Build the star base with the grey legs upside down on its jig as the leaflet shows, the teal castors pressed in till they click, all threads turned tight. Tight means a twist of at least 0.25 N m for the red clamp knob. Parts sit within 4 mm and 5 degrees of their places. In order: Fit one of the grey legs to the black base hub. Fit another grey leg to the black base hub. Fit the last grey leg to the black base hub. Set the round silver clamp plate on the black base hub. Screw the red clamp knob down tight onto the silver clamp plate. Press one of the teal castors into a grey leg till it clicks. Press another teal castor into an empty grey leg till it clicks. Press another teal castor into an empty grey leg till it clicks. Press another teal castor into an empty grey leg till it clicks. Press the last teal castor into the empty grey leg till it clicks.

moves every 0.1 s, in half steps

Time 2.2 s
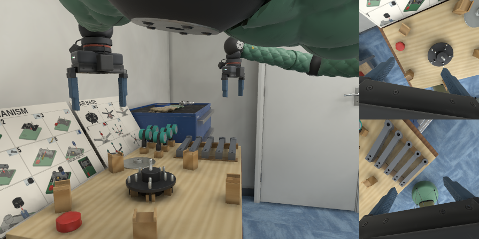C509 R557516523500600500573500569110e675479566 L448515399500600500573500569110e500479284

R503498500 L503496500
B500496501
B502486504
B503473508
B505460511
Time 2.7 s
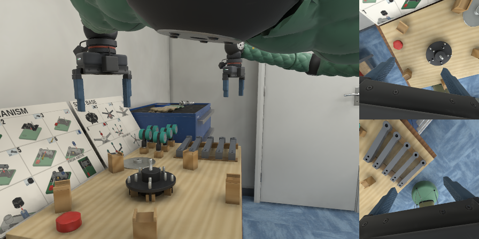C509 R559516526501600500572499570110e677479570 L452516401500600500572500570110e505478287

B506450513
R508496503 B507442516
B507438517
B508438516
B507440515
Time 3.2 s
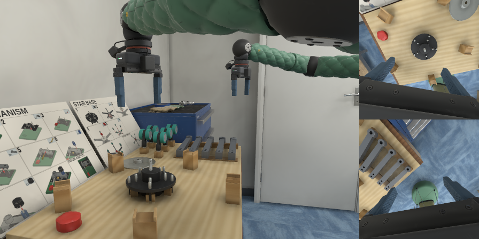C509 R571516545500600500568500574110e685479593 L472515413500600500568500574110e529479301

B506446514
B505455512
B504467509
B502481505
hold
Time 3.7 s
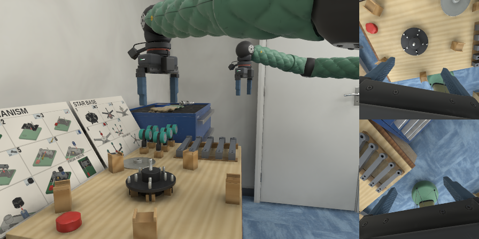C509 R577516555500600500565500576110e689478609 L482515420500600500565500576110e546479311

hold
hold
hold
hold
hold
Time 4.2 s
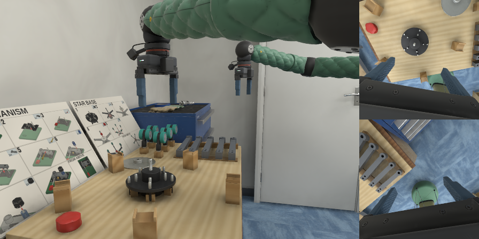C509 R577516555500600500565500576110e690479610 L482515420500600500565500576110e546479312

hold
hold
hold
hold
L514500512500504500497
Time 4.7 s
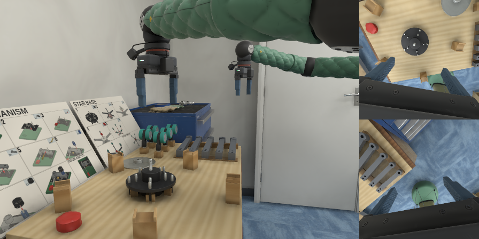C509 R577516554500600500565500576110e689479610 L482516420500600500565500576110e546479311

L527506527500510500491
L543514543500518500500
L554520555500524500484
L564524565500528500500
L569526571500530500493e473490545
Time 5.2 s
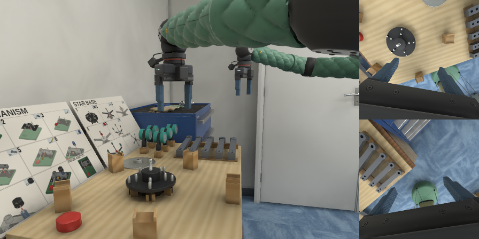C509 R577516555500600500565500576110e690479610 L494521433500600500579500561086e543479316

L573528574500532500500
L572528575500532500492
L572528575500532500500
L573530577502532501492
L574530575501532498500e468494563
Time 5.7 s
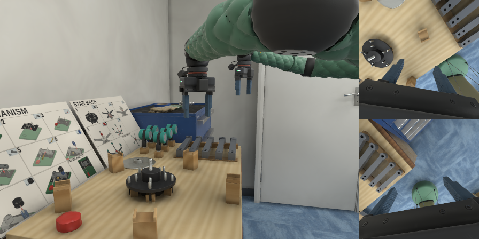C509 R577516555500600500565500576110e689479610 L513530454499600500593501536070e536477328

L574528575501532498492e467490570
L572528575500532500500
L573530577500532500493
L572528575500532500500
L571528573501532498492e471500585
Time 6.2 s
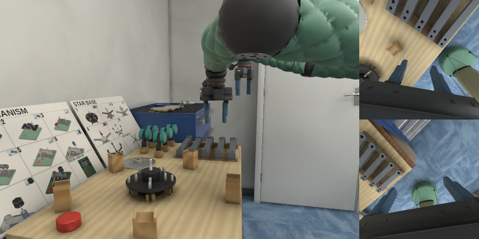C509 R577516555500600500565500576110e689479610 L531539474500600499600500507047e528476346

L573528574503532500500e474498592
L573530574502530501493
L569536571500530500500
L565546568500528500497
L547556551500522500500
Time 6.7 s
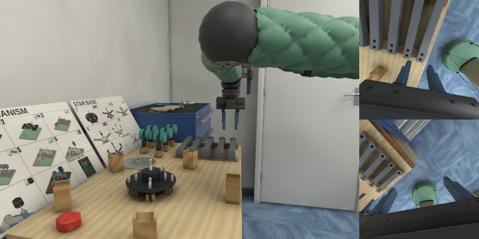C509 R577516555500600500565500576110e689478610 L549549492500600499598500480037e523477368

L532564530500514500500e491526555
L517554514
L507536505
L504516501
L503504500
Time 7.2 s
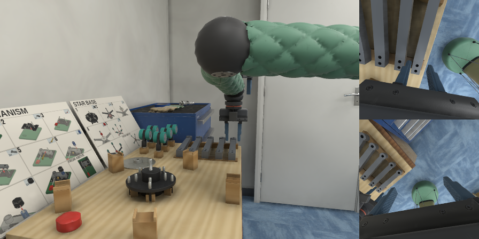C509 R577516554500600500565500576110e689479610 L551560495500600500597500476037e521482375

hold
hold
L503498500500502500500
hold
L503504502
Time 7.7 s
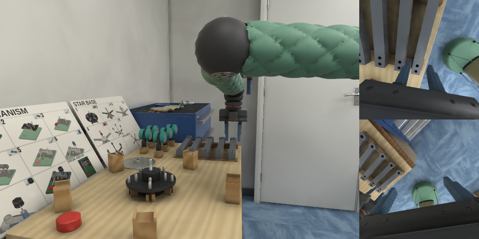C509 R577516555500600500565500576110e689479610 L551561495500600500597500475037e521482375

L504518505
L504536505
L502552504502500501500
L502554504e497526518
L502544501
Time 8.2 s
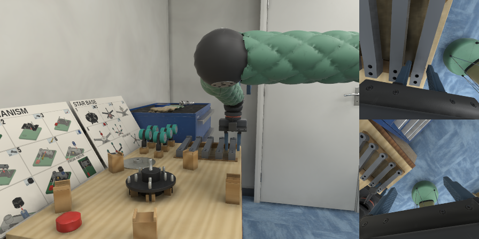C509 R577516555500600500565500576110e689479610 L551572497500600500597500475037e521487377

L503526500
L503510500
hold
L503496500500500500478
hold
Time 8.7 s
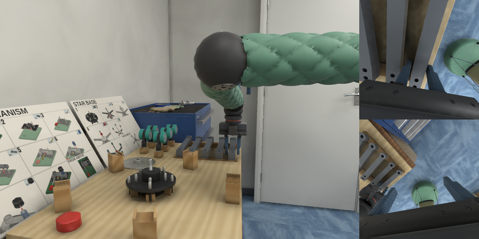C509 R577516555500600500565500576110e689478610 L551575496500600500597500475027e521488378

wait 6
L504494501
hold
L504494501
hold
hold
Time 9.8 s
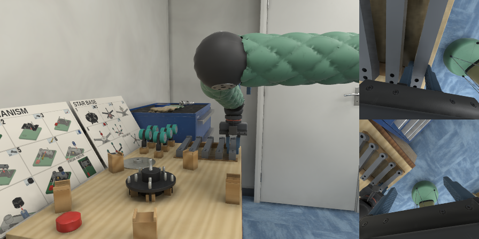C509 R577516555500600500565500576110e689478610 L552575496500600500597500475027e521488378

L502478501
L502458501
L504432501
L504414498e501466498
L499398494500502500500e503456495
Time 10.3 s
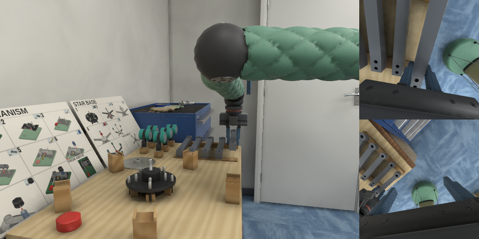C509 R577516555500600500565500576110e689478610 L551562496500600500597500475027e521483376

L493396485500508500500e504460483
L477416459500522500500e508474454
L458440431500536500500e513486426
L447470413500544500500e517506407
L443486408500548500500e521514412
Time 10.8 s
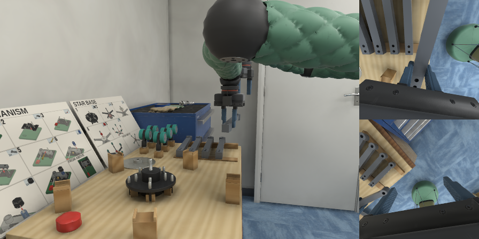C509 R577516555500600500565500576110e689479610 L543544483500600501588500453027e525476359

L440496408500550500500e524516414
L440498408500550500500e528514412
L441496407500550500500
L443496408499550502500
L441496407499550502500
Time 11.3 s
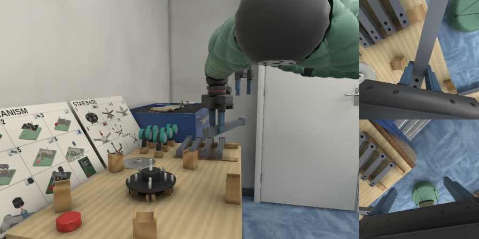C509 R577516555500600500565500576110e689479610 L527544459500600500558500419027e534480333

L441496407500550500500
L443496408500548500500e536512435
L443496408499548502500e537510438
L441496407499550502500e537508445
L442496409500550500500
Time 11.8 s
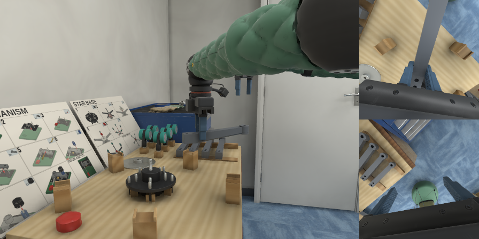C509 R577516555500600500565500576110e689479610 L511544434500600500516500401027e545484312

L442496409500550500500
L443502411500548500500
L454522426500540500500
L468540445499528502500
L484544471499516502500
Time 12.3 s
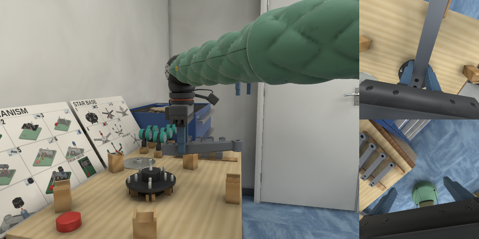C509 R577516554500600500565500576110e690479610 L497549413500600501478501402027e555487300

L495536489
L501518498
hold
hold
hold
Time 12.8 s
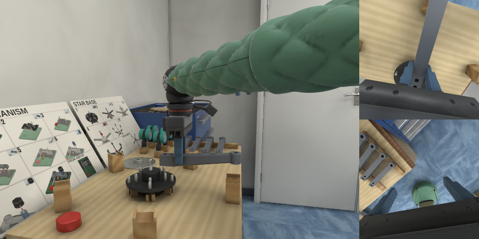C509 R577516555500600500565500576110e690479610 L496555411500600500475500403027e555488299

L502508501
L500520503498502499500
L500526503
L502522501
L503522500
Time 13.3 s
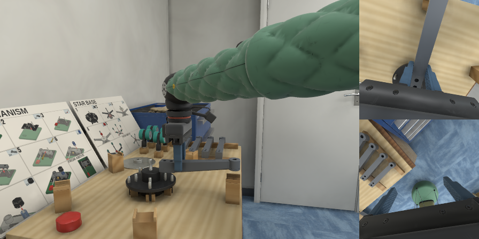C509 R577516555500600500565500576110e689479610 L496560412500600500475500403027e554489300

L504520498
L503522500
L503522500
L503512500
hold
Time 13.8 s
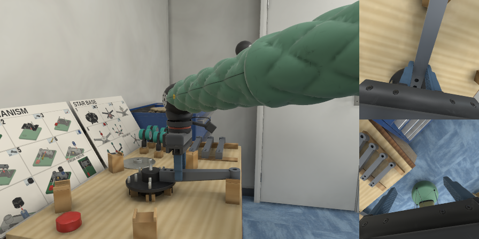C509 R577516555500600500565500576110e689479610 L496566412500600500475500403027e554489301

hold
hold
hold
L502498501500500500514
hold
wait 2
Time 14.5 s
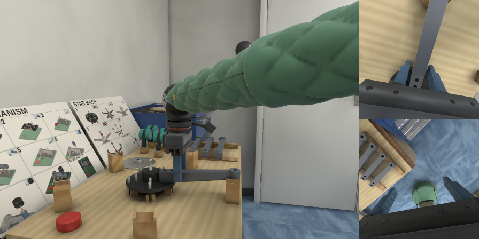C509 R577516555500600500565500576110e689479610 L496566412500600500475500403041e554489301

L504486501
L504470501
L505448503
L505428506500496500500
L516422526500486500500e485486521
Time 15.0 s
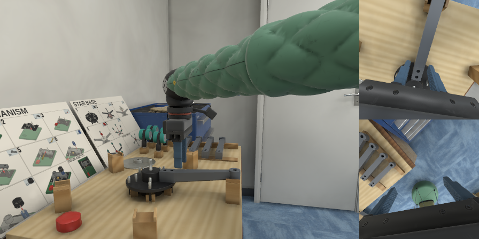C509 R577516555500600500565500576110e690479610 L497555413500600500477500403041e554489300

L529432555500472500500e471482538
L543452582500458500500e456482555
L546478594500452500500e447484571
L550492599500448500500
L553496599500448500500
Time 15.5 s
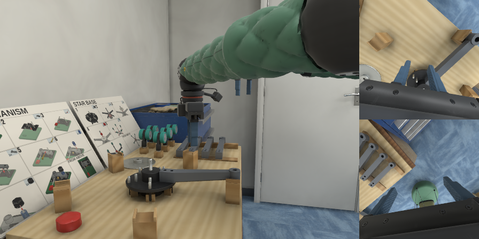C509 R577516555500600500565500576110e689479610 L507548436500600500517500401041e545484312

L552496596500450500497
L551496598500448500497e448484591
L554496600500448500497
L551496600500448500500
L551496598500448500500
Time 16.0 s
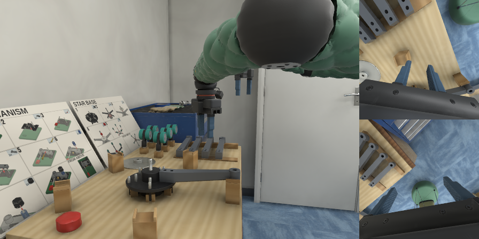C509 R577516555500600500565500576110e689479610 L520547462500600499560500420038e533481334

L549496596502448501500e460490604
L552496596502450501500e464488602
L553496599501448498500e467492609
L553500599501448498500e471496617
L549506596500450500500e476500610
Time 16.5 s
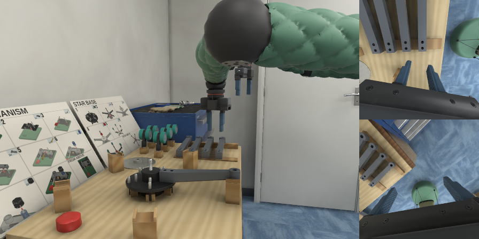C509 R577516555500600500565500576110e689479610 L533548487500600500589500455038e524478359

L544522583502456501500e481508602
L533544560502468501500
L519552536500480500500
L510548514
L505530503
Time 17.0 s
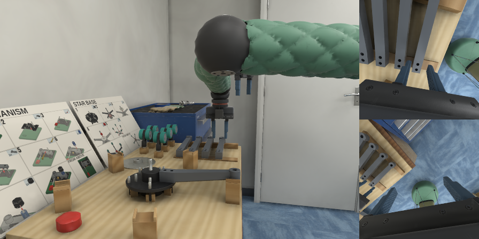C509 R577516555500600500565500576110e689478610 L538559499500600499597499475038e521481375

L503512500502500501500
hold
hold
L505510503
L505528506
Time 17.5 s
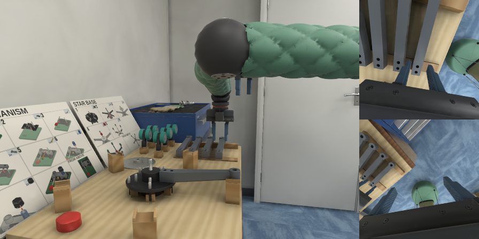C509 R577516555500600500565500576110e689478610 L539562499500600500597500475038e521483376

L505548506e497522522
L504554505e498524528
L503548502
L503534500
L503516500
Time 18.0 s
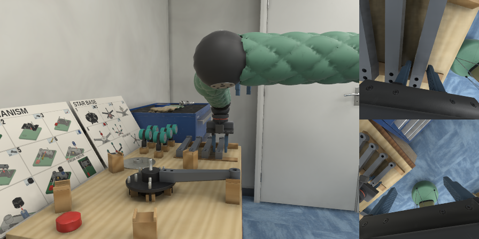C509 R577516555500600500565500576110e689478610 L539574500500600500597500475038e521488378

hold
hold
L503496500500500500477
hold
hold
hold
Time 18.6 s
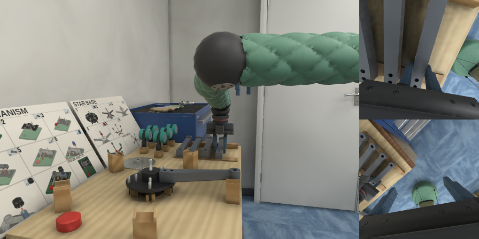C509 R577516555500600500565500576110e689478610 L539575500500600500597500475027e521488378

hold
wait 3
L502480501
L502460501
L503436500
L503418500e500470503
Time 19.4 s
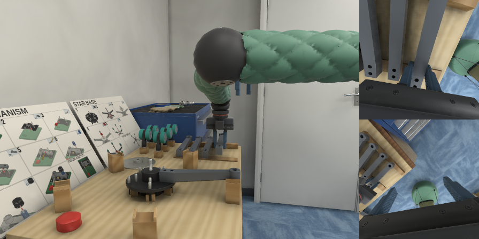C509 R577516555500600500565500576110e689478610 L539568500500600500597500475027e521486377

L500402497e502460501
L494398491e503462492
L477414467500504500500e506474467
L458434445500508500500e509484450
L443460428500510500500e511496432
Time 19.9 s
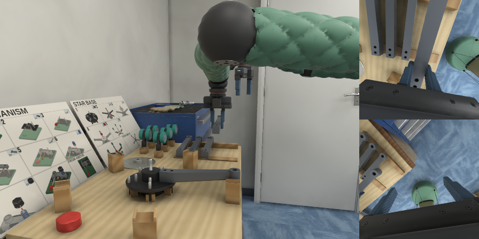C509 R577516555500600500565500576110e689478610 L534546494500600500596500472027e523476368

L436482418500512500500e514508429
L436496418500512500500e515514430
L434496416500512500500e518514427
L436498418500512500500e519512435
L435496419500512500500
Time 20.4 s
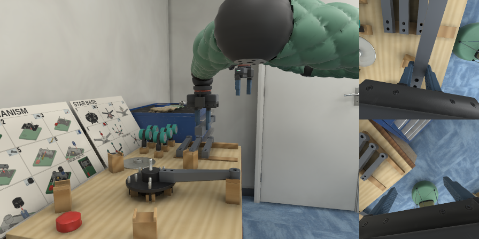C509 R577516555500600500565500576110e689478610 L516544472501600500592500462027e528478346

L434496416499510502500
L436494418499510502500
L436496418500512500500e522506449
L435498419500512500500
L436502420502512501500
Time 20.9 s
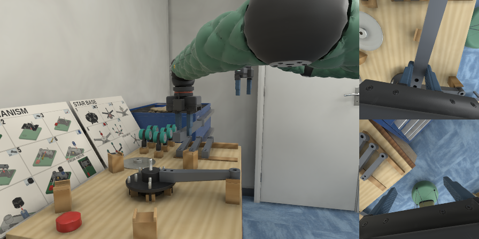C509 R577516554500600500565500576110e689479610 L498544450501600500588500452027e535481329

L438514422500510500500
L456532442500508500500
L470550459
L487550481499502502500
L497534493e492502514
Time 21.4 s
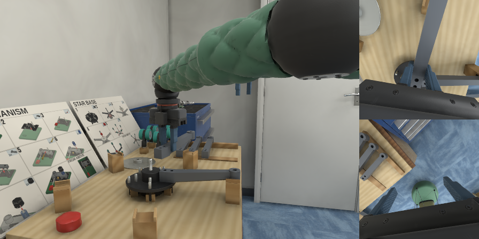C509 R577516555500600500565500576110e690479610 L487554436501600500585499447027e539485321

L503516500
hold
hold
hold
L503506502502502501500
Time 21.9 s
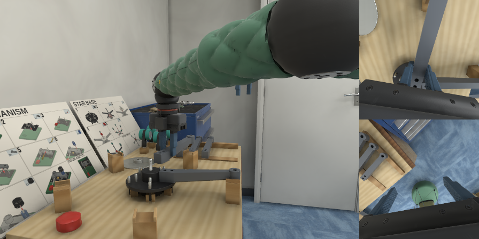C509 R577516554500600500565500576110e689479610 L487557436500600500585500447027e539485321

L503516502
L503518500
L503514500
L503516500
L503518500
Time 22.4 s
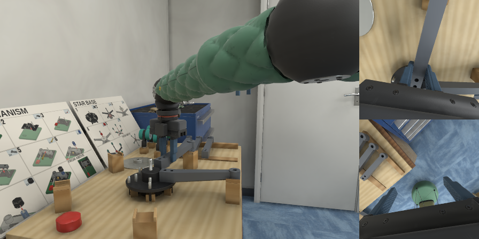C509 R577516555500600500565500576110e689479610 L487562436500600500584500446027e539486322

L503518500
L503516500
L504508501
hold
hold
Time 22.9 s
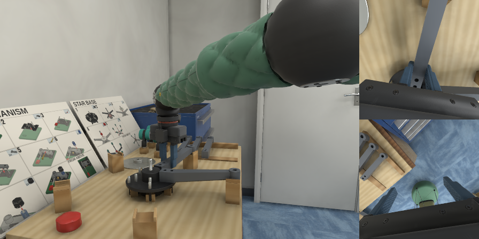C509 R577516555500600500565500576110e690479610 L487566436500600500584500446027e539487322

L502498501
L502498501500500500514
hold
hold
hold
L503492500
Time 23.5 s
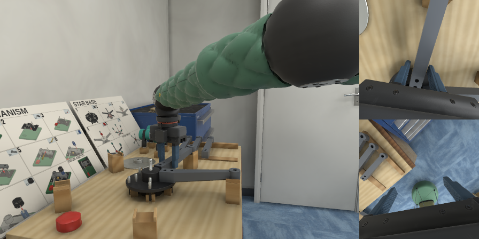C509 R577516555500600500565500576110e689479610 L487566436500600500584500446041e539487322

L503478500
L504458501
L507434505
L511420515500498500500
L526426543500494500500e479476539
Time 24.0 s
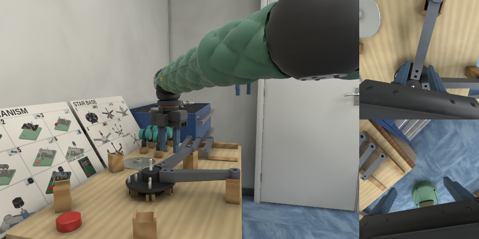C509 R577516555500600500565500576110e690479610 L488553438500600501585501447041e539485322

L543446570498490499500
L554468590500488500500
L556488597500488500497
L558496598500486500497e463492584
L560496599500486500500e463490589
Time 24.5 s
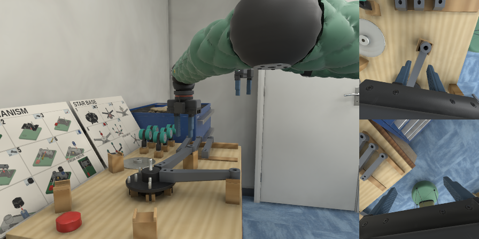C509 R577516555500600500565500576110e689479610 L501548462500600500590500457038e531481337

L561494597500486500500e466492593
L559496596500488500500e469492596
L558496595500488500500
L558496598500486500500
L558502595501486498500e478500607
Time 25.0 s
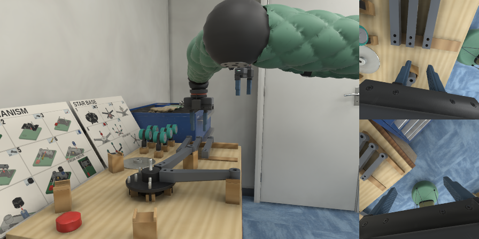C509 R577516555500600500565500576110e689479610 L516548488500600499595500469038e524478360

L556510591503488500500e483500600
L544532573502490501500
L530552548500492500500
L515554523500496500500
L509538509
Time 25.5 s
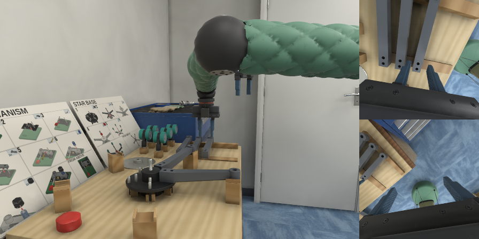C509 R577516555500600500565500576110e689478610 L524558503500600500597500475038e521481377

L504520501
hold
hold
hold
L503512502
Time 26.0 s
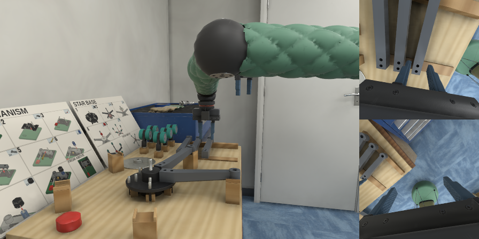C509 R577516555500600500565500576110e689478610 L525560503500600500597500475038e521482378

L504530505
L505548506e497524525
L504552505e498524528
L503546502
L504536501
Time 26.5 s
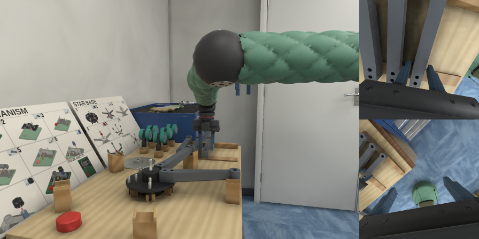C509 R577516555500600500565500576110e689478610 L525573504500600500597500475038e521487380

L504518501
hold
L503496500
L503496500500500500477
L503496500
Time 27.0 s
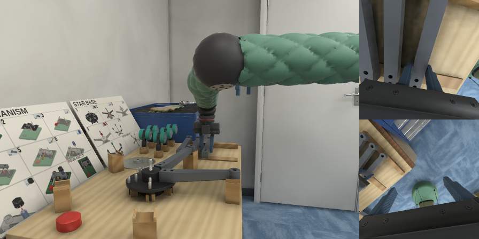C509 R577516555500600500565500576110e689478610 L525575504500600500597500475027e521488381

hold
hold
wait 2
L503478500
L503458500
Re494508498 L502430501e501476506
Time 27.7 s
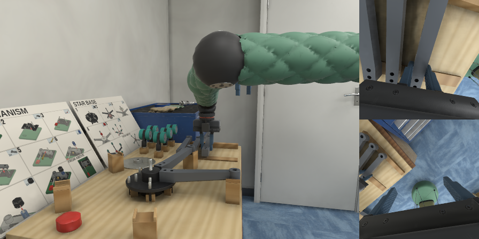C509 R577516555500600500565500576110e689478610 L525571504500600500597500475027e521487380

L503410500e500468503
L501396496500494500500e502464501
L496390488500486500500e503462490
L487418464500468500500e505476469
L476442441500448500500e507488449
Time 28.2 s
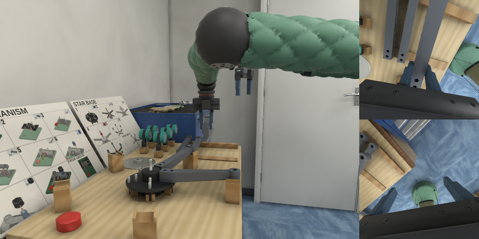C509 R577516555500600500565500576110e689478610 L523547500500600500599500487027e522477374

L469472429500436500500e509496443
L467486425500432500500e510502441
L470496425500432500500e511508439
L470496425500430500500e513512440
L469496426500432500500e514512446
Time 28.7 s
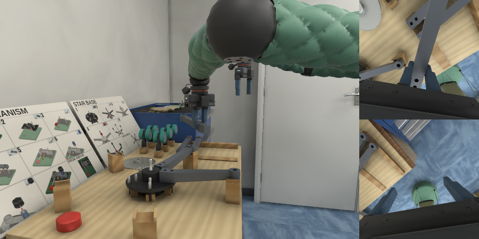C509 R577516554500600500565500576110e689478610 L515544481500600500589500546027e526477355

L467496425500430500500e516512443
L467496425500430500500e518506444
L468496424500430500500
L470496425500432500500
L470496425499432502500
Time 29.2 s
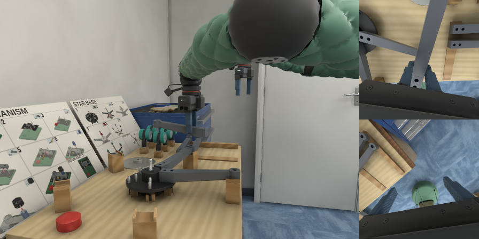C509 R577516554500600500565500576110e690478610 L506544461500600501543499590027e532479336

L467496425499432502500
L469496426500432500500e521504456
L468496424500430500500
L469494426500432500500
L469496426499432502500
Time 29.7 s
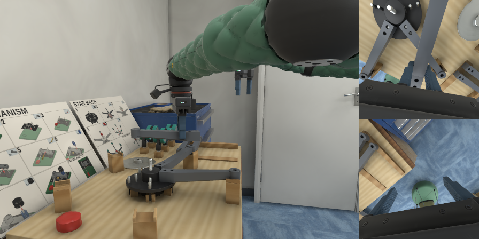C509 R577516555500600500565500576110e690478610 L497544441500600501481500598027e540481321

L469496426499432502500
L469496426500432500500
L467494425500432500500
L468496424499432502500
L470496425499432502500
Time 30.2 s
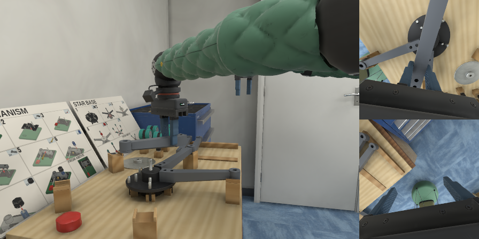C509 R577516555500600500565500576110e690478610 L488544421500600501427500569027e548485309

L468496424500430500500
L467496425500432500500
L471500428497434500500
L471508428497434500500
L476530441499444502500
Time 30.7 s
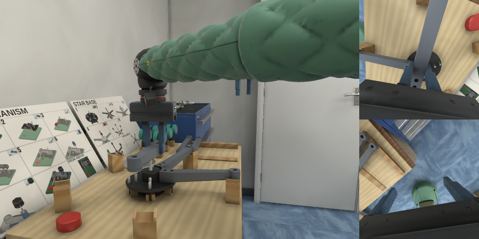C509 R577516555500600500565500576110e690478610 L479546401500600500401500512027e555487299

L483552458500462500500
L492552480500480500500
L499538492
L503516500
L503502500499500502500
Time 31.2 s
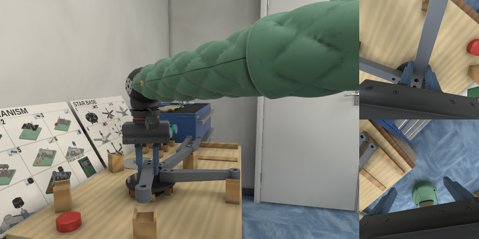C509 R577516555500600500565500576110e690478610 L476557395500600501400500494027e557489297

L503496500
hold
L503498500
L504508498
L506518499
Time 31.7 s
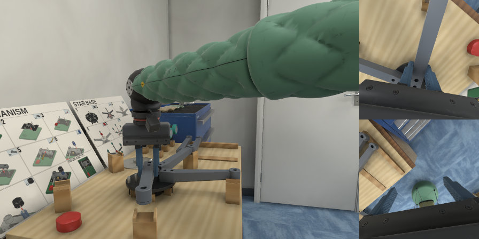C509 R577516555500600500565500576110e690478610 L476558395500600500400500494027e557489297

L506522499
L503522500
L503524500
L503522500
L503512500
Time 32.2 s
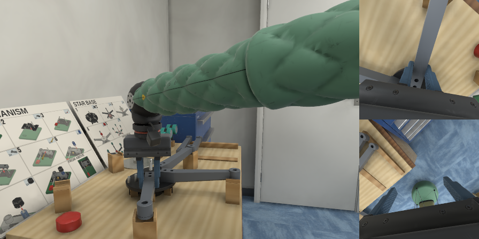C509 R577516555500600500565500576110e690478610 L477566395500600500400500494027e557490298

hold
hold
L503500500500500500514
hold
hold
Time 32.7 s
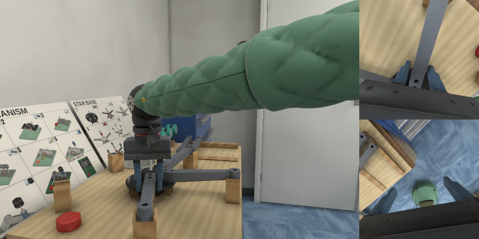C509 R577516555500600500565500576110e690478610 L476567395500600500400500494041e557490298

hold
L504484501
L504468501
L503446502500502500500
L504424508500506500500e489488512
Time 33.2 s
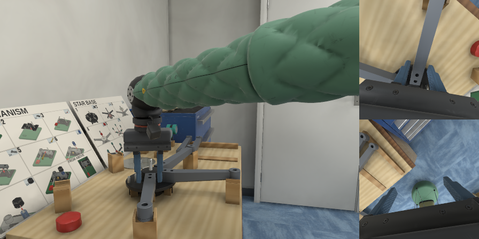C509 R577516555500600500565500576110e690478610 L477560395500600500400500495041e557489297

Re489510495 L510418524500520500500e482486519
L518432547500544500500e474486533
L523454568500562500500e464486543
L526476577500568500500
L527494576498568499500
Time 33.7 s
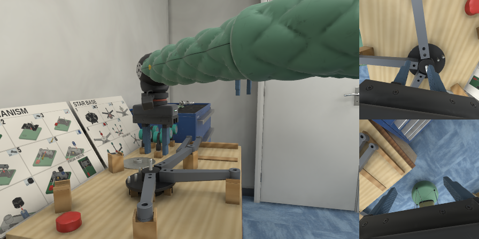C509 R577516555500600500565500576110e690479610 L481548410500600500408500540041e552486303

L529498577500570500500
L527496576500568500500
L527494576500568500500
L529494580500570500500e458486563
L529496577502570501500e460486563
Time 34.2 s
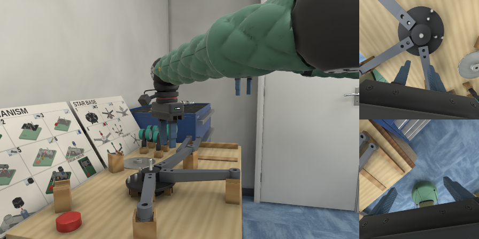C509 R577516555500600500565500576110e689479610 L488548430500600500450500586041e543483315

L526496577502570501500e461486565
L527498576500570500500
L527496576500568500500
L529494577500568500500
L529496577500568500497
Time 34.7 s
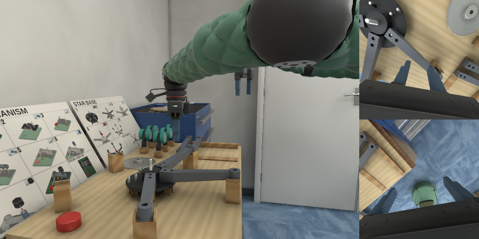C509 R577516555500600500565500576110e689479610 L494547450500600500510500599041e535481329

L529496577501570498500e467492574
L528496579501570498500e468488576
L526494577502568501500
L527496576502570501500
L527496576500570500500
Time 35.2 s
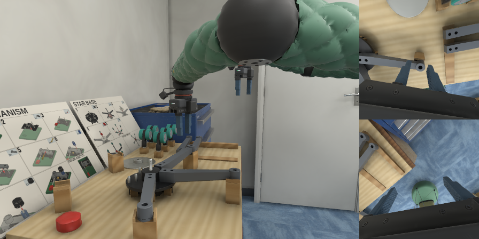C509 R577516555500600500565500576110e689478610 L500548471500600500568500573038e528479346

L526496575500568500500e475496583
L527496576500568500500e478494583
L527496576502568501500e481496582
L528496579502570501500
L527498576500570500500
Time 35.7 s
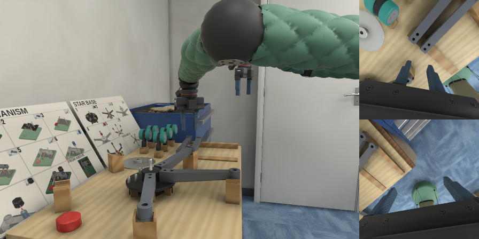C509 R577516555500600500565500576110e689479610 L507547491500600500598500518038e523477364

L529502577500570500500
L526520567500560500500
L520544551502546501500e491522567
L511558533502530501500e494524550
L505548513
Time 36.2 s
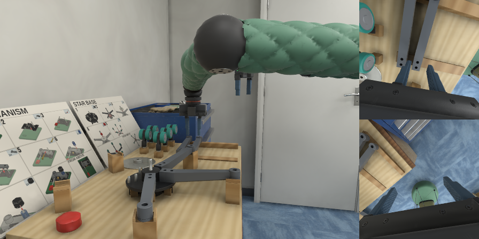C509 R577516555500600500565500576110e689478610 L511557505500600500597500476038e521480379

L505532503500504500500
hold
hold
hold
hold
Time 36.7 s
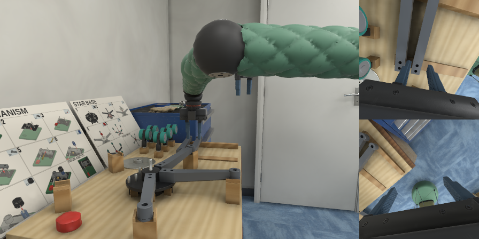C509 R577516555500600500565500576110e689478610 L511560505501600500597500475038e521482380

L505512503
L505530506
L505546506
L505552503
L504550501e498528523
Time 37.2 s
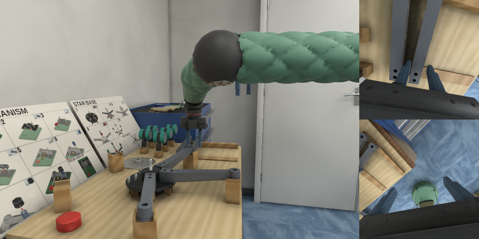C509 R577516555500600500565500576110e689478610 L512571506501600500597499475038e521486382

L503536500e498516520
L503516500e500514517
L503504500e499512519
hold
L502496501500500500477
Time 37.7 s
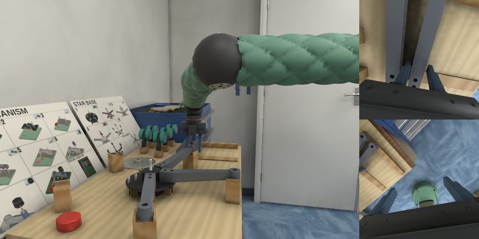C509 R577516555500600500565500576110e689478610 L512575506501600500597499475038e521488383

hold
L503496500
hold
hold
hold
L503478500
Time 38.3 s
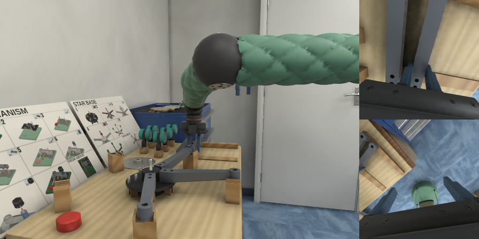C509 R577516555500600500565500576110e689478610 L512575506501600500597499475027e521488383

L503458500
L503432500
L503412500e500472503
L499394494502498501500e502460501
L492392484502494501500
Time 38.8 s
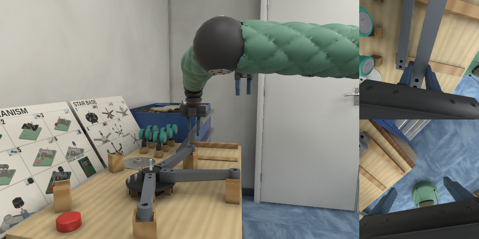C509 R577516555500600500565500576110e689478610 L511554505500600501597500476027e521480380

L475416460500484500500
L455440436498474499500
L443468415500468500500e507498441
L439486410500468500500e510502438
L437496409500466500500e511504439
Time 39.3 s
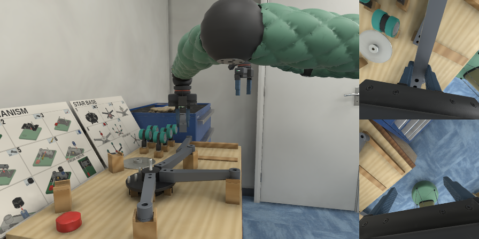C509 R577516554500600500565500576110e689478610 L498544486500600500600500501027e523476364

L437498409500464500500
L437494409499464502500
L438496407499466502500
L439496410500466500500e515506452
L437496409500466500500
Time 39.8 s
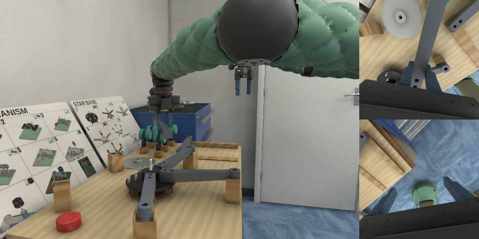C509 R577516555500600500565500576110e690478610 L481544462500600500595499532027e528478346

L439494410500466500500
L437496409500466500500
L437502409499466502500e512510469
L442510412499468502500e510508475
L454532430499474502500e506514485
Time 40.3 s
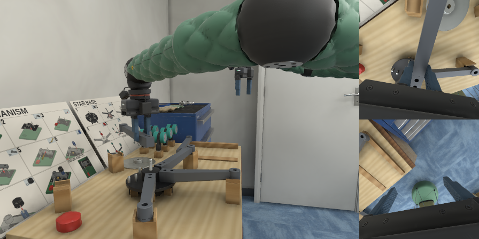C509 R577516555500600500565500576110e690478610 L464547439500600500581500559027e533480333

L469552454502482501500e500518500
L485554477500490500500
L496538492
L502512501
hold
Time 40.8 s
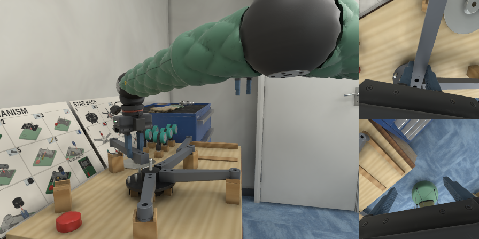C509 R577516555500600500565500576110e690479610 L461557434501600500577499564027e534484331

L504496498
hold
L503498500
L502508501500502503500
L502518501
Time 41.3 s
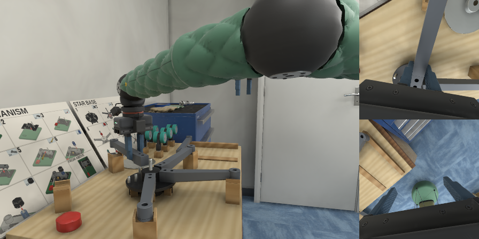C509 R577516555500600500565500576110e689479610 L461559434500600500577500563027e534484331

L503522500
L504522501
L504524501
L503524500
L502512501
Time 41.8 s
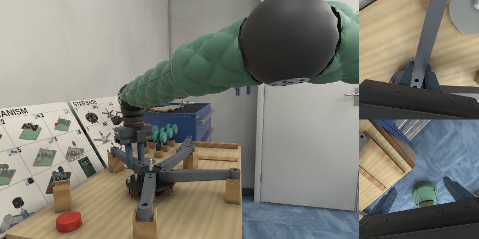C509 R577516555500600500565500576110e690479610 L461566434500600500577500563027e534486332

hold
L503498500
hold
L503498500500502500514
hold
L503498500500500500500
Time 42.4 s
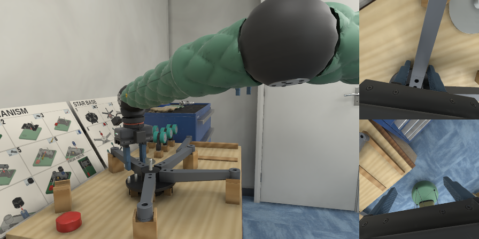C509 R577516555500600500565500576110e689479610 L461567434500600500578500563041e534487332

hold
L503492500
L504478501
L504460501
L505438503500502500500e494482515
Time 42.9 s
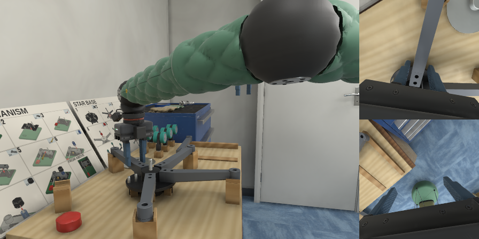C509 R577516555500600500565500576110e690479610 L461562434500600500578500563041e534486331

L508422513500504500500
L521422539500514500500
L535436564500524500500
L546466584500530500500
L550484595500534500500e471488572
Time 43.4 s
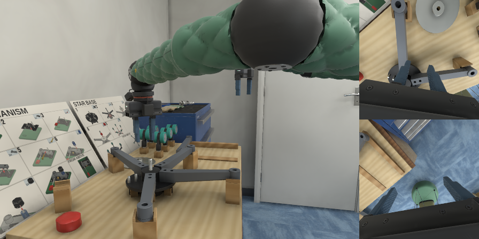C509 R577516555500600500565500576110e690480610 L468548449500600501588500547041e532481337

L550496595500534500500
L554496597500534500497
L554498597500534500500
L551494598500536500500e476492586
L550494595500536500500
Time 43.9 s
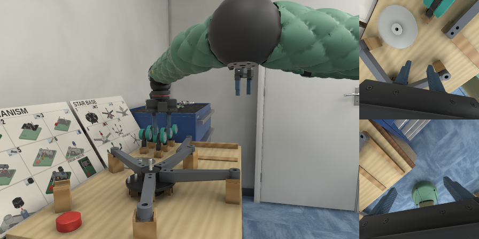C509 R577516555500600500565500576110e689479610 L481548474500600500599500517038e526479354

L554494597500536500500
L552496596500534500500
L551498598502534501500e484498594
L552504596502534501500
L549512589500532500500
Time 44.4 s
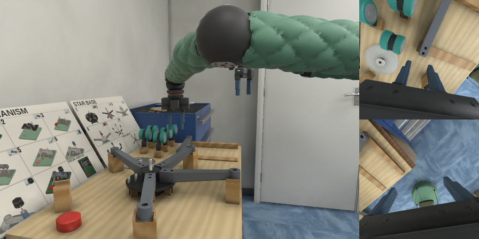C509 R577516555500600500565500576110e689479610 L494549500500600500599500486038e522477374

L539536569500526500500
L525552547502518501500
L512552521e497526539
L505536506500502500500
L504516501
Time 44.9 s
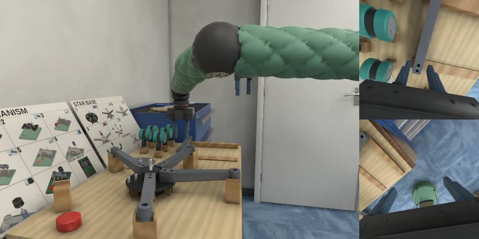C509 R577516554500600500565500576110e689479609 L498560508500600500597500475038e521482385

hold
hold
hold
L503512502
L505530503
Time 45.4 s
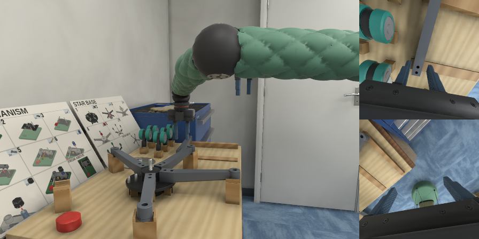C509 R577516555500600500565500576110e689479610 L498563509500600500597500475038e521483385

L507546505
L505552503
L504548501e499526522
L503534500e499520522
L503516500e501512520
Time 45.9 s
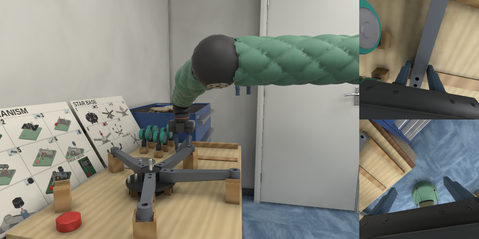C509 R577516555500600500565500576110e689479610 L499574509500600500597500475038e520488387

hold
hold
L503494502500500500477
hold
hold
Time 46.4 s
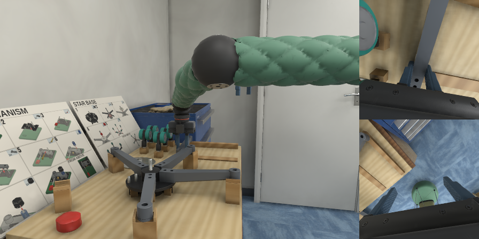C509 R577516555500600500565500576110e689479610 L499575509500600500597500475027e520488388

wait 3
L503480500
L503458500
L503432500
L503412500
L500396493500496500500e502464501
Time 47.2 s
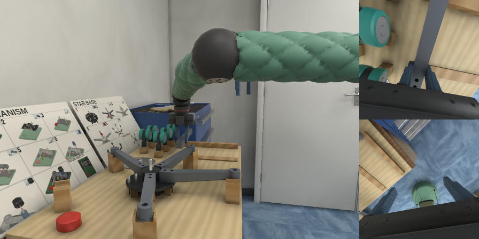C509 R577516555500600500565500576110e689479610 L499563509500600500597500475027e521484386

L496394485500490500500e503460492
L483410458500472500500e504468473
L471436430500456500500e505486452
L462466409500444500500e506498436
L459486402500438500500e508506434
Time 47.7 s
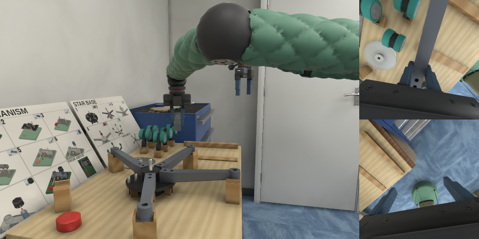C509 R577516555500600500565500576110e689479610 L493544496500600500600500505027e522476372

L459496399500436500500e509512435
L459496402500438500500e512512435
L457494401500438500500e515508434
L457496398500436500500e516510436
L457496398500436500500e516510443
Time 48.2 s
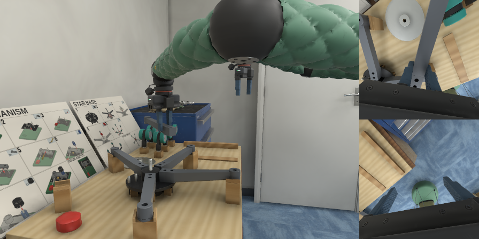C509 R577516555500600500565500576110e689479610 L481544469500600500581500559027e527477351

L457496395500436500500e518510444
L457496398500436500500e519510445
L457496398499436502500e520514448
L459494399499436502500e518512454
L459494399500436500500e520512455
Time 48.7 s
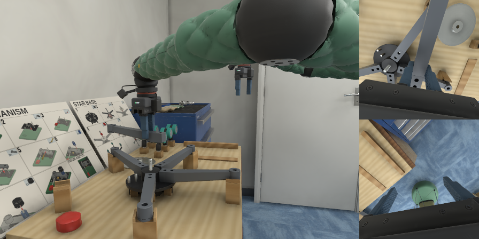C509 R577516555500600500565500576110e690479610 L469544442500600500534500594027e534480332

L459494399500438500500e519506462
L457498398499438502500e517512466
L459500402499438502500e518510468
L461510406500440500500
L471534428500454500500
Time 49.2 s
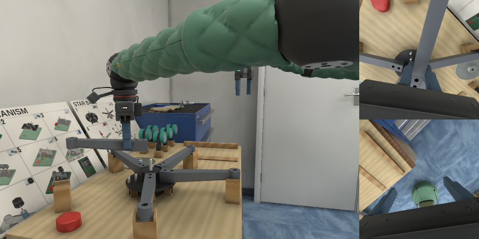C509 R577516554500600500565500576110e690480610 L458546416500600500478500597027e541482319

L479550451499468502500
L491554474499484502500
L500538490
L503516500
L503502500
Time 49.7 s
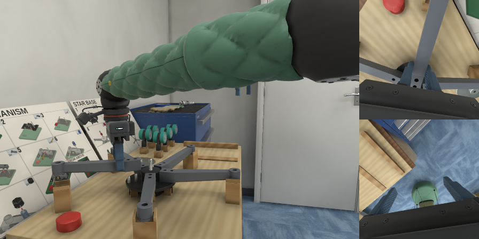C509 R577516555500600500565500576110e690480610 L454557409500600500463500593027e542486317

hold
hold
L503506502
L503518502499498502500
L503524500
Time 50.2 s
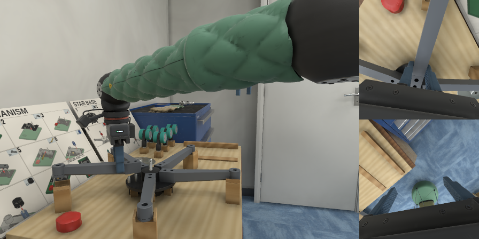C509 R577516555500600500565500576110e690480610 L454560409500600500463500593027e542486317

L503524500
L503522500
L503520500e489498519
L503512500
hold
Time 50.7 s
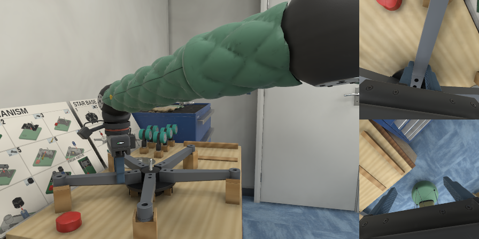C509 R577516555500600500565500576110e690479610 L454566409500600500463500593027e541486318

hold
hold
L503498500500500500514
hold
hold
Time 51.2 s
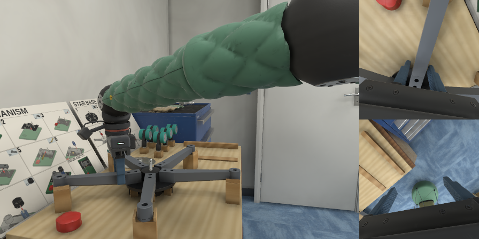C509 R577516555500600500565500576110e690479610 L454567409500600500463500593041e541487318

hold
L504492501
L504478501
L502460501
L501438506
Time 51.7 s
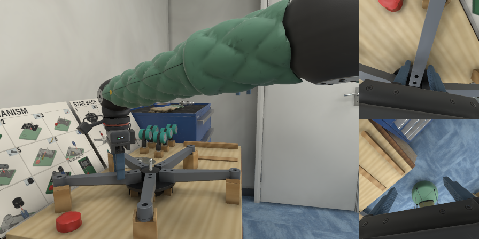C509 R577516555500600500565500576110e690479610 L454562409500600500463500593041e541486318

L503424517500498500500
L504426547500492500500
L503448576500488500504
L501468602500484500500e454480585
L501488606500482500506e453482594
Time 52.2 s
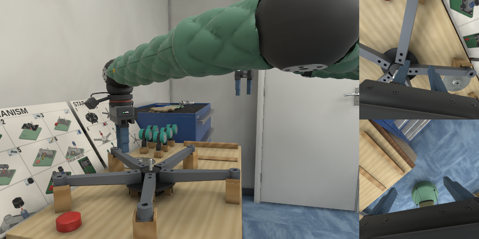C509 R577516555500600500565500576110e690479610 L454549426500600500454500589047e537482326

L502494612500482500500
L502496607499482502500
L502494607499482502500
L504494606500482500504e465494605
L503496610502484501500e467496609
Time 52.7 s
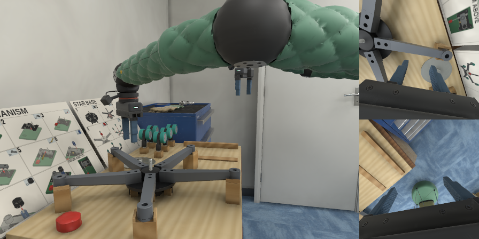C509 R577516554500600500565500576110e689479610 L454549455500600500440500580051e527479349

L501496609502484501503e471496614
L502502604500482500500
L501508602500482500500
L504530581502486501500
L503550551500492503500
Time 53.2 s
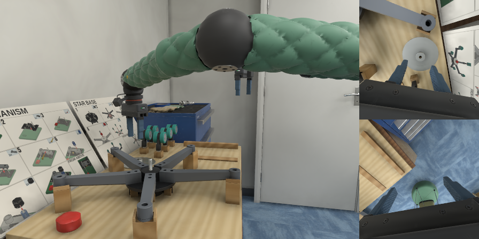C509 R577516555500600500565500576110e689479610 L453554480500600500429500570054e522479372

L501550523
L503536510e494518540
L503518502e496510529
Le497508525
L503496500
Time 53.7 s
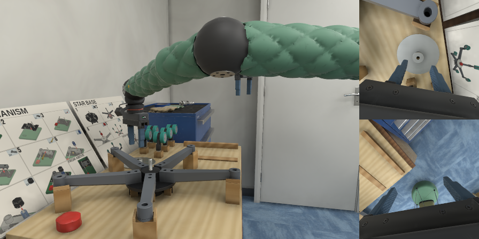C509 R577516555500600500565500576110e689479610 L453561482500600500429500570054e521482376

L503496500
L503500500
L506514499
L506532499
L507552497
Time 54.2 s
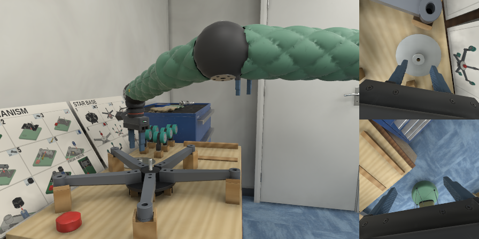C509 R577516555500600500565500576110e689479610 L454566482500600500429500570054e521484376

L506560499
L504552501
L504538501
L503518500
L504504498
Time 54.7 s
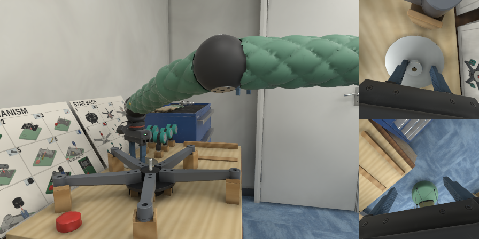C509 R577516555500600500565500576110e689479610 L454578482500600500429500570054e521490377

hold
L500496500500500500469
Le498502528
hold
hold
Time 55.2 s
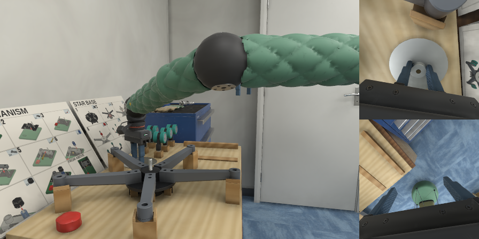C509 R577516554500600500565500576110e689479610 L454578481500600500429500570033e521489378

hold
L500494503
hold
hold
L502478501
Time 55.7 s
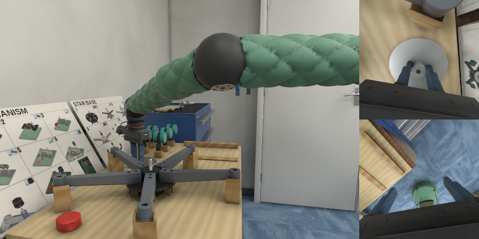C509 R577516555500600500565500576110e689479610 L454578482500600500429500570033e521489378

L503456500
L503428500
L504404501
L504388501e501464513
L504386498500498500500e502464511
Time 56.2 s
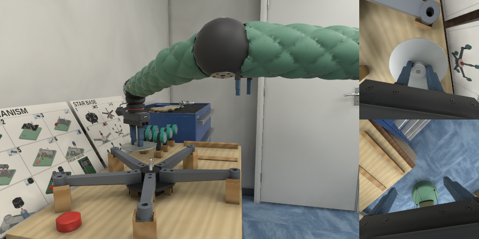C509 R577516555500600500565500576110e690479610 L454558482500600500429500570033e521482375

L506384487500496500500e502462504
L512400469500494500500e504470488
L521428439500488500500e509484453
L531462412500482500500e513498430
L534484394501478498500e517504417
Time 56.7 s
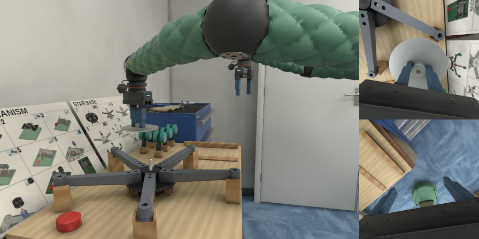C509 R577516554500600500565500576110e689479610 L459540467499600500421499562033e525474360

L535490392501478498500
L535494395500478500500
L538494395500478500500
L538494395498478499500e533516416
L536494393498478499500e536516418
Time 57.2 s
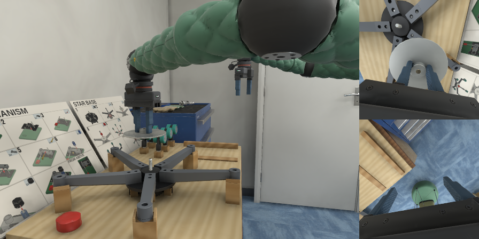C509 R577516555500600500565500576110e690479610 L468540440500600500411500545033e534478333

L535496395500478500500e538518422
L535502395500478500500e541518426
L530518413501482498500
L521536439501486498500
L514542466498492499500
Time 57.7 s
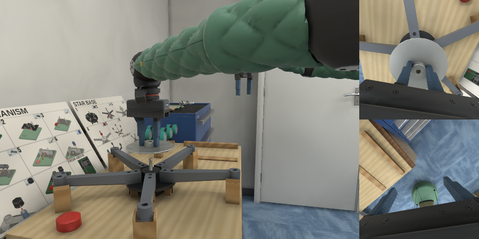C509 R577516554500600500565500576110e690479610 L475546418500600501405500530033e545483313

L506532487
L504516498
L503500500
hold
hold
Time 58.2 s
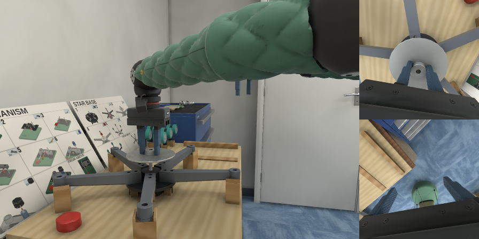C509 R577516555500600500565500576110e690479610 L475550417500600500405500530033e546484311

hold
hold
L502500497
L500508493
L500512493
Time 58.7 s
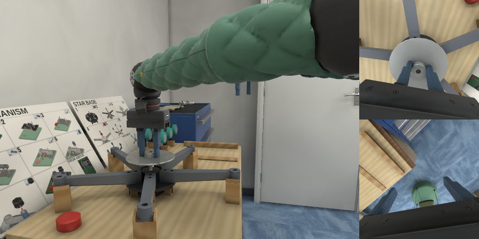C509 R577516555500600500565500576110e690479610 L474552416500600500405500530033e546485311

L502512497
L503516500
L503522500
L503522500
L503518500
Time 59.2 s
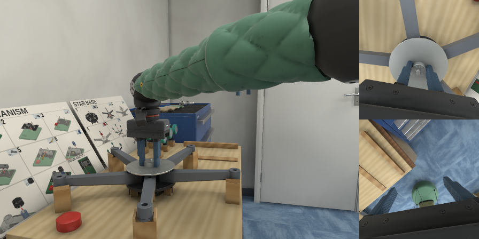C509 R577516555500600500565500576110e690479610 L474559415500600500405500530033e546486311

L504508501
hold
hold
hold
L503498500500500500523
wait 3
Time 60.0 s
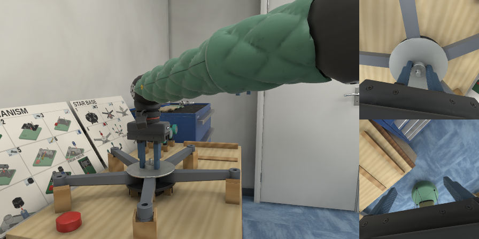C509 R577516555500600500565500576110e689479610 L475560415500600500405500530033e546486312

hold
hold
hold
hold
L502486501
L502470501
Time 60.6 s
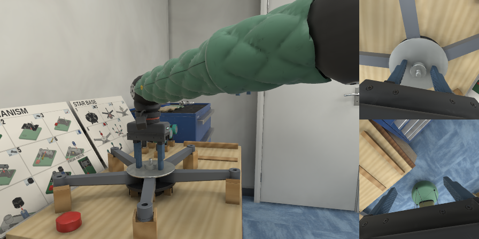C509 R577516555500600500565500576110e689479610 L474560415500600500405500530056e546486312

L498450496
L490430486500498500500e497486505
L472434468500492500503e498488503
L448456446500488500500e499488504
L432482430500486500500
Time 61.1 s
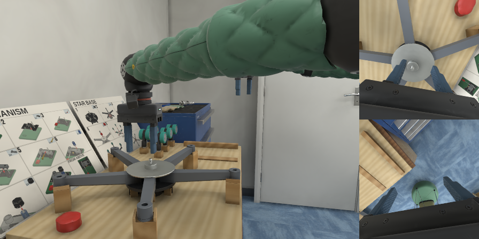C509 R577516555500600500565500576110e690479610 L468547409500600500403500525059e547484310

L426488425500486500500
L424492421500486500504
L426496421499486502500
L427496423499484502500
L427498423499484502500
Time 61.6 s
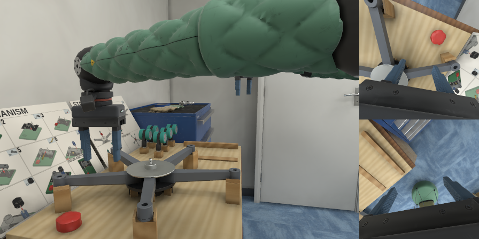C509 R577516555500600500565500576110e690480610 L448546388501600500401501512063e547485309

L434512434499488502503e478496531
L449534447499490502500e478498531
L470546469499494502500e479502529
L487544484
L498526496
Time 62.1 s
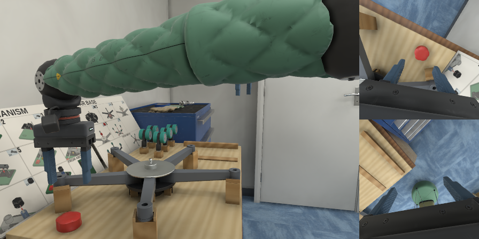C509 R577516555500600500565500576110e690479610 L436555376501600500400501505066e545485312

hold
hold
hold
hold
hold
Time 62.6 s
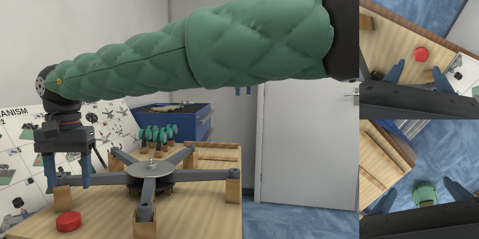C509 R577516555500600500565500576110e690479610 L436556376500600500400500505066e545485312

L500512500
L497530498
L495548497
L496558495
L498560496
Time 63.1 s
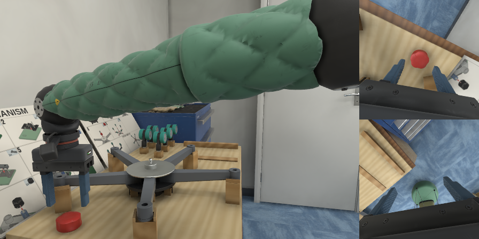C509 R577516555500600500565500576110e690479610 L434568376501600500400501505066e544487314

L501554498
L504546501e481508526
L504532501e483506524
L503514500e484504523
L503502500e486506520
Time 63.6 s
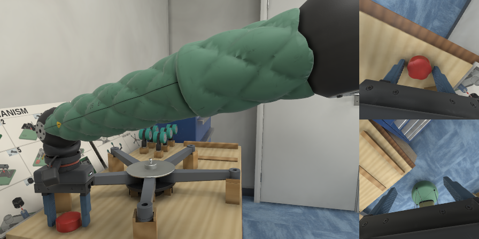C509 R577516555500600500565500576110e690479610 L434578376500600500400500505066e542489316

Le489504519
L503496500500498500471
hold
hold
hold
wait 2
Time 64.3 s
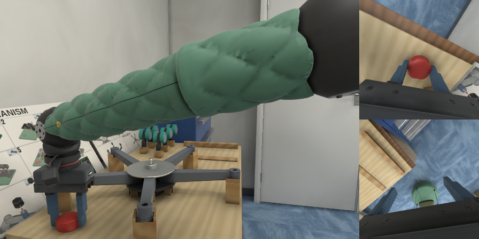C509 R577516555500600500565500576110e690479610 L434578376500600500400500504050e542489316

L504480501
L504460501
L503436500
L503418500
L504402501e497480508
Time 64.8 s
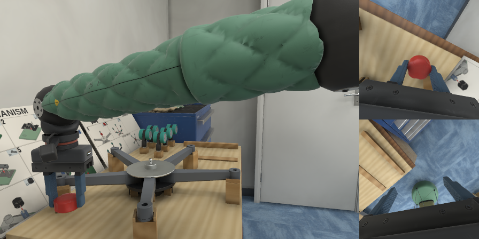C509 R577516555500600500565500576110e690479610 L434564376500600500400500504050e544488314

L505396503e496476509
L516398516500498500500
L532414530500494500500
L555446551500490500500
L570474567500486500500
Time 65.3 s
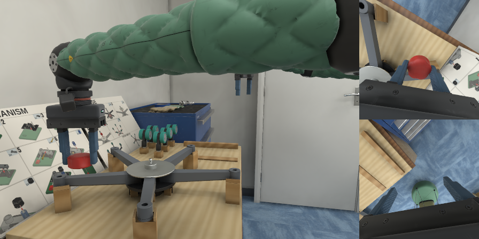C509 R577516555500600500565500576110e690479610 L442544384500600500400500499050e546484311

L577492574498484499500
L579496576500484500500
L579498578501484498500e490496515
L577496574501484498500e487492518
L576494576501484498500e485494521
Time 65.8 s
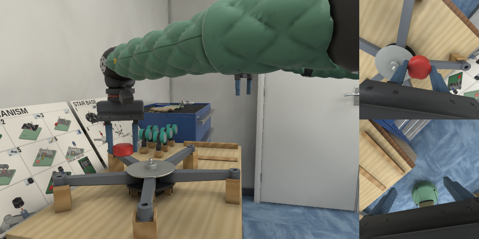C509 R577516555500600500565500576110e690479610 L461544404500600500401500484050e547484309

L576498573500486500500e484496523
L569506566500488500500e484496523
L556514552501488498500e485498521
L535522530501492498500e487502518
L517524514e488502516
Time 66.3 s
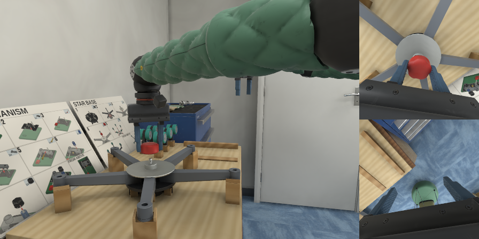C509 R577516555500600500565500576110e689479610 L475548417500600500403500474050e546484311

L505516503e488502516
L503504500e491500513
Le491500513
hold
hold
hold
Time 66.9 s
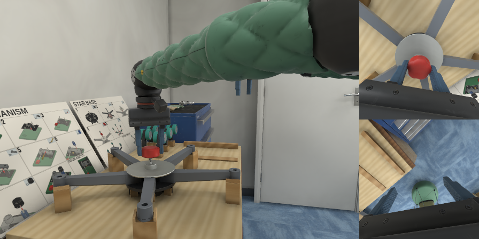C509 R577516555500600500565500576110e690479610 L475550417500600500403500474050e546484312

L502502501
L502508501
L503510500
L503510500
L504510501
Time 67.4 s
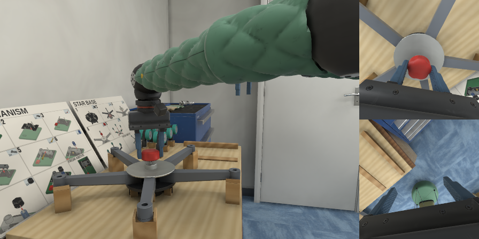C509 R577516555500600500565500576110e690479610 L475553417500600500403500474050e545485312

L504508501
L503504500
hold
hold
hold
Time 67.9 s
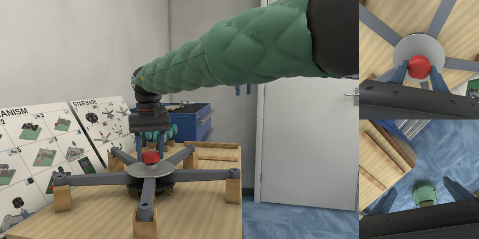C509 R577516555500600500565500576110e689479610 L475554417500600500403500474050e545485312

L502498501500546500500
L502498501500592500500e491494516
L502498501500612500500
L502498501500612500500
L502498501502614501500
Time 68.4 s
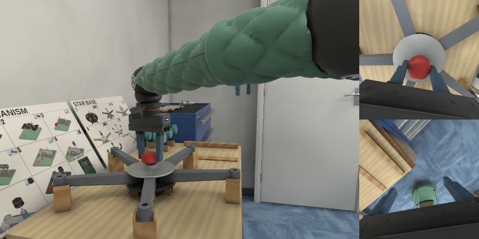C509 R577516555500600500565500576110e689480610 L475554417500600500416500554050e545485312

L502498501500614500500e491496513
L502498501500614500500
L502498501502616501500
L502498501500616500500e492500511
L502498501500614500500
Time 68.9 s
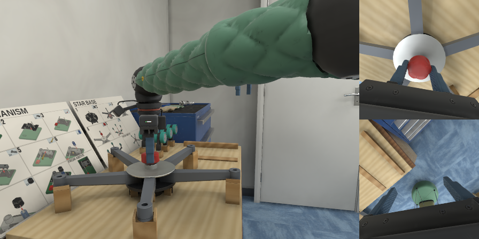C509 R577516555500600500565500576110e689479610 L475555417500600500503500600050e545485312

L502498501500616500500
L502498501500616500500e491496516
L502498501500616500500
L500498503500616500500
L500498503500614500500
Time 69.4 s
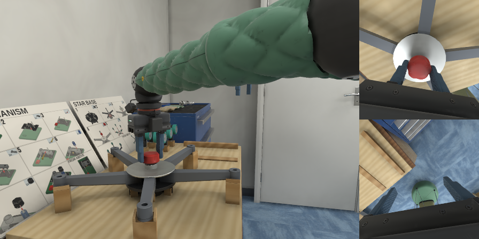C509 R577516555500600500565500576110e689480610 L475555417500600500587500549050e545485312

L503498502500614500500e490496515
L503498502500616500500
L503498502500616500500
L503498502500618500500
L503498502500618500500e490494517
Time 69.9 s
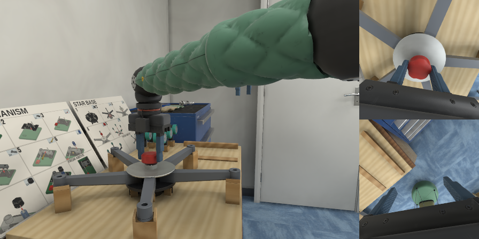C509 R577516555500600500565500576110e689479610 L475555417500600500586500449050e545485312

L503498502500614500500
L503498502500614500500
L503498502500614500500
L503498502500616500500
L503498502500614500500e490496515
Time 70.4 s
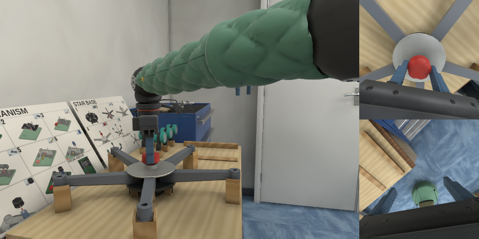C509 R577516555500600500565500576110e689480610 L475555417500600500500500400050e545486312

L503496502500616500500
L503496502500614500500
L503496502500608500500
L503496502500570500500e490498515
hold
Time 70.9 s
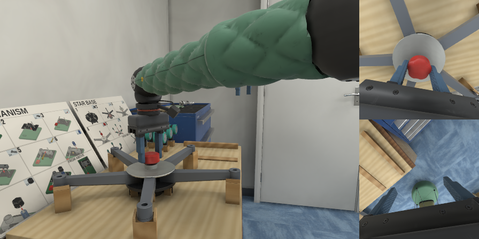C509 R577516555500600500565500576110e690479610 L475555417500600500427500431050e545485312

hold
hold
L503496502500500500510
L504496501500502500509
hold
L503496502500500500500
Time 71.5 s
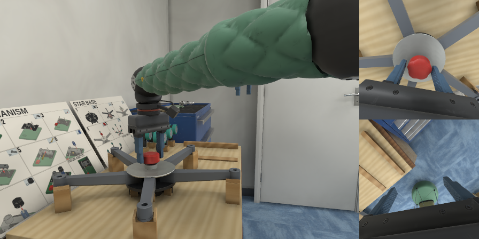C509 R577516555500600500565500576110e690479610 L475555417500600500427500432059e545485312

L503496500500492500500
L503496500500454500500
L503496500500412500500
L503496500499392502500e491494516
L503496500499386502500
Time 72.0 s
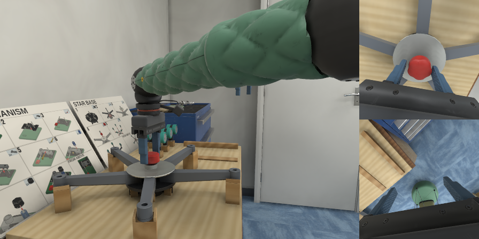C509 R577516554500600500565500576110e690479610 L475555417500600500471500404059e545485312

L503494500500386500500
L503496500500388500500
L503496500500388500500e491498513
L503496500500388500500
L502496501500384500500
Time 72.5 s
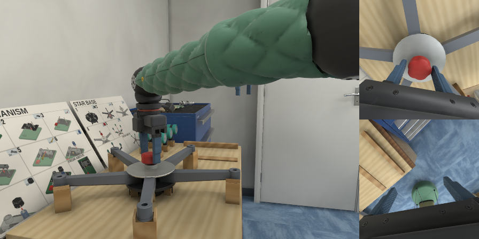C509 R577516555500600500565500576110e689479610 L475555417500600500567500425059e545485312

L503498500500384500500e490496517
L504496501500386500500
L503492500500388500500
L503496500500386500500
L503498500500386500500e490498515
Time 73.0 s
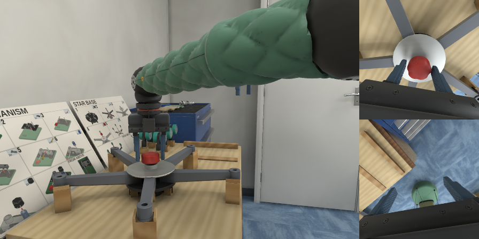C509 R577516555500600500565500576110e689480610 L475555417500600500598500520059e545485312

L502496501500386500500
L502496501500384500500
L504498501500386500500e491498513
L503494500500388500500
L503494500500386500500
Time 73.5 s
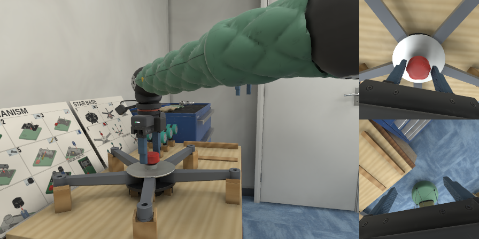C509 R577516555500600500565500576110e690479610 L475555417500600500533500595059e545485312

L503498500500388500500e491496516
L504496501500386500500
L503492500500386500500
L503496500500388500500
L503498500500384500500e491498513
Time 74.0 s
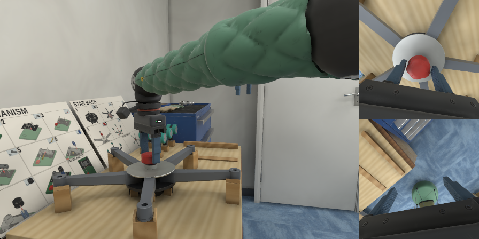C509 R577516555500600500565500576110e689479610 L475555417500600500436500577059e545485312

L503496500500386500500
L503496500500386500500
L503498500500386500500e491494516
L503494502499396502500
L502492501499432502500
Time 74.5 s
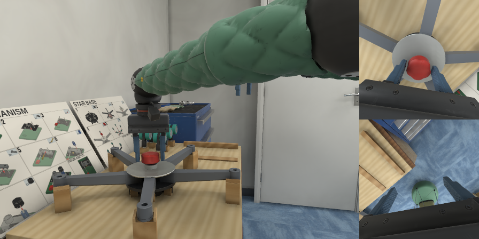C509 R577516555500600500565500576110e689480610 L475555417500600500401500485059e545484312

L504496501500476500500
hold
L503496500500500500477
L503496500
hold
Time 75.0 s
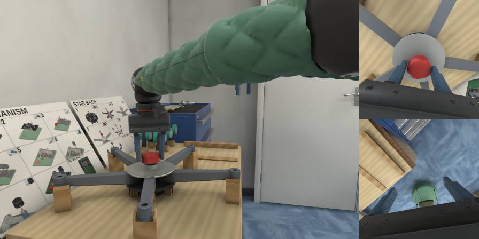C509 R577516554500600500565500576110e689480610 L475555417500600500403500475050e545484312

hold
L503496500500508500500
L503496500500546500500
L503496500500588500500
L503496500500608500500
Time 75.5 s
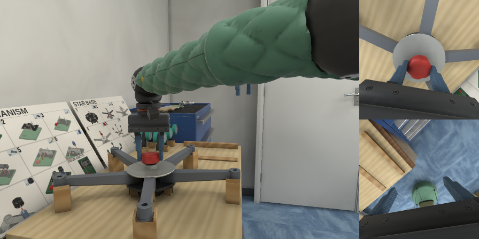C509 R577516555500600500565500576110e689480610 L475555417500600500400500508050e545485312

L503496500500610500500e490496515
L502496501500614500500
L502496501500612500500
L502496501500616500500
L500496500500614500500e492498511
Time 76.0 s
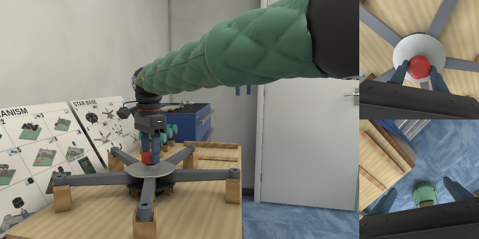C509 R577516555500600500565500576110e689479610 L475555417500600500454500589050e545485312

L500496500500614500500
L502498501500612500500
L502498501500612500500e491496516
L500496503500612500500
L500496503500614500500
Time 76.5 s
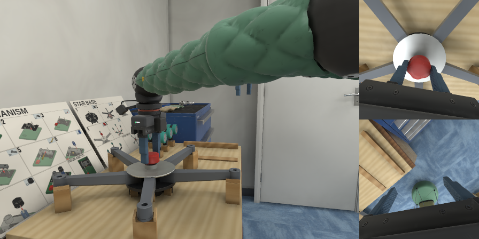C509 R577516554500600500565500576110e689480610 L475555417500600500553500584050e545485312

L500496503500614500500
L500498503500616500500e491498513
L500498503500614500500
L502498504500612500500
Re486506495 L502496504500614500500e490496515
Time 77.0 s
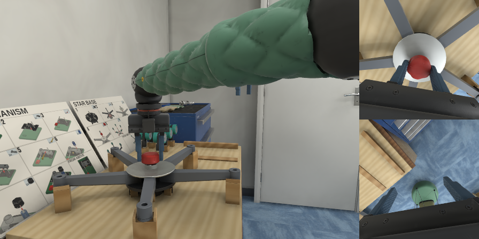C509 R577516554500600500565500576110e689479610 L475555417500600500600500497050e545485312

L503496502500612500500
L503496502500614500500
L503496502500614500500
L505496503500614500500e490496517
L505496503500614500500
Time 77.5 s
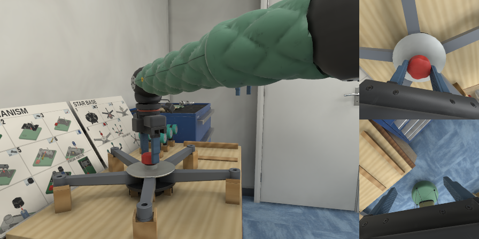C509 R577516555500600500565500576110e690479610 L475555417500600500549500413050e545485312

L505496503500614500500
L505496503500612500500
L503496502500614500500e490498515
L504496501500614500500
L504496501500606500500
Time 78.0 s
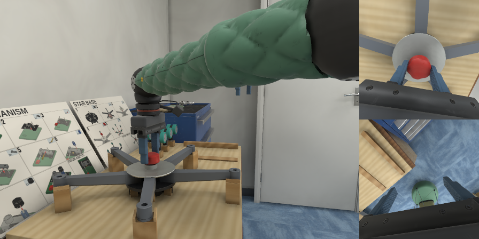C509 R577516555500600500565500576110e690479610 L475555417500600500449500414050e545485312

L504496501500566500500e491498513
L504496501500528500500
hold
hold
L504496501500500500510
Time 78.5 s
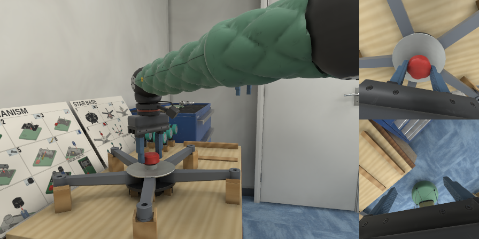C509 R577516555500600500565500576110e690479610 L475555417500600500426500433050e545485312

L504496501500500500509
hold
hold
L503496500500492500500
L503496500500452500500
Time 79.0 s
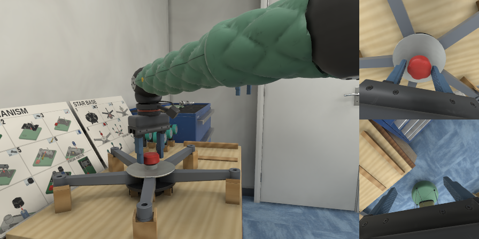C509 R577516555500600500565500576110e690479610 L475555417500600500427500431059e545485312

L503496500500412500500
L502496501500390500500
L502496501499386502500e491498513
L503496500499386502500
L503494500500388500500
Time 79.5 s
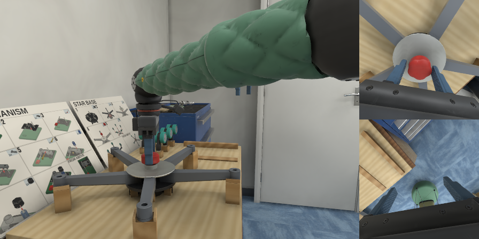C509 R577516555500600500565500576110e690478610 L475555417500600500512500401059e545485312

L503496500500388500500e492498514
L503498500500384500500
L502494501500386500500
L503496500500386500500
L504496501500386500500e491494516
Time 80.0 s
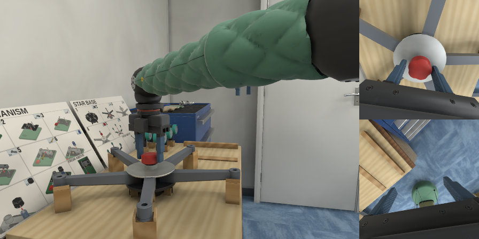C509 R577516555500600500565500576110e689479610 L475555417500600500591500459059e545486312

L504496501500386500500
L502494501500384500500
L503496500500388500500
L503496500500388500500e491498513
L503496500500386500500
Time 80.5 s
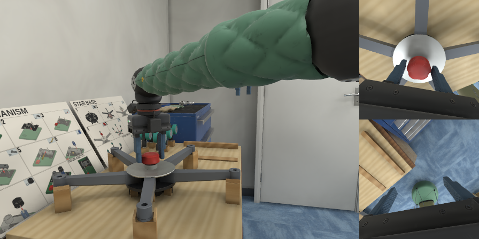C509 R577516555500600500565500576110e689479610 L475555417500600500581500558059e545485312

L503496500500388500500
L504498501500386500500e491496516
L503496500500384500500
L502492501500386500500
L503496500500386500500
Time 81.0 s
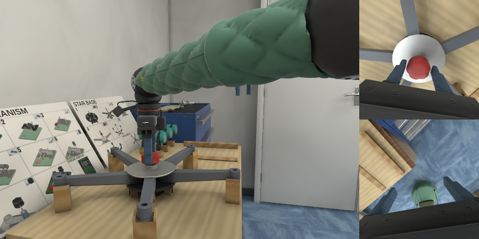C509 R577516555500600500565500576110e689479610 L475555417500600500492500600059e545485312

L503498500500388500500
L503496500500386500500e492498511
L503496500500386500500
L504494501499386502500
L504496501500388500500e491500513
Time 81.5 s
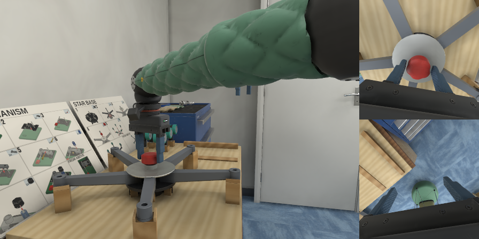C509 R577516555500600500565500576110e690479610 L475555417500600500410500544059e545485312

L503496500500386500500
L503496500500392500500
L503498500500434500500
L502496501500476500500
hold
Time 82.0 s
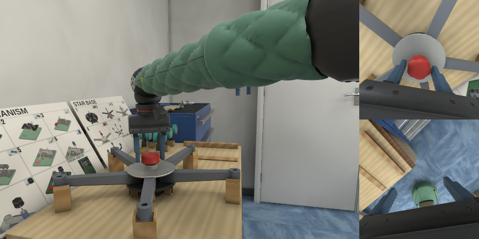C509 R577516555500600500565500576110e690479610 L475555417501600500403501474059e545486312

L504496501499500502477
hold
hold
hold
L503496500500508500500
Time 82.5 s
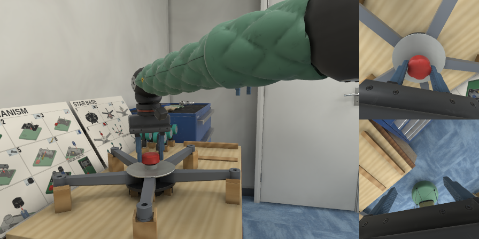C509 R577516555500600500565500576110e690479610 L475555417500600500403500474050e545486312

L503496500500546500500e491494516
L503496500500588500500
L503496500500608500500
L503496500500612500500
L503496500500616500500e491494516
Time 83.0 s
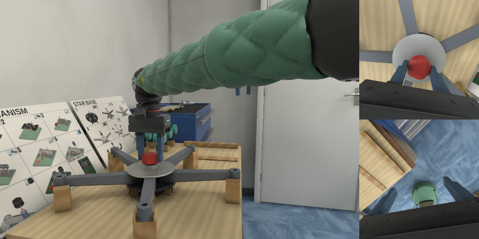C509 R577516555500600500565500576110e689479610 L475555417500600500411500546050e545486312

L502496501500612500500
L502496501500614500500
L502496501501616498500
L500496500500614500500
L502496501500612500500e491498513
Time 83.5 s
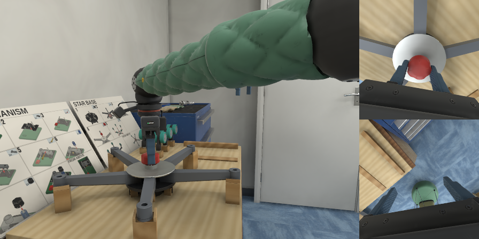C509 R577516554500600500565500576110e689479610 L475555417500600500493500600050e545486312

L502496501500614500500
L500496503500614500500
L500496503500612500500e490496517
L500496503500612500500
L500496503500612500500
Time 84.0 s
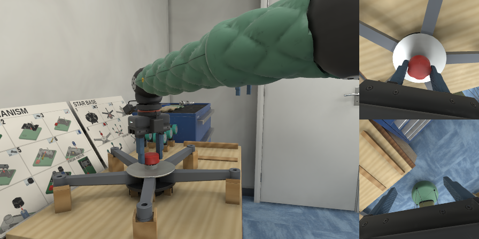C509 R577516554500600500565500576110e689479610 L475555417500600500583500556050e545485312

L500496503500612500500
L502496504500614500500e491498513
L502496504500614500500
L502496504500614500500
L503496502500614500500e491496516
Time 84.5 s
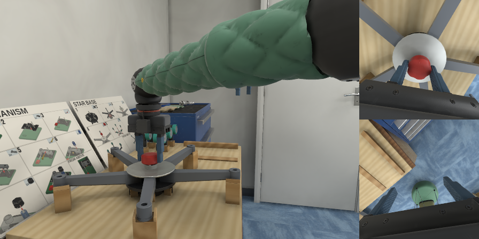C509 R577516554500600500565500576110e689479610 L475555417500600500591500458050e545486312

L503496502500614500500
L503496502500612500500
L505496503500612500500
L505496503500616500500
L505496503500616500500e491498513
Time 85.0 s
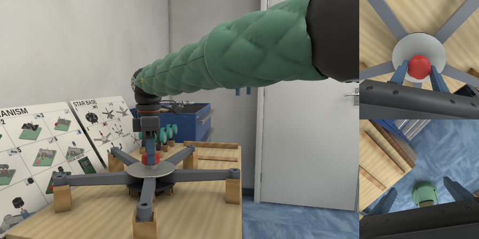C509 R577516555500600500565500576110e690479610 L475555417500600500511500401050e545486312

L505496503500616500500
L504496501500614500500
L504496501500606500500e491496516
L504496501500566500500
hold
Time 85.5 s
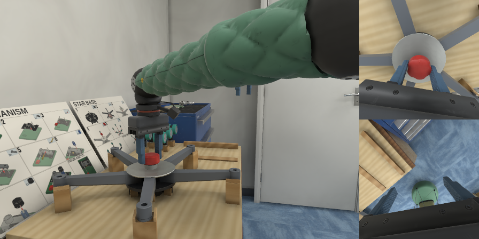C509 R577516555500600500565500576110e690479610 L475556417500600500428500431050e545485312

L504496501500504500500
hold
hold
L504496501500498500510
L504496501500498500509
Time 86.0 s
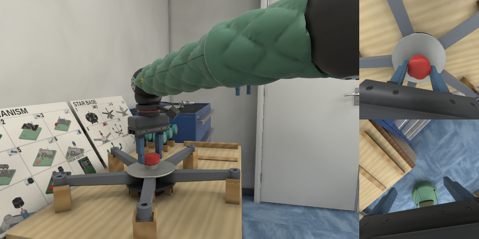C509 R577516555500600500565500576110e690479610 L475556417500600500427500432050e545485312

hold
L503494500500500500500
L503496500500492500500
L502496501500454500500
L502496501500412500500
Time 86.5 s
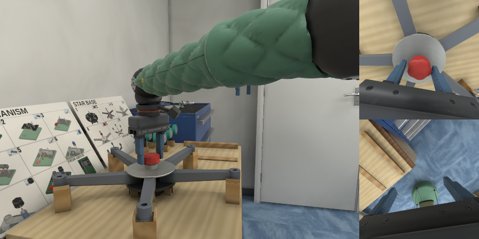C509 R577516555500600500565500576110e689479610 L475555417500600500436500423059e545485312

L503496500500390500500
L504496498500388500500e492500511
L503496500499388502500
L503496500499386502500
L504498501500388500500e490496517
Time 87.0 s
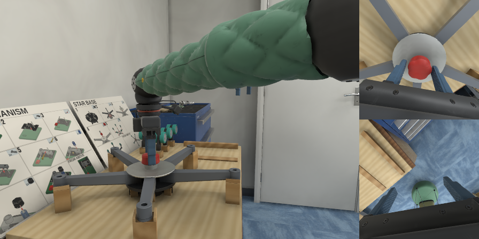C509 R577516555500600500565500576110e690479610 L475556417500600500533500405059e545486312

L502496501500388500500
L502494501500388500500
L503496500500388500500
L504496498500386500500e492500511
L503496500500384500500
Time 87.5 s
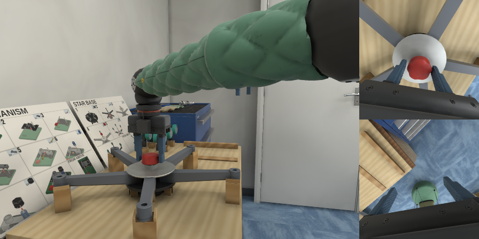C509 R577516555500600500565500576110e689479610 L475556417500600500598500479059e545486312

L503494502500386500500
L504496501500386500500e490496517
L503496500500388500500
L503494500500388500500
L503496500500386500500
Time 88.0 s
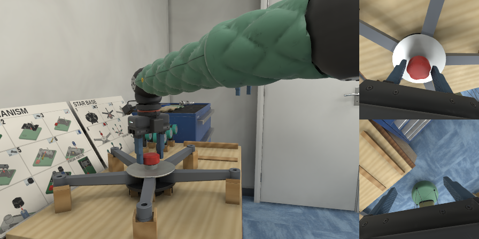C509 R577516555500600500565500576110e689479610 L475555417500600500567500574059e545485312

L503496500500388500500e491498513
L503498500500386500500
L502496501500386500500
L504498501500388500500e491496516
L504496501500388500500
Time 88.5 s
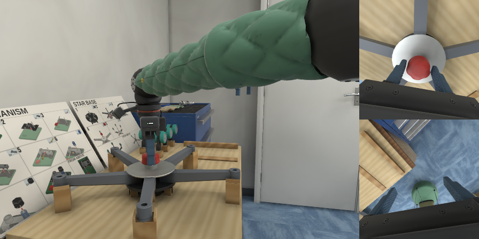C509 R577516555500600500565500576110e690479610 L475556417500600500472500596059e545485312

L502494501499386502500
L503496500500386500500
L503496500500386500500
L503496500500386500500e492498511
L503496500499386502500
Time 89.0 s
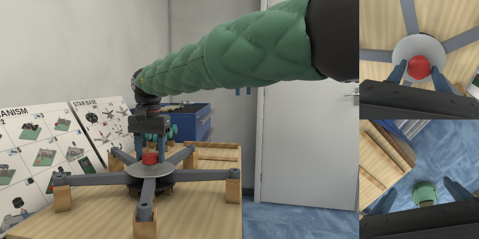C509 R577516554500600500565500576110e689479610 L475556417500600500403500524059e545486312

L503494500499396502500
L503496500500432500500
hold
hold
L504496501500500500495
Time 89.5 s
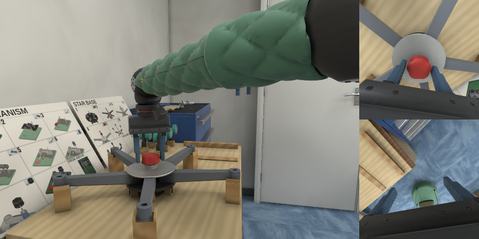C509 R577516555500600500565500576110e689479610 L475555417500600500403500474059e545486312

hold
hold
L502496501500500500495
hold
L503496500502500501495
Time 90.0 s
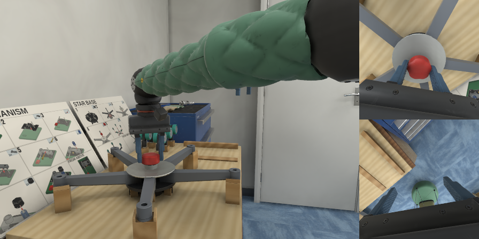C509 R577516555500600500565500576110e689479610 L475555417501600500404500474050e545486312

hold
L503496500499502502495
L503496500499508502504e490492517
L502496501499546502500
L503496500500588500500
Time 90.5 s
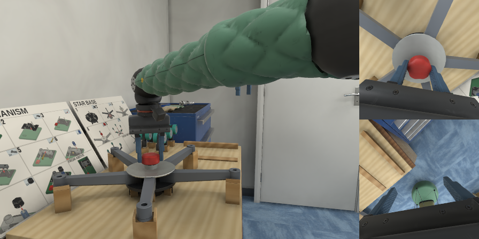C509 R577516555500600500565500576110e689479610 L475555417500600500401500487050e545485312

L503496500500608500500
L503496500500614500500e491498513
L502496501500614500500
L502496501500612500500
L502496501502612501500e492496514
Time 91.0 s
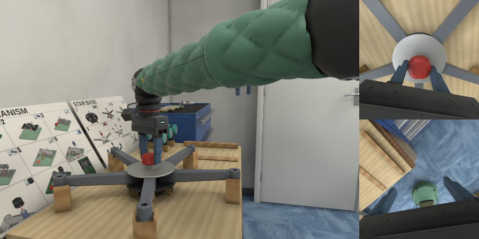C509 R577516554500600500565500576110e689479610 L475556417500600500437500578050e545485312

L502496501500612500500
L502496501500614500500
L502496501502616501500
L502496501500612500500
L502496501500612500500e491498513
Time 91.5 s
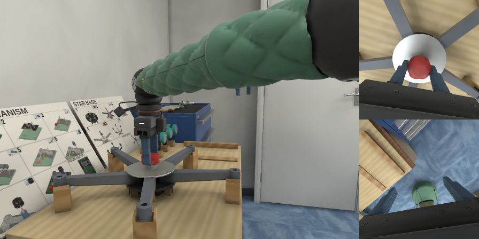C509 R577516554500600500565500576110e689479610 L475556417500600500534500594050e545486312

L502496501501616498500
L500496503501614498500
L500496503500616500500e491496516
L503496502501614498500
L503496502501612498500
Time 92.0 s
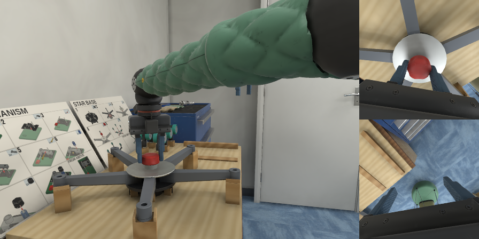C509 R577516554500600500565500576110e689480610 L475556417500600500598500519050e545485312

L503496502501614498500
L503496502501614498500
L503496502501614498500e490498515
L503496502500614500500
L503496502500614500500
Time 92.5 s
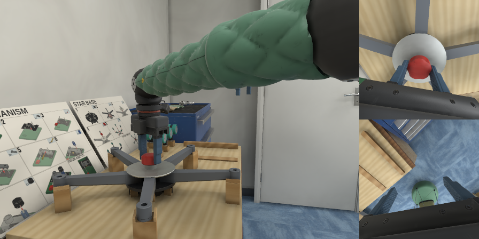C509 R577516555500600500565500576110e690479610 L475556417499600500567500425050e545485312

L503496502500616500500e490496517
L503496502500616500500
L503496502498614499500
L503496502500612500500
L503496502500614500500
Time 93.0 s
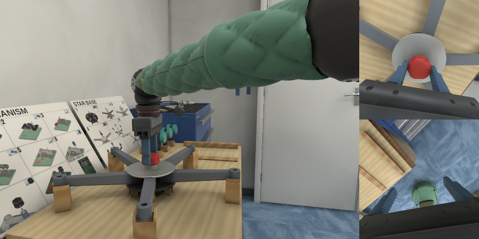C509 R577516555500600500565500576110e689479610 L475556417500600500470500405050e545486312

L504496501500608500500e490498515
L504496501500570500500
L504496501500526500500
hold
hold
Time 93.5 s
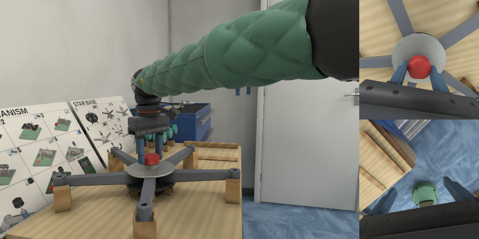C509 R577516555500600500565500576110e690479610 L475556417500600500427500432050e545485312

L504496501500500500510
L504496501500500500509
hold
hold
L503496500500490500500
L503496500500452500500
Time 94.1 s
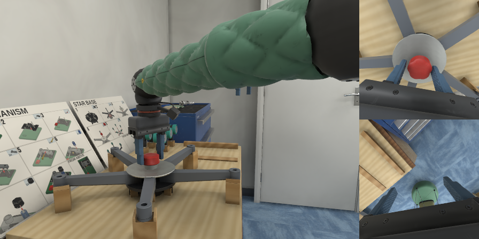C509 R577516555500600500565500576110e690479610 L475556417500600500428500431059e545486312

L503496500500412500500
L502496501500392500500e490496517
L502496501500386500500
L502494501499384502500
L503496500497384500500
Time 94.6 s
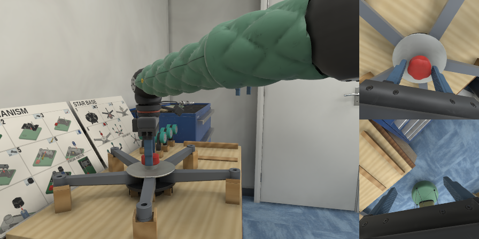C509 R577516555500600500565500576110e689479610 L475556417500600500511500401059e545486312

L503496500500386500500e491494516
L503496500500388500500
L503494500500386500500
L503496500500386500500
L503496500500386500500
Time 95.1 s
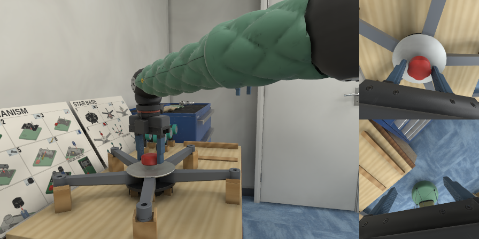C509 R577516555500600500565500576110e689479610 L475556417500600500591500460059e545486312

L504496501500386500500e491498513
L503496500500388500500
L503496500500388500500
L503498500500386500500e490496517
L503496500500386500500
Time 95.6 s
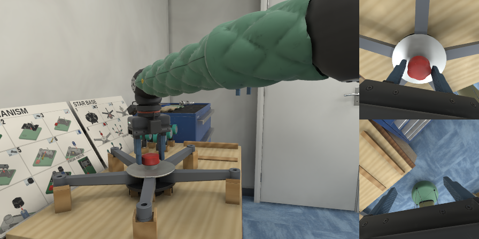C509 R577516555500600500565500576110e690479610 L475556417500600500581500558059e545485312

L502494501500388500500
L504496501500386500500
L504496501500388500500
L503496500500388500500e491498513
L503496500500388500500
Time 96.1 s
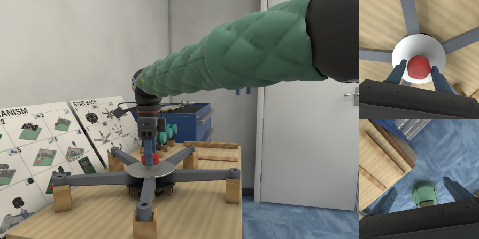C509 R577516555500600500565500576110e689479610 L475556417500600500491500600059e545486312

L503496500500388500500
L503498500500388500500e491496516
L502494501500388500500
L502494501500388500500
L504496501500386500500
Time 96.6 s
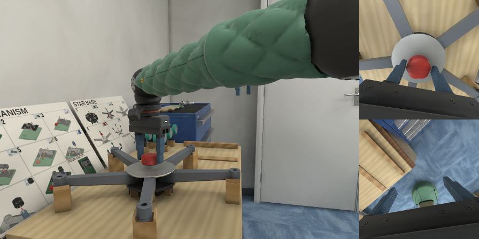C509 R577516555500600500565500576110e690479610 L475556417500600500410500543059e545485312

L503496500499388502500
L503496500499396502500e491494516
L503496500500434500500
L503494500500474500500
hold
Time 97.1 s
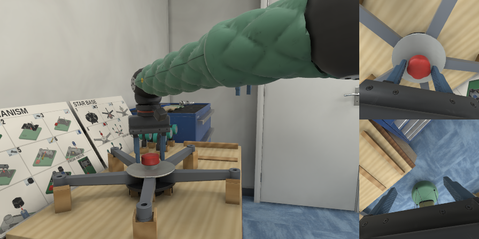C509 R577516555500600500565500576110e689479610 L475556417500600500403500474059e545485312

L504498501500500500495
hold
L503496500500502500495
hold
hold
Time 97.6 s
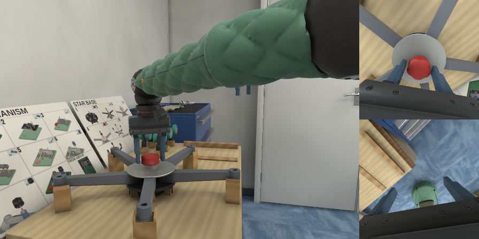C509 R577516555500600500565500576110e689479610 L475556417500600500403500474059e545485312

hold
hold
L502496501500500500495
hold
L502496501502500501495
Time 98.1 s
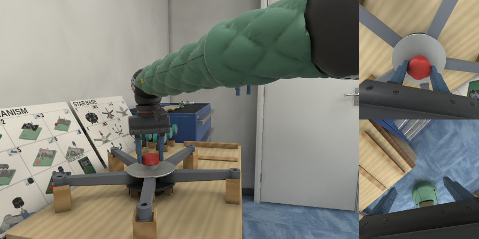C509 R577516555500600500565500576110e689479610 L475556417500600500403500474050e545485312

hold
L503496500500500500495
L503496500499506502504
L502496501499544502500
L502496501499586502500
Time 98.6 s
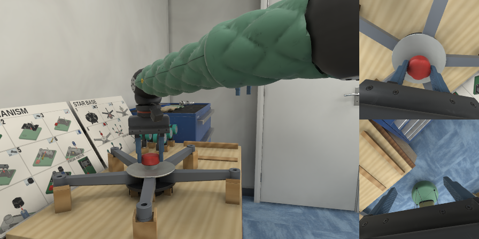C509 R577516555500600500565500576110e689479610 L475556417500600500400500496050e545485312

L502496501500610500500
L502496501500612500500e491498513
L502496501502612501500
L502496501502612501500
L502496501502612501500e492496514
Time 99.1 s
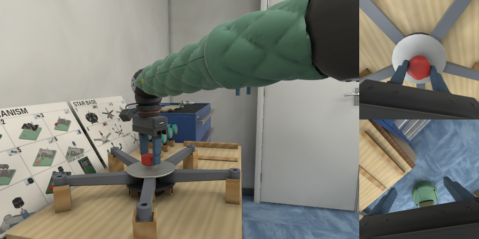C509 R577516555500600500565500576110e689479610 L475556417500600500443500582050e545486312

L502496501502614501500
L502496501502614501500
L502496501500612500500
L502496501500614500500
L502496501500614500500e492498511
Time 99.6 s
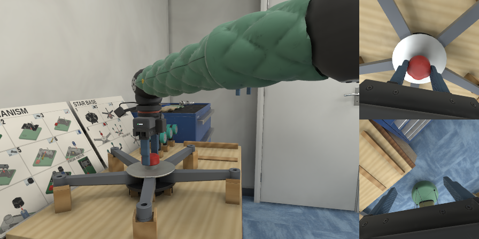C509 R577516554500600500565500576110e689479610 L475556417500600500541500591050e545486312

L502496501501614498500
L502496501501612498500
L503496502501612498500e491496516
L503496502501614498500
L503496502501612498500
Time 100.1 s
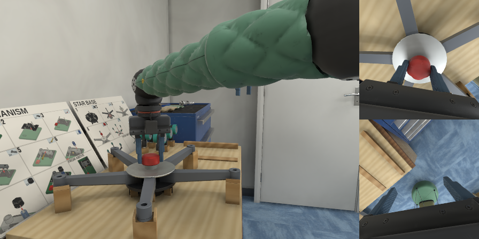C509 R577516555500600500565500576110e689479610 L475556417500600500599500514050e545485312

L503496502501614498500
L503496502501614498500e490498515
L503496502501610498500
L503496502500612500500
L503496502500612500500
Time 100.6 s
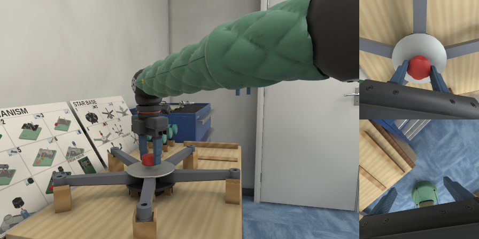C509 R577516555500600500565500576110e690479610 L475556417500600500563500423050e545486312

L503496502500614500500e490494517
L503496502500614500500
L503496502500612500500
L503496502500608500500
L503496502500570500504
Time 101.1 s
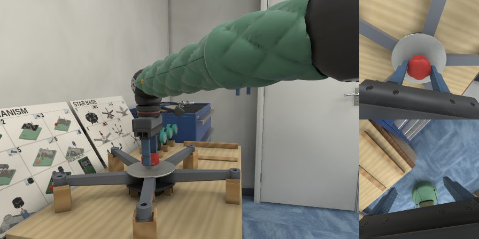C509 R577516555500600500565500576110e690479610 L475556417500600500473500404050e545486312

L503496502500530500500
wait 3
L504496501500500500504
hold
hold
L503496502500500500519
hold
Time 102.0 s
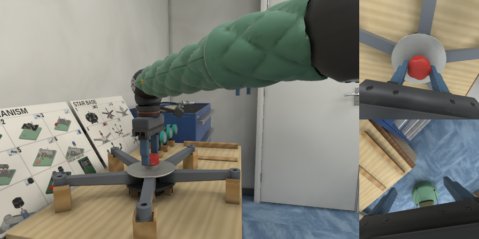C509 R577516555500600500565500576110e690479610 L475556417500600500468500405049e545486312

hold
hold
L503496500
hold
L504486498
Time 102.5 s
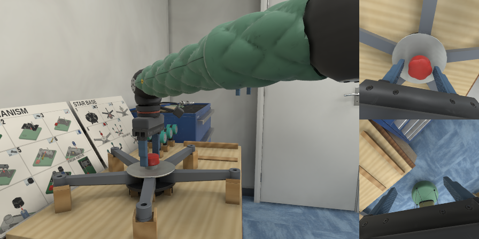C509 R577516555500600500565500576110e690479610 L475556417500600500467500405068e545486312

L503470500
L502450504500498500500
L503430510500494500500e490480517
L503428534500482503500e477476535
L503444568500464503500
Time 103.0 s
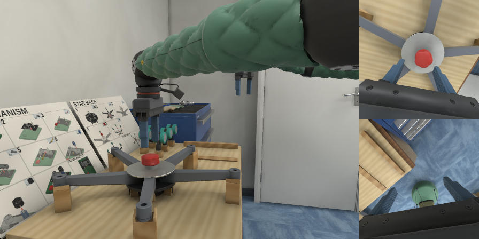C509 R577516555500600500565500576110e690479610 L475542422499600500477500403068e544483313

L503468596499450502500
L500486603499444502500
L501494609500442503500
L501496609500442503500
L502494607500442503497e456484604
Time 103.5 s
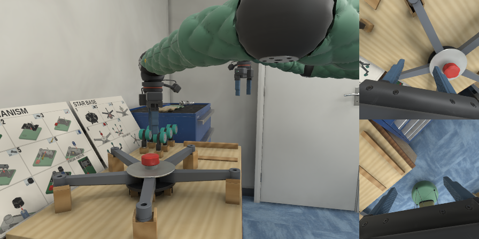C509 R577516555500600500565500576110e689479610 L474540450498600499527500404068e533479334

L502494604500442503500e460482604
L504494606499442504500e463486611
L502496607498442503500e465492618
L502496604499442502500e471494617
L502496604499442502500e475494622
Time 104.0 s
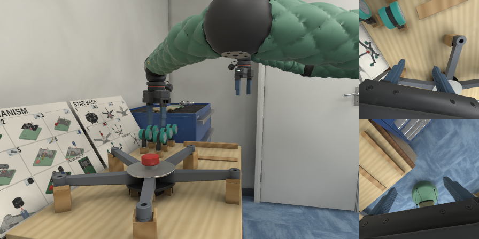C509 R577516555500600500565500576110e689479610 L474540478498600497573499431065e525474359

L502496607499442502500e478500627
L504494608498442503500e485500624
L503504596498448503500e490504618
L505518580499456502500e494514601
L502528556502468501500e496520578
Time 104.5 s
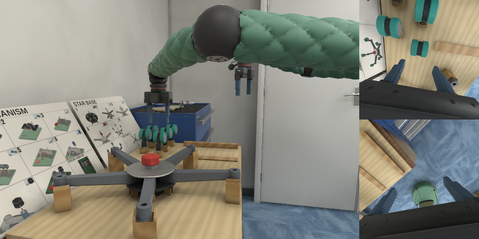C509 R577516555500600500565500576110e689479610 L474543503499600494596499471065e521473386

L501530526502484501500
L503522507
L503510500
hold
hold
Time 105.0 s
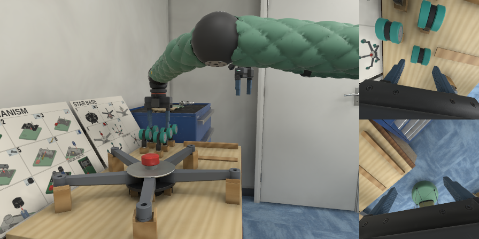C509 R577516554500600500565500576110e689479610 L474547505499600494597500475065e521475390

hold
L503514500
L503534500
L504556498
L503564500e499534526
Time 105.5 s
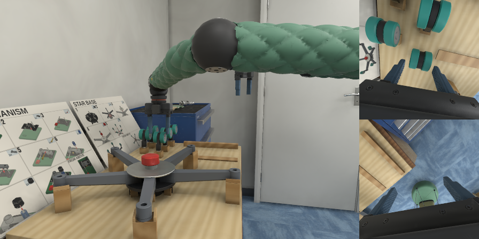C509 R577516555500600500565500576110e689479610 L474556505499600494597500475065e521479390

L504560498e498528530
L504538501e498524530
L504518501e499522526
L504504501
hold
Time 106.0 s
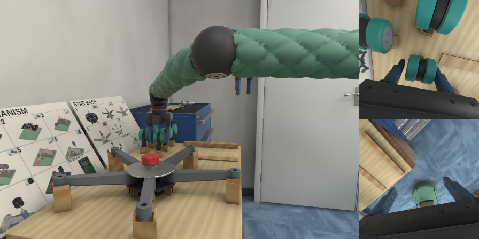C509 R577516555500600500565500576110e689478610 L474564505499600494597500475065e521482391

L503496500500500500470
L503496500
hold
hold
hold
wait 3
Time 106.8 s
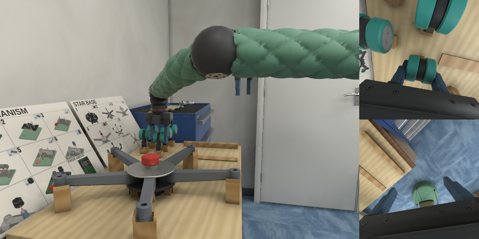C509 R577516555500600500565500576110e689478610 L474564505499600494597500475048e521482391

L503478500
L503458500
L503432500
L504412498e502472514
L502396497499498502500e503464517
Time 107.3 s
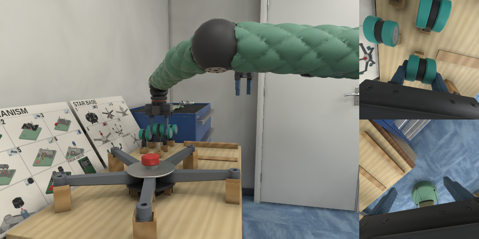C509 R577516555500600500565500576110e689479610 L474553505499600495597500475048e521477390

L504390488499492502500e503464510
L506408460500472500500e503472482
L505436427501452498500e504482449
L504466405501438498500e505496430
L507484397501432498500e507506424
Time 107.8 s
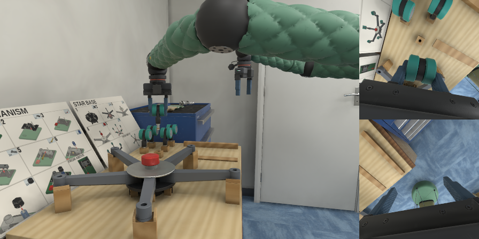C509 R577516554500600500565500576110e689479610 L475533491500600495600500506048e523469376

L508496395500432500500e509510425
L506496399500432500500e512512425
L507496400500432500500e516512423
L507496397500430500500e518514422
L506496399500432500500e522514425
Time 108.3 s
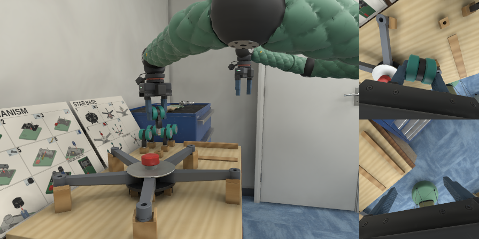C509 R577516555500600500565500576110e690479610 L476533465503600497578500563048e528471350

L505496396500430500500e524516424
L506496399502432501500e527518424
L506496399502432501500e529518428
L506496399500432500500e531516432
L506496399500432500500
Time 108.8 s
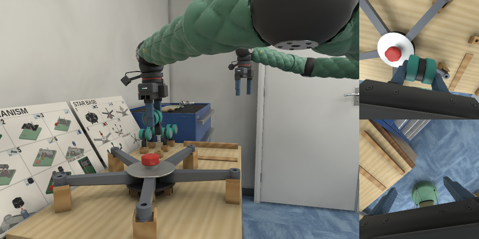C509 R577516554500600500565500576110e690479610 L477533437503600500525500597048e537475326

L506494399499432502500
L505496396499432502500
L506494399499432502500
L506494399500432500500
L506496399500432500500
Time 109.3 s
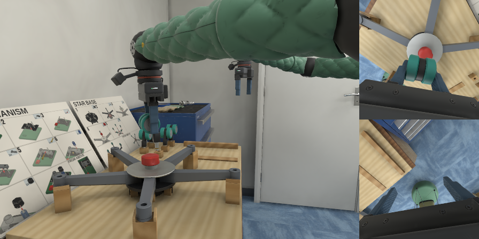C509 R577516554500600500565500576110e690479610 L477533410502600501463500593048e550483305

L506496399499432502500
L506496399497432500500
L504496397497432500500
L505496396499432502500
L505496396499430502500
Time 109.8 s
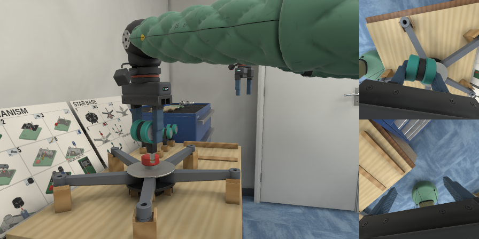C509 R577516555500600500565500576110e690479610 L478533383500600501416500554048e565490290

Re490504497 L505496396497430500500e544526462
L506498399498432499500
L505506410498440499500
L504516425497450500500
L504524453499470502500
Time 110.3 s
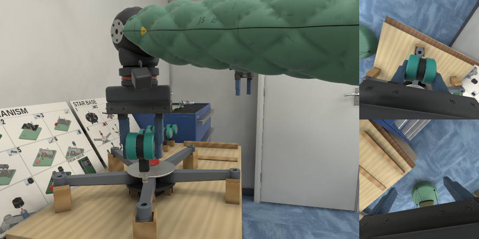C509 R577516554500600500565500576110e690479610 L479535358500600500400500500048e578496280

L504526481499488502500
L503516495
L503502500500500500500
hold
hold
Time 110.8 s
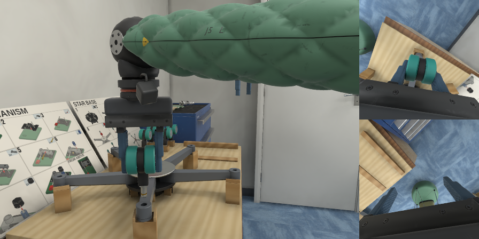C509 R577516555500600500565500576110e690479610 L479540355500600500400500494048e580497278

hold
hold
L502506504
L500516503
L502520501
L502518501e490500507
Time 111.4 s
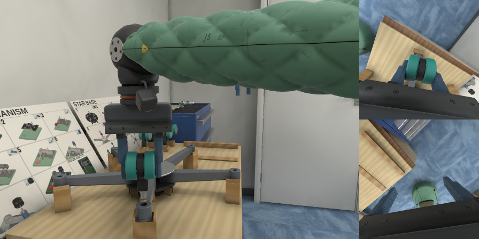C509 R577516555500600500565500576110e690479610 L479543356500600500400500494048e579496278

L503518500e490500507
L503518500e490500507
L504522501
L503520502
L504520501
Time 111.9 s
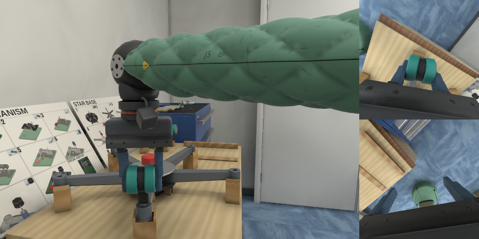C509 R577516555500600500565500576110e690479610 L479549356500600500400500494048e580497278

L503524500
L503526500
L503522500
L503514500
L503506500
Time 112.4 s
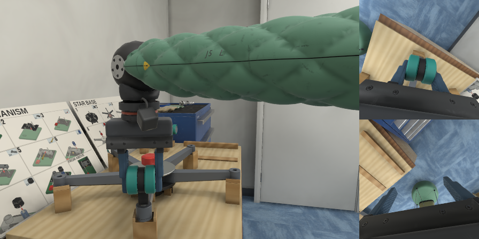C509 R577516555500600500565500576110e689479610 L479549356500600500400500494048e579497279

L503498500
L504492501500500500500
L504490501
hold
hold
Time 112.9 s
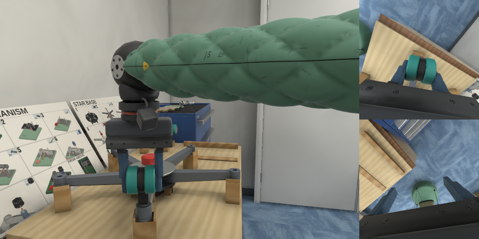C509 R576516555500600500565500576110e689479610 L479549356500600500400500494048e580497278

hold
L503490502500500500520
hold
hold
hold
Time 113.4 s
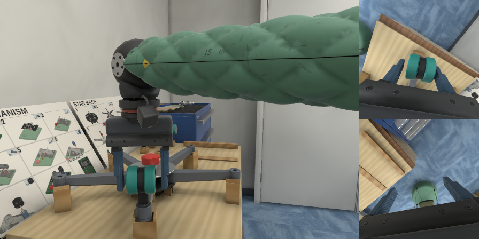C509 R577516555500600500565500576110e690479610 L479548356500600500400500494068e580497278

L503494500
L501482498
L501462498
L503436500
L504416505500502500500e480498515
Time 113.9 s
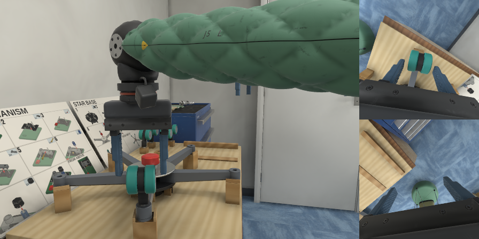C509 R577516554500600500565500576110e690479610 L479539356500600500400500494068e579496279

L500412527500516500500
L496420554500532500500
L493448583500548500500
L490478601500560500500
L488494610500566500500
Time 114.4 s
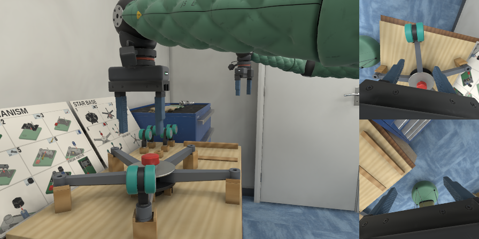C509 R577516555500600500565500576110e690479610 L476526375500600500406500533068e569491287

L489496612501566498500
L490496608503564500500
L490496608503566500500
L489496612503568500500
L489496612500566500500e431464586
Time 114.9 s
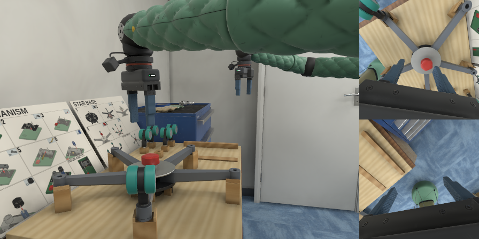C509 R577516555500600500565500576110e690479610 L472526404502600501441500581068e552483303

L490496608500564500500e437460588
L490494611503566500497e438462594
L491492606503564500500e442472596
L490494608500566500500
L490496608500566500500
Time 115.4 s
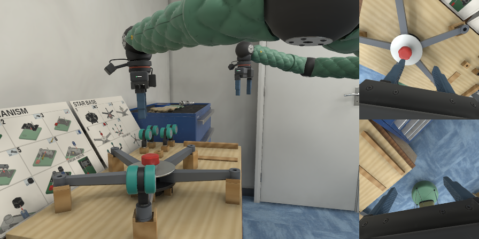C509 R577516555500600500565500576110e690479610 L468526433503600500498500600065e538474324

L489498612500566500500
L488496607500564500500
L488496610500566500500e458486615
L488494610500566500500e461486620
L488494610500566500500e465490625
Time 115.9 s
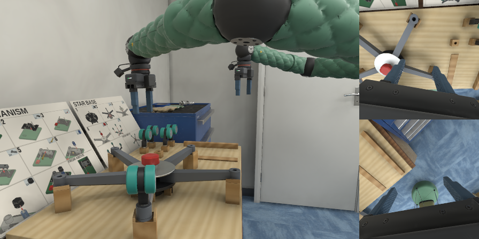C509 R577516555500600500565500576110e690479610 L464526462503600497555500583065e528470350

L488496610500566500500e471496624
L490496608500566500500e474496629
L490496608500566500500
L490496608500564500500
L490494608500566500500
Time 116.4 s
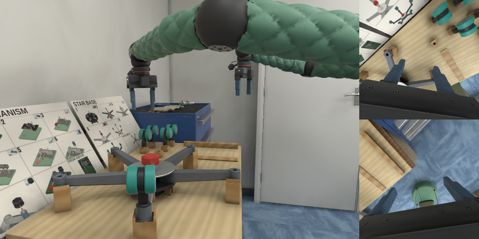C509 R577516555500600500565500576110e689479610 L460526491503600495593499537065e522468379

L488494610499566502500e497504643
L488500610499566502500
L489504605499564502500
L491530592499556502500
L492556566500542503500
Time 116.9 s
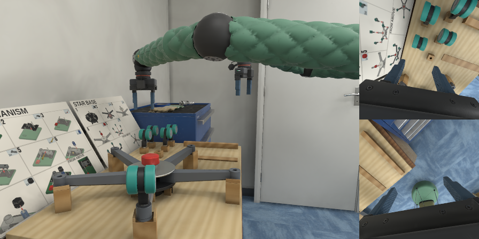C509 R577516555500600500565500576110e689478610 L457531518500600493598499482065e523470409

L495574535502524501500e507548569
L499576512e506544543
L502562501
L502542497
L504518498
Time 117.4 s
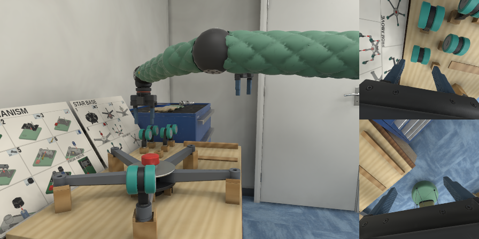C509 R577516554500600500565500576110e689478610 L456547521499600494597499475065e523478415

hold
hold
hold
L503508500
L503522500
L503538500
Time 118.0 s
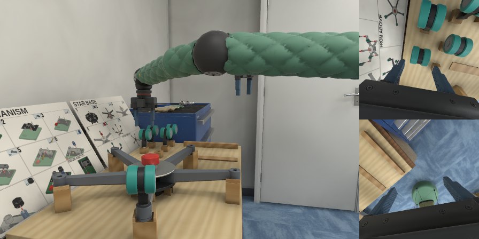C509 R577516555500600500565500576110e689478610 L456550521499600494597500476065e523480415

L503546500
L503550500e507536532
L504548498e507532532
L504536501
L503526500
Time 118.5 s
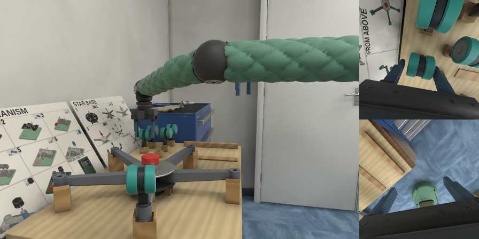C509 R577516555500600500565500576110e689478610 L456563521499600494597500476065e523486416

L503510500
hold
hold
L503496500499500502470
hold
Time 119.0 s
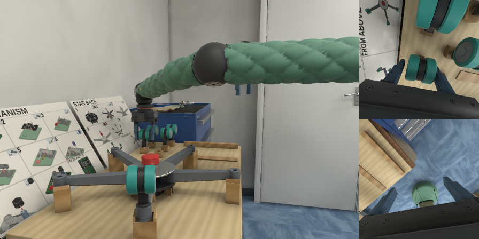C509 R577516555500600500565500576110e689478610 L456564520499600494597500476065e523487416

L504496501500500500500
hold
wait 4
L504494501
hold
hold
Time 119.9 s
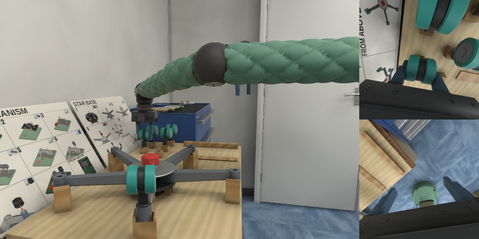C509 R577516555500600500565500576110e689478610 L456565521499600494597500476048e523487416

L504476501
L504454501
L503428500
L504410498e507472522
L506394495500502500500e506462519
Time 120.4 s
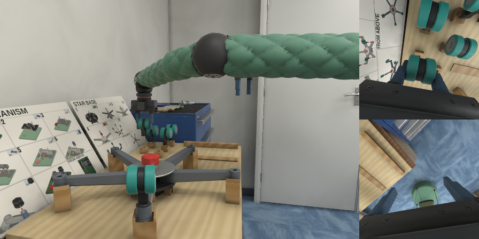C509 R577516555500600500565500576110e689478610 L456549521499600494597500476048e523481414

L512388486500506500500e504460508
L529410459500516500500e498470464
L547440430500526500500e492480428
L559470410501532498500e491492405
L563488405501536498500e495506401
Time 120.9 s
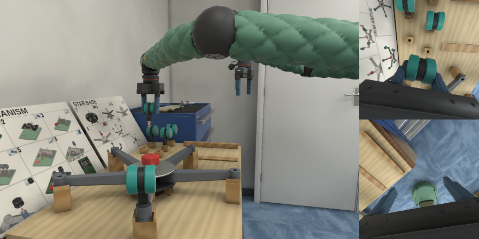C509 R577516554500600500565500576110e689478610 L466533506497600495590501457048e522471395

L563498405500536497500e500510404
L567500403500536497500e505510400
L567498405500536497500e508512405
L566496404501538498500e512512408
L566496404501538498500
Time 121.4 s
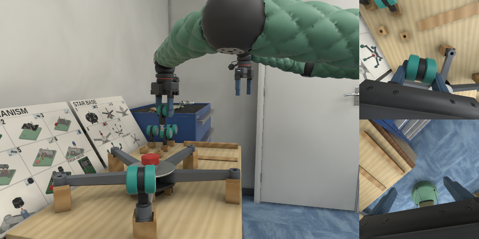C509 R577516555500600500565500576110e689479610 L483533480496600497571501429048e524472364

L567498403500536497500
L566500404500536497500
L564500406500536497500e528516412
L566498404500536497500e533514413
L567498403500538497500e538520409
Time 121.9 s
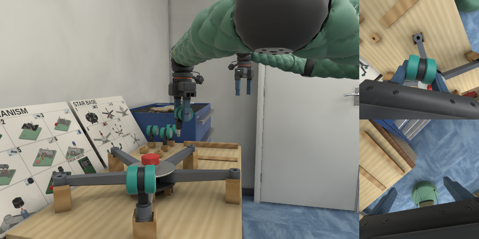C509 R577516555500600500565500576110e689479610 L499533455497600499544501410048e533476335

L567498403500538497500e541524411
L567498403500538497500e545524412
L567498403500538497500e550520415
L568498401500538497500
L566498404500536497500
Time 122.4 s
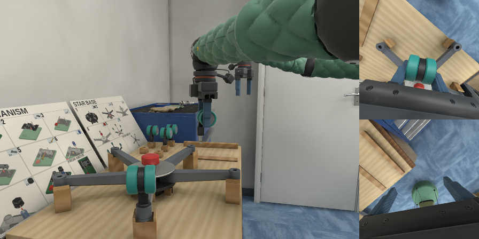C509 R577516554500600500565500576110e689479610 L516533430498600500512501401048e547482310

L566496404500536497500
L567498403500538497500
L566500404500536497500
L560508412498532499500
L548516429498526499500
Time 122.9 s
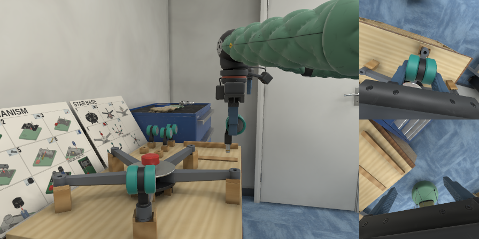C509 R577516554500600500565500576110e689479610 L532534406499600501481500402048e568491287

L530526458498518499500
L514530480
L506520495
hold
L504496501500500500500
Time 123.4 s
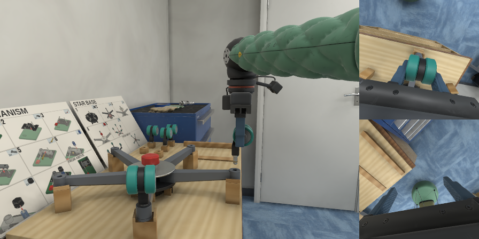C509 R577516555500600500565500576110e689479610 L535540402500600500475500403048e574493282

hold
L503496500
L500506500
L499516502
L502520501
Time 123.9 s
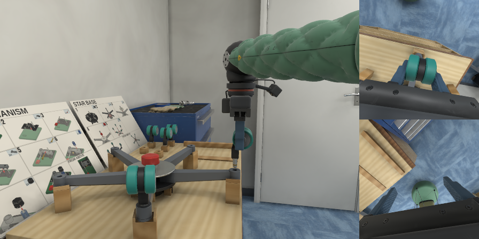C509 R577516555500600500565500576110e689479610 L534543402500600500475500403048e574493282

L504518501
L504518501
L503520500
L503522500501500498500
L503522500
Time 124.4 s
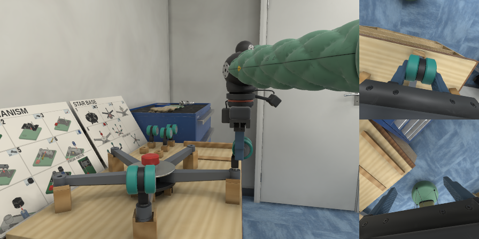C509 R577516555500600500565500576110e689479610 L534549402500600501475501403048e574493282

L503522500
L503524500
L503524500
L503522500
L503514500
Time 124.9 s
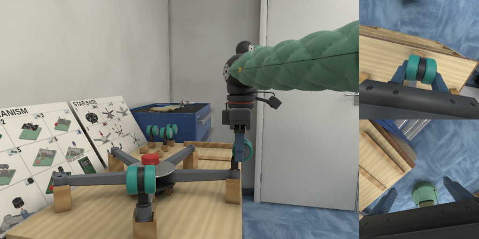C509 R577516555500600500565500576110e689479609 L534549402500600501475500403048e574492282

L503504500
L503496500
L503490500
hold
hold
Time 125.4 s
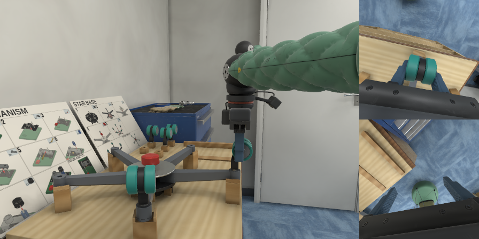C509 R577516555500600500565500576110e689479610 L534549402500600501475500403048e575493282

hold
hold
L504490501500500500520
hold
hold
hold
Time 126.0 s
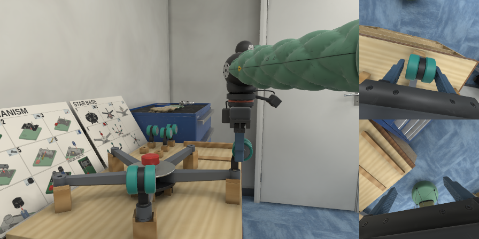C509 R577516555500600500565500576110e689479610 L534548402500600501475500403068e575492282

L503494500
L500480500
Re490504497 L502460501e489504509
L502432501e486506512
L501414506500498500500e480496515
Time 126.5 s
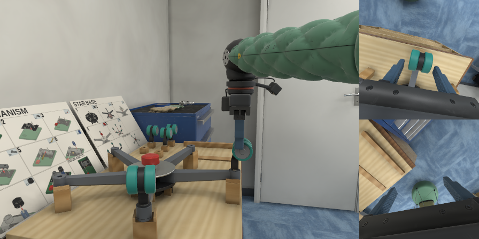C509 R577516555500600500565500576110e689479610 L534538402500600501475501403068e574493282

L493412527500490500500
L479422557500480500500
L465452583500472500500
L458480600499466502500
L457496605499464502500
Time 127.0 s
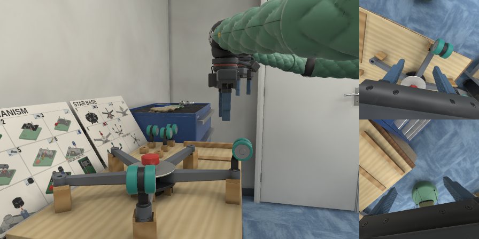C509 R577516555500600500565500576110e689479610 L526526421499600500498500400068e558486296

L459496606500462503500
L460496604500462503500e423464605
L460496604500462503500e429462607
L457494605500462503500
L459496603500462503497
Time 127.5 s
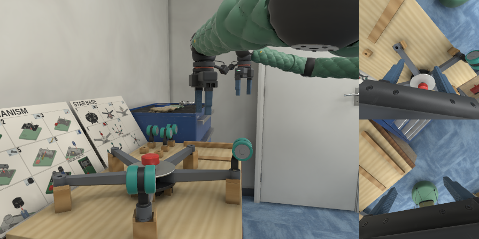C509 R577516555500600500565500576110e689479610 L514526449498600499532500405068e540477322

L457498605500462503497
L459498603500464503500e452478613
L459496603500464503500e457478616
L459494603500462503500e461482620
L459496603499462502500e465488625
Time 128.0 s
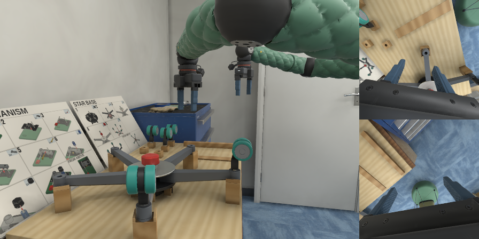C509 R577516555500600500565500576110e689479610 L502526477498600498563500422065e528471350

L459496603499464502500e471490624
L459496603499464504500e476494627
L457498602499462504500e482494625
L458496600500462503500e487496628
L459494603499462502500e493500630
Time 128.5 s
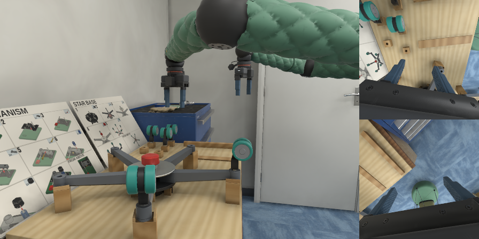C509 R577516555500600500565500576110e689479610 L490526504498600496585500448065e522467380

L459496603499464502500e498506638
L460504601499464502500e504508640
L464530585500468503500
L472554566500476503500
L483574537500486503500
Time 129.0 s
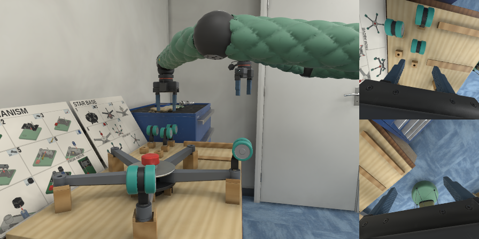C509 R577516555500600500565500576110e689479610 L480534527499600494596499473065e523470408

L494580515500494503500e502544546
L498566499
L501542496
L502520497
hold
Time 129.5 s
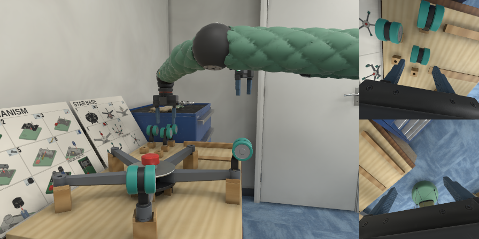C509 R577516555500600500565500576110e689479610 L480547528498600494597500475065e523476411

hold
L503498500
hold
hold
L501496498
hold
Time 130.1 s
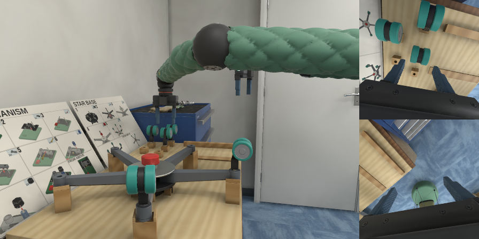C509 R577516555500600500565500576110e689479610 L480547528498600494597500475065e523476411

hold
hold
L503516500
L503536500
L502558497
L501564498e502542528
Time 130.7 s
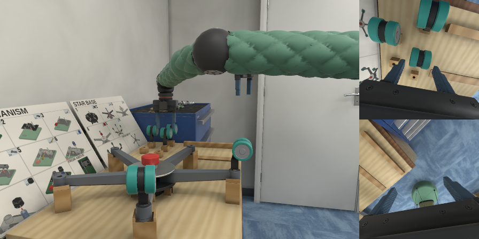C509 R577516555500600500565500576110e689479610 L480554528498600494597500475065e522480411

L503560500e504534530
L503540500
L503520500
hold
hold
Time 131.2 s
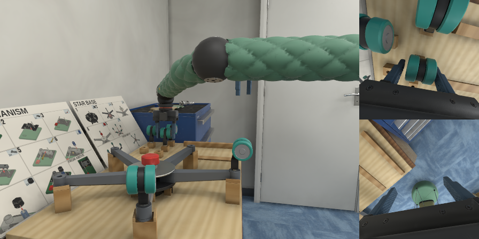C509 R577516555500600500565500576110e689478610 L480565528498600494597500475065e522484412

L503496500500500500470
L503496500
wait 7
L504494501
hold
hold
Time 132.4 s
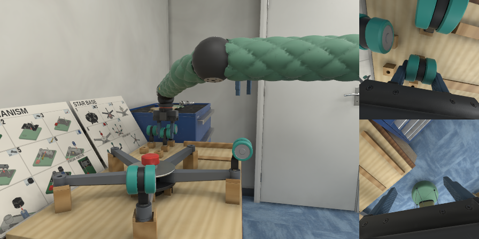C509 R577516555500600500565500576110e689479610 L480565528498600494597500475048e522484412

L503478500
L503458500
L503430500
L503414500e504476518
L502396497500498500500e506462516
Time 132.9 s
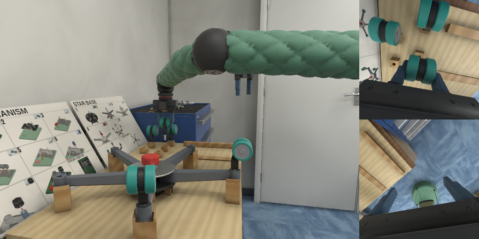C509 R577516555500600500565500576110e689478610 L480550528498600494597500475048e522479411

L498394489500494500500e505466511
L485408462500482500500e501472491
L473434434500468500500e498484469
L464466413501460498500e495498452
L456484403501456498500e495508445
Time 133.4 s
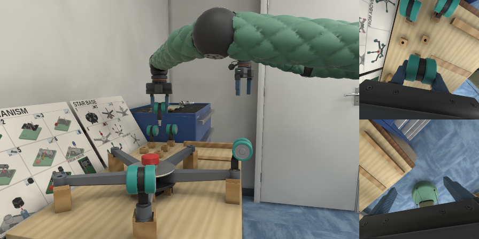C509 R577516555500600500565500576110e689478610 L473533513500600495600500499048e522470400

L454496399500452500500e497510442
L457498401500452500500e498510447
L457496401502452501500e499508446
L457494401502454501500
L456492400502452501500
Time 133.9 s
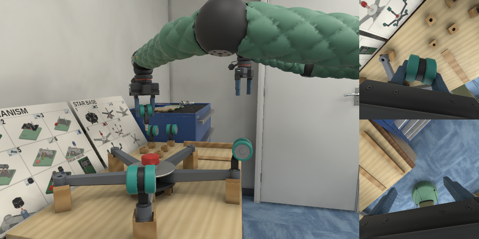C509 R577516555500600500565500576110e689479610 L461533486502600496591500541048e522471379

L457494398500452500500
L456496400500452500500e505512455
L454496399500452500500e507504459
L456494403500454503500
L457494401500454503500
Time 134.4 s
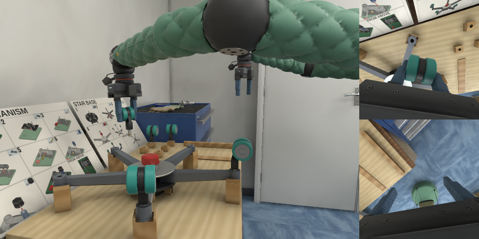C509 R577516555500600500565500576110e690479610 L448533460502600498565500576048e525472361

L457494401502452501500
L457496401500452500500e507506473
L456498403499454502500
L455494402499452502500
L457494401500454503500
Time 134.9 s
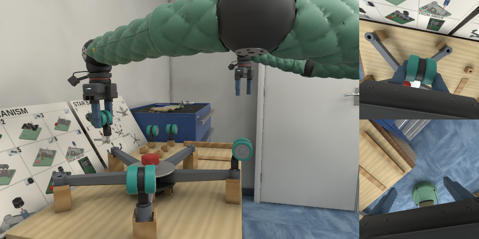C509 R577516555500600500565500576110e690479610 L436533434502600500526500596048e528474347

L457494401500454503500e504506483
L456494400500452503500e503502490
L456494400499452502500
L457496401499452502500
L458498404499454502500
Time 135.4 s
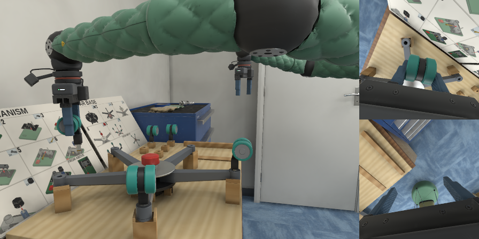C509 R577516555500600500565500576110e690479610 L424533407501600500483500599048e531476339

L463506415499460502500
L469516429499468502500e493508517
L483524458499480502500
L496524482499490502500
L502514497
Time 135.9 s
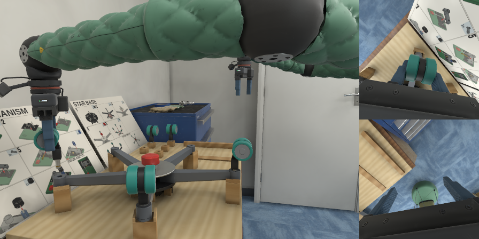C509 R577516555500600500565500576110e690479610 L418540394500600500463500593048e532478337

L504502498
hold
hold
hold
hold
L503506502
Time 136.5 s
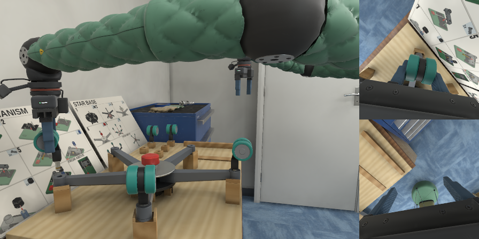C509 R577516555500600500565500576110e690479610 L418540394500600500463500593048e532478336

L506516502
L504518501
L503516500
L504516501
L504518501
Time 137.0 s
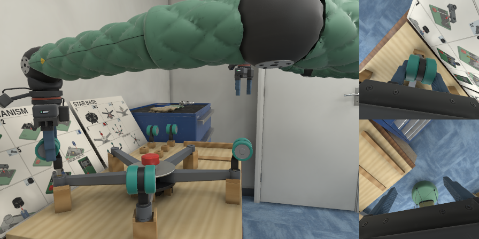C509 R577516555500600500565500576110e690479610 L418546394500600500463500593048e532480336

L503520500
L503522500
L504522501
L504520501
L503522500
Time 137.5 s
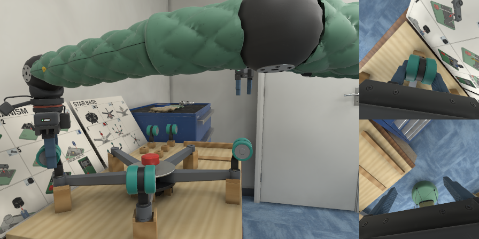C509 R577516555500600500565500576110e690479610 L418549394500600500463500593048e531482337

L503520500
L503512500
L503502500e491500520
L503494500e491496520
L504488501
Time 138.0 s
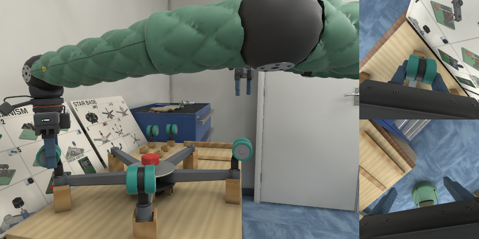C509 R576516555500600500565500576110e689479610 L418549394500600500463500593048e531481337

hold
hold
L503488500500500500520
hold
hold
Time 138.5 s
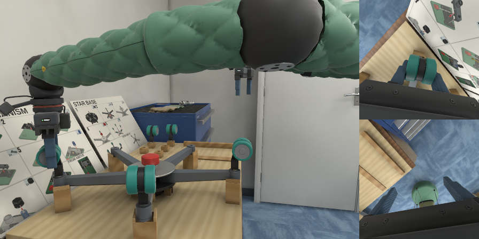C509 R577516555500600500565500576110e690479610 L418549394500600500463500593056e532481336

hold
L504492501
L504478501
L503460500
L503434500
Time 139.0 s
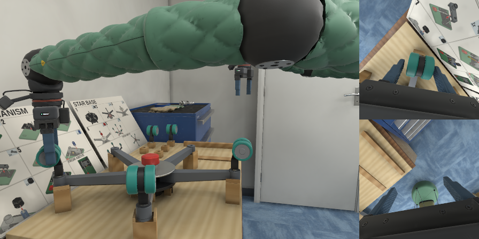C509 R577516555500600500565500576110e690479610 L418545394500600500463500593068e532480336

L507414505500502500500
L513410526500510500500e487472535
L519416553500522500500
L526448580500534500500
L533478599498542499500
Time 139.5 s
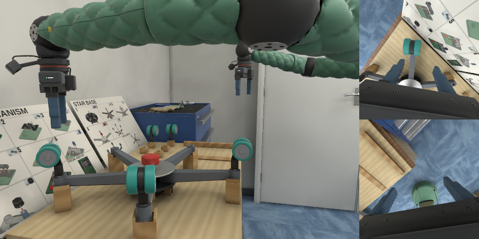C509 R577516555500600500565500576110e690479610 L421526404500600500477500597068e531473339

L535496606498544499500e475496566
L536496609501544498500e477496567
L537494607501546498500e476498571
L538494608501546498500e478496575
L537494607500544500500
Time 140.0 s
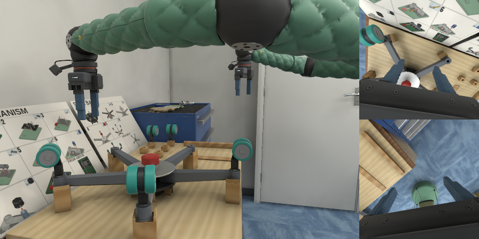C509 R577516554500600500565500576110e690479610 L429526433501600499518500598068e527471351

L535494606500544500500
L536496609500546497500
L535498603500544497497e482498590
L537498607500544500497
L535494606500544500497
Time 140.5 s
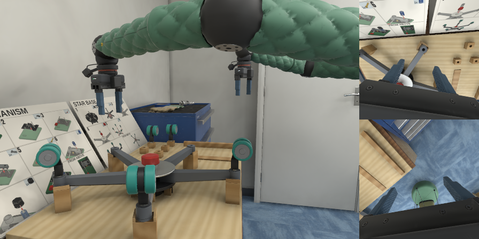C509 R577516555500600500565500576110e689479610 L438526461502600498556500583065e524470368

L537494607498546499500
L535496606498544499500e492500605
L535496606500544500500
L534494608500544500500
L535496606500544500500
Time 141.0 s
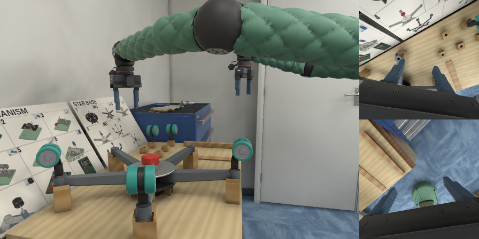C509 R577516555500600500565500576110e689479610 L446526489502600496584500554065e522469388

L537496607500546500500e501508619
L535496606498546499500e510504620
L536494609500546500500
L536496604500544500500
L535498606499544502500
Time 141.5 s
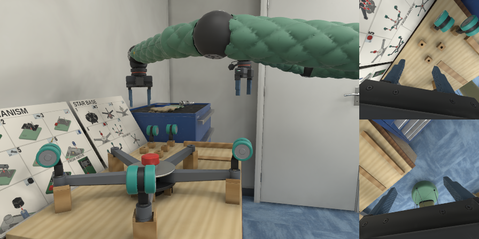C509 R577516555500600500565500576110e689479610 L454526518501600495599500515065e524469413

L533498605499544502500e529516631
L535506603499544502500e533518636
L532530586499536502500e532530621
L524556566500528500500
L513574536500516500500
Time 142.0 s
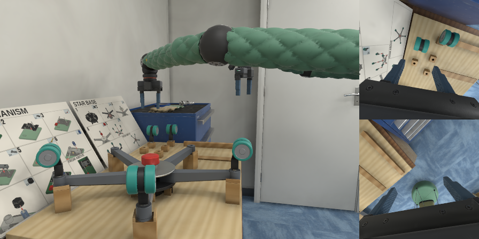C509 R577516555500600500565500576110e689478610 L461533542499600494598500480065e529473436

L506576512
L501562498
L502542497502500501500
L504518498
hold
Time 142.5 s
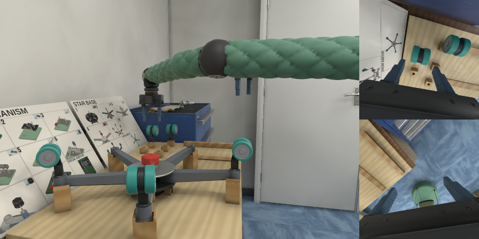C509 R577516555500600500565500576110e689478610 L462547544499600494597500477065e529481438

hold
hold
L501508498
L502522497e513524536
L502538497500502500500e513534536
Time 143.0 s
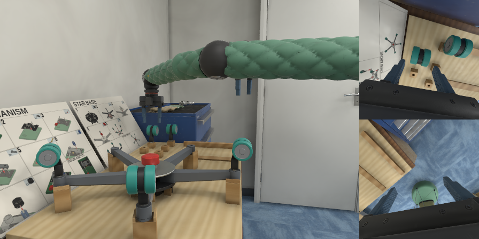C509 R577516555500600500565500576110e689478610 L462550544499600494597500477065e529482438

L504546498e513540541
L504552498e514546539
L502548497e514544539
L502538497500502500500
L504526498
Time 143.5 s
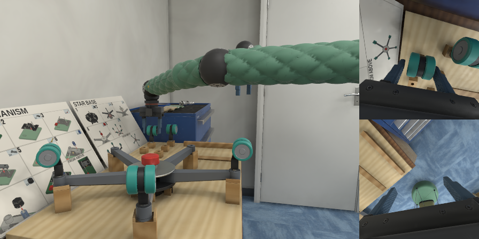C509 R577516555500600500565500576110e689478610 L462563544499600494597500476065e529488439

L504510498
hold
hold
L501496498500500500470
hold
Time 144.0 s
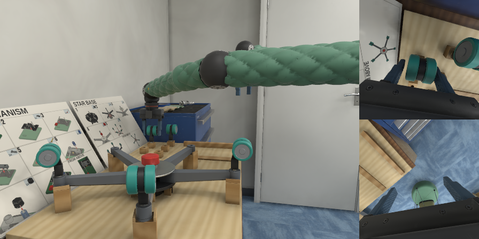C509 R577516555500600500565500576110e689478610 L462564544499600494597500476057e529489439

hold
hold
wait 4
L504480498
L504460498
L504432498
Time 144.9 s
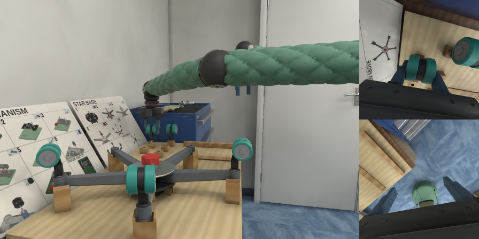C509 R577516555500600500565500576110e689478610 L462561544499600494597500476048e529488438

L504412498e514470529
L505398496
L507392490
L523410465500504500500
L538430439500508500500e483470434
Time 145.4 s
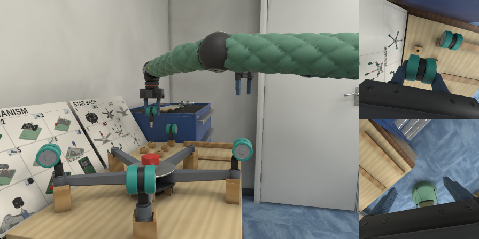C509 R577516555500600500565500576110e689479610 L464538541498600494597500475048e528475432

L550462415501510498500e477484405
L556484407502510497500e479496399
L558496404502512497500e481506398
L560498405502512497500e487506400
L560498408501512498500e492510404
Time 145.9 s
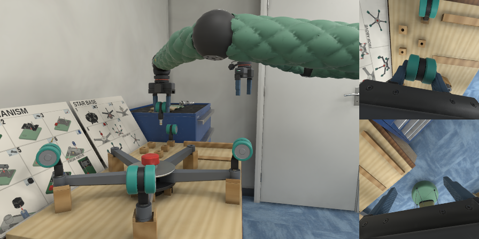C509 R577516555500600500565500576110e689479610 L478533518498600497594501465048e522470399

L560498408501512498500e496510409
L562498406501512498500e500508410
L561498404502510497500e503512409
L562498406501510496500e507514414
L562498406500512497500e510514417
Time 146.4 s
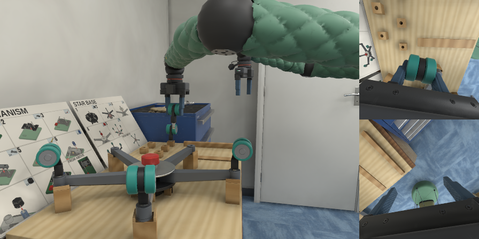C509 R577516554500600500565500576110e689479610 L493533493499600499590501456048e523471370

L562498406501512498500e514516414
L560498408502512497500e517516417
L554508418502510497500e518518427
L544518435500508497500e514520446
L529528459498506499500e507516473
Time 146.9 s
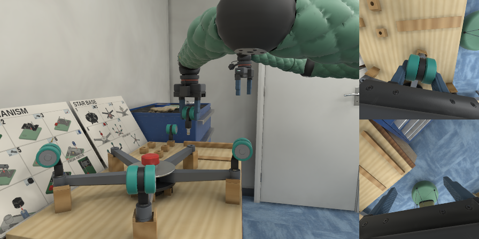C509 R577516554500600500565500576110e689479610 L506535471500600500585500448048e528475346

L514530483
L505518496
L503504500
hold
hold
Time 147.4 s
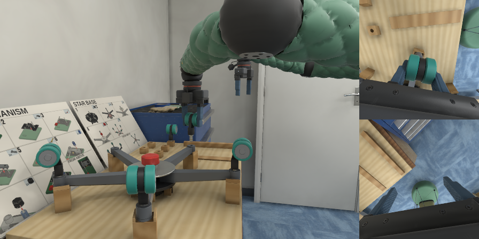C509 R577516555500600500565500576110e689479610 L508540469500600499584500446048e529476344

hold
L502506501502500501500
L503518502
L503522502
L503518500
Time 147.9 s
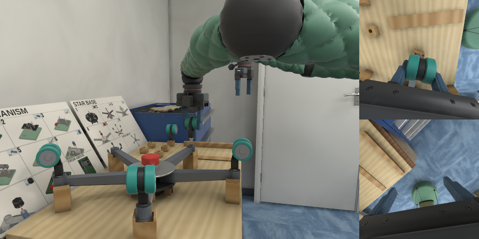C509 R577516555500600500565500576110e689479610 L508543469500600500584500446048e529477344

L503518500
L503518500
L503520500
L503522500
L503522500
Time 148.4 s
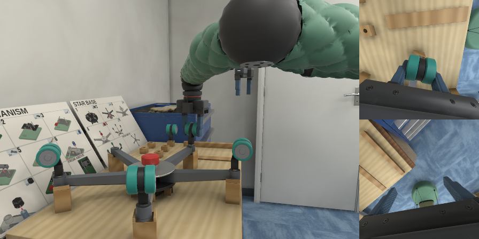C509 R577516555500600500565500576110e689479610 L508549469499600500584501446048e529480345

L503524500
L503524500
L503522500
L503514500e495504514
L503504500e496496512
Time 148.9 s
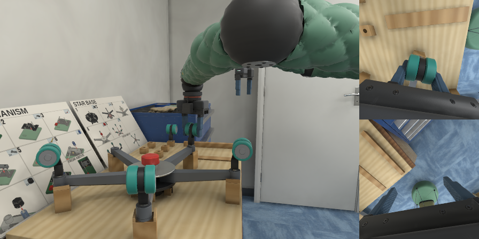C509 R577516554500600500565500576110e689479610 L508549469499600500584501446048e528480345

L503496500
L503490500
hold
hold
L504490501500500500520
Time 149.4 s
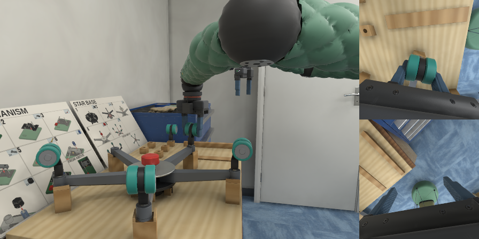C509 R577516555500600500565500576110e689479610 L508549469499600500585501447048e529479344

hold
hold
hold
L503488500
L501472498
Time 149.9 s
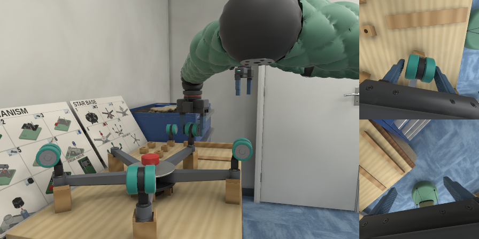C509 R577516555500600500565500576110e689479610 L508548469500600500585501447068e529479345

L503446500
L504424501
L500414514e494470525
L492414539500496500500
L485432570497492500500
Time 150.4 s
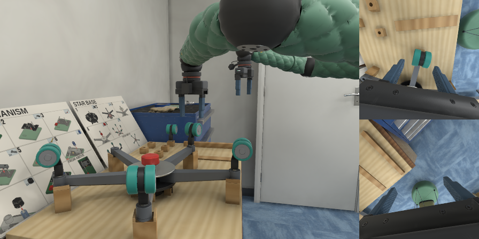C509 R577516554500600500565500576110e689479610 L507529473500600501585501448068e528472347

L478468593497490500500
L475490605497488500500
L474498606498488503500e478490624
L475496607498488503497e484488626
L476494606499488502497e489492630
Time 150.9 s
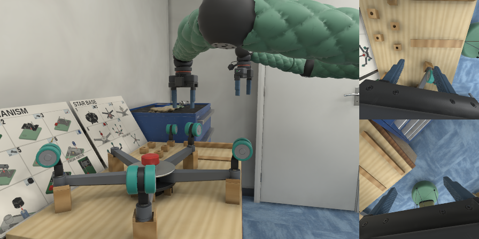C509 R576516555500600500565500576110e689479610 L499526499499600498590500457068e523468375

L476496606499488502500e493500630
L474496609499488504500e499500632
L474498606498488503500e505506634
L474498609499488502500e511512640
L474500606499488502500e519512636
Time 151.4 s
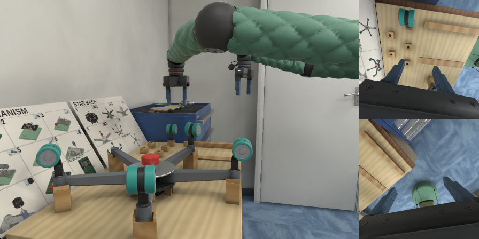C509 R577516555500600500565500576110e689479610 L492526527499600495594499467065e523466406

L474500606498488503500e526512646
L476518596498490503500
L483546579500492503500
L488570551500494503500
L492578521e512552555
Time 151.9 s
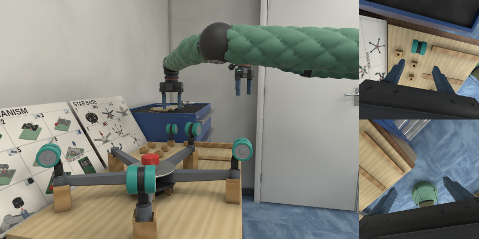C509 R577516555500600500565500576110e689479610 L486534550499600494597499475065e528472432

L496574502e507544535
L501554496
L504530498
L503510500
hold
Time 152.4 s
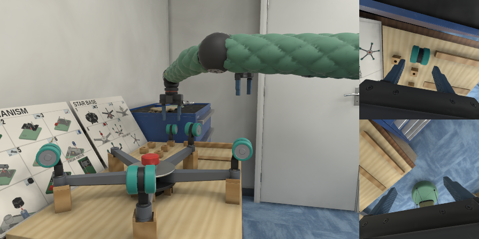C509 R577516555500600500565500576110e689479610 L486547551498600494597500475065e528477434

hold
hold
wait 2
L501498496
hold
hold
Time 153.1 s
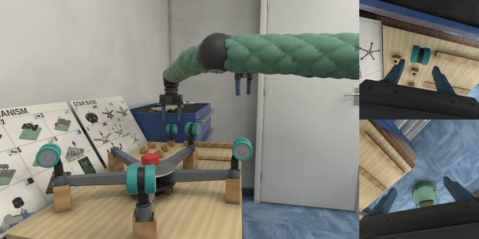C509 R577516555500600500565500576110e689479610 L486547551498600494597500475065e528477433

hold
L501514498
L501534498
L503558500
L503566500
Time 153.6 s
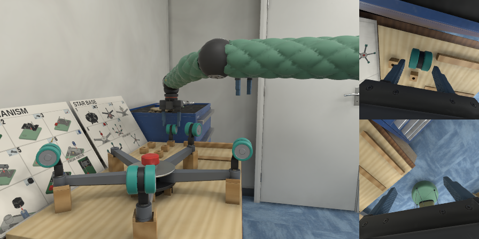C509 R577516555500600500565500576110e689479610 L486556551498600494597500475065e528481434

L503560500e510544531
L502542497e509530529
L504518498
hold
L503496500501500498500
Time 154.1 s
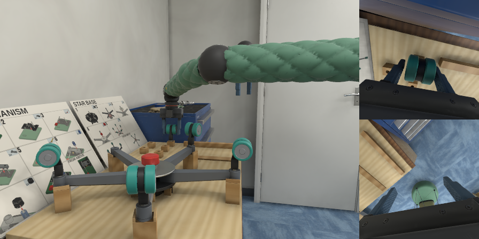C509 R577516555500600500565500576110e689478610 L486565551498600494597500475065e528485435

L501496498501500498470
hold
hold
hold
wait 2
L501480498
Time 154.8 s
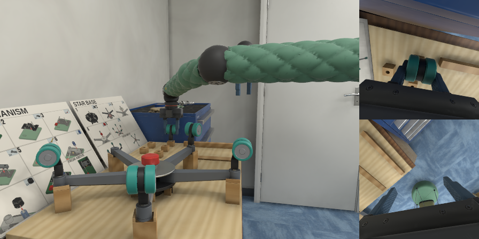C509 R577516555500600500565500576110e689478610 L486564551499600494597500475048e528486435

L501458498
L501432498
L504414498
L501396496499498502500e511460520
L496394488500496500500e508458516
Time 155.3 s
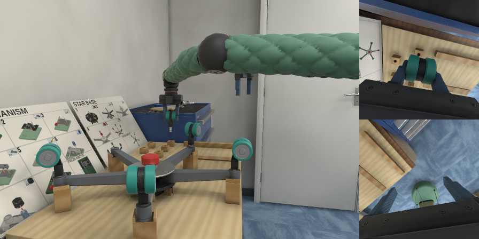C509 R577516555500600500565500576110e689478610 L485545550498600494597500476048e528478433

L481408464500488500500
L465432436500480500500
L453464415501476498500
L447484406503472500500e485506445
L448498404503470500500e487506446
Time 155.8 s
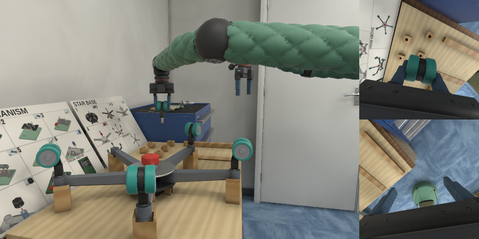C509 R577516555500600500565500576110e689479610 L475533532500600496600500496048e524471418

L448496404502470501500e488510447
L446496403500470500500e490514451
L448496404501470498500e493514451
L448494404503470500500e492510455
L448496407502470501500
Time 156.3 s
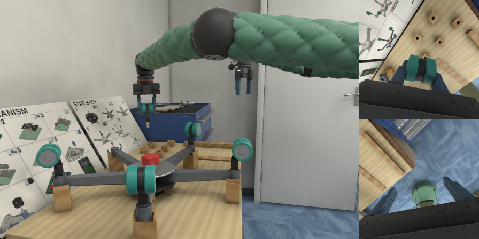C509 R577516555500600500565500576110e689479610 L460533506501600497597499523048e522471397

L448494407502470501500
L447496406502470501500
L445494405502470501500e500508466
L447494406500472503500
L448494407500472503500
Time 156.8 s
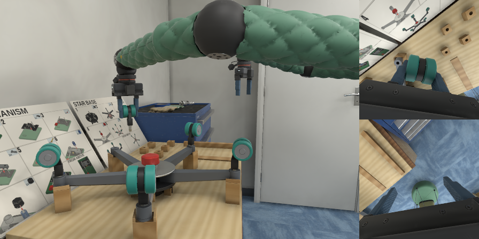C509 R577516555500600500565500576110e689479610 L445533481500600499588500548048e522472381

L450498405502470501500
L456506417502474501500e498514486
L466516434500480500500
L481524462499488502500
L494528484499494502500
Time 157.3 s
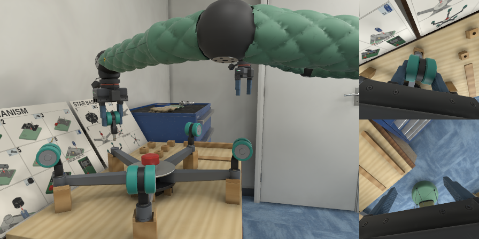C509 R577516555500600500565500576110e690479610 L436538464500600500577500563048e522475371

L501516498
L503502500
hold
hold
hold
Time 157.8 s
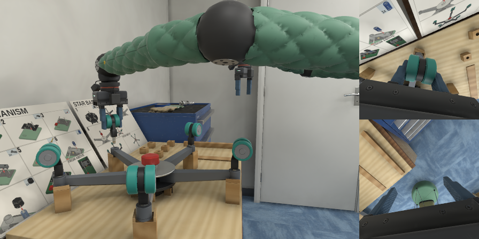C509 R577516554500600500565500576110e690479610 L435540464500600500577500564048e522476370

hold
L503494502
L505494503
hold
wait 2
L503506500502500501500
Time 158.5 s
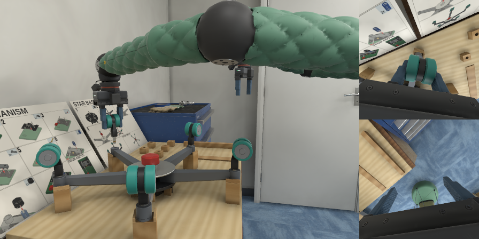C509 R577516555500600500565500576110e690479610 L436540465500600500577500564048e522476371

L503516500
L506520499
L504516501
L503516500
L503518500
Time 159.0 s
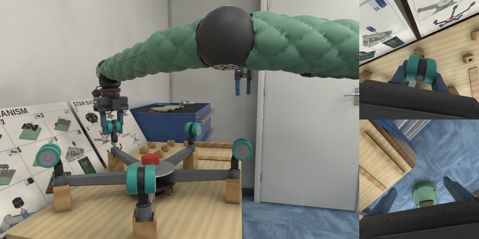C509 R577516555500600500565500576110e690479610 L436546465500600500577500564048e522479370

L504520501e496516527
L504522501e495516528
L503520500e495512531
L503522500
L503524500
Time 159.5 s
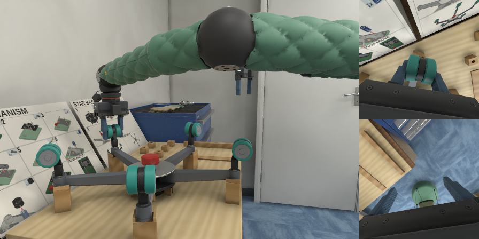C509 R577516554500600500565500576110e689479610 L436549464499600500577500564048e522479371

L503520500
L503512500
L503502500
L504496501
L504488501
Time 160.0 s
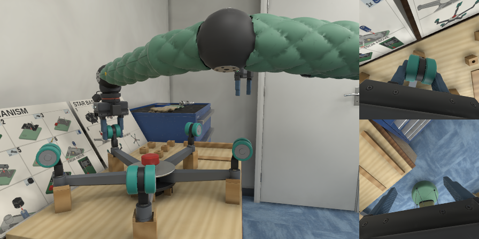C509 R576516555500600500565500576110e689479610 L436549464500600500577500564048e522480371

hold
hold
L504488501500500500520
hold
hold
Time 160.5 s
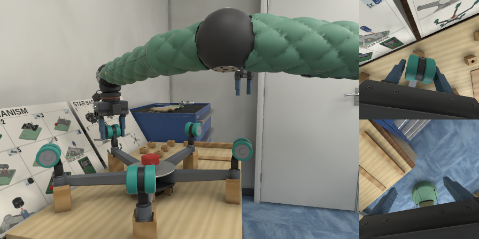C509 R577516555500600500565500576110e690479610 L436549465500600501577500564068e522479370

hold
L501496498
L501484498
L503466500
L504444501
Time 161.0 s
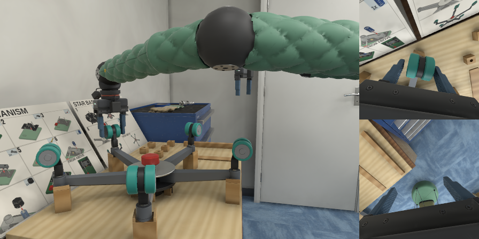C509 R577516555500600500565500576110e689479610 L435546464500600500577500564068e522478370

L504426501e498478528
L504410501e499470529
L506402499e500468527
L520404497
L538414495
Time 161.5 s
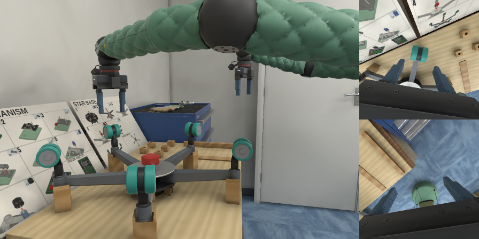C509 R577516555500600500565500576110e690479610 L437524464500600501577500564068e523469369

L566440490
L584468486
L586488485e508498461
L577496488
L558498495
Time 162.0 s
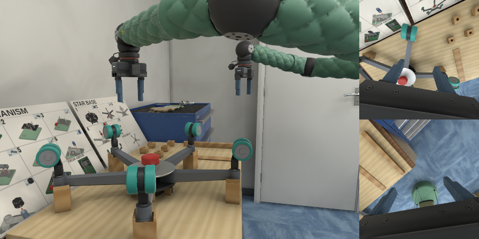C509 R577516554500600500565500576110e690479610 L455516461499600500577500564068e527467355

L541498497
L521498498
hold
L506496499
hold
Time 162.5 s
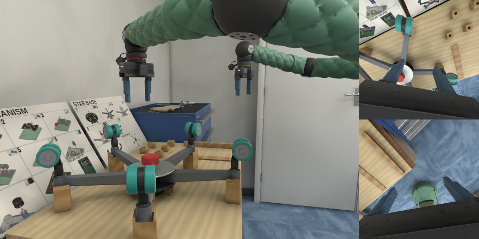C509 R577516555500600500565500576110e689479610 L460516461500600500577500564068e528467352

hold
hold
hold
hold
hold
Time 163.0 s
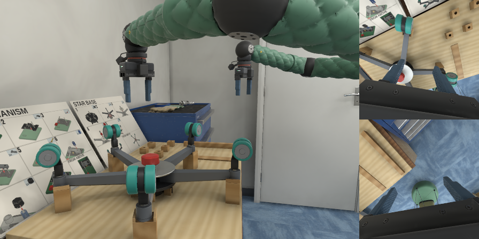C509 R577516555500600500565500576110e689479610 L460516461500600500577500564068e528467352

hold
hold
hold
hold
hold
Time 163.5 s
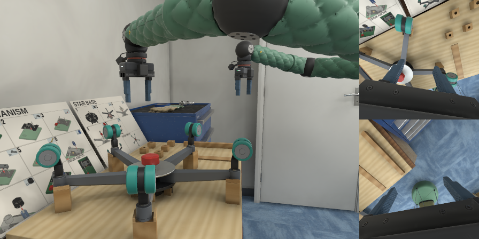C509 R577516555500600500565500576110e689479610 L460516461500600500577500564068e528467352

done
